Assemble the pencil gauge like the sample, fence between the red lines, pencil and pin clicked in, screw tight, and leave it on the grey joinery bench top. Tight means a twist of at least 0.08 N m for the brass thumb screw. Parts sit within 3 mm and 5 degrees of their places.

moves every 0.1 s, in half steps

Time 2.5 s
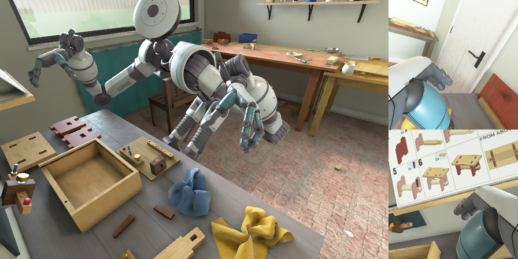C534 R340566462540562432418491443119t521486652i530630654m506630655e328635573 L513576362443557441431505572119t521513652i530370654m506370654e588636454

hold
B497501502
B489503506
B478507513
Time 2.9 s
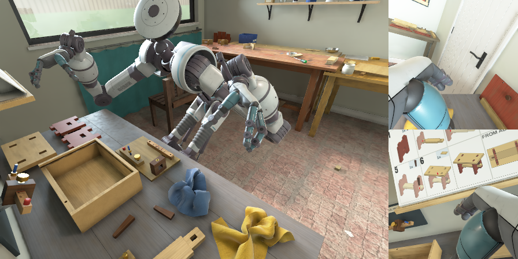C534 R343567461541562433419491442119t521486652i530630654m506630655e329635572 L517576363444557440430506571119t521513652i530370654m506370654e590636455

B466510519
B456513525
B448515529
B442517533
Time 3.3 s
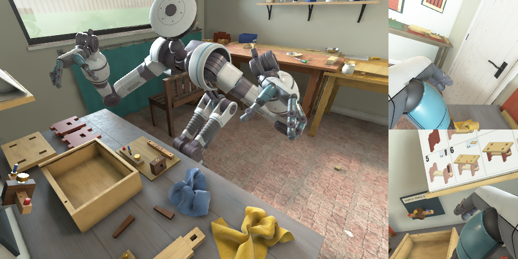C534 R370566458546562436424491436119t521486652i530630654m506630655e345635569 L551576375448557436425505566119t521513652i530370654m506370654e613636470

B437518535
B435519537
B435519537
B437518537
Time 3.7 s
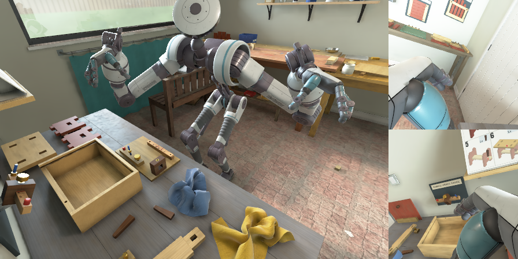C534 R408566458553562442431491428119t521486652i530630654m506630655e370635565 L597576395455557431418505557119t521513652i530370654m506370654e648636495

B440517534
B446515531
B454513526
B463511521
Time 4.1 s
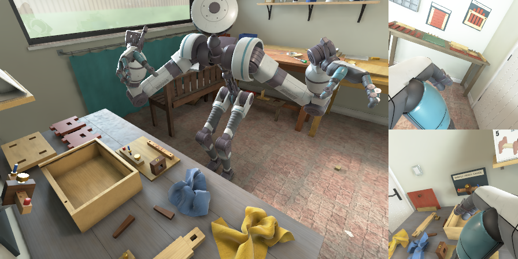C534 R438566462557562446438490422119t521486652i530630654m506630655e392635564 L632576415461557427414505550119t521513652i530370654m506370654e675636521

B474508515
B485505509
hold
hold
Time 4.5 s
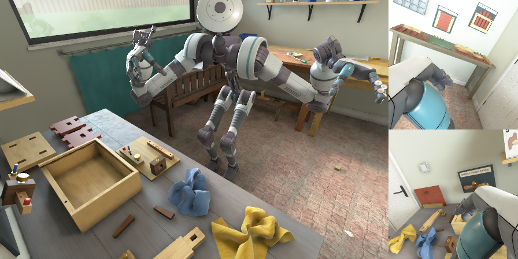C534 R446566463558562448439490421119t521486652i530630654m506630655e399635564 L640576420463557426412505548119t521513652i530370654m506370654e683636529

hold
hold
hold
hold
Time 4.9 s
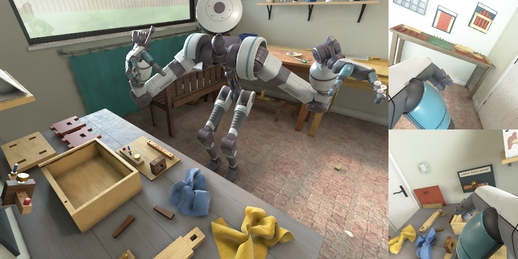C534 R445566462559562448439491421119t521486652i530630654m506630655e399635564 L639576419463557426412505548119t521513652i530370654m506370654e683636529

hold
hold
hold
Li498500500m500515500
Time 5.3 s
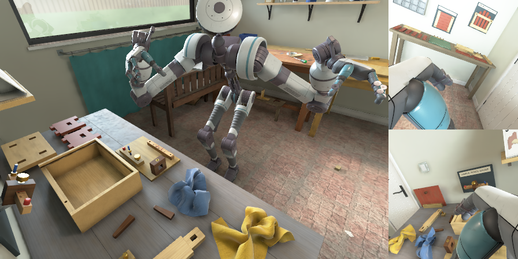C534 R445566462559562448439491421119t521486652i530630654m506630655e399635564 L639576419463557426412505548119t521513652i530370654m506370655e683636529

Li495500500m500548488
Li493500499m502569459
Li494500499m503555442
Lm503526454
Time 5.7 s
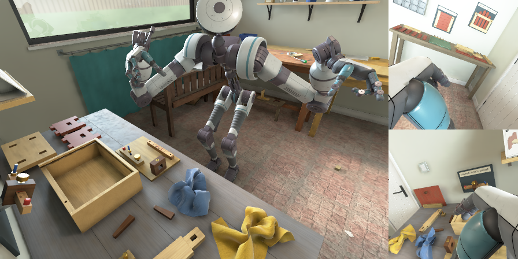C534 R445566462559562448439491421119t521486652i530630654m506630655e399635564 L639576419463557426412505548086t521514652i522371653m508443606e683636529

Lm501506478
Lm500501493
hold
Lm500500499
hold
Ri499500500m500492500
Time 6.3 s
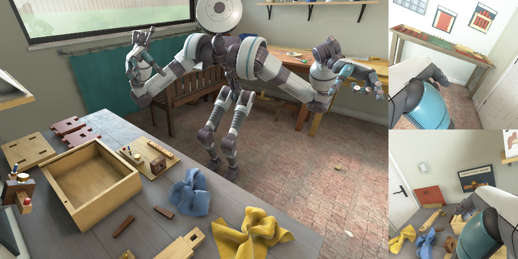C534 R445566462559562448439491421119t521486652i530630654m506630655e399635564 L639576419463557426412505548085t521514652i522371653m508445593e683636529

Ri496500500m500468494
Ri493500499m501438471
Ri493500499m502437445
hold
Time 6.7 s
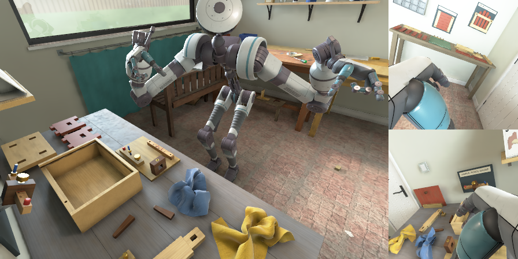C534 R445566462559562448439491421088t521486652i523629653m507560613e399635564 L639576419463557426412505548085t521514652i522371653m508445593e683636529

hold
Rm501497491
Rm501499493
hold
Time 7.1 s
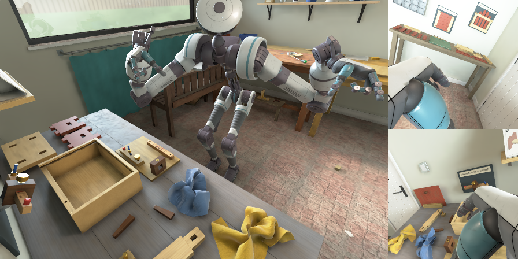C534 R445566462559562448439491421085t521486652i522629653m509555595e399635564 L639576419463557426412505548085t521514652i522371653m508445593e683636529

Rt509501501i504498501m500493498
Rt509516502i508491503m499490496
Rt506528503i508474505
Rt502530502i505474504
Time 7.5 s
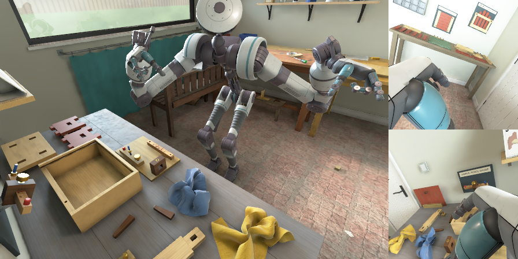C534 R445566462559562448439491421052t530506655i530612657m508545590e399635564 L639576419463557426412505548085t521514652i522371653m508445593e683636529

Rt501525499i501479501m500499499
Ri500487499
Ri499491498
Ri500491498
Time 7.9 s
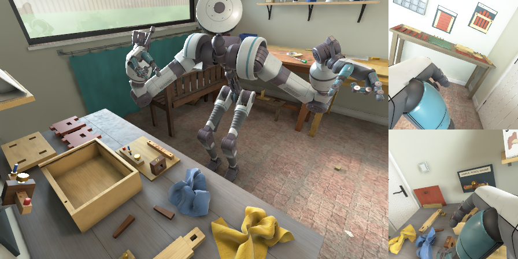C534 R445566462559562448439491421023t531526654i530593656m508545590e399635564 L639576419463557426412505548085t521514652i522371653m508445593e683636529

Ri500494498
hold
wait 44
L498500499i500502501
R499504498 L488506495502506499500t500496501i500511502
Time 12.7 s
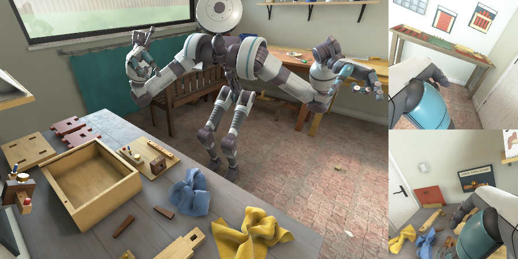C534 R445566462559562448439491421020t531526653i530588655m508545590e399635564 L639576419463557426412505548085t521514652i522371653m508445593e683636529

R498508499 L475512490504516499500t500493502i500514502
R495514497 L451520480505528496500t500490501i500514501
R493516498 L430528471505538496500t500490501i500511500
R493522496501502502500 L410536464507548494500t500489500i500511500
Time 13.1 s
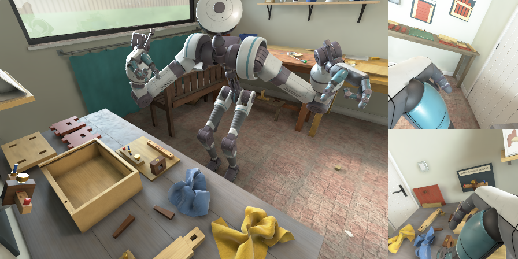C534 R444569462559562448439491421020t531526653i530588655m508545590e400636566 L627581415449561439426505567064t522502654i522390655m508445593e683636527

R491528496 L394540462507558494500t500490500i500511500e505486482
R488534495503502503500 L384536463503564495500t500491500i500511500
R486538495503504503500 L381530468499566496500t500491500i500511500
R486544493503504503500 L378522471491566498500t500491500i500510500
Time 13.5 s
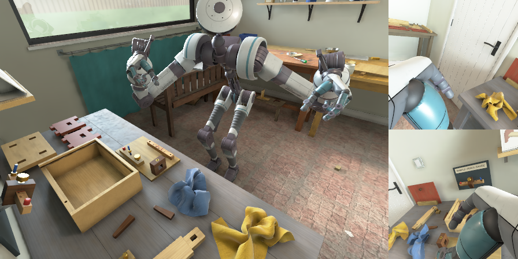C534 R441577461556564447438491422020t531526653i530588655m508545590e400640570 L601588409431565468463507593045t522490654i522404655m508445593e684632521

R486548493504504505500 L375516474485568500500t500491500i500505500
R485552492506504507500 L373508476478568502500t500491500i500503500
R487554489506504507500 L376500478472568503500t500490500
R484554488505506505500 L382492478466564505500t500497499i500506499
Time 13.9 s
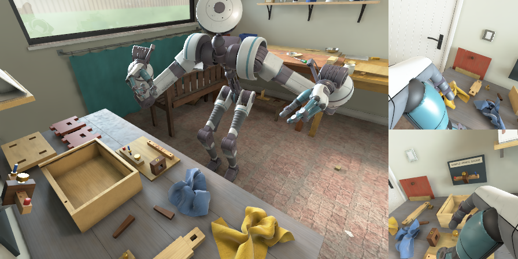C534 R438588459552568448436491424020t531526653i530588655m508545590e401644575 L574590406422563495511522597032t522479654i522408655m508446593e683628509

R485554490505506505500 L387488479463560508500t501482497i503521496m500500497
R487552489508506506500 L397486480457554510500t500499500i500499500m500500501
R488552487508506506500 L407484484455550510500t499500500i499493501m500500501
R491546488505504505500 L416488488457542510500t499505501e467492432
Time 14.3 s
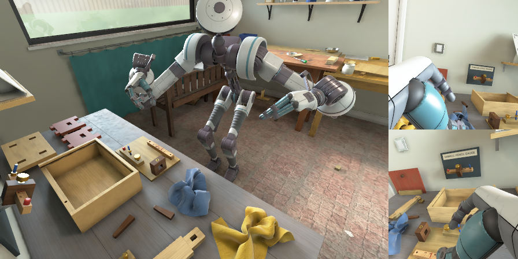C534 R435599456547573450433492426020t531526653i530588655m508545590e403647578 L553587403420559508544550575026t521475653i522410655m509446593e678624493

R491542490503504503500 L423492492460534507500e469490438
R492536492503504503500 L429494497462530504500e463500442
R492536492503502503500 L426496503461530502500e452510438
R492534492503502503500 L424502508460528498500e446514440
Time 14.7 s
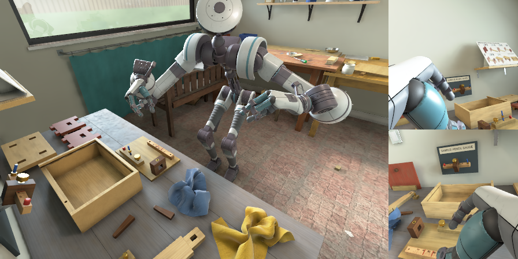C534 R433606455544575451432492427020t531526653i530588655m508545590e404649581 L540586403421560509556566550028t521475653i522409655m509446593e670622480

R490534494503502503500 L422506511460528496500e442514439
R491532496502502501500 L418508518461528492500
R491532496502502501500 L413512524459528486500
R493532496502502501500 L410514527456526483500
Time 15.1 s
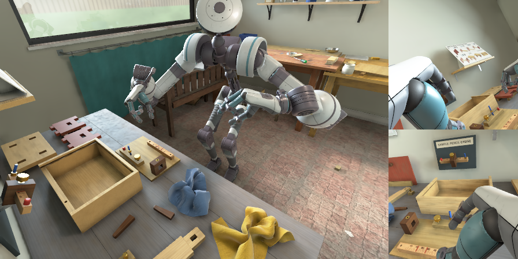C534 R431614453542577452431493428020t531526653i530588655m508545590e405651583 L520589407428569505569571512028t521475653i522409655m509446593e657624467

R493532496502502501500 L408516529455524479500e419514437
R495532495502502501500 L409518531454522477500e392536438
R496532495502502501500 L398522530451520472500e359552437
R496532495502502501500 L383526526445518465500e345534432
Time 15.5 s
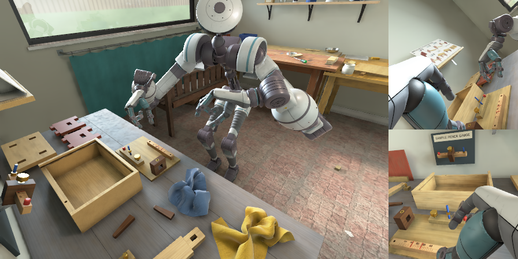C534 R430621452541578453430494429020t531526653i530588655m508545590e406653585 L500594412441580490580555477028t521475653i522409655m509446593e635630454

R496532495 L372532518443516464500e359496432
R498530494501502502500 L375540511441518464500e382474441
R505526495 L389550505442520470500
R508522492 L407558500448522477500
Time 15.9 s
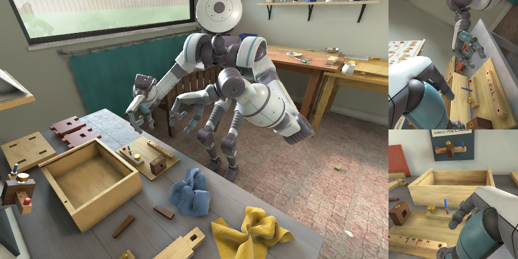C534 R430627451539579453429494430020t531526653i530588655m508545590e408655586 L475603413458582462584519449028t521475653i522409655m509446593e608628441

R508520492 L428564495458522482500
R508518492 L445564490470522488500
R507514494 L463560485481516491500
R505510495 L476550482491508496500
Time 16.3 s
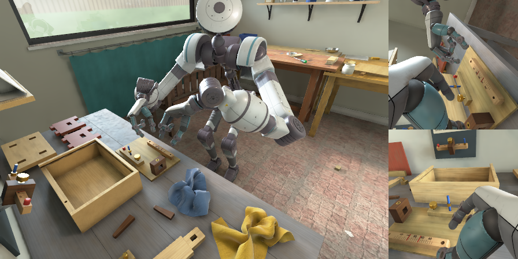C534 R431630449539579453429494430020t531526653i530588655m508545590e410657586 L465614411459577452577501436028t521475653i522409655m509446593e598628440

R503508495 L485538483
R503506497 L491528488
L494514493
L497506497
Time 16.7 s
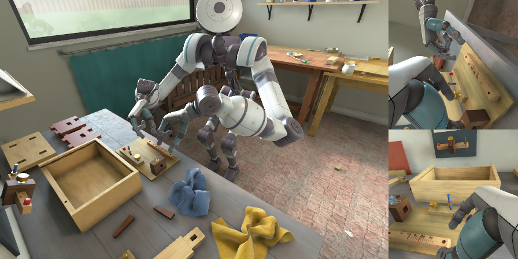C534 R432632449539579453429493430020t531526653i530588655m508545590e411658586 L463620408459577451576500435028t521475653i522409655m509446593e597631441

R500500500
hold
hold
R501504496 L499504496
R502512491 L495512491498498499500
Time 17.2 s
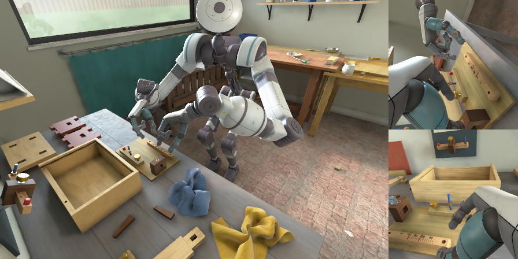C534 R432632448539579453429493430020t531526653i530588655m508545590e411658586 L463621408459577451576500436028t521475653i522409655m509446593e596631441

R506522484501498498500 L489524482
R509530479 L483532476
R511532480 L481534476
R512528482 L484532479498498501500
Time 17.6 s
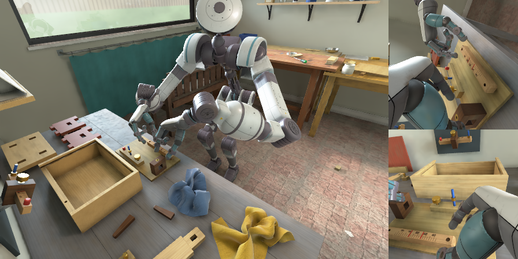C534 R433637445541579454430495429020t531526653i530588655m508545590e413660585 L460626404460577450577499436028t521475653i522409655m509446593e594632441

R509520489 L488524485
R509514494 L493516489
R505508496 L496506495
hold
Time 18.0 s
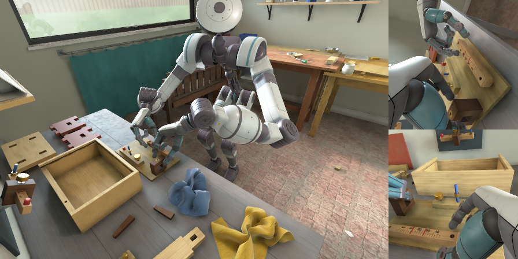C534 R435641443541579454430495429020t531526653i530588655m508545590e415662584 L458631401460576449578499437028t521475653i522409655m509446593e593634442

L500500500
hold
Rt498502500i500499500
Rt499517500i500488501
hold
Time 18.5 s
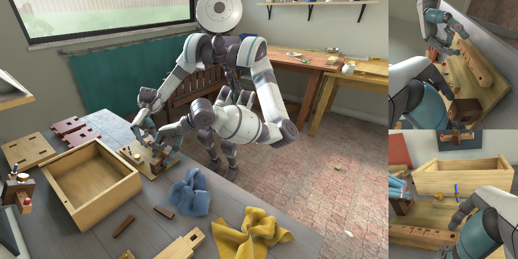C534 R435641443541579454430495429008t529535654i530582656m508545590e415662584 L458631401460576449578499437028t521475653i522409655m509446593e593634442

Ri500486500
Ri500492499
Rt501508499i500489498
Rt501512498i500487496
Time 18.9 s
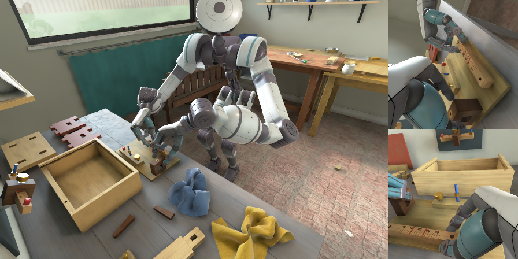C534 R435641443541579454430495429000t530539655i530575656m508545590e415662584 L458631401460576449578499437028t521475653i522409655m509446593e593634442

Rt500516497
Rt500519495i499488496
Rt500521493
Rt500522491
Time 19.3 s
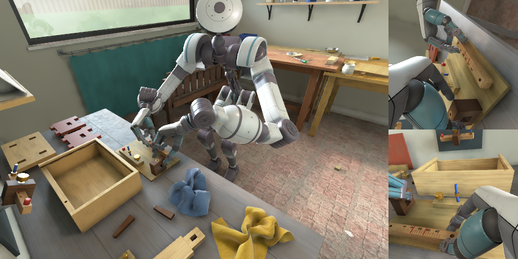C534 R435641443541579454430495429000t530542654i530577656m508545590e415662584 L458631401460576449578499437028t521475653i522409655m509446593e593634442

R499502498t501521491
hold
Lt502497500i501500500m500503500
Lt509484500i508516500m499510497
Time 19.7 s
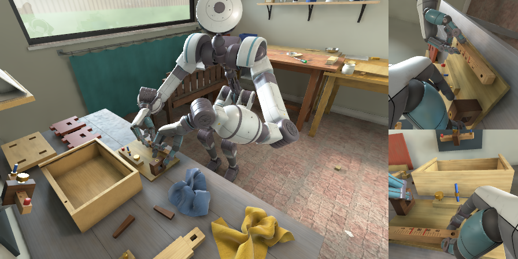C534 R435641443541579454430495429000t529545653i530579657m508545590e415662584 L458631401460576449578499437025t522474653i523409655m509447593e593634442

hold
Lt506489500i505514499
Lt503494500i502509499
Lt503490499i500514497
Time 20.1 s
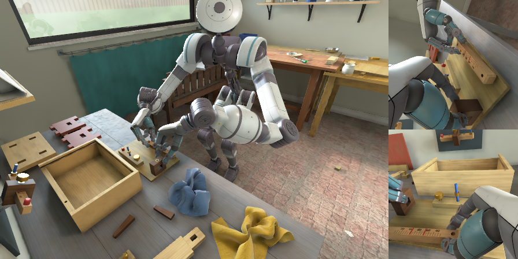C534 R435641443541579454430495429000t529545652i530579657m508545590e415662584 L458630401460576449578499437006t529464655i531420656m508455590e593634442

Lt504486498i500518496
Lt504481496i499520494
Lt504477493
Lt503475492
hold
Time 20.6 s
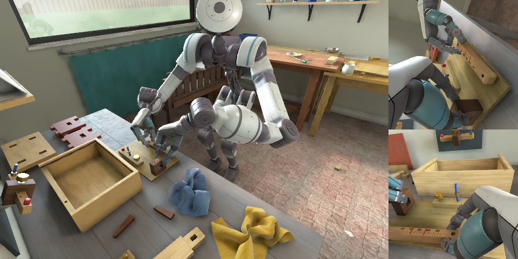C534 R435641443541579454430495429000t529545652i530579657m508545590e415662584 L458630401460576449578499437005t530463655i531421656m508455590e593634442

hold
R500494500 L499502498
R498488501 L498500501
R489480505 L499498502
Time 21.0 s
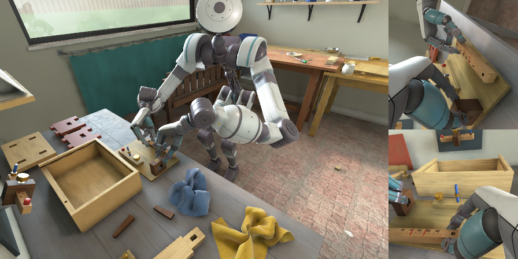C534 R435640443541579454430495429000t529545652i530579657m508545590e415661583 L458630401460576449578499437004t530463655i531421656m508455590e593634442

R477478515500502500500 L496496509
R457480526500504500500e476484527 L492494525500502500500
R442488537499504498500e472482543 L488494539
R431494544499504498500e472484555 L484496550500502500500
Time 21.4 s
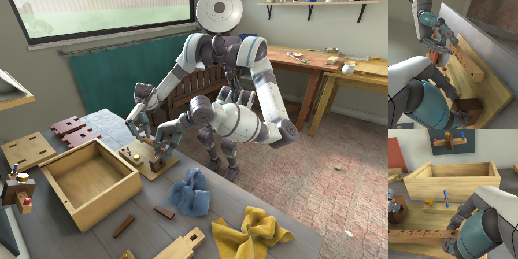C534 R427636448540579453428495431000t529545652i530579657m508545590e411658588 L456629405459576450577499436004t531462655i531420657m508455590e592634442

R427498545500506500500e476486558 L481500559500502500500
R430498542500506500500e480484555 L480500563500502500500
R438498538500504500500 L482500563500502500500
R452500530500504500500 L483500560500504500500
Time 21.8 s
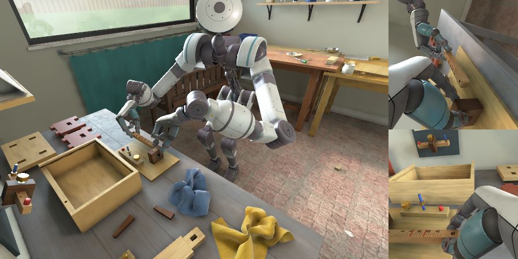C534 R413635457538579452426495433000t529545652i530579657m508545590e406655600 L452629418459576450576499435004t531462655i531420657m508455590e590636443

R470500519 L482502557
R486500508 L486504547502502499500
L490506534
R500500500 L495506518
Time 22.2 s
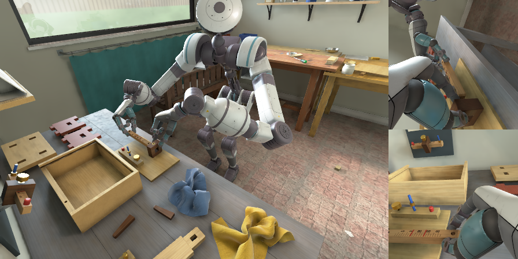C534 R409635459538579451425495434000t529545652i530579657m508545590e405654603 L449630428458576451575499434004t531462655i531420657m508455590e587638444

L498506507
hold
hold
R501504496494500502500
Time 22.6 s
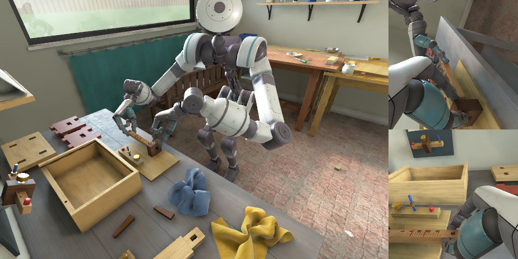C534 R409635459537579451425495434000t529545652i530579657m508545590e405654603 L449630429458576451575499434004t530462655i531420657m508455590e587638445

R502506493488498501500
R504508491486498502500
R502506491486498502500
R503504495490498501500
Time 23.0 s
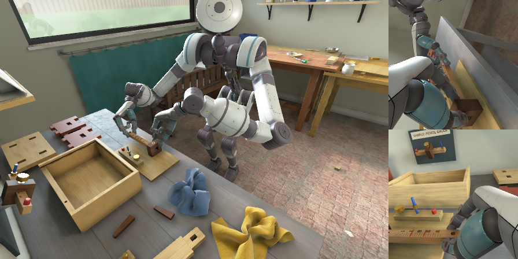C534 R409637457537575445426488434000t529545652i530579657m508545590e409658606 L449630429458576451575499434004t530462655i531420657m508455590e587638445

hold
hold
R500502500
hold
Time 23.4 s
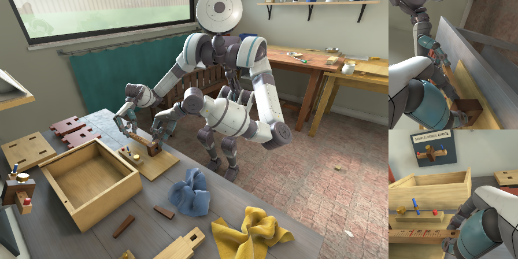C534 R409637457537574443426486434000t529545652i530579657m508545590e409658607 L449630429458576451575499434004t530462655i531420657m508455590e587638445

hold
hold
R502500499500502500500
hold
R503502497
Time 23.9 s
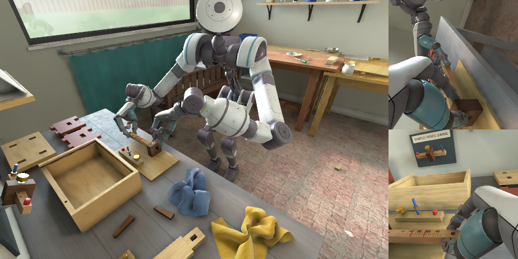C534 R410637457536574443426486434000t529545652i530579657m508545590e410659606 L449630429458576451575499434004t530462655i531420657m508455590e587638445

R507502496
R511502493501502502500
R512500491
R515500486500500500500
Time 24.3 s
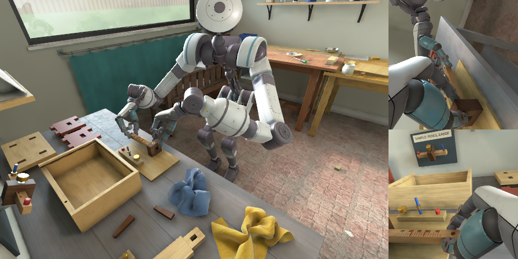C534 R412637455535574443425486435000t529545652i530579657m508545590e411660604 L449630429458576451575499434004t530462655i531420657m508455590e587638445

R523500479
R532500475
R539498469
R541498466
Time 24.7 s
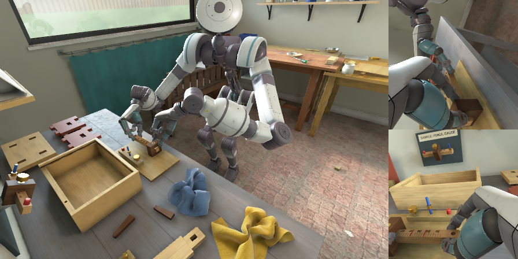C534 R419637449536574443425486435000t529545652i530579657m508545590e413662598 L449630429458576451575499434004t530462655i531420657m508455590e587638445

R542500464
R544500465e515508457
R541498468
R536500472
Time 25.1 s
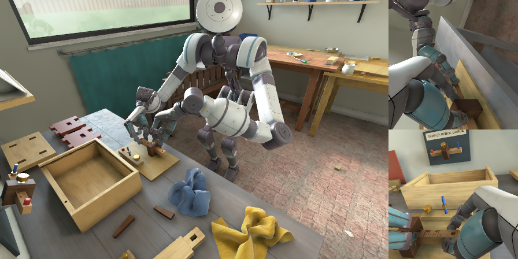C534 R428637442536574443425486435000t529545652i530580657m508545590e416664589 L449630429458576451575499434004t530462655i531420657m508455590e587639445

R525500479
R515500488
R505500495
hold
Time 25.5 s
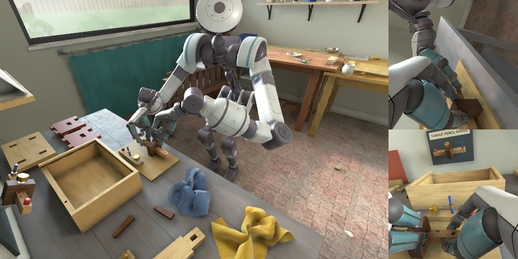C534 R430637440536574443425486435000t529545652i530580657m508545590e419665585 L449630429458576451575499434004t530462655i531420657m508455590e587639445

hold
R500498500t501498501i500488497 Lt500498499i499516495
Rt500499500i500496499 L502502499t500499500i500505499
Rt500501500i500501500 Lt500499500i500499500
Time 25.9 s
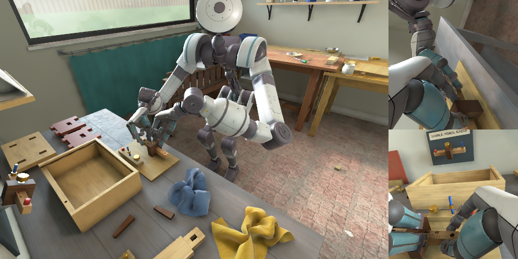C534 R430636440536574443425486435000t529541653i531578657m508545590e419665585 L449630429458576451575499434007t530466655i531421656m508455590e587639445

Rt500503499 Lt500498500
Rt500502499i500502500 Lt501498499i500498500
Rt500500499i500501500 Lt501500499i500499500
Rt500498500i500503500 Lt501502500i500497500
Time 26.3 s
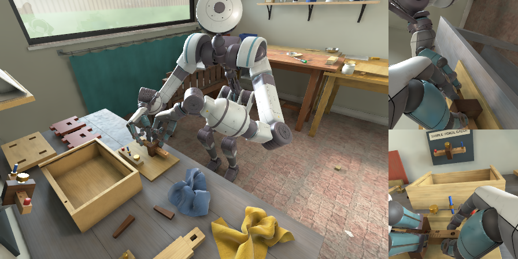C534 R430637440536574443425486435000t529542653i531582657m508545590e419665585 L449630429458576451575499434008t530465654i531418657m508455590e587639445

R499496502t497493500i498506499m500503501 L501496502t498506499i499494499m500497501
R493486512t495488500i496506498m501506502 L504486507t494507499i495493499m501494502
R485474521501498502500t494489500i494504498m501506501 L507474511t493505499i494496499m501494501
R473464530500494506500i495501499m500506502 L501466512t494502499m501494502
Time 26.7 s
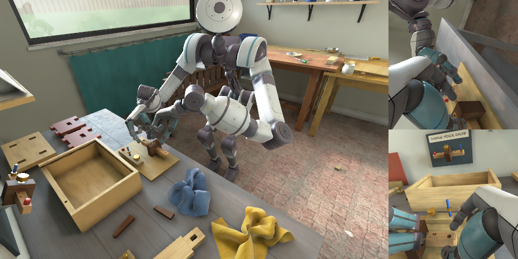C534 R428633443536574443426485434018t524531653i526588655m509551591e417663586 L450627431458576451575499434021t524472654i526412656m508450591e587638444

R464462535501490512500t497497501i496500500 L491464511i496501499
R458468534501484518500 L467474507502498501500t498499500m500497501
R454474529500480525500t499500500m500501501 L441486497505494503500
R452480528501476527500 L421498490505494505500i499501500
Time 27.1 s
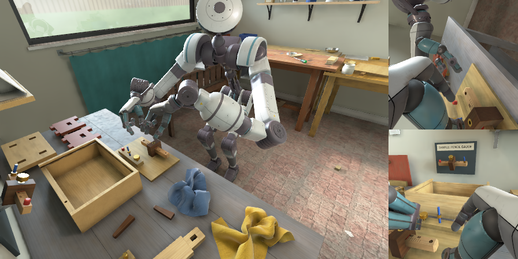C534 R419626450530580448438475426021t522529653i523588655m508554593e407655593 L441622431458577452577502436021t522471653i523413655m509446592e580636443

R451482526502476529500 L414502488505494505500
R453480527502476529500 L415512492505494503500
R453480527501476527500 L420516495503496503500
R453480527501476527500 L429524497501498504500
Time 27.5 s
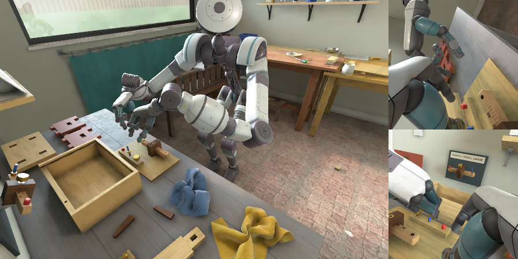C534 R409623456521586454458465416021t522529653i523588655m508554593e397645602 L424625430458578453579505439021t522471653i522413655m509446592e564636444

R453480527502476529500 L436534501
R453482527502476529500 L449532503
R453482527501476527500 L462526504
R457482526501476527500 L476516502
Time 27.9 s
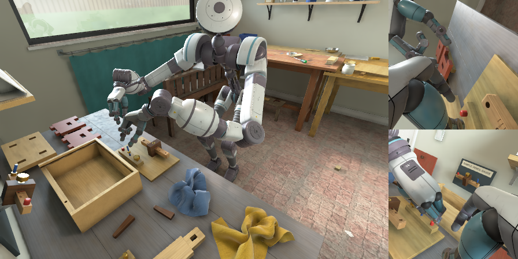C534 R399619462511590457481460410021t522529653i523588655m508554593e391634610 L414631430458578453579506439021t522471653i522413655m509446592e556637447

R461484523502478524500 L488508503
R469488517501484518500
R480492512501490512500
R491498505
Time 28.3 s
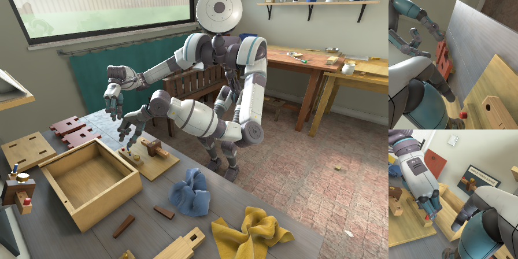C534 R393616465504591459496459409021t522529653i523588655m508554593e387627614 L413631431458577453579506439021t522471653i522413655m509446592e555638447

R496500501500498500500 L499502498
hold
R500500500
L500500500t499498500i500502500
L497506497500498500500t500495500i501505500
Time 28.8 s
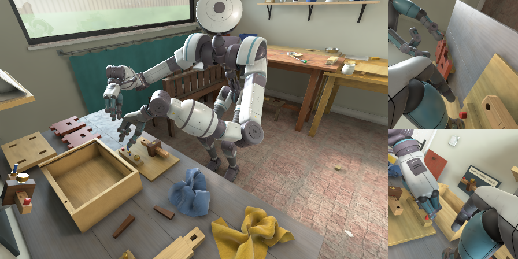C534 R393616465504591459496459409021t522529653i523588655m508554593e387627614 L413631430458577453579506439021t522471653i522413655m509446592e555638447

L493512489502498501500t500495500i501505500
L488520487t500495500i501505500
L486522485t499496500i500505500
L489520489t500496500i500505500
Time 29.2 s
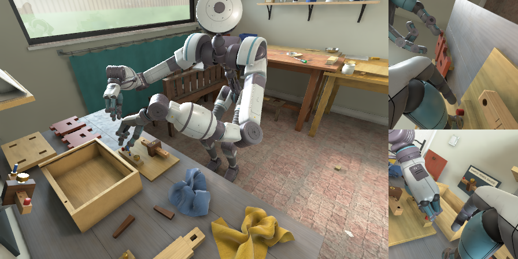C534 R393616465504591459496459409021t522529653i523588655m508554593e387627614 L411635428458578453579507439011t521464653i523420655m509446592e554639448

L492514492t500495500i500505500
Lt500495500i501505500
L499504498t501495500i501505500
Lt501494500i501505500
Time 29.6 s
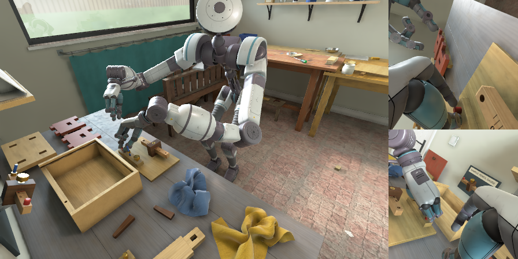C534 R393616465504591459496459409021t522529653i523588655m508554593e387627614 L410637427458578453579507439003t520460654i524426655m509446592e553639449

Lt501494500i500505500
Lt501498500i500502500
Lt501494498i500505498
Lt502490497i502509497m500500496
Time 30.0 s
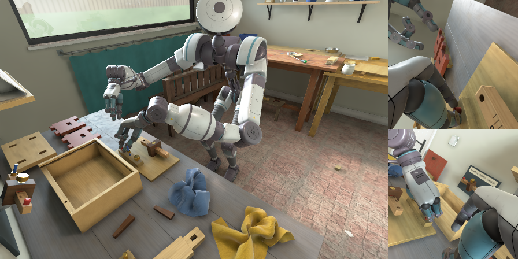C534 R393616465504591459496459409021t522529653i523588655m508554593e387627614 L410637427458578453579507439001t520458654i524428655m509446592e553639449

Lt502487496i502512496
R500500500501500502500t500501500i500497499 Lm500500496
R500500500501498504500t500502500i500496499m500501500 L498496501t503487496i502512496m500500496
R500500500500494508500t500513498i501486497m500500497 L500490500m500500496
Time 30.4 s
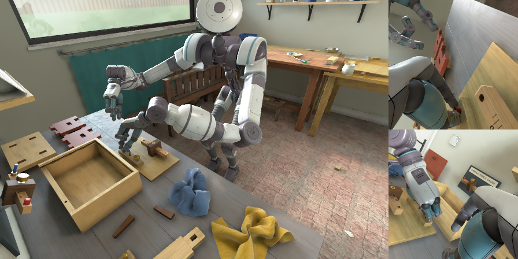C534 R393616465503591459497459409019t522530653i523585654m508554593e387627614 L410637427458578453579507439000t520457653i524429655m509446587e553639449

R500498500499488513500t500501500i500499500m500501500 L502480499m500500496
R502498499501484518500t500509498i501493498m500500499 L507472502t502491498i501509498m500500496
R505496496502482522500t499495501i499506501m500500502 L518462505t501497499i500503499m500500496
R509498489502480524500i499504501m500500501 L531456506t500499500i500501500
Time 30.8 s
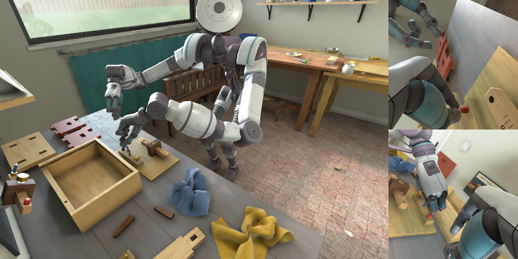C534 R393616465497591460510460409009t522537652i524579653m508554592e386625613 L411632427458578453579507439000t522451652i525434654m509446583e554637447

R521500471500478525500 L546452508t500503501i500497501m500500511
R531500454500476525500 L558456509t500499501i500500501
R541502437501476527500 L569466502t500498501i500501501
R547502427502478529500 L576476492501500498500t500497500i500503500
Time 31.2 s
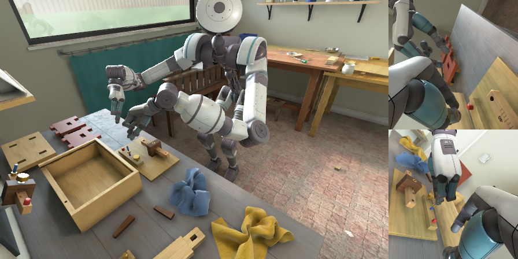C534 R397616458487590459531464412016t521532653i523584654m508554593e386625602 L421622429457577453579507440000t521452653i525433655m509446592e562635444

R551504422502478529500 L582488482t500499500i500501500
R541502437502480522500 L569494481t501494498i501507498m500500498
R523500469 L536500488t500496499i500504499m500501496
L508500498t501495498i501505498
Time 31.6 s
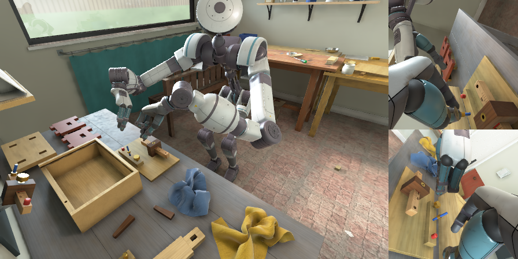C534 R406616444477588458550473418017t521532653i523584654m508554593e387624587 L437620425458578453579507440000t522451653i525435655m509446592e573635442

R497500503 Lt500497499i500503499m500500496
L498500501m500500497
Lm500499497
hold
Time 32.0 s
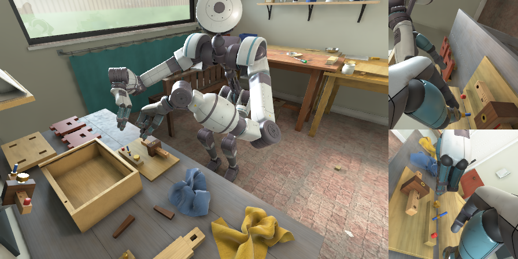C534 R406616444477588458550473418017t521532653i523584654m508554593e387625587 L437620426458578454579507440000t521451653i525434655m509446587e573635442

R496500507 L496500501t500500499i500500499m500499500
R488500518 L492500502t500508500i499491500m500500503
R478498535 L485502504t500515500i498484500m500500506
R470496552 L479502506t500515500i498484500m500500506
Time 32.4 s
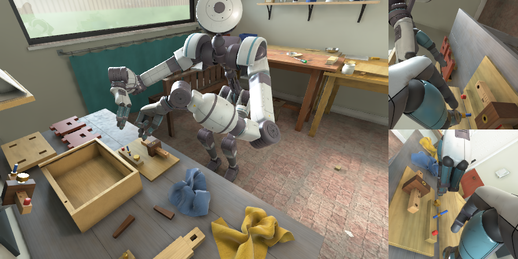C534 R405616446478588458550473418017t521532653i523584654m508554593e386624591 L436620426458578454579507440000t521455653i524430655m509445588e572635442

R463496564 L471502506t500509500m500500503
R459498569 L469504506498500501500m500500502
R463498562 L469508506
R473498547 L469510506
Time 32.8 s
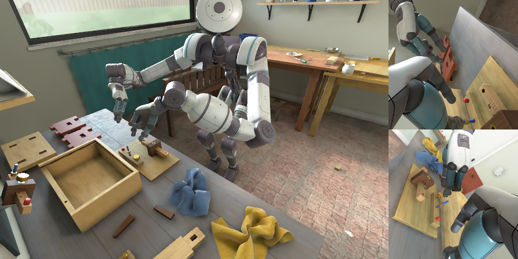C534 R396616461477587457550473418017t521532653i523584654m508554593e384621606 L429621427458578453579506439015t521467653i523417655m509445593e566635443

R483498528 L466514505
R491500513 L464520506
L463524508
R498502501 L463526508
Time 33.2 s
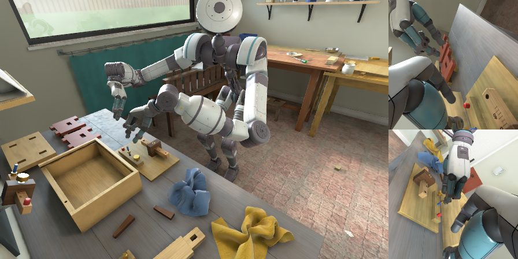C534 R394615465477588457550473418017t521532653i523584654m508554593e384620611 L422624428458578453579506439015t521467653i523417655m509445593e560636445

R498500501 L465526507498500501500
L467524509
L475518507
L483512505
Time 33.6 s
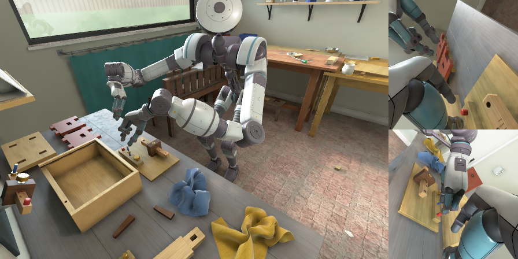C534 R394615465477588457550473418017t521532653i523584654m508554593e384620611 L414630430458577453579506439015t521467653i523417655m509445593e555637447

L492506502
L498504501
hold
hold
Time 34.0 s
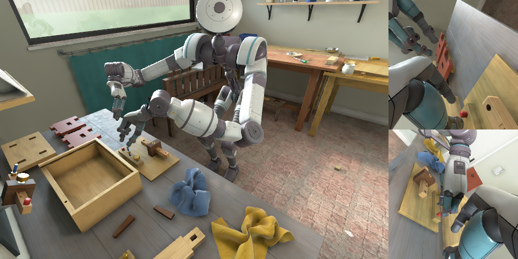C534 R394615465477588457550473418017t521532653i523584654m508554593e384620611 L413631430458577452579506439015t521467653i523417655m509445593e555638447

L496506495
L491514490502500499500t500497500i500503500
L486522487t500496500i500504500
L486524485
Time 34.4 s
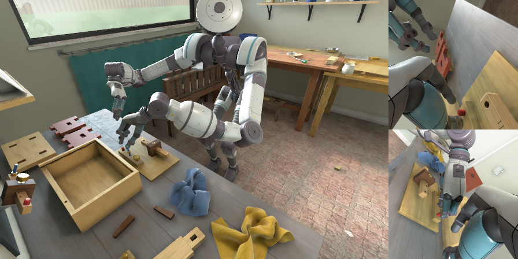C534 R394615465477588457550473418017t521532653i523584654m508554593e384620611 L412634429458578453579506439012t521465653i523419655m509445593e554638448

L489520489t500499500i500501500m500500499
L492514492t501495499i501505499m500500497
Lt500499500i500501500m499500500
Lt500499500i500502500
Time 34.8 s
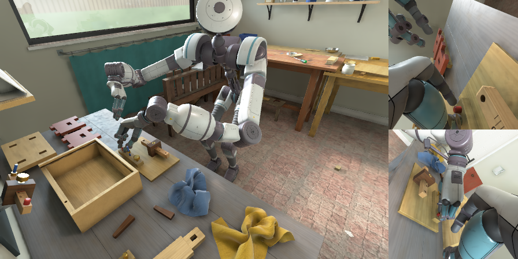C534 R394615465477588457550473418017t521532653i523584654m508554593e384620611 L410637427458578453579506439007t521461652i524423654m509445591e553638448

Lt501496499i501505499m500500498
Lt501491498i501510497m501500496
Lt501490498
Lt500504502i499494502m500500502
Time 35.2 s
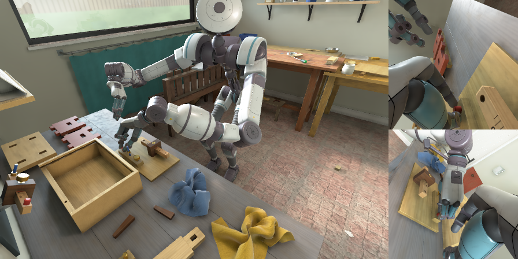C534 R394615465477588457550473418017t521532653i523584654m508554593e384620611 L410637427458578453579506439000t521457652i524428653m509445589e553638449

Lt500506502i499492502
Lt500507502i499492502
L498502501t501506501i500498500m500500502
hold
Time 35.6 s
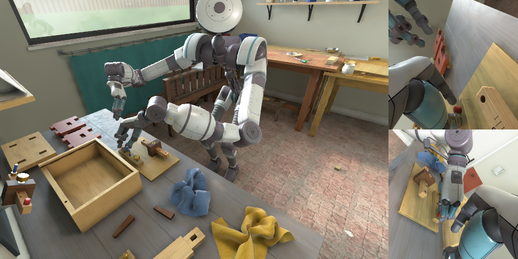C534 R394615465477588457550473418017t521532653i523584654m508554593e384620611 L410637427458578453579506439009t521462653i523420655m509445592e553638449

hold
Li500501500
Lt501496500i500502500
L501502498497500497500t501494500i500504500
L501504498496500495500i500504500
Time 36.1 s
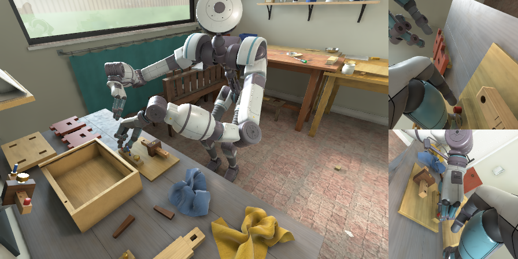C534 R394615465477588457550473418017t521532653i523584654m508554593e384620611 L410637427459578452579505439006t521461653i524423655m509446593e553638448

Lt500494500i500504500
Lt501495500i501504500
Lt501495500i501505500
Lt501497499i500502499
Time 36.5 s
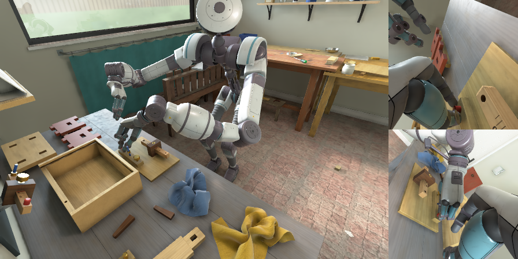C534 R394615465477588457550473418017t521532653i523584654m508554593e384620611 L410637427460578452579503439000t521456654i524426655m509446593e552637448

Lt501493497i501507497m500500498
Lt502487496i502512496m500501496
L500500500t502486495i502514495
R500498500501498502500 L500494500t502487496m500500496
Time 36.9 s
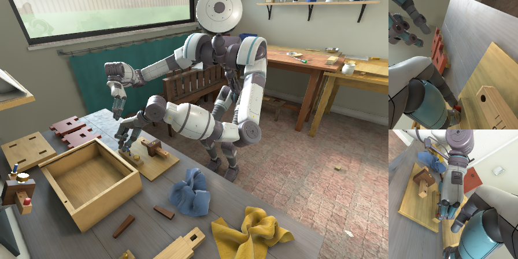C534 R394615465477588457550473418017t521532653i523584654m508554593e384620611 L410637427460578452579503439000t521454653i524427655m509446590e552637448

R500498500501498504500 L500484500t502489497i502511497m500500496
R502498499499496504500 L500474500t502494498i501506498m500500496
R504500499500494506500 L504466501t502495499i501505499m500500496
R503500495500494508500 L514462505m500500496
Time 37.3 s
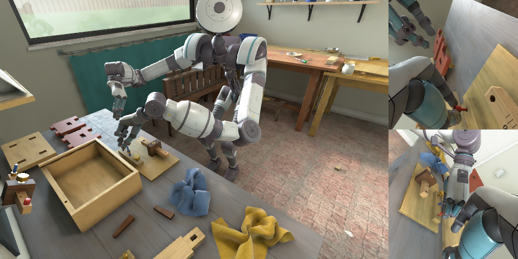C534 R394615465476587457553475419017t521532653i523584654m508554593e383619610 L410632427460578452579503439000t521455653i524427655m509446585e551635447

R510498483500494508500 L529458507499500502500m500500496
R522500467500494508500 L546458508t501494498
R533502447500492508500 L564462506499502504500m500499498
R542504433501492510500 L577470500t501493498i501507498m500499498
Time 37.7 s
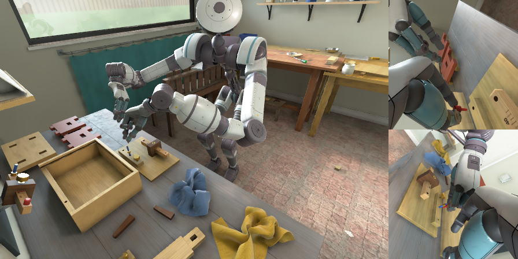C534 R398615459473585456558478422017t521532653i523584654m508554593e384621602 L419623429458576451579504439000t521455653i524427655m509446581e558634444

R549504422501492510500 L585480492501500502500t501491497i501509497m500499498
R550504418501492510500 L588490482t501490497i501510497
R549506420501492510500 L591496475t502489496i502511496
R549506420501494510500 L592500471500500500500t502487496i502512496
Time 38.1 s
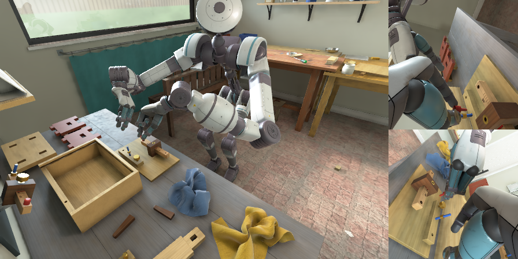C534 R408616442469584455564483425017t521532653i523584654m508554593e387623583 L437620425457576451579505439000t521455653i524427655m509445579e575635442

R549506422498494509500 L589502468i502513496
R549510429498494509500e522498428 L582508467
R544516440500494506500 L570510467
R537522453499496504500 L554516469t502491498i501508497m500499499
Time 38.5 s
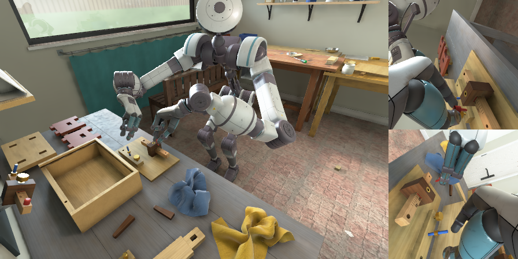C534 R416618428467582454568487428017t521532653i523584654m508554593e392623567 L453621419457576451579505439000t521455653i524428655m509445579e592635443

R528524467 L538518473t502495499i501505499
R519522480 L526516481
R510512491 L515508488m500500501
hold
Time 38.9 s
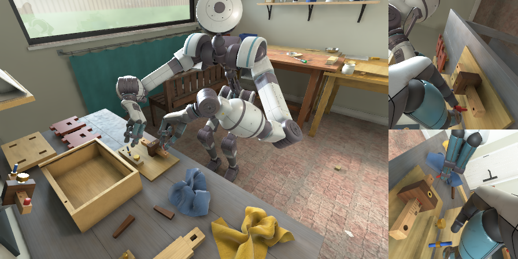C534 R422623421466582453569488429017t521532653i523584654m508554593e394625563 L461624414457576451579505439000t521455653i524427655m509444578e598636444

hold
hold
hold
R496508495t500504500i500498500
R494516491502500499500t500506500i500496500
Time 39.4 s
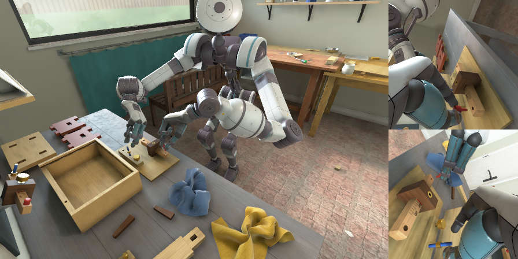C534 R422623421466581453569487429016t521533653i523584654m508554593e395625563 L461624414457576451579505439000t521455653i524427655m509444579e598635444

R492522488
R490524486t500504500i500496500
R491522488t500504500i500496500
R494514491i500496500
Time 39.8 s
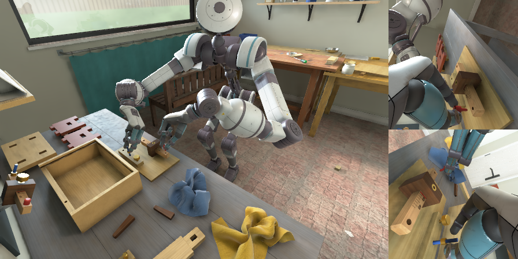C534 R420628418467582454569488429007t521539653i523579655m508554593e396627562 L461624414457576451579505439000t521455653i524427655m509444579e598635444

R497506497t500504500i500496500
Rt500504500i500496500
Rt500504500i500496500
Rt500504500i500496500
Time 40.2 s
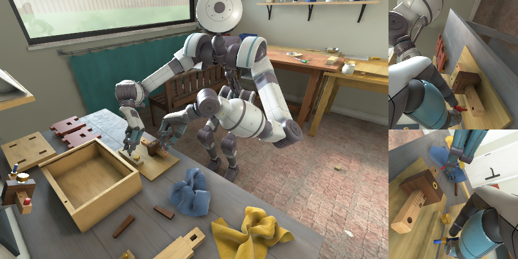C534 R420628418466582454569488429000t521544653i524574655m508554593e396627562 L461624414457576451579505439000t521455653i524427655m509444579e598635444

Rt500504500i500496500
Rt500504500i501495500
Rt500499500i500499500
Rt501504498i501496498m500500499
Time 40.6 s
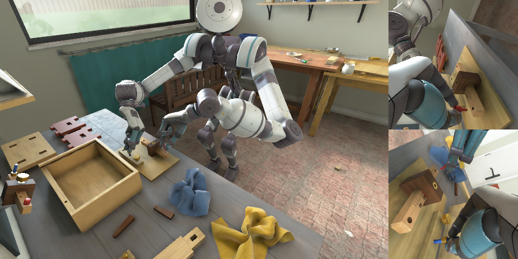C534 R420628418466582454569488429000t521546654i524571655m508554593e396627562 L461624414457576451579505439000t521455653i524427655m509444579e598635444

Rt501509497i501492497m500499496
R499494498t502512496i502490496
R499486498t501511497m500500496 L500500500502500501500
R502474499m500500496 L500502500
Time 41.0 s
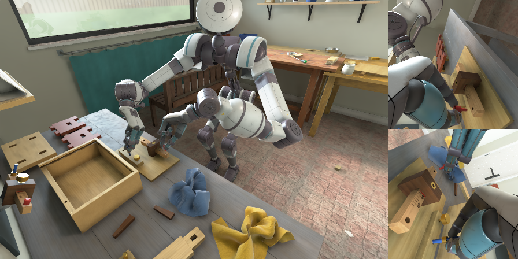C534 R419627418466582454569488429000t521547653i525569654m508554589e396626561 L461624414457576451579506439000t521455653i524427655m509444579e598636444

R505464505498500501500m500500496 L499502498502500501500
R512458520494500500500m500500496 L499502498505500503500
R517462539491500498500m500500496 L500502500
R526470557489500499500 L501504502504500501500
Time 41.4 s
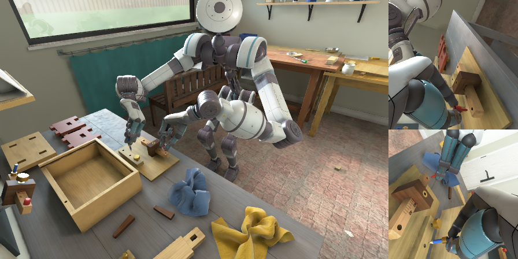C534 R422619422467580451569485429000t521547653i525569654m508554584e394625564 L461625414456577454579509439000t521455653i524427655m509444579e599636445

R533478568489500499500t503510496m500500496 L500502500502500501500
R535492569493500498500 L499502498503500503500
R531500562 L499502498505500503500
R525506547499498498500t502510497m500502498
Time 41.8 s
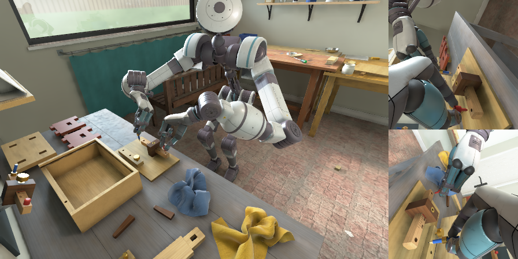C534 R429617435467578446569481430000t521547652i525569654m509554580e392629575 L461625414455577456579512439000t521455653i524427655m509444579e599637445

R516508529 L500502500
R508504512
hold
hold
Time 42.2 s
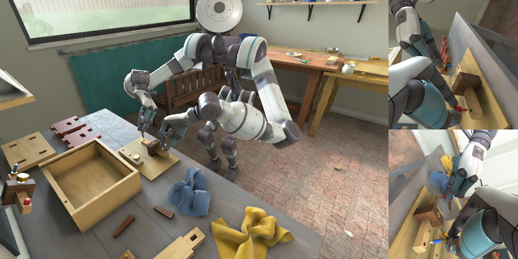C534 R431617439468578446569480430000t521547652i525569654m509556579e391629578 L461626414455578456579512439000t521455653i524427655m509444579e599637445

hold
hold
R498500501
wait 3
R500502500t503511497 L502502499
R500504500 L502504499
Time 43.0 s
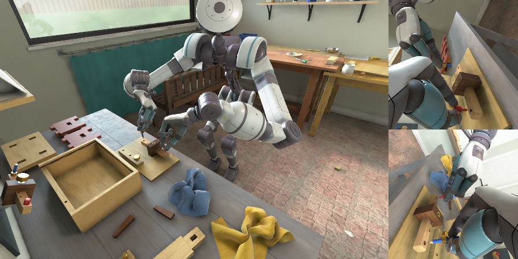C534 R431618439468578446569480430000t521547653i525569654m509556579e391629579 L461626414455578456579512439000t521455653i524427655m509444579e599637445

R500508500501500502500 L502506499502500499500
R500510500 L500506500
R502514499 L500506500
R502516499 L500506500
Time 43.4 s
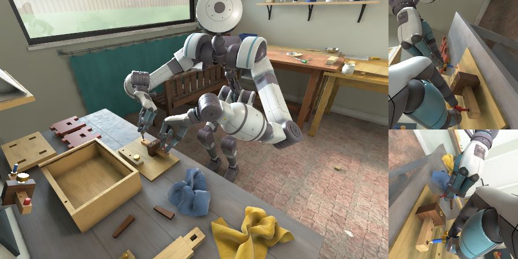C534 R431620439467578446569481430000t521547653i525569654m509556579e392630579 L461627414455578457579512440000t521455653i524427655m509444579e599638446

R500520500 L500506500
R500520500 L500506500
R500522500 L500504500
R500522500 L500502500
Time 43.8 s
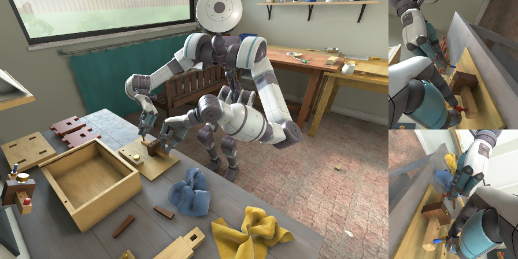C534 R431624439467578446569481430000t521547653i525569654m509556579e392632580 L461628414455578457579512440000t521455653i524427655m509444579e600638446

R500520500
R500516500
hold
hold
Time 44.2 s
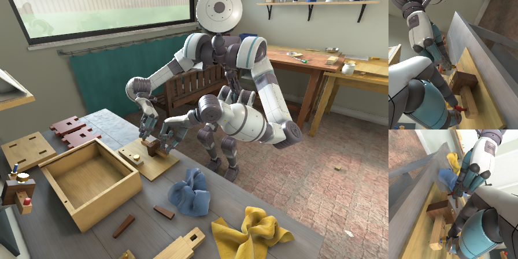C534 R431627439467578446569481430000t521547653i525569654m509556579e393634582 L461628414455578457579512440000t521455653i524427655m509444579e600638446

R500500500
hold
Rt504513496i501489497 L500502500t501494498i501508497m500501501
R500502500t505521492i503481493m500500501 L500506500t501490497i501511496
Rt505524490i503478491 L500510500m500500499
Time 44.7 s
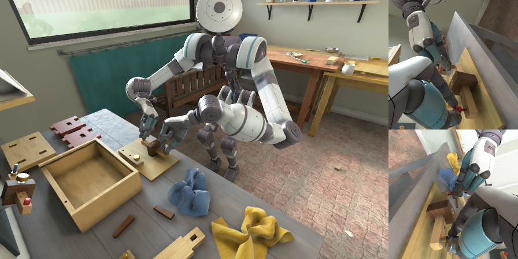C534 R431627439467578446569481430000t522548653i525569654m509556579e393634582 L461629414455578457579512440000t521456653i524428655m509445580e600639446

R500504500t505524490 L500514500t502488497i502511497
R500508500i504478491m500500499 L500518500
R499514498 L499520498t503487497i502512496
R497520497 L499520496t503486495i502515494
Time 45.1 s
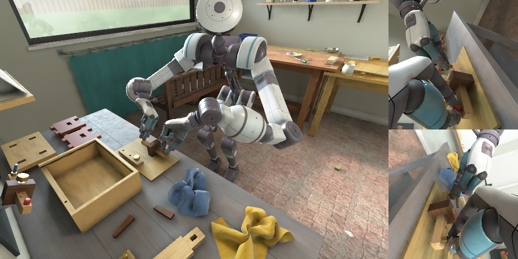C534 R431628439467577446569481430000t521549652i524569654m509556579e393634582 L461631414454578457579512439000t519454653i525427655m509444579e600640447

R497526497 L498524494t505484495i503518493
R497530497 L498528494t506481494i503520492
R496528495 L498526494t506478492i504522491
Rt505521492i505475490 L496526493t504475490i504524490
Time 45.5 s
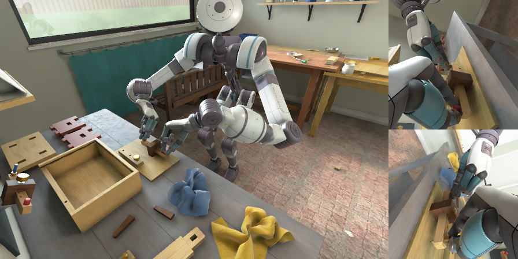C534 R431630439467577445569480431000t519550651i524570655m509556578e394635583 L461632414453577457578513439000t520454653i524428654m509444579e601641448

R496522495 L496522493t504475490
R496514495 L496516495
R499506496 L497508497
R501500496 L498502499
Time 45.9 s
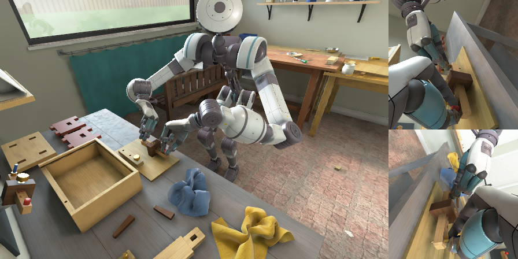C534 R431629439467577446569480430000t519550652i524570655m509556578e394635583 L461632414454578457578513439000t519453652i524428654m509444579e601641448

R499500498 L498500499
hold
Rt504523491i504477490
Lt505482494i503518494
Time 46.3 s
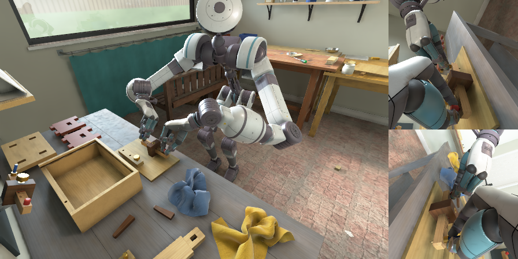C534 R431629439467578446569481430000t520549652i525570655m509556578e393635582 L461632414455578457579513439000t518453652i524428654m509444579e600640447

Lt505489497i502511497m500500499
Lt505490497i502510497
Lt502495498i501506498
L500500500t499499500i500501500m500500501
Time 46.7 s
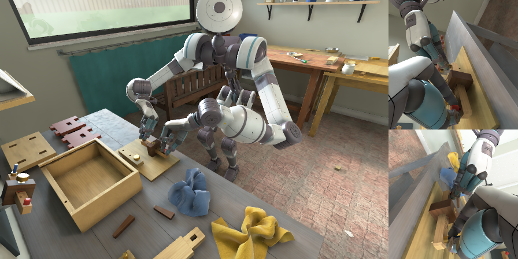C534 R431629439467578446569481430000t519549652i524570655m509556578e393635582 L461632414455578457579512440000t519454653i524427655m509444578e600640447

Lt499500500i499500500m500500501
Li500499500
L498500499t500500499
L498496499502500499500t500501499i500499499
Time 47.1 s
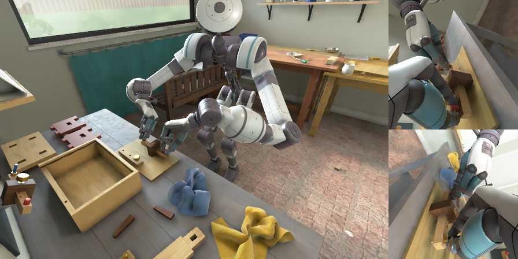C534 R431629439467578446569481430000t519549652i525569655m509556578e393635582 L461632414455578457579512440000t518456653i524425655m509444579e600640447

L498488499507502496500t500503499i499497499
L498478499514506492500
L496476495520508488500
L496480493525510485500t502503501i500500501m500502504
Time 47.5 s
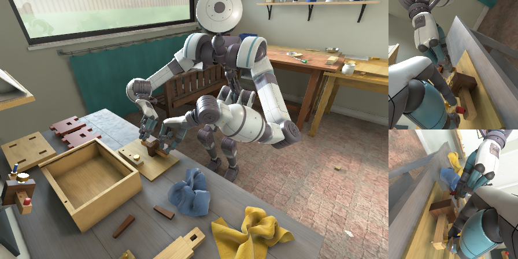C534 R431629439467578446569481430000t519549652i525569655m509556578e394635582 L461628414458584466577514438005t518458652i524423654m509444579e596636444

L496482493529510484500t503503501m500501504
L494482493529510484500m500501509
L494486493525510485500m500500506
L496488495521508486500
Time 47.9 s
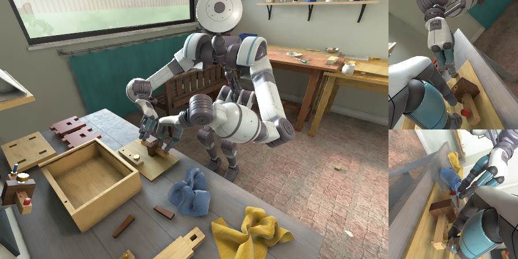C534 R431629439467578446569481430000t519549652i525569655m509556578e394635582 L460625413466593486574518436006t520461653i524423655m509446587e586630440

L497492497514506492500m500500503
L499496498507502496500i500499500
Lm500500503
Lm500500503
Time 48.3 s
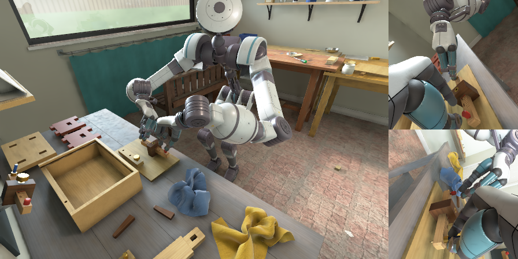C534 R431629439467578446569481430000t519549652i525569655m509556578e393635582 L460624413469595493574519435006t521461653i524423655m509446590e582628438

hold
Lt506498501i500496501m499500503
Lt535484497i498467501m499498519
Lt557462482i500434490m496462557
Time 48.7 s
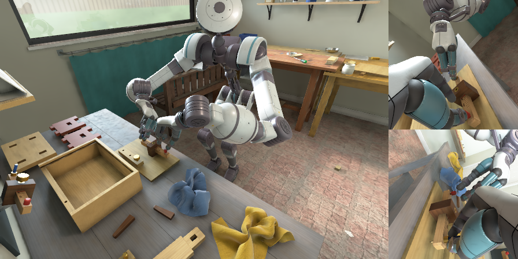C534 R431629439467578446569481430000t519549652i525569655m509556578e394635582 L460624413469595493574519435008t532458654i523413657m508446597e582628438

Lt556442462i511417471m496397552
Lt526434448i511437466m499376515
Lt494445454i511468477m502409481
Lt486469474i506491491
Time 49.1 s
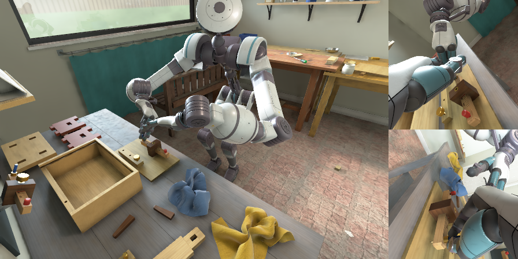C534 R430629439467578446569481430000t519549652i525569655m509556578e393635582 L460624413470595493574519435034t581380597i533330628m506321636e583628438

Lt491490493i503500501m500493494
Lt500509507i495526519m499524514
Lt493526515i492564531m499582519
Lt480542514i492595523m501618480
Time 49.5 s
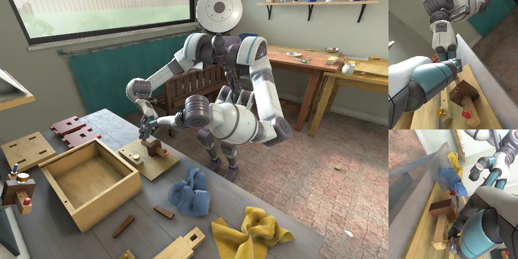C534 R431629439467578446569481430000t519549652i525569655m509556578e393635582 L460624413469595493574519435010t574385603i529357648m505351651e582628438

Lt464553502i496578508m503595448
Lt465545492i499543497m502544448
Lt477528492m501509475
Lt487512495i500503499m501503491
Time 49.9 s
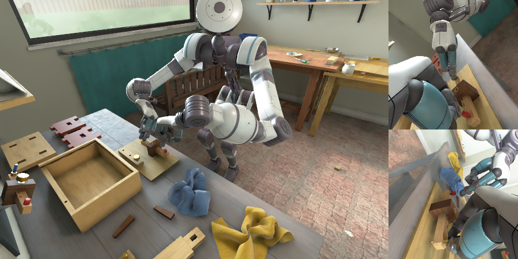C534 R431629439467578446569481430000t519549652i525569655m509556578e393635582 L460624413469595493574519435000t534442602i525433655m508445598e582628438

Lt497502498m500500494
L501502498t497503498i500503499m500500496
L507506496i500504499
L512510492
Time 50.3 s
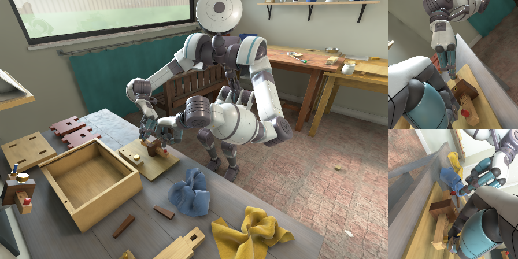C534 R431629439467578446569481430000t519549652i525569655m509556578e394635582 L461625413469595493574519435000t530445600i525437654m508446593e583628438

L512512492i501503499
L511514493i501503499
R499504498 L505516496i500503499
R499508498 L499518498i499497501
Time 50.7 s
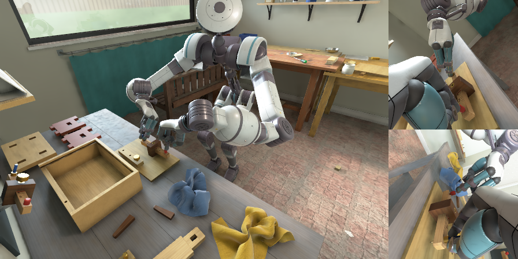C534 R431629439467577446569481430000t519549652i525569655m509556578e394635582 L463627412469595493574519435000t530445600i526440653m508446593e585629439

R499514498 L498524499i499498501
R497520497 L496530499i500498501
R496526495 L495534497
R496528493 L493532498i500501500
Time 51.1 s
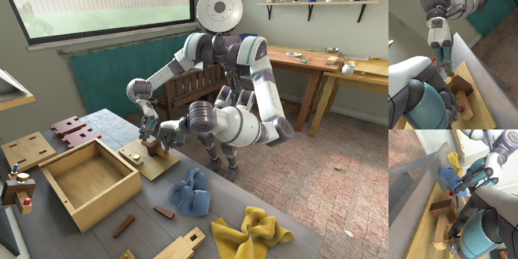C534 R431629439467577445569480431000t518550652i524570655m509556578e394635583 L463629412468595493574520435000t530445600i526440654m508446593e585630440

hold
R496522493 L495526497
R496516495 L496516495
R499508496 L497504497
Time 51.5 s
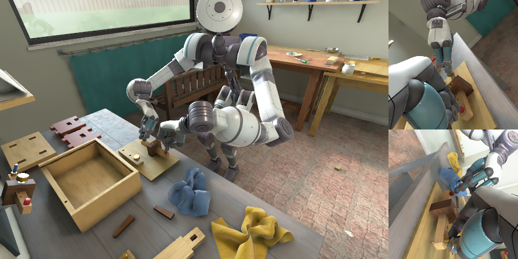C534 R431629439467577445569480431000t518550652i524570655m509556578e394635583 L463628412469595493574520435000t530445600i526440654m508446593e585630440

R499500498 L499492498
R499498498 L499488498
hold
R500498500
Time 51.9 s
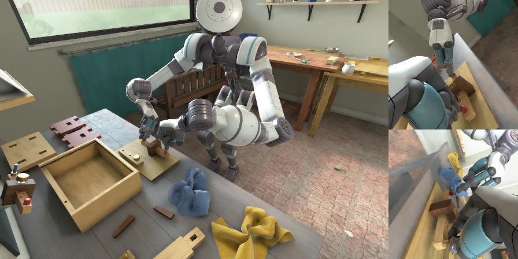C534 R431629439467578446569481430000t519549652i525569655m509556578e394635582 L463627412469595493574519435000t530445600i526441654m508446593e585629439

hold
R500500500
hold
Rt502511496i502488495
R500500500t500499500i500499500
R500498500i500501500 L500500500
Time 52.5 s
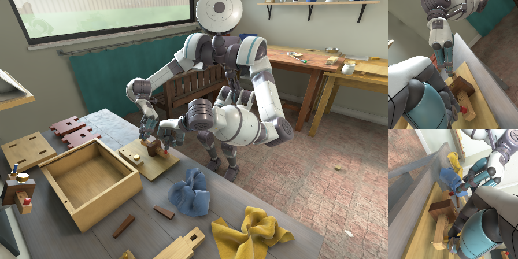C534 R431629439467578446569481430000t519548652i525570655m509556578e394635582 L463627412469595493574519435000t530445600i526441654m508446593e585629439

hold
Rt501500500i500501500 L500498500
Rt500499500
R500498500t500495500i499504500m500500501 L500494500
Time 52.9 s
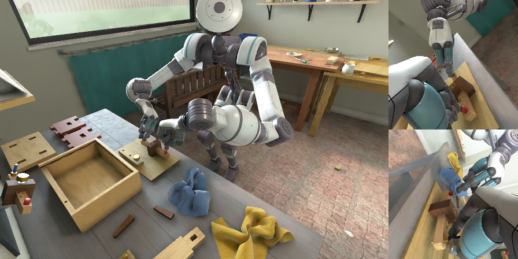C534 R431629439467578446569481430000t519547652i524572655m509556578e393634582 L463627412469595493574519435000t530445600i526441654m508446593e584629439

R500494500t502489500i499509499m500500502 L500484500
R500484500t502489501i498509500m500498509 L505476495504494499500
R498470501i499506500m500499506e489480491 L511474489512486499500
R497458503m500499509 L518476483518480499500
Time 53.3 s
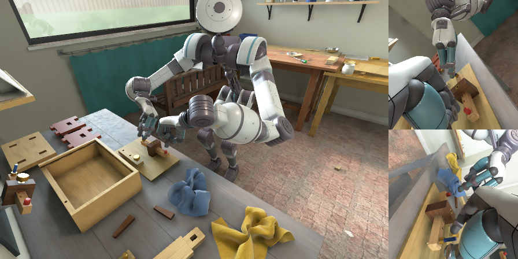C534 R431625439467578446569481430012t520536653i523581655m509554585e392633581 L464622411470595495577521440000t530445600i526441654m508446593e585627438

R493454506t501499500m500500506 L521480478521478501500
R491458506m500500506 L521482480518480499500
R491470506 L517488485515484500500
R493484504m500500502 L508492492508490500500
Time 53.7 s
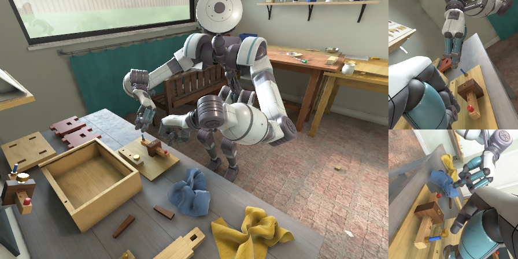C534 R429617440467578446569481430012t521535653i523582655m509554592e390628580 L468618407471595504584528454000t530445600i526441654m508446593e588627438

L503498495
hold
R500500500
hold
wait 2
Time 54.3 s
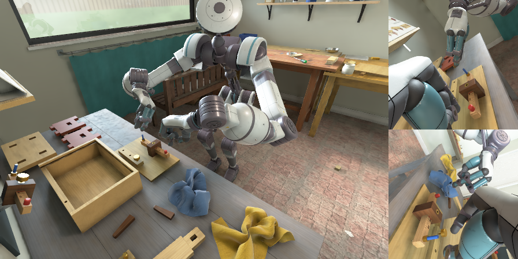C534 R429616441467578446569481430012t521535653i523582655m509554593e390628580 L468618407471595505585528456000t530445600i526441654m508446593e589627438

Lt500499508i499490503
Lt497508533i496467506
Lt494536551i496450503
Lt492564542i497444497
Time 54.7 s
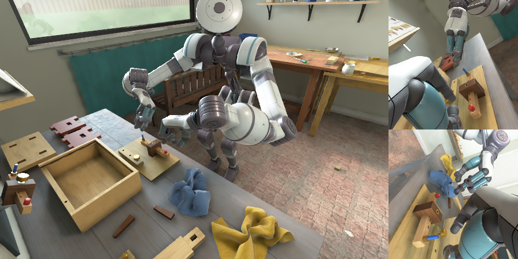C534 R429616441467578446569481430012t521535653i523582655m509554593e390628580 L468618407471595505585528456020t525464644i522402659m508446593e589627438

Lt495558520i499460494
hold
Lt499513497
hold
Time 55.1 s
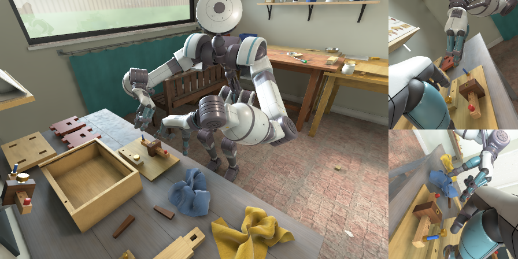C534 R429616441467578446569481430012t521535653i523582655m509554593e390628580 L468618407471595505585528456084t522512652i521371653m508446593e589627438

hold
Lt500501500
Rt500495501i500507501m500500505
Rt500480503i499523503m499505526
Rt500464501i506537501m497533551
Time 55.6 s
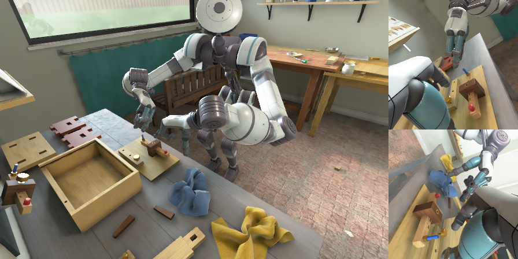C534 R429616441467578446569481430033t521523655i522597658m508555610e390628580 L468618407471595505585528456085t521514652i521371653m508446593e589627438

Rt500460498i507537497m498566553
Rt500470496i507525496m499563533
Ri506512497m504545509
Rm503519500
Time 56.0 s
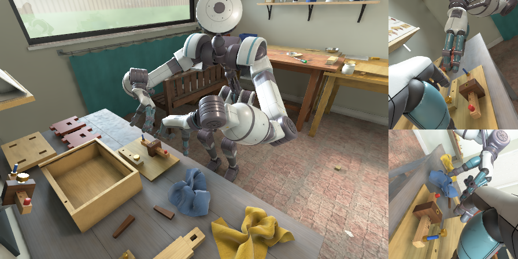C534 R429616441467578446569481430119t521487652i532628654m508625655e390628580 L468618407471595505585528456085t521514652i521371653m508446593e589627438

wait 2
Rm500501500
hold
Rt500503501i501504499m500499500 Lt500498501
R499500498502500499500t500508501i501500499m500496500 L500502500502496499500t500494501i500504501
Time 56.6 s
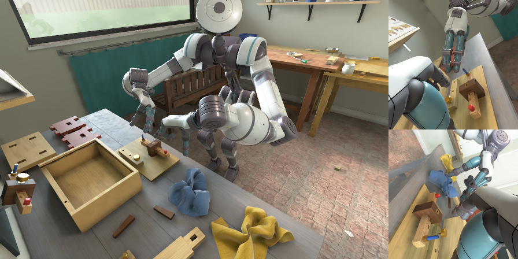C534 R429616441467578446569481430119t521488652i533626655m509629654e390628580 L468618407471595505585528456084t521513652i521371653m508446593e589627438

R500500494504500499500t500511501i501496499m500492500 L500502500506492500500t500491502i500507502
R499502488505498496500t500512500i500492499m500490500 L500504500513488501500t500490501i500509502
R499502482509496495500t500511500i500491500m500489500 L500506500516482500500t500490500i500510500
R500502475513494494500t500511500i500490500m500489500 L499508498520476499500t500490500i500511500
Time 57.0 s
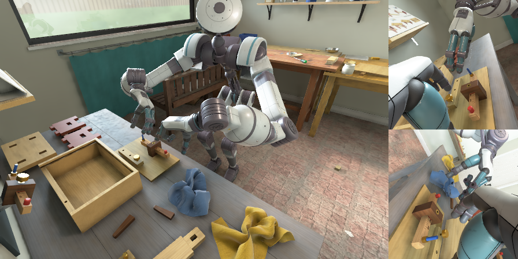C534 R429616438470581450570483431093t521503653i533616655m509617654e390626577 L468619407470595510590531469065t522500654i522384655m508446593e590629439

R498502471515494494500t500511500i500490500m500489500 L501506498525474500500t500490499i500510499
R498502469516494491500t500511500i500489500m500489500 L503508497525472500500t500490500i500509500
R498500469516494491500t500511500i500489500m500489500 L502510499525472500500t500489500i500510500e526512512
R498502471514494492500t500511500i500489500m500489500 L502508499525472500500t500489500i500510500
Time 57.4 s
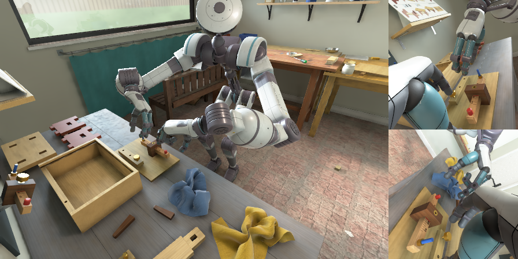C534 R429617432478588458573487433066t521516653i533602655m509603654e391622567 L468621407468592521594534494046t521487653i522396655m508446593e594632441

R500502471514494492500t500509500i500489500m500489500 L502508499525472500500t500490500i500511500
R500504469516494491500t500508500i500494500m500489500 L502508499525472500500t500491500i500511500
R497500468514494492500t500501500i500495500m500495500 L500508500523472500500t500491500i501511500
R498502469515494494500t500502500i500496500m500496500 L502510499523474500500t500491500i501511500
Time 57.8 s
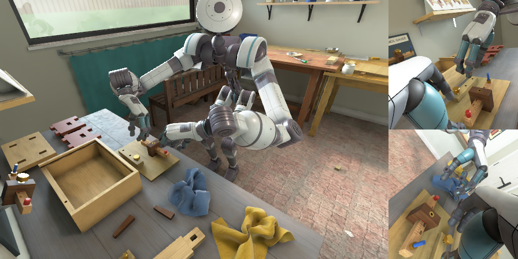C534 R429618427484593466575489434048t521524653i533594655m509592654e394619557 L468622407464588529593533516030t521477653i522408655m508446593e599635444

R498502471515494494500t501500500i500499500m500499500 L502508499525472500500t500491500i501511500
R500502469514494492500t501510499i500495500m500495499 L502508499525472500500t500491500i500504500
R498502469514494492500t500502500i500499500m500499500 L502508499525472500500t500497500i500504500
R498502469517494493500t500507499i500496499m500496499 L502510499525472500500t500496500
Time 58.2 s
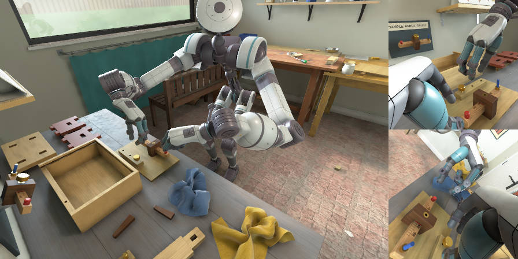C534 R429618420492597477578492438040t522529653i533589655m509589654e397615547 L468624407457582538586526543016t522467653i523417655m508446593e603638446

R498502469517494493500t499497501i500501500m500502501 L502510501525474500500t500498499i501505499m500500499
R498504469514494492500 L502510501523474500500t501488497i502512497m500500497
R498504469514494492500 L502510501522472498500t500498500i500502500m500499500
R500502469515494494500t500498500 L502508499524472498500t500493499i500506499m500500498
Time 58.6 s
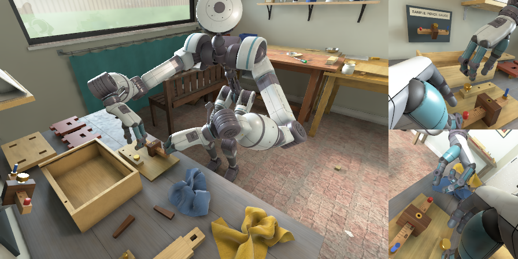C534 R429619414499599488580494441043t521527654i533590655m509590655e402610537 L468626408449575542576516563006t522461652i524424654m508445592e607640449

R500502469515494494500 L502508499525472500500t499505502i499493502m500500502
R500510475513496494500 L502510499525472500500
R499516482509498495500 L503512503525474500500
R499520488506498498500 L503512503520476499500t500502500
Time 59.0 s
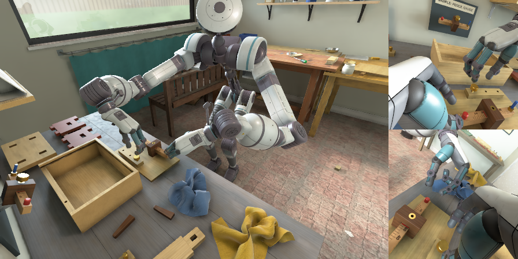C534 R429621410503600497582495443044t521526653i533590655m509590655e408605528 L469627408442569544563504577011t521464654i523419655m508446593e609643451

R498522494 L501516502516480498500
R499522498 L501518502510488499500
R500518500500500500500 L500516500506494500500
R500510500 L500510500
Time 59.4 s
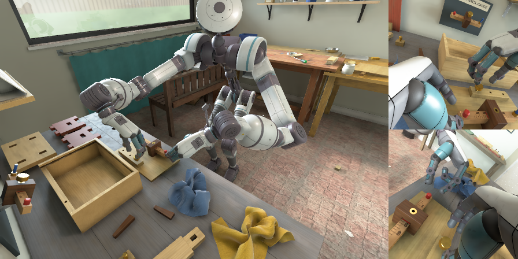C534 R429626409503600498582496443044t521526653i533590655m509590655e409606527 L469630408437565543555497584012t521465653i523419655m508446593e611645453

R502504499
hold
hold
R500502500t500502500m500499500
R502508499t500505500i500496500m500496500
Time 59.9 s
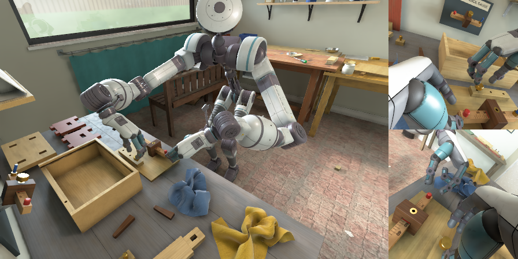C534 R429626409503600498582496443043t521526653i533590655m509590655e409607527 L469631408438565543555497584012t521465653i523419655m508446593e611645453

R504518499t500506500i500495500m500494500
R504526499499498498500t500506500i500495500m500494500e499508502
R502528499t500505500i500495500m500494500
R500524500t500505500i500495500m500494500
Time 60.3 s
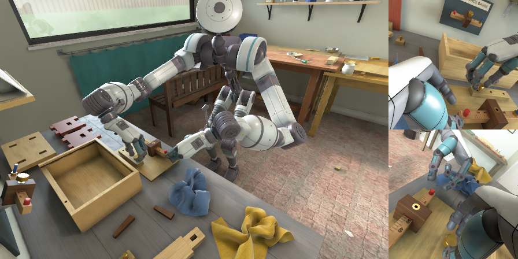C534 R430631409504600498583495444029t521534654i533583655m509582655e409609528 L469631408438565543555497584012t521465653i523419655m508446593e611645453

R502516499t500504500i500495500m500494500
R502508499t500505500i500495500m500494500
Rt500505500i500495500m500494500
Rt500500499i500495500m500494500
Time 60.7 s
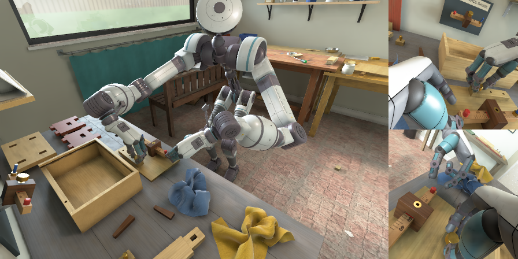C534 R430633409504600497583495444019t521537654i534578655m509576655e410610528 L469631408438565543555497584012t521465653i523419655m508446593e611645453

Rt500500499i500495500m500500499
Rt500506498i500499499m500498498
Rt501512498i500499499m500497498
Rt501512498i499498499m500496499
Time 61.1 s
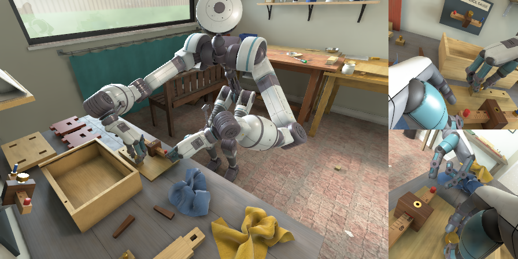C534 R430633409504600497583495444017t522538653i534577655m509575655e410610528 L469631408438565543555497584012t521465653i523419655m508446593e611645453

R500494500
R500488500t500509498i499496499m500495498
R500476500t500508498
R502468501
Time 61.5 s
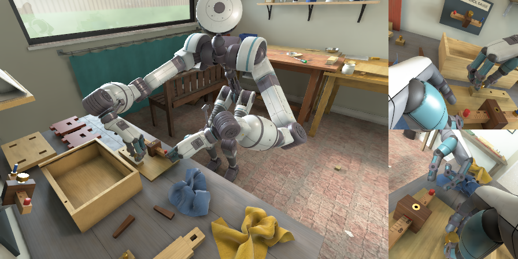C534 R430630409504600497583495444017t522539653i534577655m509576655e409609528 L469631408438565543555497584012t521465653i523419655m508446593e611645453

R509458510500498500500
R515456519502494499500t500510498i499495499m500494498
R525454531502490499500t500511497i499494498
R536458540502488499500t501512497m500493498
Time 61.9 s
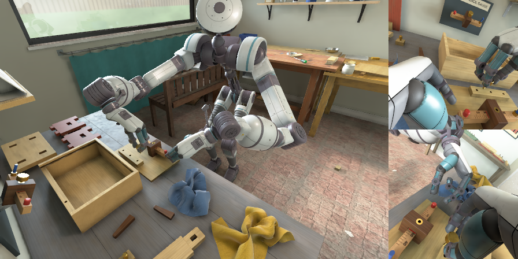C534 R433622412504600498585495447017t522539653i533576655m509575655e408606528 L469631408438565543555497584012t521465653i523419655m508446593e611645453

R539468545500486500500
R540480547502486499500e486504518
R539492545502488499500m499494497
R536500540502488499500
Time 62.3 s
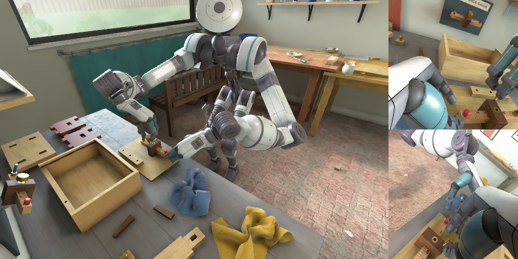C534 R442617423504600498590496456016t522539653i534576654m509575655e405608532 L469631408438565543555497584012t521465653i523419655m508446593e611645453

R525504531502492499500
R515502519502494499500
R508502508
hold
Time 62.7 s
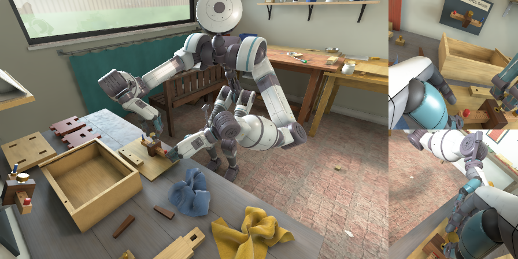C534 R445617427503600499591496460016t522539653i534576654m508575654e405610534 L469631408438565543555497584012t521465653i523419655m508446593e611645453

hold
R500500500
hold
R500500500499500498500 L495504504
R498502501 L489510507
R496504499497500497500 L485516512
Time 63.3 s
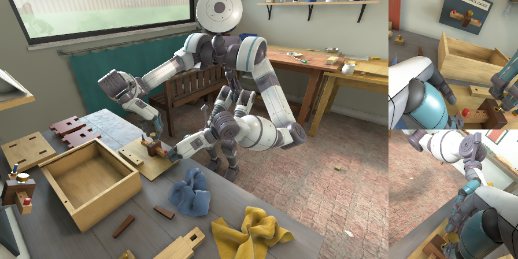C534 R445617427504600499591496460016t522539653i534576654m508575654e405610534 L468632409438565543555497584012t521465653i523419655m508446593e610646454

R496506499497500497500 L483516513499500498500
R498510501497500497500 L483516513
R498512501 L484514511
R500516500 L486516510
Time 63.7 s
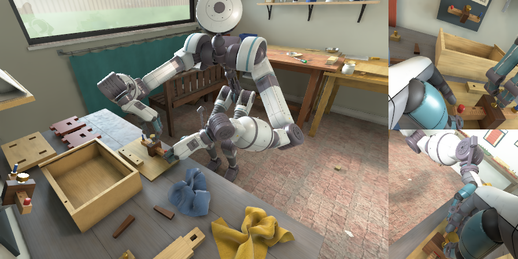C534 R445619427507600497591493460016t522539653i534576654m508575654e405612535 L464635411438566543555497584012t521465653i523419655m508446593e608648454

R500518500 L486514510
R500518500 L490512509
R500512500 L491508506
R500506500t500512496m500495498
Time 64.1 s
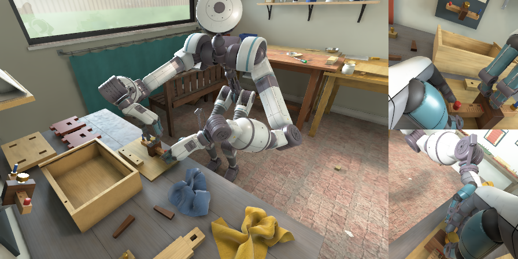C534 R445623426507600497591493460016t522539653i534576654m508575654e405614536 L462638413438566543555497584012t521465653i523419655m508446593e606649455

hold
L500500500
hold
R500500500500504500500t500514497i499493498m500494498
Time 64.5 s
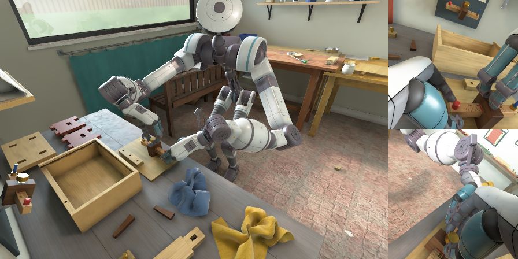C534 R445623426507600497591493459016t522539653i534576654m509575654e405614536 L462638413438566543555497584012t521465653i523419655m508446593e606649455

R500500500501514502500t500515496m500493498
R501500502501532502500
R501500502501560502500t500513496m500494497
R501500502500582500500t501514496m500493497e477532554
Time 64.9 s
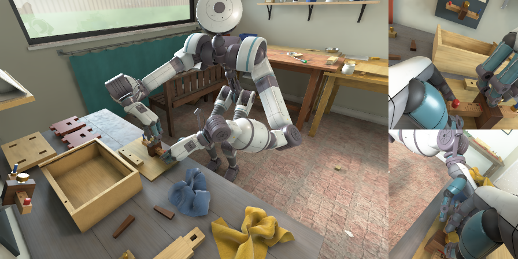C534 R445623426504600497574495433016t521539653i534576654m509575655e402616541 L462638413438566543555497584012t521465653i523419655m508446593e606649455

R501500504498594501500t501515496
R503500503498596501500
R502500501498596501500i499492498
R502500501498596501500
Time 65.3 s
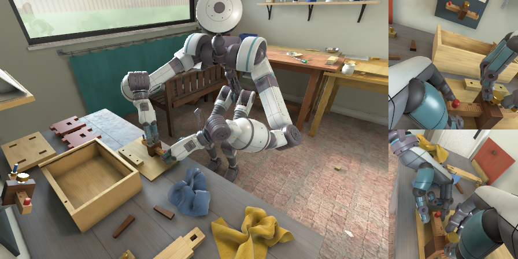C534 R445623427501600495514495401016t521539653i534576655m509575655e399621549 L462638413438566543555497584012t521465653i523419655m508446593e606649455

R504500501498598501500
R504500499498602501500
R504500499499606502500
R504498499501608504500
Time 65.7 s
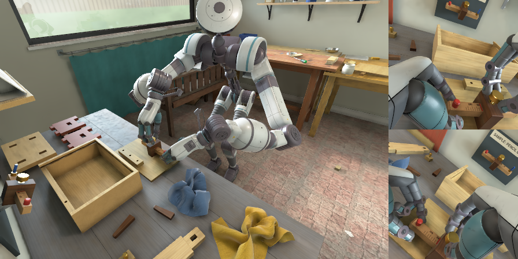C534 R445623427498600495443495418016t521539653i534576655m509575655e406624541 L462638413438566543555497584012t521465653i523418655m508446593e606649455

R506498498501596504500e556484423
R505498496501568504500e514442446
R502498499501544504500t503515495e473390468
R498500501502536501500e459364478
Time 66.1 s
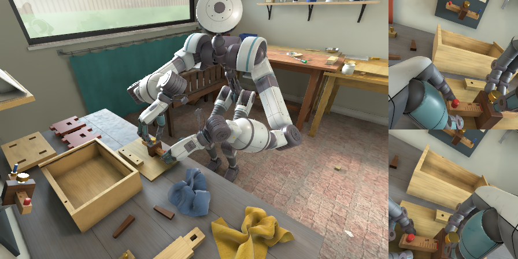C534 R446623427495600496414494450016t520539653i534576655m509575655e409613530 L462638413438566543555497584013t521465653i523418655m508446593e606649455

R496500501502536499500e471364479
R498500501502536499500e486378479
R498500501502538499500e501378473
R498500499502550499500e516368467
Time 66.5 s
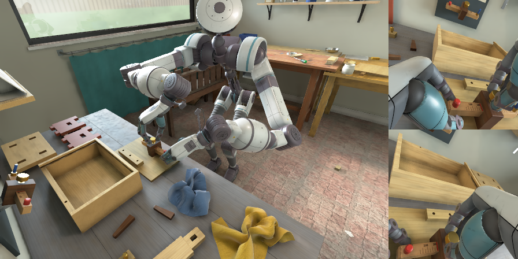C534 R446623427494600498403494478016t521539653i534576655m509575655e406586525 L462638413438566543555497584013t521465653i523418655m508446593e606649455

R498500499500560500500e536364457
R498500499500568500500e550378455
R499500498502582499500e573384447
R499500496502590499500e585398446
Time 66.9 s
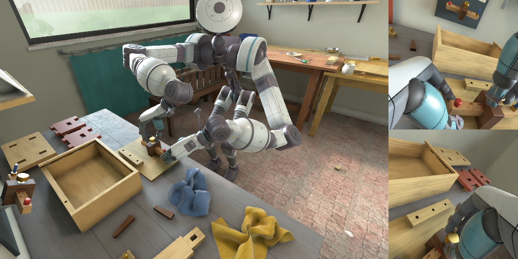C534 R445623427494600501403494524015t521539653i534576655m509575655e416560516 L462638413438566543555497584013t521465653i523418655m508446593e606649455

R499498496500562500500e560438463
R501498498500524500500
hold
hold
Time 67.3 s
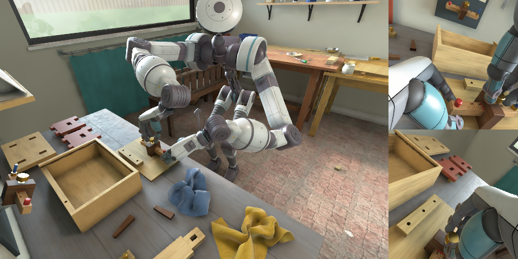C534 R445623427494600502413494549016t521539653i534576655m509575655e423552511 L461638413438566543555497584013t521465653i523418655m508446593e606649456

Rt503510498i498494498m500495498
hold
R502500499
R504500499t502511497
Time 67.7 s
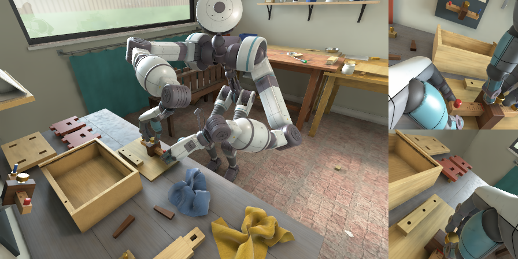C534 R446623427494600503413494549016t522539653i534576655m509575655e423552511 L462638413438566543555497584013t521465653i523418655m508446593e606649455

hold
hold
hold
R500500500499498498500t501507499i499496499m500497499e500488500
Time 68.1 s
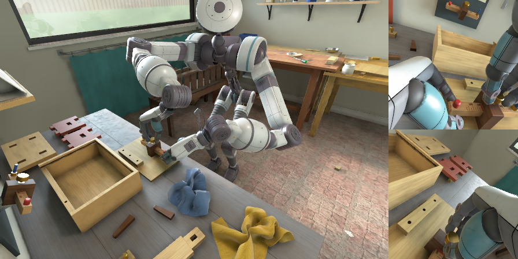C534 R446623426494600503413494549016t522539653i534576655m509575655e423552511 L462638413438566543555497584013t521465653i523418655m508446593e606649455

Rt500501500i500499500m500499500e503480503
R500500500499494498500t500499500i500501500m500501500
R499500498499488498500
R498494501499468498500t500499500i500501500m500501500
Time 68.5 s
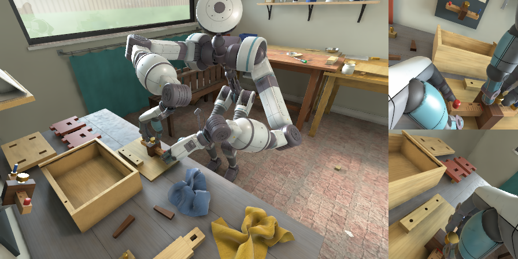C534 R446623426496600502411495545019t522537654i534578655m509576655e423549512 L462638413438566543555497584013t521465653i523418655m508446593e606649455

R498488501499442498500i500501500m500502500e466468536
R499482502499416498500t500496500i500504500m500505500e449460555
R499482504499398498500t500494499i500507499m500510499e435458574
R497486505499388498500i500505500m500507500e423468589
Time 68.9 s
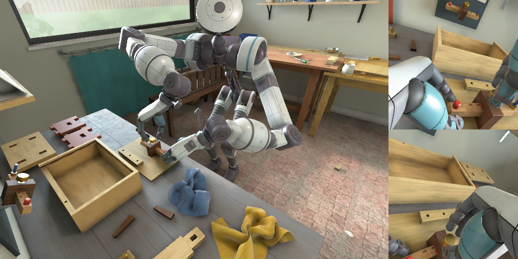C534 R446620426496600500401496490027t522533653i534581655m509581655e414542522 L462638413438566543555497584013t521465653i523418655m508446593e606649455

R497494505499386498500t499498500m500503500e417488597
R497496503499386498500
R497500505499388496500e418522603
R497500505499398496500
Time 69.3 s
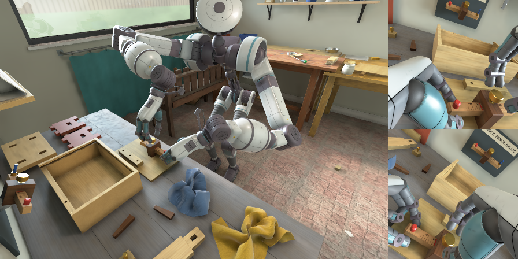C534 R445619427497600498447497415033t521531653i534584655m509584655e398542542 L462638413438566543555497584013t521465653i523418655m508446593e606649455

R497500503499410496500e448526574
R496500499499418496500
R496500499499428496500
R496502499499436496500e477528531
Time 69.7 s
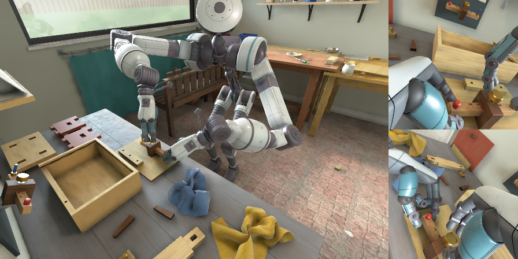C534 R445619427499600497502497400032t521531653i534584655m509584655e389547554 L462638413438566543555497584013t521465653i523418655m508446593e606649455

R496500499499438496500
R495500497499438496500
R497500497499438498500
R497502497501440498500e493580489
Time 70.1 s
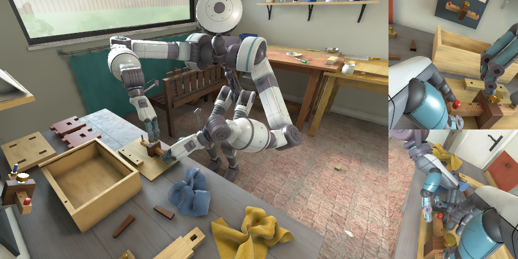C534 R445619427500600496546497411032t521531653i534584655m509584655e387555556 L462638413438566543555497584013t521465653i523418655m508446593e606649455

R498502499501440498500
R498506499501434498500
R499504498502426499500
R499506496502420499500
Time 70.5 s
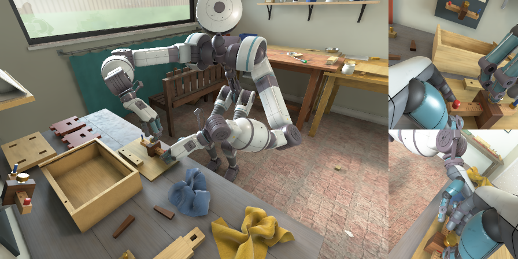C534 R444619427502600497583496444032t521531653i534584655m509584655e388570549 L461638413438566543555497584013t521465653i523418655m508446593e606649456

R499510496504410499500e550534416
R499514496504402501500e566520399
R501514496502394501500e580512391
R501516498504394501500e591504392
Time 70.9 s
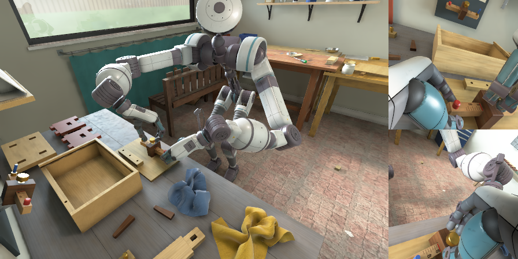C534 R444622427504600499599496513032t521531653i534584655m509584655e400576531 L462638413438566543555497584013t521465653i523418655m508446593e606649455

R504510499504428501500
hold
R499500502503496503500
hold
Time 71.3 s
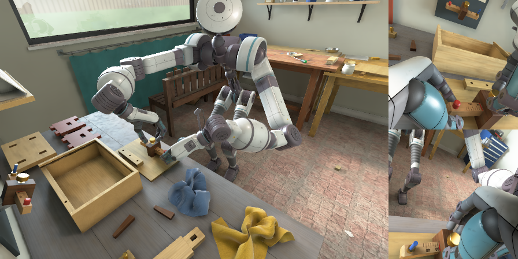C534 R444623427504600501594496535032t521531653i534584655m509584655e408576521 L461638413438566543555497584013t521465653i523418655m508446593e606649455

hold
hold
R498502499
hold
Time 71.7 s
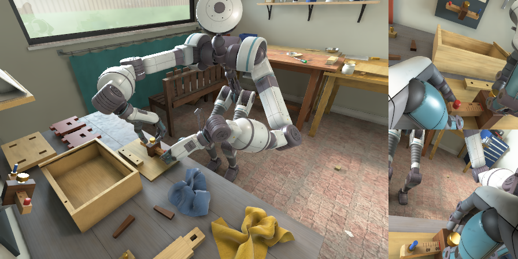C534 R444623426503600501594496534032t521531653i534584655m509584655e409576521 L462638413438566543555497584013t521465653i523418655m508446593e606649455

hold
hold
hold
R501498498t500504500i500496500m500497500
R505498495500504500500t500506500i500494500m500495500
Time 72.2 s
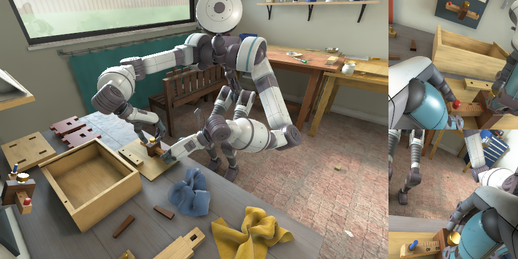C534 R444623426503600501594496534029t521533653i534582655m509583655e409576521 L462638413438566543555497584013t521465653i523418655m508446593e606649455

Rt500506500i500494500m500495500
R502500499500504500500t500505500i500494500m500495500
R500500500500504500500t500505500i500494500m500495500
R500500500500504500500t500499500i499498500m500495500
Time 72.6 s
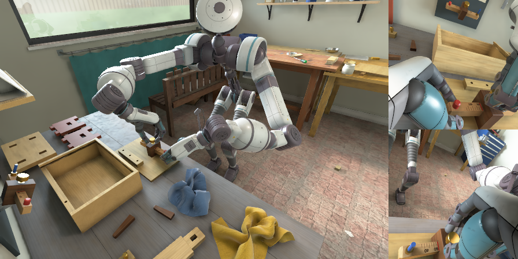C534 R445623426503600501595496531019t521538654i534576656m509577655e409576521 L462638413438566543555497584013t521465653i523418655m508446593e606649455

R500500500500504500500t500503499i499497499m500498499
R498500501500508500500t501510497i499495498m500497498
R498500501500526500500t502515495i499493497m499496497
R501500502498546501500t502512497i499494498e457502547
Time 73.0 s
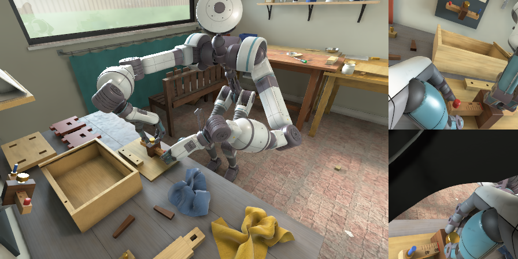C534 R445623426503600501598497518016t521539653i534575655m509577654e406577523 L462638413438566543555497584013t521465653i523418655m508446593e606649455

R501500502498572499500t502512497i499493498m500495498
R501500504498592499500t502513497m500494498e426494595
R499500504498598499500t502514496i498492498
R501500504498596499500t502515496e442470590
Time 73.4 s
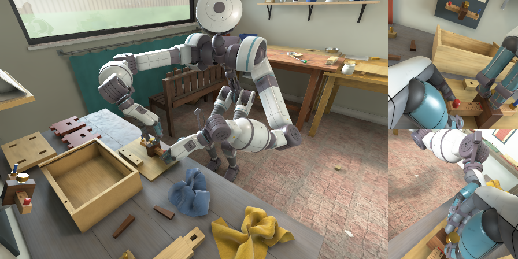C534 R445623426502600500590498456016t521539653i534575655m509576654e393575540 L461638413438566543555497584013t521465653i523418655m508446593e606649455

R503500503497586497500m500493498
R503500503495576497500e467452563
R502500501496570499500
R502500501498566499500
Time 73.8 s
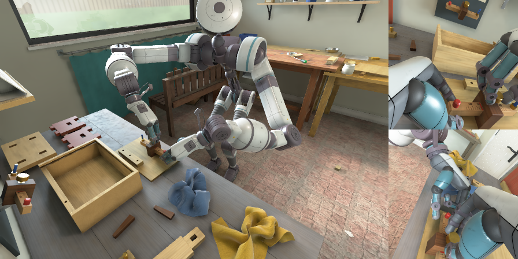C534 R445623426502600498553497415016t520539653i534575655m509576654e387565553 L462638413438566543555497584013t521465653i523418655m508446593e606649455

R502500501498564499500
R505500503498562501500e501460510
R505502503500564500500e500502500
R504502501500570500500e501542487
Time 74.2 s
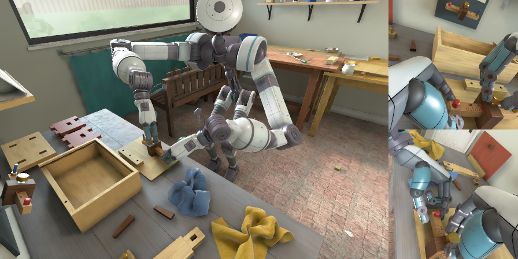C534 R446623427501600497509497400016t520539653i534575655m509576654e386559555 L462638413438566543555497584013t521465653i523418655m508446593e606649456

R502502499499574502500
R501502498499580502500
R503500497501588502500
R503500497501594502500e547482423
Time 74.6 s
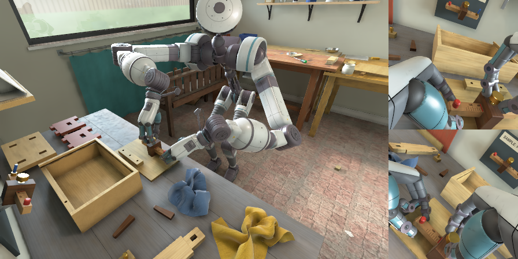C534 R446623427500600497451497413016t521539653i534575655m509576654e390563548 L462638413438566543555497584013t521465653i523418655m508446593e606649455

R503502495501600504500
R503502495501602504500e567488405
R503502497501604504500e575494403
R503502497503604503500e586462406
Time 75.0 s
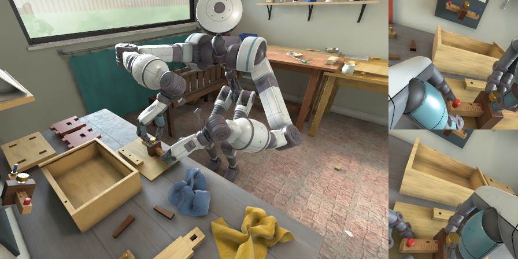C534 R446624426498600498405498468016t520539653i534575655m509576654e402560530 L462638413438566543555497584013t521465653i523418655m508446593e606649455

R503502497503604503500e598420411
R501502498503604503500t504515496i499492497m499493497e607410421
R499502498503604503500e607426429 Le503498497
R499500498503582503500e581458449
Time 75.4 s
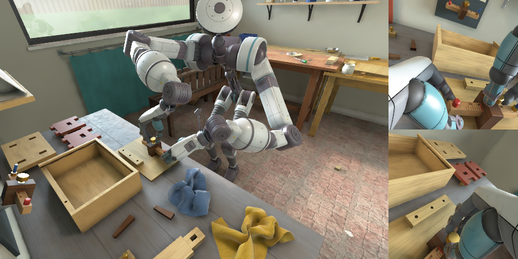C534 R447624426497600501408497540016t521539653i534575655m509576654e421545514 L462638413438566543555497584013t521465653i523418655m508446593e606649455

R499500498501542502500
R500500500
hold
hold
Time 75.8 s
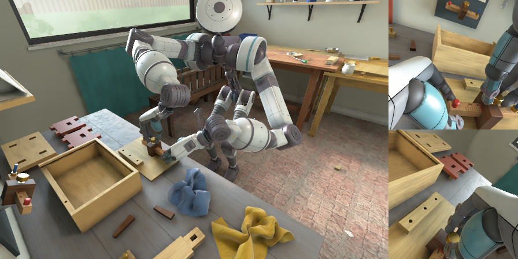C534 R446624426497600501413497549016t521539653i534575655m509576654e426543511 L461638413438566543555497584013t521465653i523418655m508446593e606649455

hold
hold
hold
R498498501
hold
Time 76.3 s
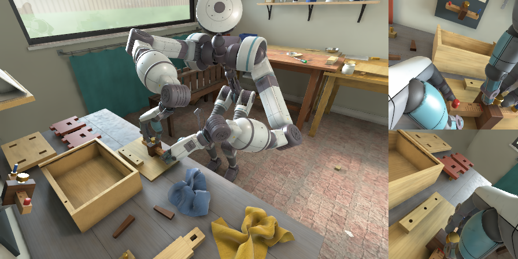C534 R447624426497600501413497549016t521539653i534575655m509576654e426543511 L462638413438566543555497584013t521465653i523418655m508446593e607649455

hold
hold
Rt501508498i499496499m500497499
R500500500500498500500t499500500i500499500m500499500
R502498501500494500500t500499500i500501500m500501500
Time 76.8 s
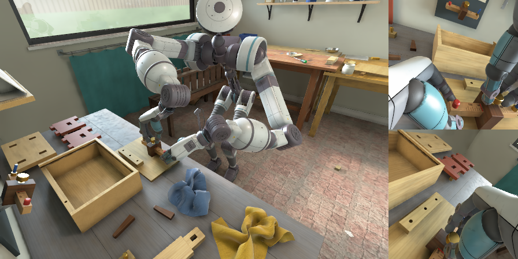C534 R446623426497600501412497548018t521538653i534576655m509576655e426543511 L462638413438566543555497584013t521465653i523418655m508446593e607649455

R502498501500488500500
R501492502502468499500t501500500i500501500m500501500
R499486502502442499500t500499500i500501500m500501500e473466532
R499482502500416500500t500495500i500505500m500505500e453454556
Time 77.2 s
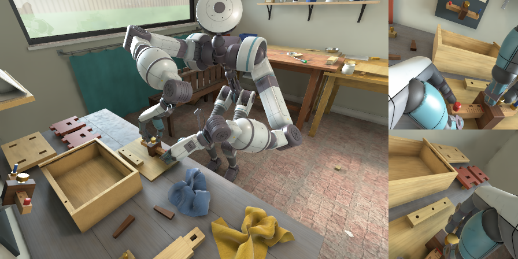C534 R447622426497600502404496527021t522537653i534577655m509578655e423540515 L462638413438566543555497584013t521465653i523418655m508446593e607649455

R499482504500396500500t500493500i499507500m500508500e434458576
R499486504499388498500t500495500m500506500e422470587
R499494504499386498500t500499500e416486595
R499498502499386496500
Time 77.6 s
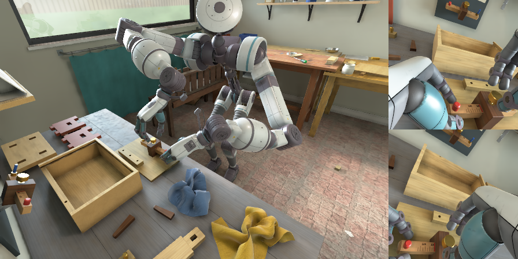C534 R447619426496600499418496443033t521531653i534584655m509585655e409533531 L462638413438566543555497584013t521465653i523418655m508446593e607649455

R499500504499388496500m500499500e417518599
R497500503497398497500
R497498503497408497500e447520572
R496502501499418496500e463512556
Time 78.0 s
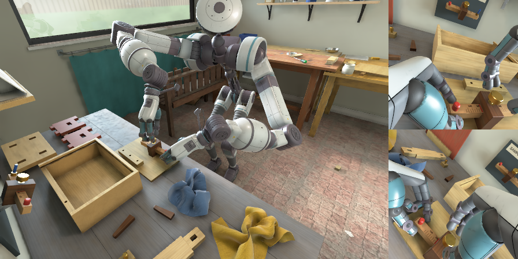C534 R446619427498600497469497405032t521532653i533584655m509584655e395537548 L462638413438566543555497584013t521465653i523418655m508446593e607649455

R496500499499430496500
R498502501499438496500
R498500499499440496500
R495500497499440498500
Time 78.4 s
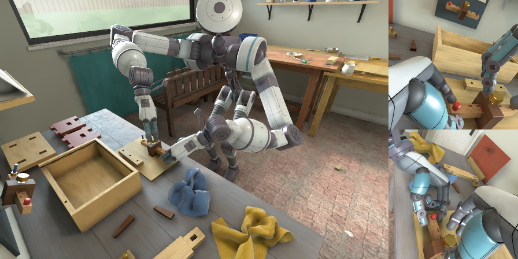C534 R446619427500600496523497403032t521532653i533584655m509584655e390542555 L462638413438566543555497584013t521465653i523418655m508446593e607649455

R497500497499442498500e475592500
R499500496501442498500e478616496
R496504499501442498500
R498504499501436498500
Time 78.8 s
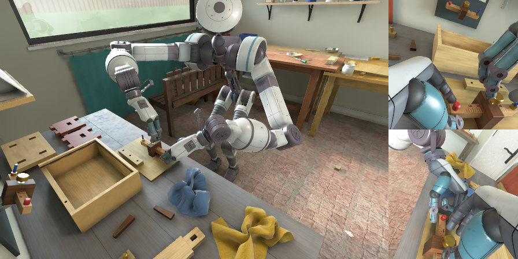C534 R445619427501600497561497421032t521532653i533584655m509584655e387561554 L461638413438566543555497584013t521465653i523418655m508446593e607649455

R499502498501428498500
R501504498502422499500e529552440
R499510496502414499500
R501512496504404499500e561530405
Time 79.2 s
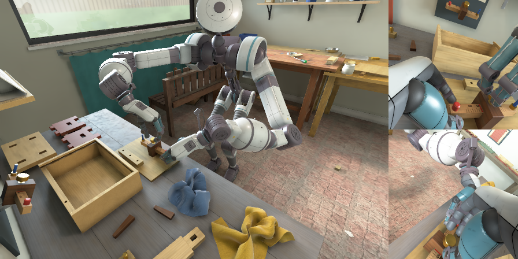C534 R445620427504600498595496469032t521532653i533584655m509584655e392572543 L462638413438566543555497584013t521465653i523418655m508446593e607649455

R501516496504396501500e577518394
R503514495502390501500e593506384
R503512497504416501500e579502410
R504504499505460503500
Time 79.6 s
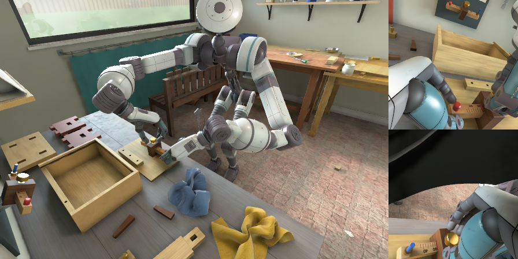C534 R446623426505600501594495534032t521532653i533584655m509584655e407575522 L462638413438566543555497584013t521465653i523418655m508446593e606649455

R499500502503490503500
hold
Rt500501500i500499500
Rt500504500i500495500m500496500
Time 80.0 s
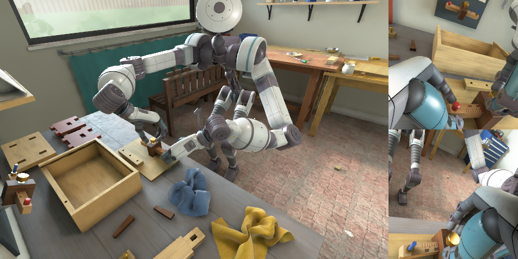C534 R445623427504600501594496535032t521532653i533584655m509584655e409575521 L461638413438566543555497584013t521465653i523418655m508446593e606649455

R500502500501504502500t500505500i500494500m500495500
R499502502t500505500i500494500m500495500
R499502502500504500500t500505500i500494500m500495500
R501500502500504500500t500505500i500494500m500495500
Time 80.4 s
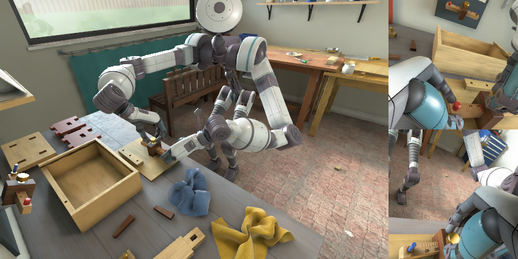C534 R445623427503600501595497532019t521538654i534576655m509578655e408575522 L462638413438566543555497584013t521465653i523418655m508446593e607649455

R500500500500506500500t500499500i500493500m501500500
Rt500505499i500497499m500498499
R498502501500504500500t501511497i499496498m500496498
R500502500500518500500t501513497m500495498
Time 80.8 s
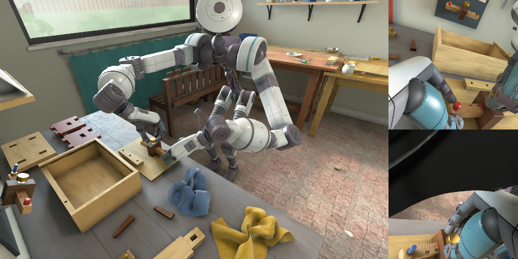C534 R445623427503600501596497528017t521538653i534574655m509578655e407575522 L462638413438566543555497584013t521465653i523418655m508446593e607649455

R500502500500538500500i499496498
R499502502499562498500t502513496i499494498m500493497e446500562
R499502502498584499500t502514496i499493498m499492497
R499502504498596499500t502516496i499492498m499491497e429486596
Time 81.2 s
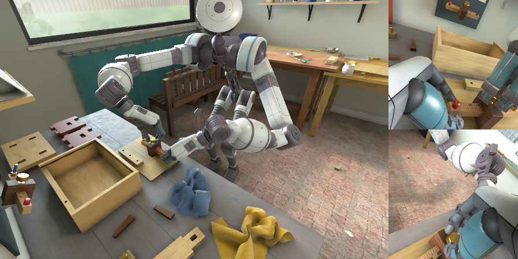C534 R445623427503600500598498479016t521539653i534574655m509577654e398575534 L462638413438566543555497584013t521465653i523418655m508446593e607649455

R501502504498598499500
R501502502498590499500e452462581
R501502502498580499500
R501502502498572499500
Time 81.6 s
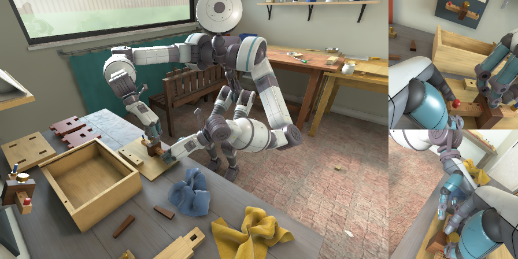C534 R445623427502600499567498426016t521539653i534574655m509577655e388567550 L462638413438566543555497584013t521465653i523418655m508446593e607649455

R501502502496568499500e487440537
R501502502496564499500
R503502503498560501500t503516495
R502502501500560500500
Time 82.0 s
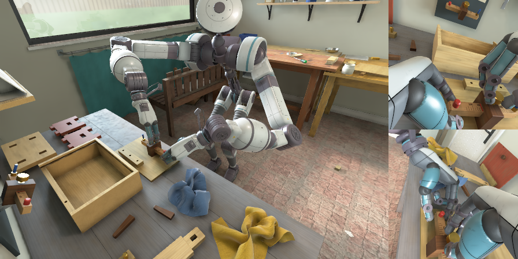C534 R446623427501600497527497404015t521540653i534574655m509577655e387555555 L462638413438566543555497584013t521465653i523418655m508446593e607649455

R502502499500562500500e507470496
R502502499498566501500
R502502499499568502500
R502502499501576502500e529478455
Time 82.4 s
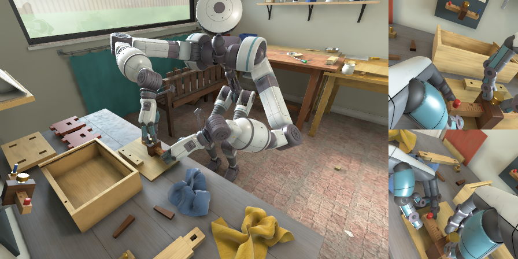C534 R446623427500600496479497402015t521540653i535574655m509577655e389551552 L462638413438566543555497584013t521465653i523418655m508446593e606649455

R502502499501586502500
R501502498501596504500e552476424
R501504496501602504500
R501502496501604504500e575486403
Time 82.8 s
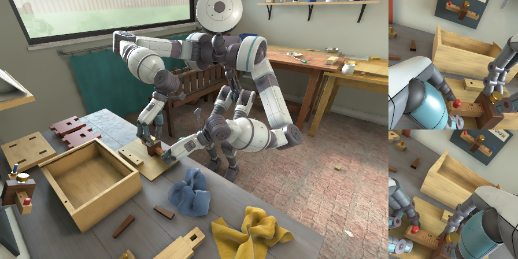C534 R446623427499600497421497439015t521540653i535574655m509577655e398547538 L462638413438566543555497584013t521465653i523418655m508446593e607648455

R501502498501604504500
R501502498503604503500e579510408
R501504496503604503500t504515495i498492497e582508413
R501504496503604503500e590490420
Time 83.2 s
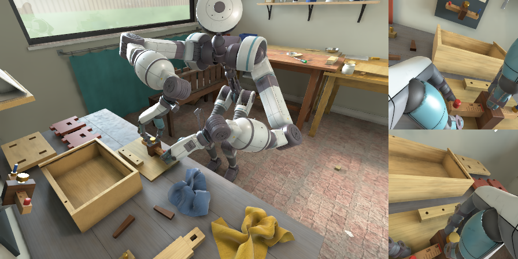C534 R446624426498600499400498509015t521540653i534573655m509577655e413548521 L462638413438566543555497584013t521465653i523418655m508446593e607648455

R501504498503602503500e594466433
R501502498503574503500e570474454
R501500498502534501500
hold
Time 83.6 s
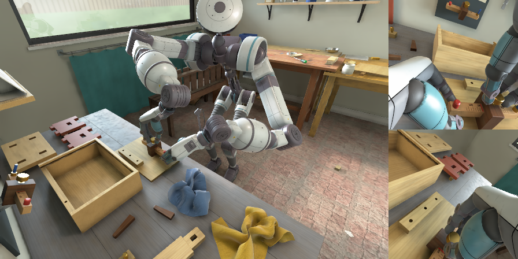C534 R446624426497600501413497549015t522540653i535574655m509577654e426544511 L462638413438566543555497584013t521465653i523418655m508446593e607649455

hold
R500502500t503514497m500492497
Rt503510498i498495498m500495498
Rt501504499i499498499m500497499
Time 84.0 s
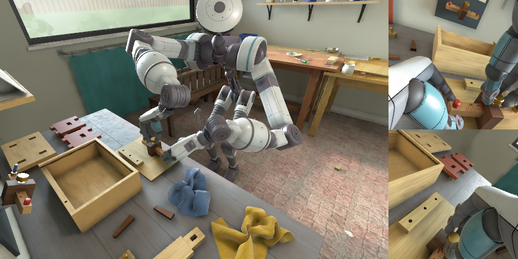C534 R446624426497600502413497549016t522539653i534574655m509577655e426544511 L462638413438566543555497584013t521465653i523418655m508446593e607649455

R500502500500498500500t500500499i501500500m499500500
R501502502500494500500i501500500m500501500
R501500502500492500500t500499500i500501500
R501496502500474500500m500501500
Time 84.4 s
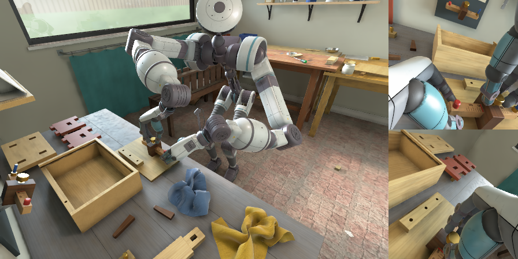C534 R447624426497600501411497545019t522537653i535576655m509578655e426543512 L462638413438566543555497584013t521465653i523418655m508446593e607649455

R499488502500450500500t500498500i499502500m500502500e478468527
R499482504500424500500t500495500i499507500m500506500e458456551
R501480504500402500500t499493500i499509500e440456570
R499484504499390498500t499495500i500507500e426466584
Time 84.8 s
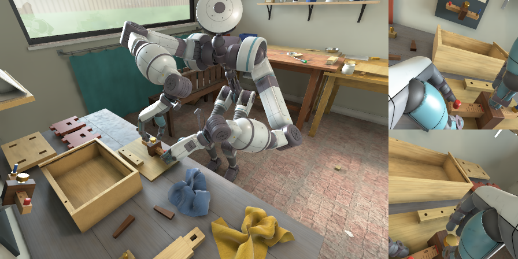C534 R446621426496600500400496497029t522533653i534582655m508583655e418536521 L462638413438566543555497584013t521465653i523418655m508446593e607649455

R499490504499386498500t500499500i500503500e416482595
R497496505499386498500e411502601
R497500505499386498500e415518600
R497500503499396496500
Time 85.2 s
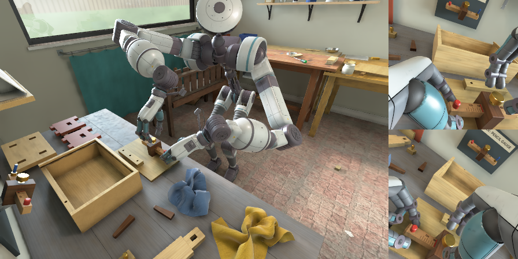C534 R446620427496600498443496418033t522532653i534585655m509584655e402534540 L462638413438566543555497584013t521465653i523418655m508446593e607649455

R496500501499408496500e440524578
R496500501499416496500e460510560
R498498499499426496500
R498500499499436496500e475522532
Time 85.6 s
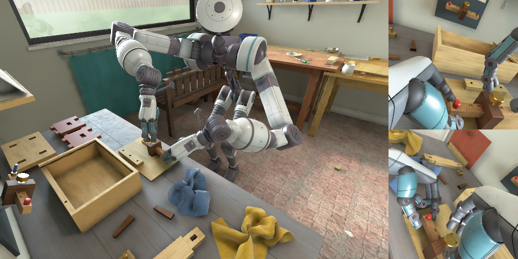C534 R446619427498600497497497400032t522532653i534585655m509585655e393538552 L462638413438566543555497584013t521465653i523418655m508446593e607649455

R496502499499440496500
R495498497499442496500
R497500497499442496500e473588507
R499500496499440498500e476616496
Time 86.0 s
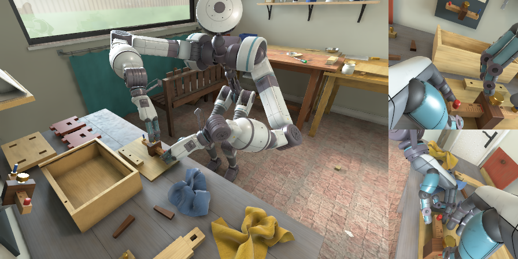C534 R446619427500600496540496408032t522532653i534585655m509585655e388548555 L462638413438566543555497584013t521465653i523418655m508446593e607649455

R496504499501440498500
R497502497501438498500
R499502498501432498500
R499504498504424499500
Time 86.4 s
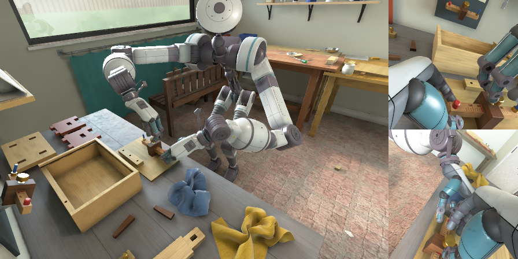C534 R445619427502600496573496432032t522532653i534585655m509585655e387566551 L462638413438566543555497584013t521465653i523418655m508446593e606649455

R499508496504416499500e540548427
R501512496504408499500e556534408
R501514496504398499500e572524398
R501516498504392501500e588516387
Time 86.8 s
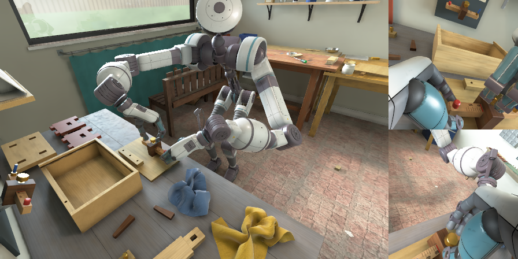C534 R445622427504600499600496501032t522532653i534585655m509585655e398574534 L461638413438566543555497584013t521465653i523418655m508446593e606649455

R501512498502404501500e583504403
R504506499504446501500
hold
R499500502502498501500
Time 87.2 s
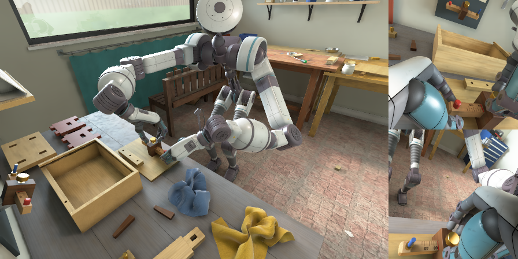C534 R445623427504600501594496535032t522532653i534585655m509585655e408575521 L462638413438566543555497584013t521465653i523418655m508446593e607649455

hold
hold
R501500498501502502500t500502501i500497500m501496500
R499500498500504500500t500504501i500495500m501494500
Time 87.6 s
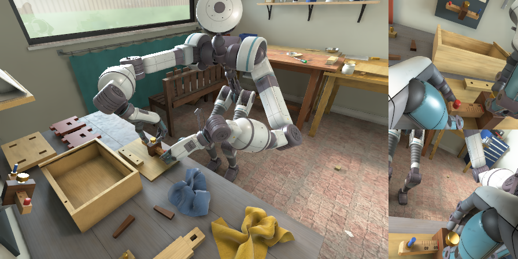C534 R445623427503600501594496535031t522532653i534584655m509584655e409575521 L462638413438566543555497584013t521465653i523418655m508446593e607649455

R498500501500504500500t500505500i500495500
R499502502500504500500t500506500i500494500m500494500
R500500500500504500500t500506500i500494500m500494500
R500500500500506500500i500494500m500499500
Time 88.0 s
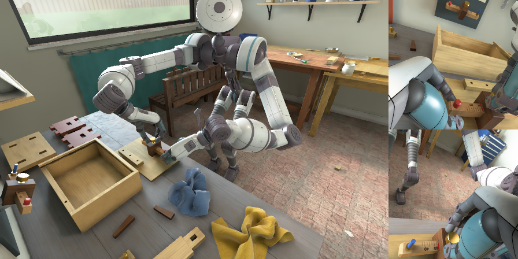C534 R445623427503600501595496531019t522538654i534577655m510577656e408575522 L462638413438566543555497584013t521465653i523418655m508446593e607649455

Rt500503499i499498500m500497499
R500502500500508500500t500509497i499497498m499495497
R500502500500526500500t501512496i499495498m499493497
R500500500500546500500e459500548
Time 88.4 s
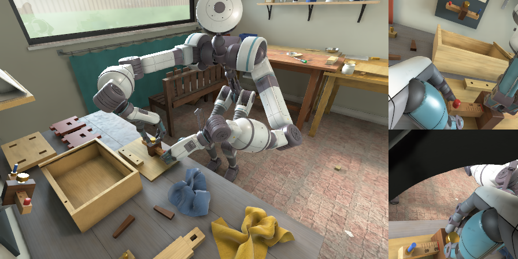C534 R445623426503600501598497518017t521539653i534576655m509576655e406576524 L462638413438566543555497584013t521465653i523418655m508446593e607649455

R499500502500572500500t501512497i499494499m500493498
R499500502498592499500t501513496i499493498m500492497e428492592
R499500504498598499500t502515496
R501502504498596499500t502516496i499493498m499492497e442468592
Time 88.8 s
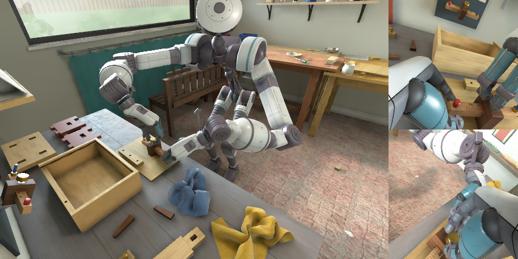C534 R445623427502600500590498456016t521539653i534575655m509576655e393574541 L461638413438566543555497584013t521465653i523418655m508446593e606649455

R502502501496586499500
R502500501496576499500e471450560
R502502501498570499500
R502502501498566499500e490436534
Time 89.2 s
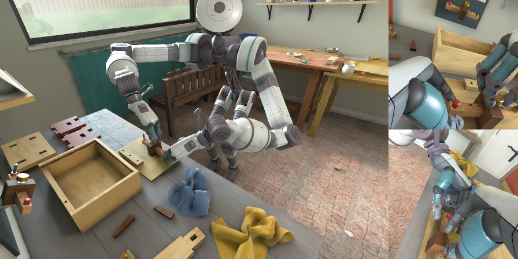C534 R446623427502600498553498415016t521540653i534576655m509576655e387563553 L462638413438566543555497584013t521465653i523418655m508446593e607649455

R502500501498562499500
R502502501498560501500
R502502501498562501500e502482501 Le499500498
R504502499498566501500e500528492
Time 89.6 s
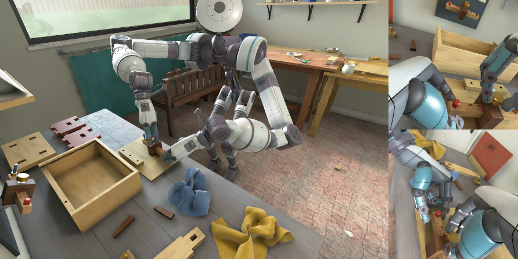C534 R446623427501600497510497401016t521540653i534576655m509576655e387554555 L462638413438566543555497584013t521465653i523418655m508446593e607649455

R501502498499570502500e504542478
R501502498499576502500
R503502497501584502500
R503502497501594502500e543486428
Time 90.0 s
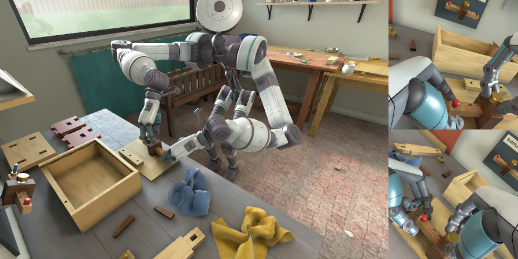C534 R446624427500600497462497407016t521540653i534576655m509576655e390559548 L461638413438566543555497584013t521465653i523418655m508446593e607648455

R503502495501600504500
R503502495501602504500e567486405
R503502495501604504500
R501502498501604504500i498492497e582486405
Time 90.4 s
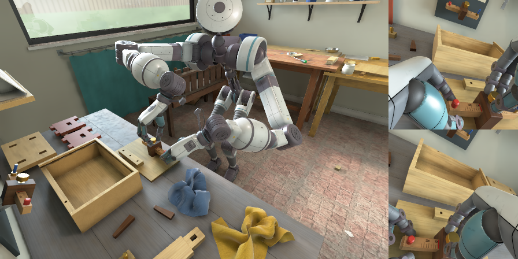C534 R446624426499600497410498456016t521539653i534576655m509576655e402557531 L462638413438566543555497584013t521465653i523418655m508446593e607649455

R501504498503604503500e592448411
R501502496503604503500e606424417 Li499501499
R501502496503604503500e609426427
R499502496503588503500e591450444
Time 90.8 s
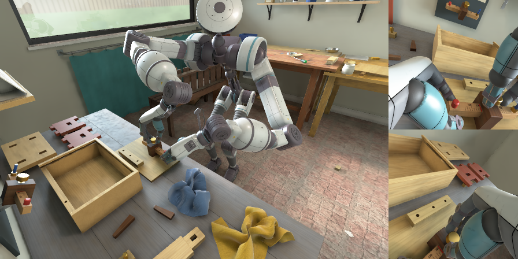C534 R447624426498600500407498537016t521540653i534576654m509576655e421545515 L462638413438566543555497584012t521465653i523419654m508446593e607649455

R499500498503550503500
hold
hold
R498502501500500500500t502512497i499494499m500494498 Li500500501
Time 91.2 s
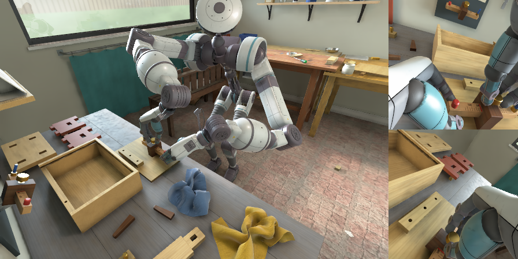C534 R447624426497600502413496549016t521540653i534576654m509576655e427543511 L461638413438566543555497584012t521465653i523419654m508446593e606649455

Rt502511497
Rt501507498i499496499m500496499
R500502500500498500500t500501500i500499500m500499500
R500500500500496500500t500499500i500500499m500500499
R500500500500494500500i500501500m500501500
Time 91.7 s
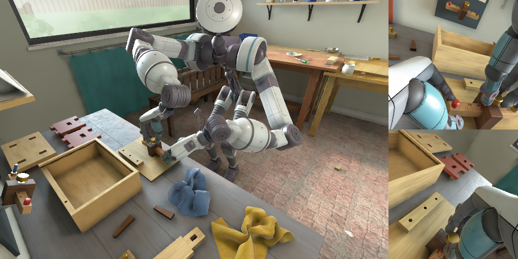C534 R447624426497600502413497548018t521538654i534576655m509576655e427543511 L462638413438566543555497584012t521465653i523419655m508446593e607649455

R500498500500484500500
R500490500500460500500t500499500i500501500m500501500e483474521
R501484502500434500500t500496500i500504500m500504500e466458542
R499480504500410500500t500493499i500508499m500509499e448452562
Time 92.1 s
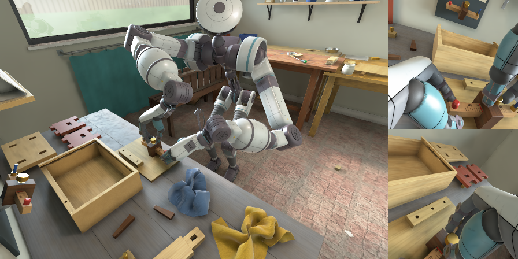C534 R447622426496600501403496522022t521536654i534578655m509579655e423538515 L462638413438566543555497584012t521465653i523419655m508446593e607649455

R499484504500394500500i500506499e428464580
R499490504499386498500t500497500i500503500m500504500e419476590
R499494504499386498500m500499500e413492598
R497498505499386498500t500501500e413508600
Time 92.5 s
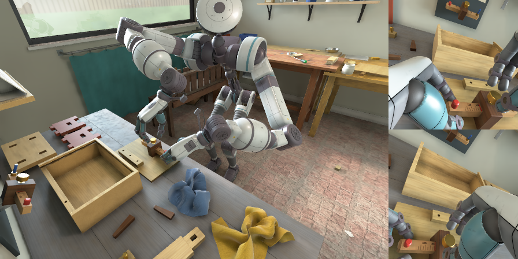C534 R447620426496600499416496446034t521531653i534584655m509585655e408532532 L462638413438566543555497584012t521465653i523419655m508446593e607649455

R497498503499390496500m500499500
R497498503499402496500e432526585
R496500501499412496500e454512566
R496500501499422496500e468508550
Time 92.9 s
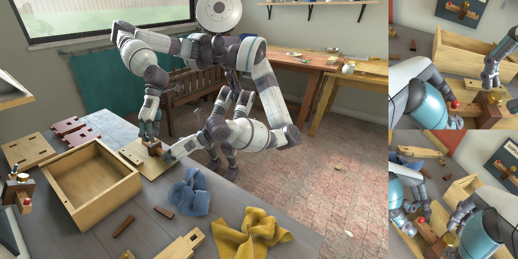C534 R446620427497600498466497406032t521532653i534584655m509584655e396535549 L461638413438566543555497584012t521465653i523419655m508446593e607649455

R496498499499432496500
R496500499499440496500
R495502497499442496500
R497500497499442496500e475568509
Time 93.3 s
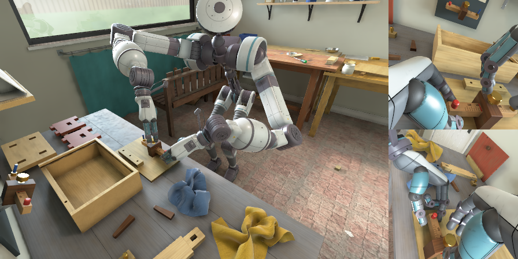C534 R446620427500600497520497402032t521532653i534584655m509584655e391541554 L462638413438566543555497584012t521465653i523419655m508446593e607649455

R499500498499442498500e473598501
R498502499499442498500e481614491
R496504499501440498500
R498502499501434498500
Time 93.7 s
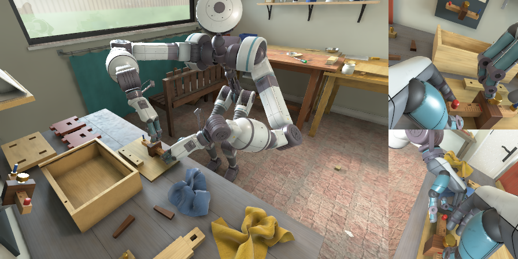C534 R446619427501600496554496416032t521532653i534584655m509584655e387561553 L462638413438566543555497584012t521465653i523419655m508446593e607649455

R499502498502428499500
R499506498502422499500e531550438
R499510496504412499500
R499512496504402499500e565530402
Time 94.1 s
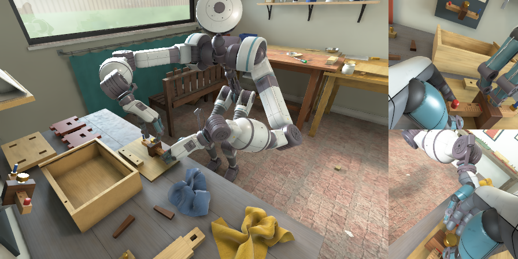C534 R445620427503600498593496464032t521532653i534584655m509584655e393572542 L462638413438566543555497584012t521465653i523419655m508446593e607649455

R501514496504394501500e581516393
R503514497502392501500e592504388
R504512499504424501500
R502504499505468503500
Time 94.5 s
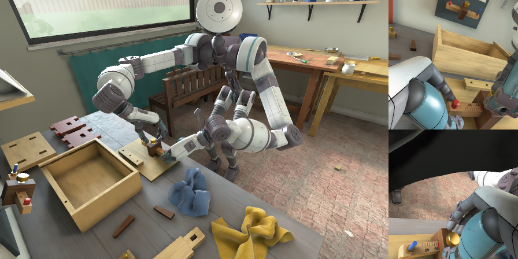C534 R446623426505600500594495533032t521532653i534584655m509584655e408575522 L462638413438566543555497584012t521465653i523419655m508446593e607649455

R498500501503494503500
hold
Ri500499500m500499500
Rt500503500i500495500m500495500
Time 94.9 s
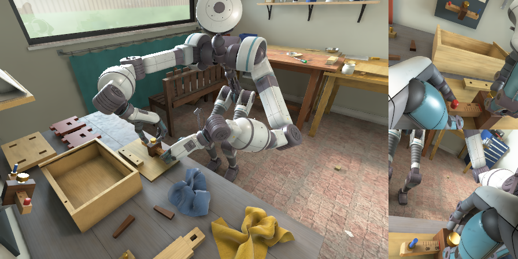C534 R445623426504600501594496535032t521532653i534584655m509584655e409575521 L461638413438566543555497584012t521465653i523419655m508446593e607649455

R501500498500504500500t500504500i500495500m500495500
Ri500494500m500495500
R500498500500504500500t500503500i500494500m500495500
R501500502500504500500t500503500i500494500m500495500
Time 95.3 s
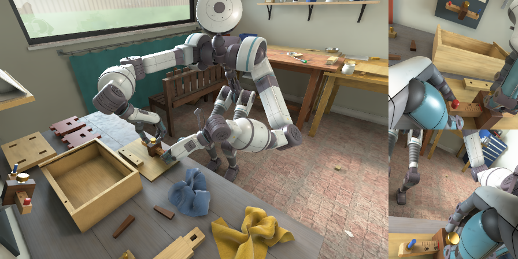C534 R445623426504600501594496533022t521536653i534577655m509578655e409575521 L462638413438566543555497584012t521465653i523419655m508446593e607649455

R500500500500506500500t500503501i500494500m500499500
Rt500501500i499498499m500499499
R500500500500506500500t501506498i499497498m500496498
R500502500500522500500t501510497i499495498m500494498
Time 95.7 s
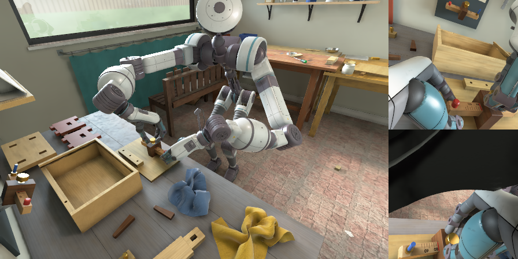C534 R446623426504600501596496529019t521536653i534575655m509576654e408575522 L462638413438566543555497584012t521465653i523419655m508446593e607649455

R499502502500542500500e462500542
R499500502500568500500t501510497m500495498
R499500502498588501500t502512497i498494498m499494498e429492590
R499502504498598499500t502513496m499493497
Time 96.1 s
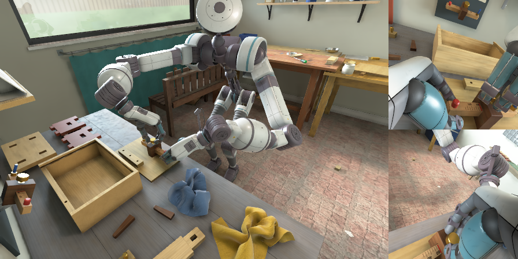C534 R446623426502600501599498485017t521538653i534574655m509576654e398574534 L462638413438566543555497584012t521465653i523419655m508446593e607649455

R499500504498596499500i498493498e437470598 Li500500499
R501500504497588497500
R501500502496578499500m500494498e469450560
R501500502496572499500
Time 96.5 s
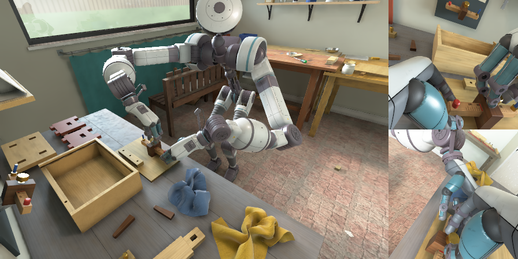C534 R446623426502600499570498429016t521538652i533574655m508575654e388567550 L462638413438566543555497584012t521465653i523419654m508446593e607649455

R502500501498566499500e490432534
R503500503498562499500
R503500503498560501500
R502500501498562501500e502476501
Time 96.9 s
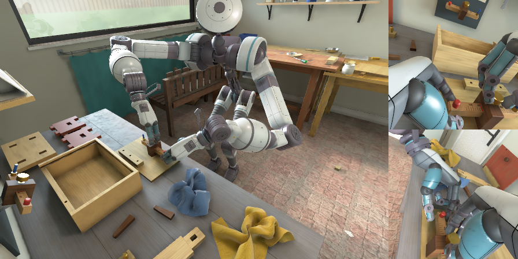C534 R446623427502600497530497405016t521538652i533574655m508575654e387553555 L462638413438566543555497584012t521465653i523419654m508446593e607649455

R502502499500564500500e502510493 Le500500500
R502502499500568500500
R502502499499572502500
R504502499499582504500
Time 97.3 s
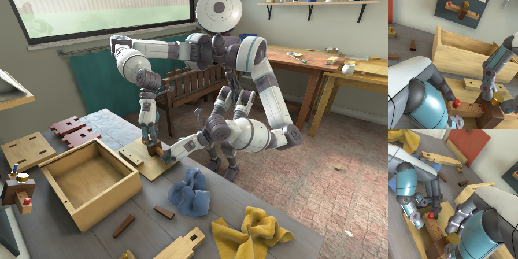C534 R446624427501600497482497402016t521538652i533574655m508575654e389554552 L461638413438566543555497584012t521465653i523419654m508446593e606649455

R503502497501590504500e542482433
R503502495501598502500e555478419
R503502495501602502500
R501502498501604504500e574490405
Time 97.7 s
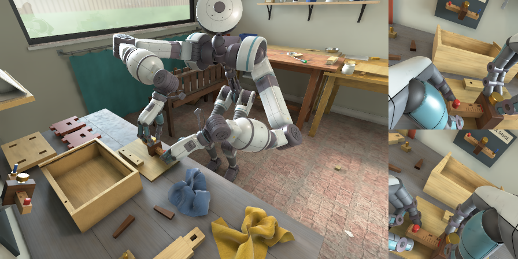C534 R446624426499600497424497436016t521538652i533574655m508575654e398551537 L462638413438566543555497584012t521465653i523418654m508446593e607648455

R501502496501604504500
R503502495503604503500e585490409 Li500500501e500502500
R501502498503604503500e590478418
R501502498503604503500e600452425 Li500501500
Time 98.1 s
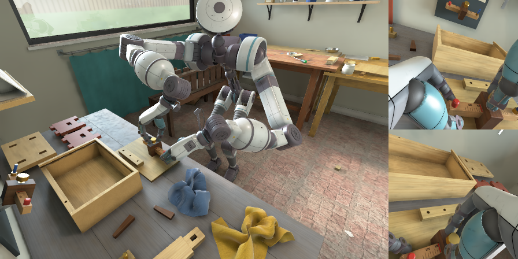C534 R446624426498600499400498505016t521538652i533573655m508575654e414549520 L461638413438566543555497584013t521465653i523417655m508446593e606649455

R499502496503598503500e599450436
R501500496503562503500
R501500498501524502500
hold
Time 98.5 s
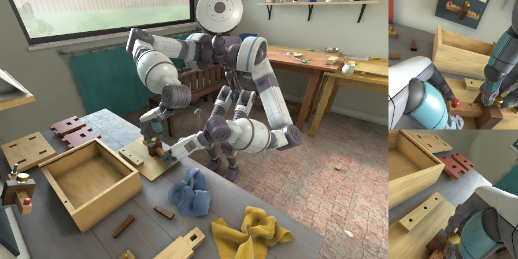C534 R447624426497600501413496549016t521538652i533574655m508575654e427543511 L462638413438566543555497584012t521465653i523418655m508446593e607649455

hold
hold
hold
hold
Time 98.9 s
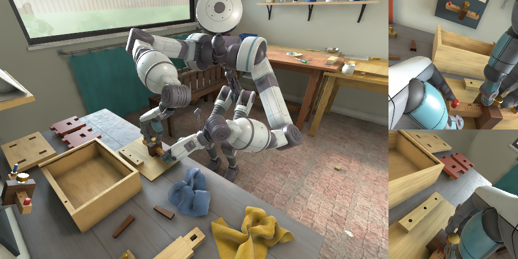C534 R447624426497600501413496549016t521538652i533574655m508575654e427543511 L462638413438566543555497584012t521465653i523419655m508446593e607649455

Rt502511497i499494498m500495498
R500500500500496500500t501505499i500497499m500498499
R500500500500494500500t500499500i500501500m500501500
R500500500500488500500
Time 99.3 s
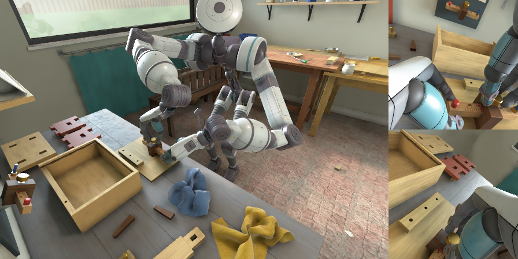C534 R447624426496600501411496546019t521537652i534575655m508576654e426543511 L462638413438566543555497584012t521465653i523419655m508446593e606649455

R501494502502468499500m500501500
R501488502502442499500t500499500i500501500m500501500e474462534
R501482504499416498500t500498500i500502500m500502500e454454554
R501480504499398498500t500494500i500506500m500506500e435458574
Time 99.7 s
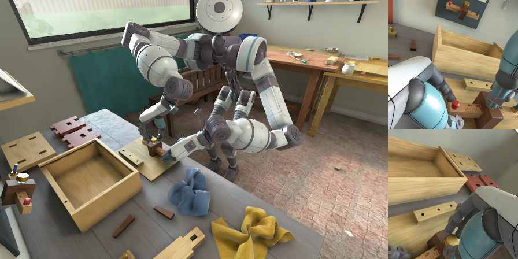C534 R447622426496600501401496510021t521535652i534576655m508578655e421537518 L462638413438566543555497584012t521465653i523419655m508446593e606649455

R499486504499388498500i500509500m500506500e422470587
R497494505499386498500t500497501i500507500e414488596
R497498505499386498500t501500501i500503500e413502600
R499498504497388497500
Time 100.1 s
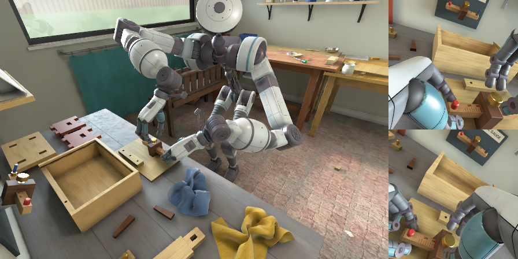C534 R447620427497600499432497427033t521531653i534584655m508584655e405533536 L462638413438566543555497584012t521465653i523419655m508446593e607649455

R499498502497398497500t501501500m501501500e427530588
R497498503499408496500t500501500e447518572
R496500501499418496500e467508553
R496500499499430496500
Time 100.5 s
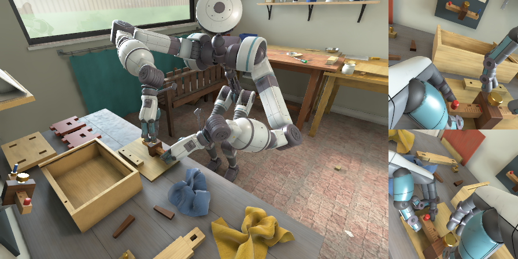C534 R447620427498600497490497401032t521532653i534584655m509584655e394536551 L462638413438566543555497584012t521465653i523419655m508446593e607649455

R496500499499438496500
R496500499499442496500
R498500499499444496500
R497500497499442498500e474588505
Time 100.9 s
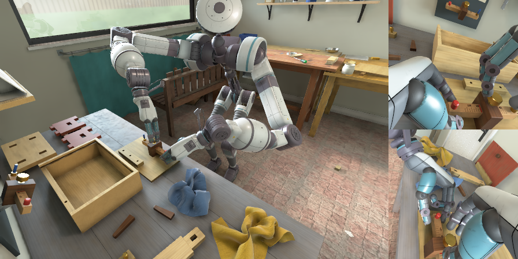C534 R447620427500600497532497405032t521532653i534584655m509584655e390544555 L462638413438566543555497584012t521465653i523419655m508446593e606649455

R497500497499440498500e478616494
R496504499501440498500
R497502497501438498500
R499502498502430499500
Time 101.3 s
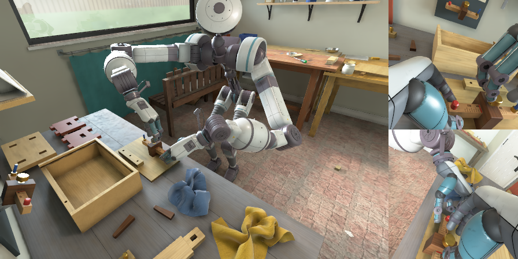C534 R446620427502600497570496429032t521532653i534584655m509584655e387563552 L461638413438566543555497584012t521465653i523419655m508446593e606649455

R499504498502424499500
R499508496502414499500e542544426
R499512496504406499500e558530410
R501514498504396501500e576518397
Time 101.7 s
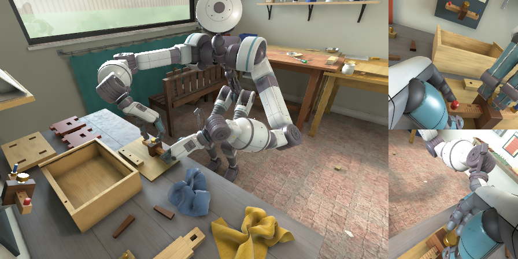C534 R445621427504600498599496486032t521532653i534584655m509584655e395573538 L461638413438566543555497584012t521465653i523419655m508446593e606649455

R503518497502390501500e591512384
R503512497502412501500e580502406
R502506499505456503500
R498500501503488503500
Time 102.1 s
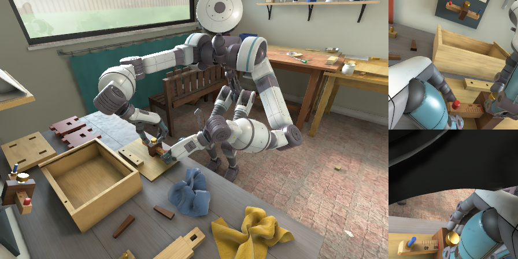C534 R446624426504600501594496535032t521532653i534584655m509584655e408575521 L462638413438566543555497584012t521465653i523419655m508446593e607649455

hold
hold
R500500500502502501500t500504500i500496500m500496500
R500500500502504501500t500506500i500494500m500495500
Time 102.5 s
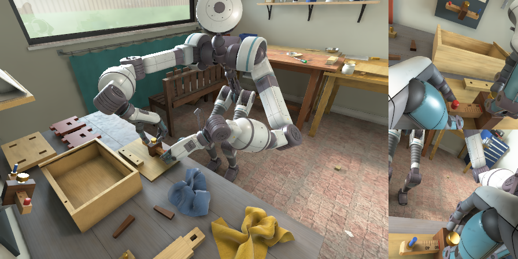C534 R446623426504600501594496535031t521532653i534583655m509584655e409575521 L462638413438566543555497584012t521465653i523419655m508446593e606649455

R501500502500504500500i500494500m500495500
R501500502500504500500t500505500i500494500m500494500
R500500500500504500500t500505500i500494500m500494500
R500500500500506500500t500500499i500494500m499500500
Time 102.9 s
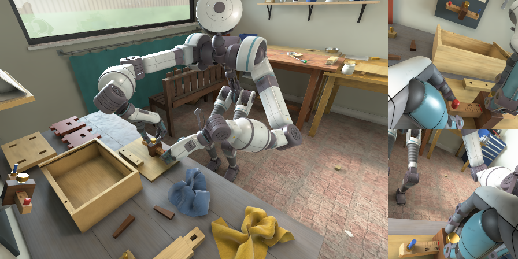C534 R446623427503600502595496532018t522538654i534576655m510577655e408575521 L462638413438566543555497584012t521465653i523419655m508446593e607649455

Rt500504499i499498499m499498499
R498502501500508500500t501510497i499497498m499495497
R500500500500526500500t501513497i499496498m500494498
R500500500500546500500e460500544
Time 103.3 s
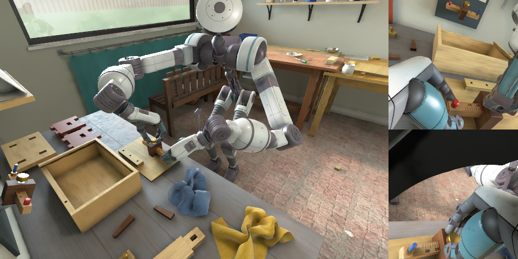C534 R446623426503600502598497518017t521539653i534575655m509577655e406575524 L462638413438566543555497584012t521465653i523419655m508446593e607649455

R499500502498572501500i499495498m500494498
R499500502498592499500t501512496i499494498m500493497e428492592
R497502505498598499500t502514496i499493498
R499500502498596499500t502515496m499492497e442468592
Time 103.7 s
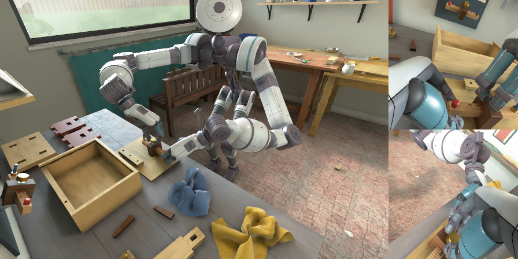C534 R446624427502600500590498456016t521540653i534575654m509577654e393573540 L461638413438566543555497584012t521465653i523419655m508446593e607649455

R501500502496586499500
R502500501496576499500e469448562
R502500501498570499500
R502500501498566499500e490436534
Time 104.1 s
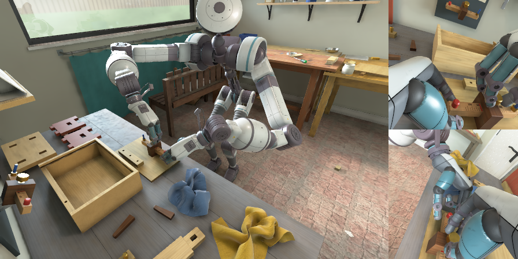C534 R446624427502600498553498415016t522540653i534575655m508577654e387563552 L462638413438566543555497584012t521465653i523419655m508446593e607649455

R501500502498562499500
R501500502498560501500
R502502501498562501500e502478499
R504502501498566501500e498528494
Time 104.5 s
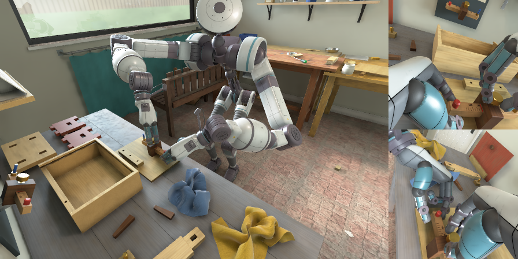C534 R446624427501600497517497401016t522540653i534575655m508577654e387553555 L462638413438566543555497584012t521465653i523419655m508446593e606649455

R502502499499570502500e501546481
R501502498501576502500
R503502497501586502500e532492444
R501502498501594502500
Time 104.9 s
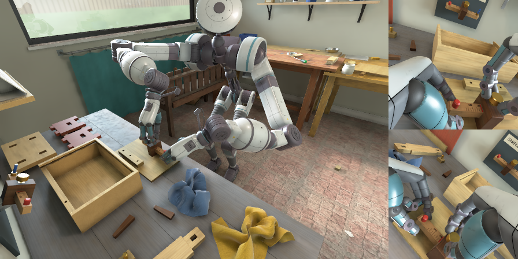C534 R446624427500600497455497411016t522540653i534575655m508577654e390558548 L462637413438566543555497584012t521465653i523419655m508446593e606649455

R501502498499598504500e557482414
R501504496501602504500
R501502496501604504500e573496403
R501502496503604503500t500514496i498492498e581482408
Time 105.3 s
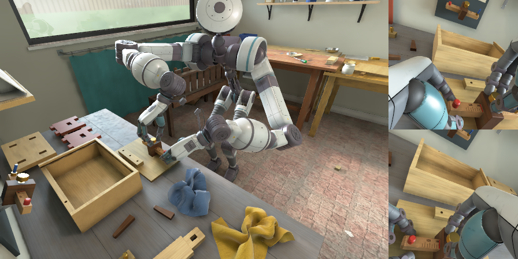C534 R447624426499600497410498456015t522540653i534575655m508577654e402557531 L462638413438566543555497584012t521465653i523419655m508446593e606649455

R499502498503604503500e592450411
R499502498503604503500e598444419 Le500494500
R498502499503604503500e604438426
R497502497503588503500e588454443
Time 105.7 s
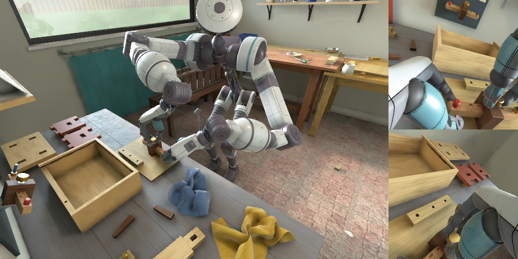C534 R447624426498600500407498537015t521540653i534575655m508577654e420546515 L462638413438566543555497584012t521465653i523419655m508446593e607649455

R499500498503550503500
hold
Rt501513496i499493497m501493497
R498502501500500500500
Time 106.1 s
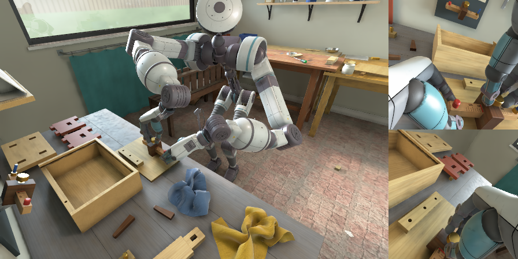C534 R446624426497600502413496549016t521540653i534574654m509577654e426544511 L462638413438566543555497584012t521465653i523419655m508446593e607649455

Rt501510497i499495498m500495498
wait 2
Rt500504499i500498499m500498499
R502500499500498500500t500499500i501500500m501500500
R502500501500494500500i500501500m501501500
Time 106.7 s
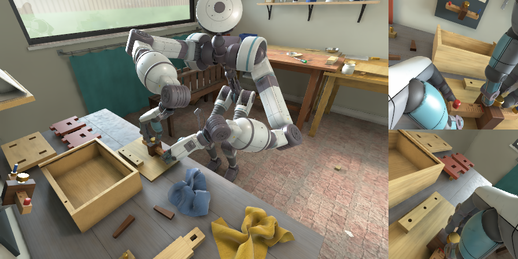C534 R447624426497600502413497548017t521539653i534575654m509578655e426544511 L462638413438566543555497584012t521465653i523419655m508446593e607649455

R501500502500490500500t500499500
R501494502500472500500t500499500i499501500m500501500
R501488502500448500500t500498500i500502500m500502500e473468532
R499482504500422500500t500494500i500507500m500506500e456458551
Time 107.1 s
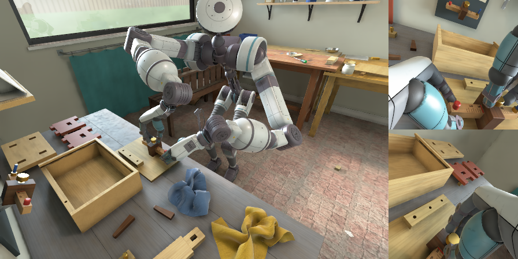C534 R447623426497600501404496529021t521537653i534577655m510580655e423541515 L462638413438566543555497584012t521465653i523419655m508446593e607649455

R499482504500400500500t500493500i500507500m500506500e438458571
R499486504499388498500t500496500m500504500e424466587
R499492504499386498500m499501500e416484595
R497496505499386498500t501501500e415498600
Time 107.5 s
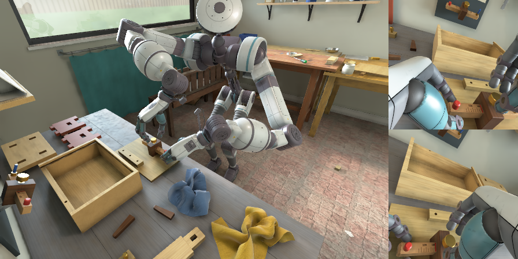C534 R447620427496600499411496454033t521531653i534584655m509585655e409534531 L462638413438566543555497584012t521465653i523419655m508446593e607649455

R497498505499388498500m500499500
R497500505499396496500e424528593
R497500503499408496500e444522575
R496500501499416496500e462512558
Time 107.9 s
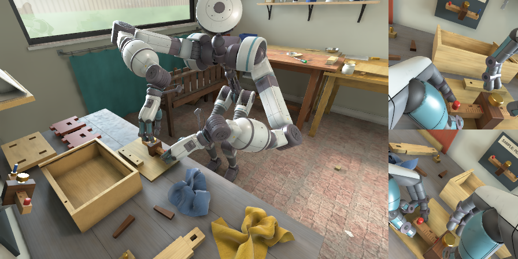C534 R446620428497600498459497409032t521532653i534584655m509584655e396537548 L462638413438566543555497584012t521465653i523419655m508446593e607649455

R498500499499426496500
R496500499499436496500e475522532
R496500499499442496500
R495498497499442496500
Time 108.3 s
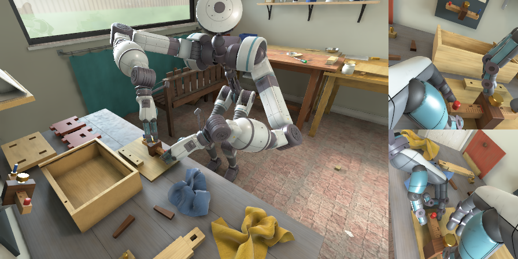C534 R446620428499600497515497401032t521532653i534584655m509584655e391540555 L462638413438566543555497584012t521465653i523419655m508446593e607649455

R499502496499442496500e477574506
R499500496499442498500e479604498
R497502497501442498500e486616485
R496502499501440498500
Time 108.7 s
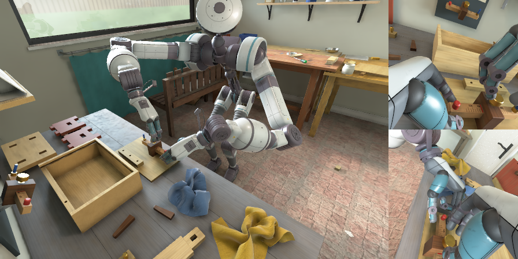C534 R446620427501600497555497416032t521532653i534584655m509584655e387559554 L462638413438566543555497584012t521465653i523419655m508446593e607649455

R498504499501432498500
R499504498502424499500
R501508496504416499500e539544431
R501510496504408499500e555530413
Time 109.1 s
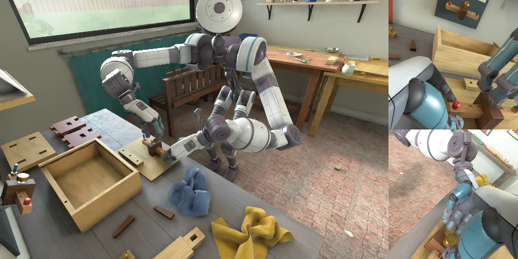C534 R445620427503600498590496457032t522532653i534584655m509584655e391572544 L462638413438566543555497584012t521465653i523419655m508446593e607649455

R501512496502400501500e570522398
R501516498502392501500e586514388
R501514498504404501500e586504398
R503506497504446501500
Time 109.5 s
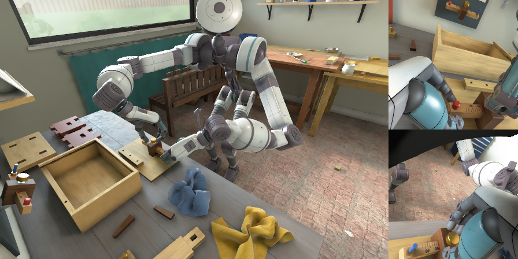C534 R445623427505600500596496528032t522532653i534584655m509584655e406576524 L462638413438566543555497584012t521465653i523419655m508446593e607649455

R502502499
R499500502503498503500
R499500502
hold
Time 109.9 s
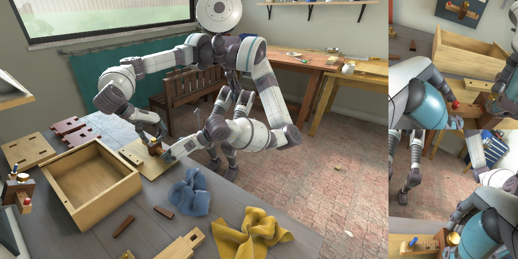C534 R445623427504600501594496535032t522532653i534584655m509584655e409575521 L461638413438566543555497584012t521465653i523419655m508446593e607649455

Rt500502500i500497500m500497500
R502500499500502500500t500504500i500495500m500495500
R502500501500504500500t500504500m500494500
R502502501500506500500t500504500i500495500m500494500
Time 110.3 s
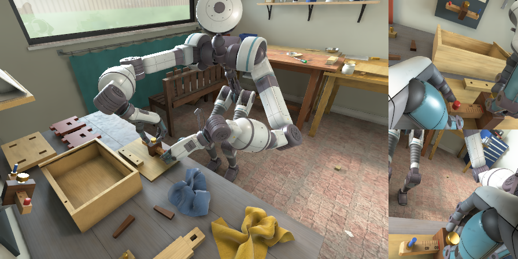C534 R446624427503600502594496534024t522535653i534580655m509580655e408575521 L462638413438566543555497584012t521465653i523419655m508446593e607649455

R500502500t500503500i500495500m500494500
R499500498500504500500t500503500i500495500m500500499
R500500500500504500500t500498500i500495500
R500500500500506500500t500502500i499499500m499496499
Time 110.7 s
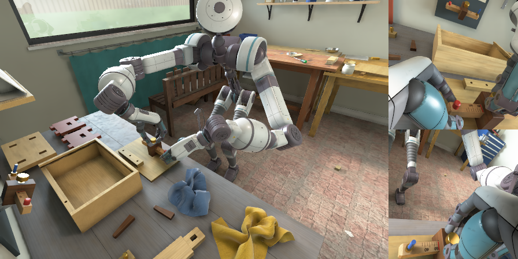C534 R446624427503600502595496531020t522536653i534575655m509578654e408576522 L462638413438566543555497584012t521465653i523419655m508446593e607649455

R500500500500512500500t500508498i499497499m499493499
R500500500500530500500t501513497i499496498m499492498
R498502501498556501500t501514496i499495498e451500555
R497502503498584501500t501514496i499495498m500493497
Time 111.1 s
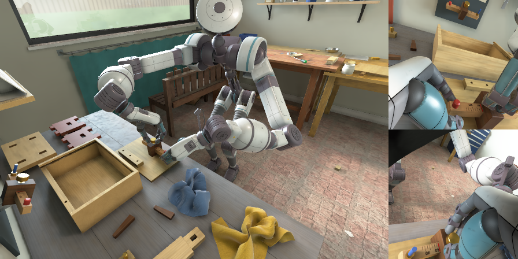C534 R446624427503600501600497509016t521538653i534574654m508575654e402576528 L462638413438566543555497584012t521465653i523419655m508446593e607649455

R499500504498598499500t501515496i499494498e425488599
R501500502497596497500t502516495i499493497m500491496
R501500502497590497500t502517495i498492498e450466582
R501500502498582499500
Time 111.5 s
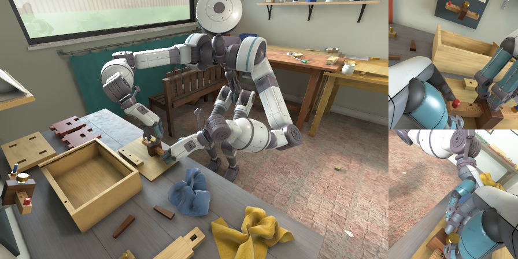C534 R446624427502600499583498444016t522538653i534574654m509575654e390571546 L461638413438566543555497584012t521465653i523419655m508446593e607649455

R501500502496572499500e475448552
R502502501496566499500
R502500501498564499500e493436529
R502500501498562501500
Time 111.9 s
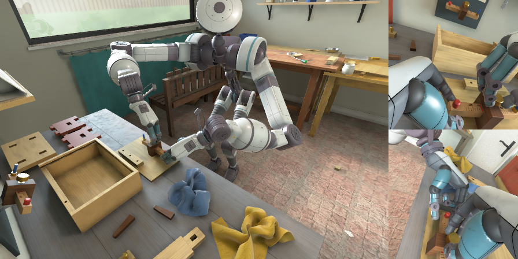C534 R446624427502600497545497411016t521538653i533574655m509575654e387560554 L462638413438566543555497584012t521465653i523419655m508446593e607649455

R502502501498560501500e505462503
R504502501498560501500e501504498
R502502499500566500500
R501502498501572502500
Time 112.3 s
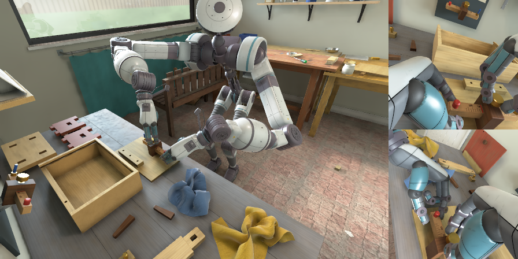C534 R446624427501600497502497400016t521538653i533574655m509575654e387556554 L461637413438566543555497584012t521465653i523419655m508446593e607648455

R503502497501576502500
R503502497499586502500e534484443
R503502497501598504500
R503502495501606504500e562482409
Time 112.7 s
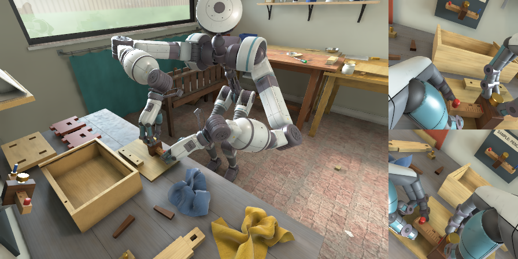C534 R447624427500600497443497418016t520538653i533573655m509575654e394554543 L461638413438566543555497584012t521465653i523418655m508446593e607649455

R502502493501606504500
R501500498501574504500e554492431
R500500500501534504500t507518495i499495498m499490496
hold
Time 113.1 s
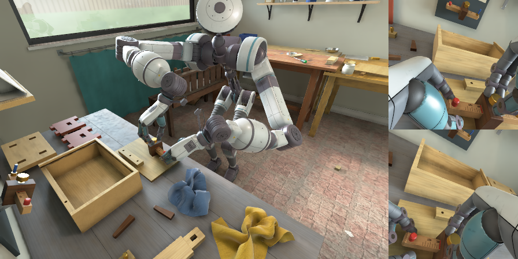C534 R447624426498600498410497457015t516538652i533572654m509576654e403552530 L462638413438566543555497584013t521465653i523417655m508446593e606649455

Li500503499
Rt510517496
Li500504499
R499502498
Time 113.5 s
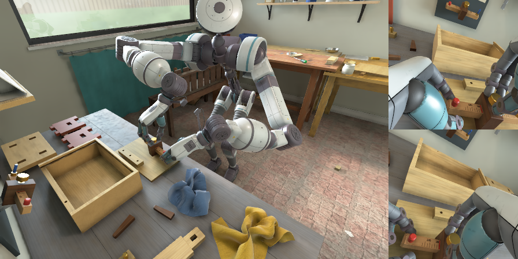C534 R447624426497600498410496457015t517538653i533573654m509575654e404552530 L462638413438566543555497584013t521465653i523417655m508446593e606649455

hold
R499502498500512500500t510518495
R499502498500530500500 Li500504500
R499502498501532502500
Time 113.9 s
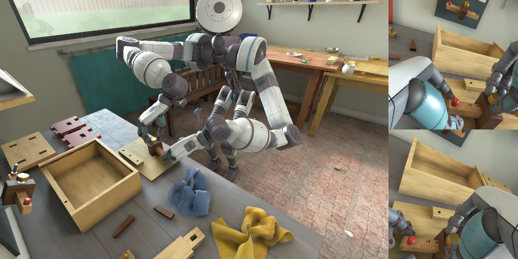C534 R447624426497600498406497465015t518538653i534573654m508575654e405553528 L461638413438566543555497584013t521465653i523417655m508446593e606649455

R499502498501520502500 Li500505499
hold
Li500506499
Rt511518495i498493497
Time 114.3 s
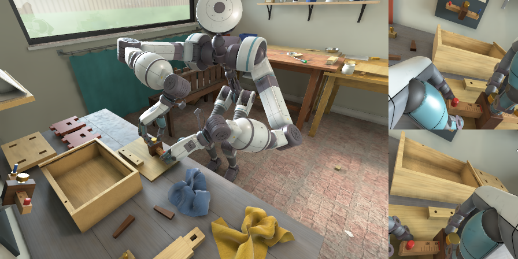C534 R447624426496600499404496473015t518538652i534573654m508574654e407553526 L461638413438566543555497584013t521465653i523417655m508446593e606649455

hold
Lt500502500i500504498
R498502499500498500500t512518495 Lt500504500i500502498
R498500499500496500500 L504496499i500501498
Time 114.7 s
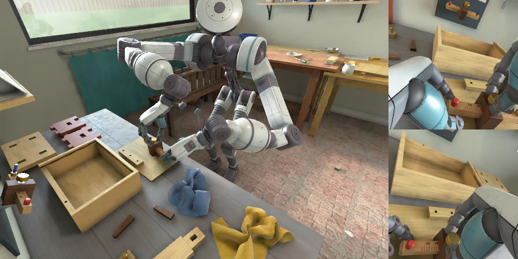C534 R447624426496600499404496473015t518538652i534573654m508574654e407553526 L462638413438566543555497584014t521466653i523417655m508446593e606649455

R498500499500492500500 L511490495
R499500498500488500500e492492510 L518482489i500502499
R500496500500486500500 L528470488498500501500
R499488502500488500500 L539460490492498500500
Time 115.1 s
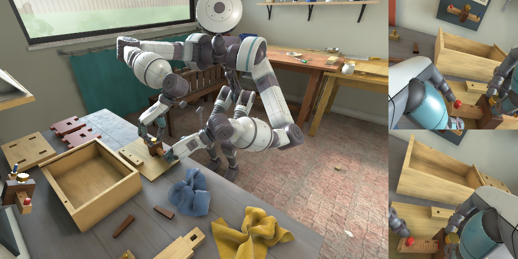C534 R447624426497600499406497465015t519538653i534574654m508574654e405552528 L464635412438566543555497584018t521469653i523415654m508446593e609647454

R491480506500490500500 L544456503485496498500i500502500
R481474515500492500500t504517495i498488497m500495498 L545454515478494496500i499499501
R467476530498494501500t501516495m500496498 L543452530469494494500i499498501
R450482545498496501500t500515495m500497498e458488559 L542454538465492493500
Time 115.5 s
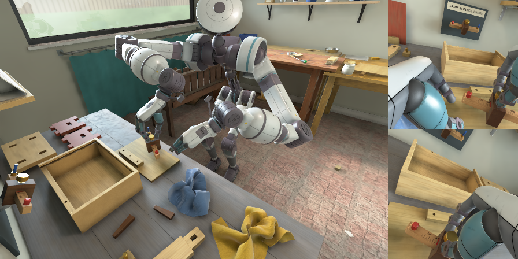C534 R443620429496600498409496458014t528539653i534577655m508571653e401550533 L474625413438573529551509585018t521469653i523416655m508446593e618642454

R433490558499496498500t499516495i498487495m500496498e450488576 L541456545465492493500i500499500
R424496564501494498500e445494587 L541456545465492493500
R419504570502494499500i498488496e446506591 L541458543465492493500
R419500568500496500500t500517495e451504594 L540456541465492495500
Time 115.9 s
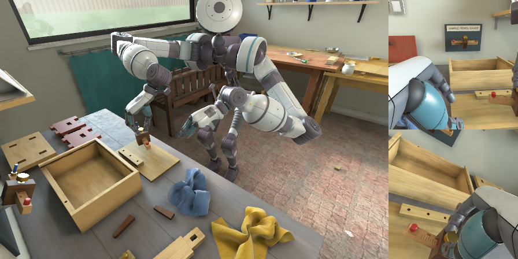C534 R428619442497600498411496455014t526539653i534576655m508571653e390549551 L483615421440580505547530583018t521469653i523415655m508446593e628638455

R421502569500496500500e455508595 L537466538470494496500
R421498567500494500500e460506598 L529470530476494494500
R421500567502494499500e463508601 L520480519484496496500
R421504567502496499500e468514598 L509492512491498496500
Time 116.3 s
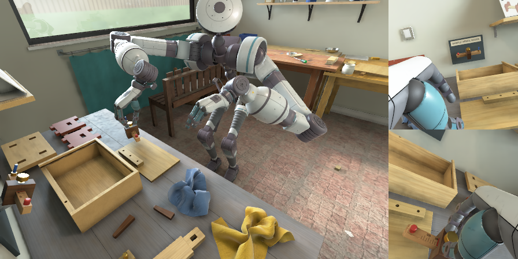C534 R411619457497600498413496451014t525539653i534576655m508571653e381551572 L490609427443581487544544579018t521469653i523415655m508446593e633636456

R424506564500496500500t499516495m500496498e473518599 L503498503
R431508558500496500500e479516591
R445518548500496500500e486518570
R461520533e491514550
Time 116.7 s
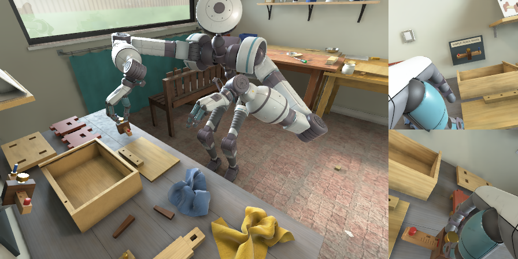C534 R397621469497600497414496449015t523539653i534576655m508572653e377555591 L490608427444581486544544578018t521469653i523415655m508446593e633635456

R480528518e496512522
R491530506
R498518501
R501510502
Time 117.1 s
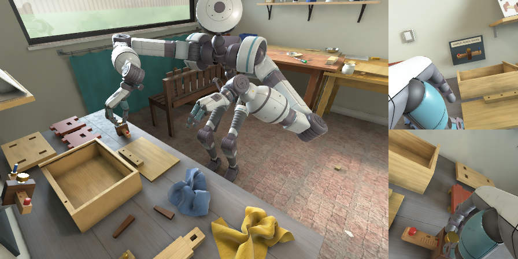C534 R394627472497600498414496448015t523539653i534576655m508572653e376557594 L490609427444581486544544578018t521469653i523415655m508446593e633635456

hold
hold
R499504498502498499500
hold
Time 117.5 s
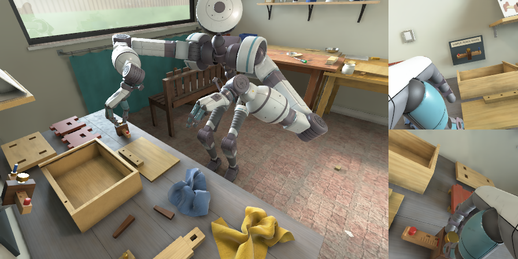C534 R394627472497600498415496448015t523539653i534576655m508572653e376557594 L490608427444581486544544578018t521469653i523415655m508446593e633635456

hold
R500504500500500500500t500511497i498493498m500497499
R500502500t500502500i500498500m500499500
Rt500499500i500501500m500501500
hold
R502500499t500500499i500501500m500501500
R501496498t500499500i500501500m500502500
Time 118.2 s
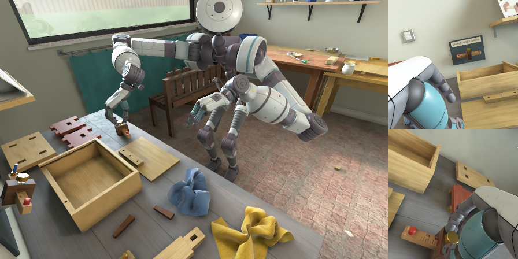C534 R394627472497600498415496448018t523537653i534578655m508573653e376557594 L490609427444581486544544578018t521469653i523415655m508446593e633635456

R501480498t500496500i500503500m500504500
R501464502t499492500i499509499m500512500
R506450509497496503500t499490500i499510499m501516500e502480516
R512444515494490508500t499494500m501510501e502476529
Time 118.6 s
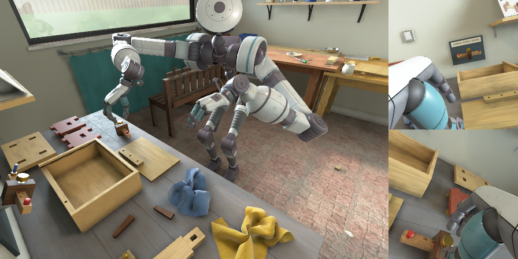C534 R394620472496600497415495447035t522530653i534585654m508584653e376555596 L490609427444581486544544578018t521469653i523415655m508446593e633635456

R521444523489484513500i500503500
R527448532486478516500
R533456537484474519500
R533456539484474519500
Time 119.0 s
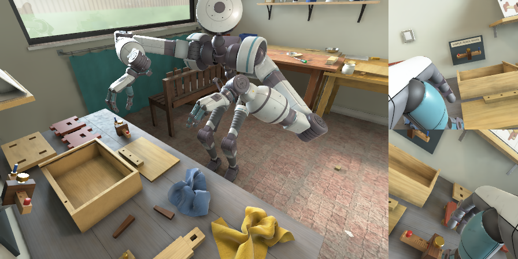C534 R399609478485598486426480436041t522527653i534588654m509588654e376554607 L490608427444581486544544578018t521469653i523415655m508446593e633635456

R531458537484476519500
R528462534486478516500e502506568
R521472525489482513500e503504551
R515482517492488508500e503504534
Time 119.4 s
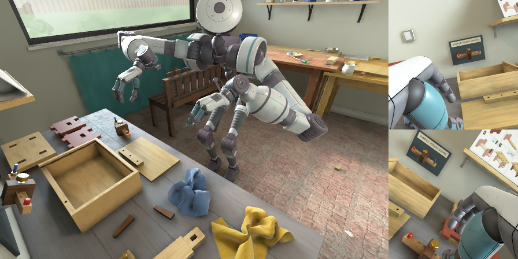C534 R404602484477594474439466429041t521527653i534588654m509588654e377555619 L490609427444581486544544578018t521469653i523415655m508446593e633636456

R506492507497494503500
R501498502
hold
hold
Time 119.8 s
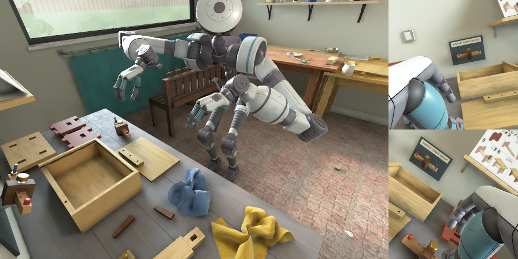C534 R406600485476593471442462427041t521527653i534588654m509588654e377555622 L490609427444581486544544578018t521469653i523415655m508446593e633635456

hold
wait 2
R498502501
hold
hold
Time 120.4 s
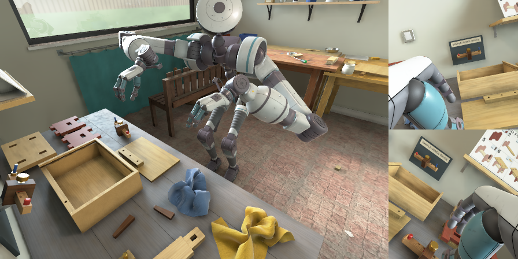C534 R405600485476593471442463427041t521527653i534588654m509588654e377556622 L490609427444581486544544578018t521469653i523415655m508446593e633635456

hold
hold
hold
hold
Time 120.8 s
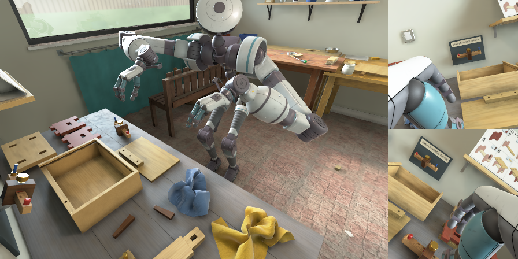C534 R405600485476593471442463427041t521527653i534588654m509588654e377556622 L490609427444581486544544578018t521469653i523415655m508446593e633635456

hold
hold
hold
hold
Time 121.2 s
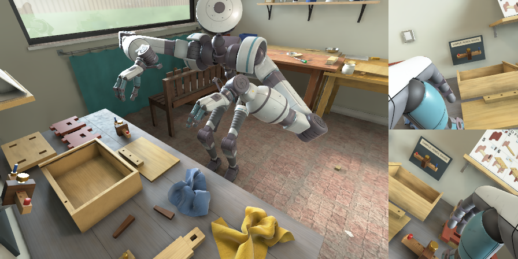C534 R405600485476593471442463427041t521527653i534588654m509588654e377556622 L490609427444581486544544578018t521469653i523415655m508446593e633635456

done
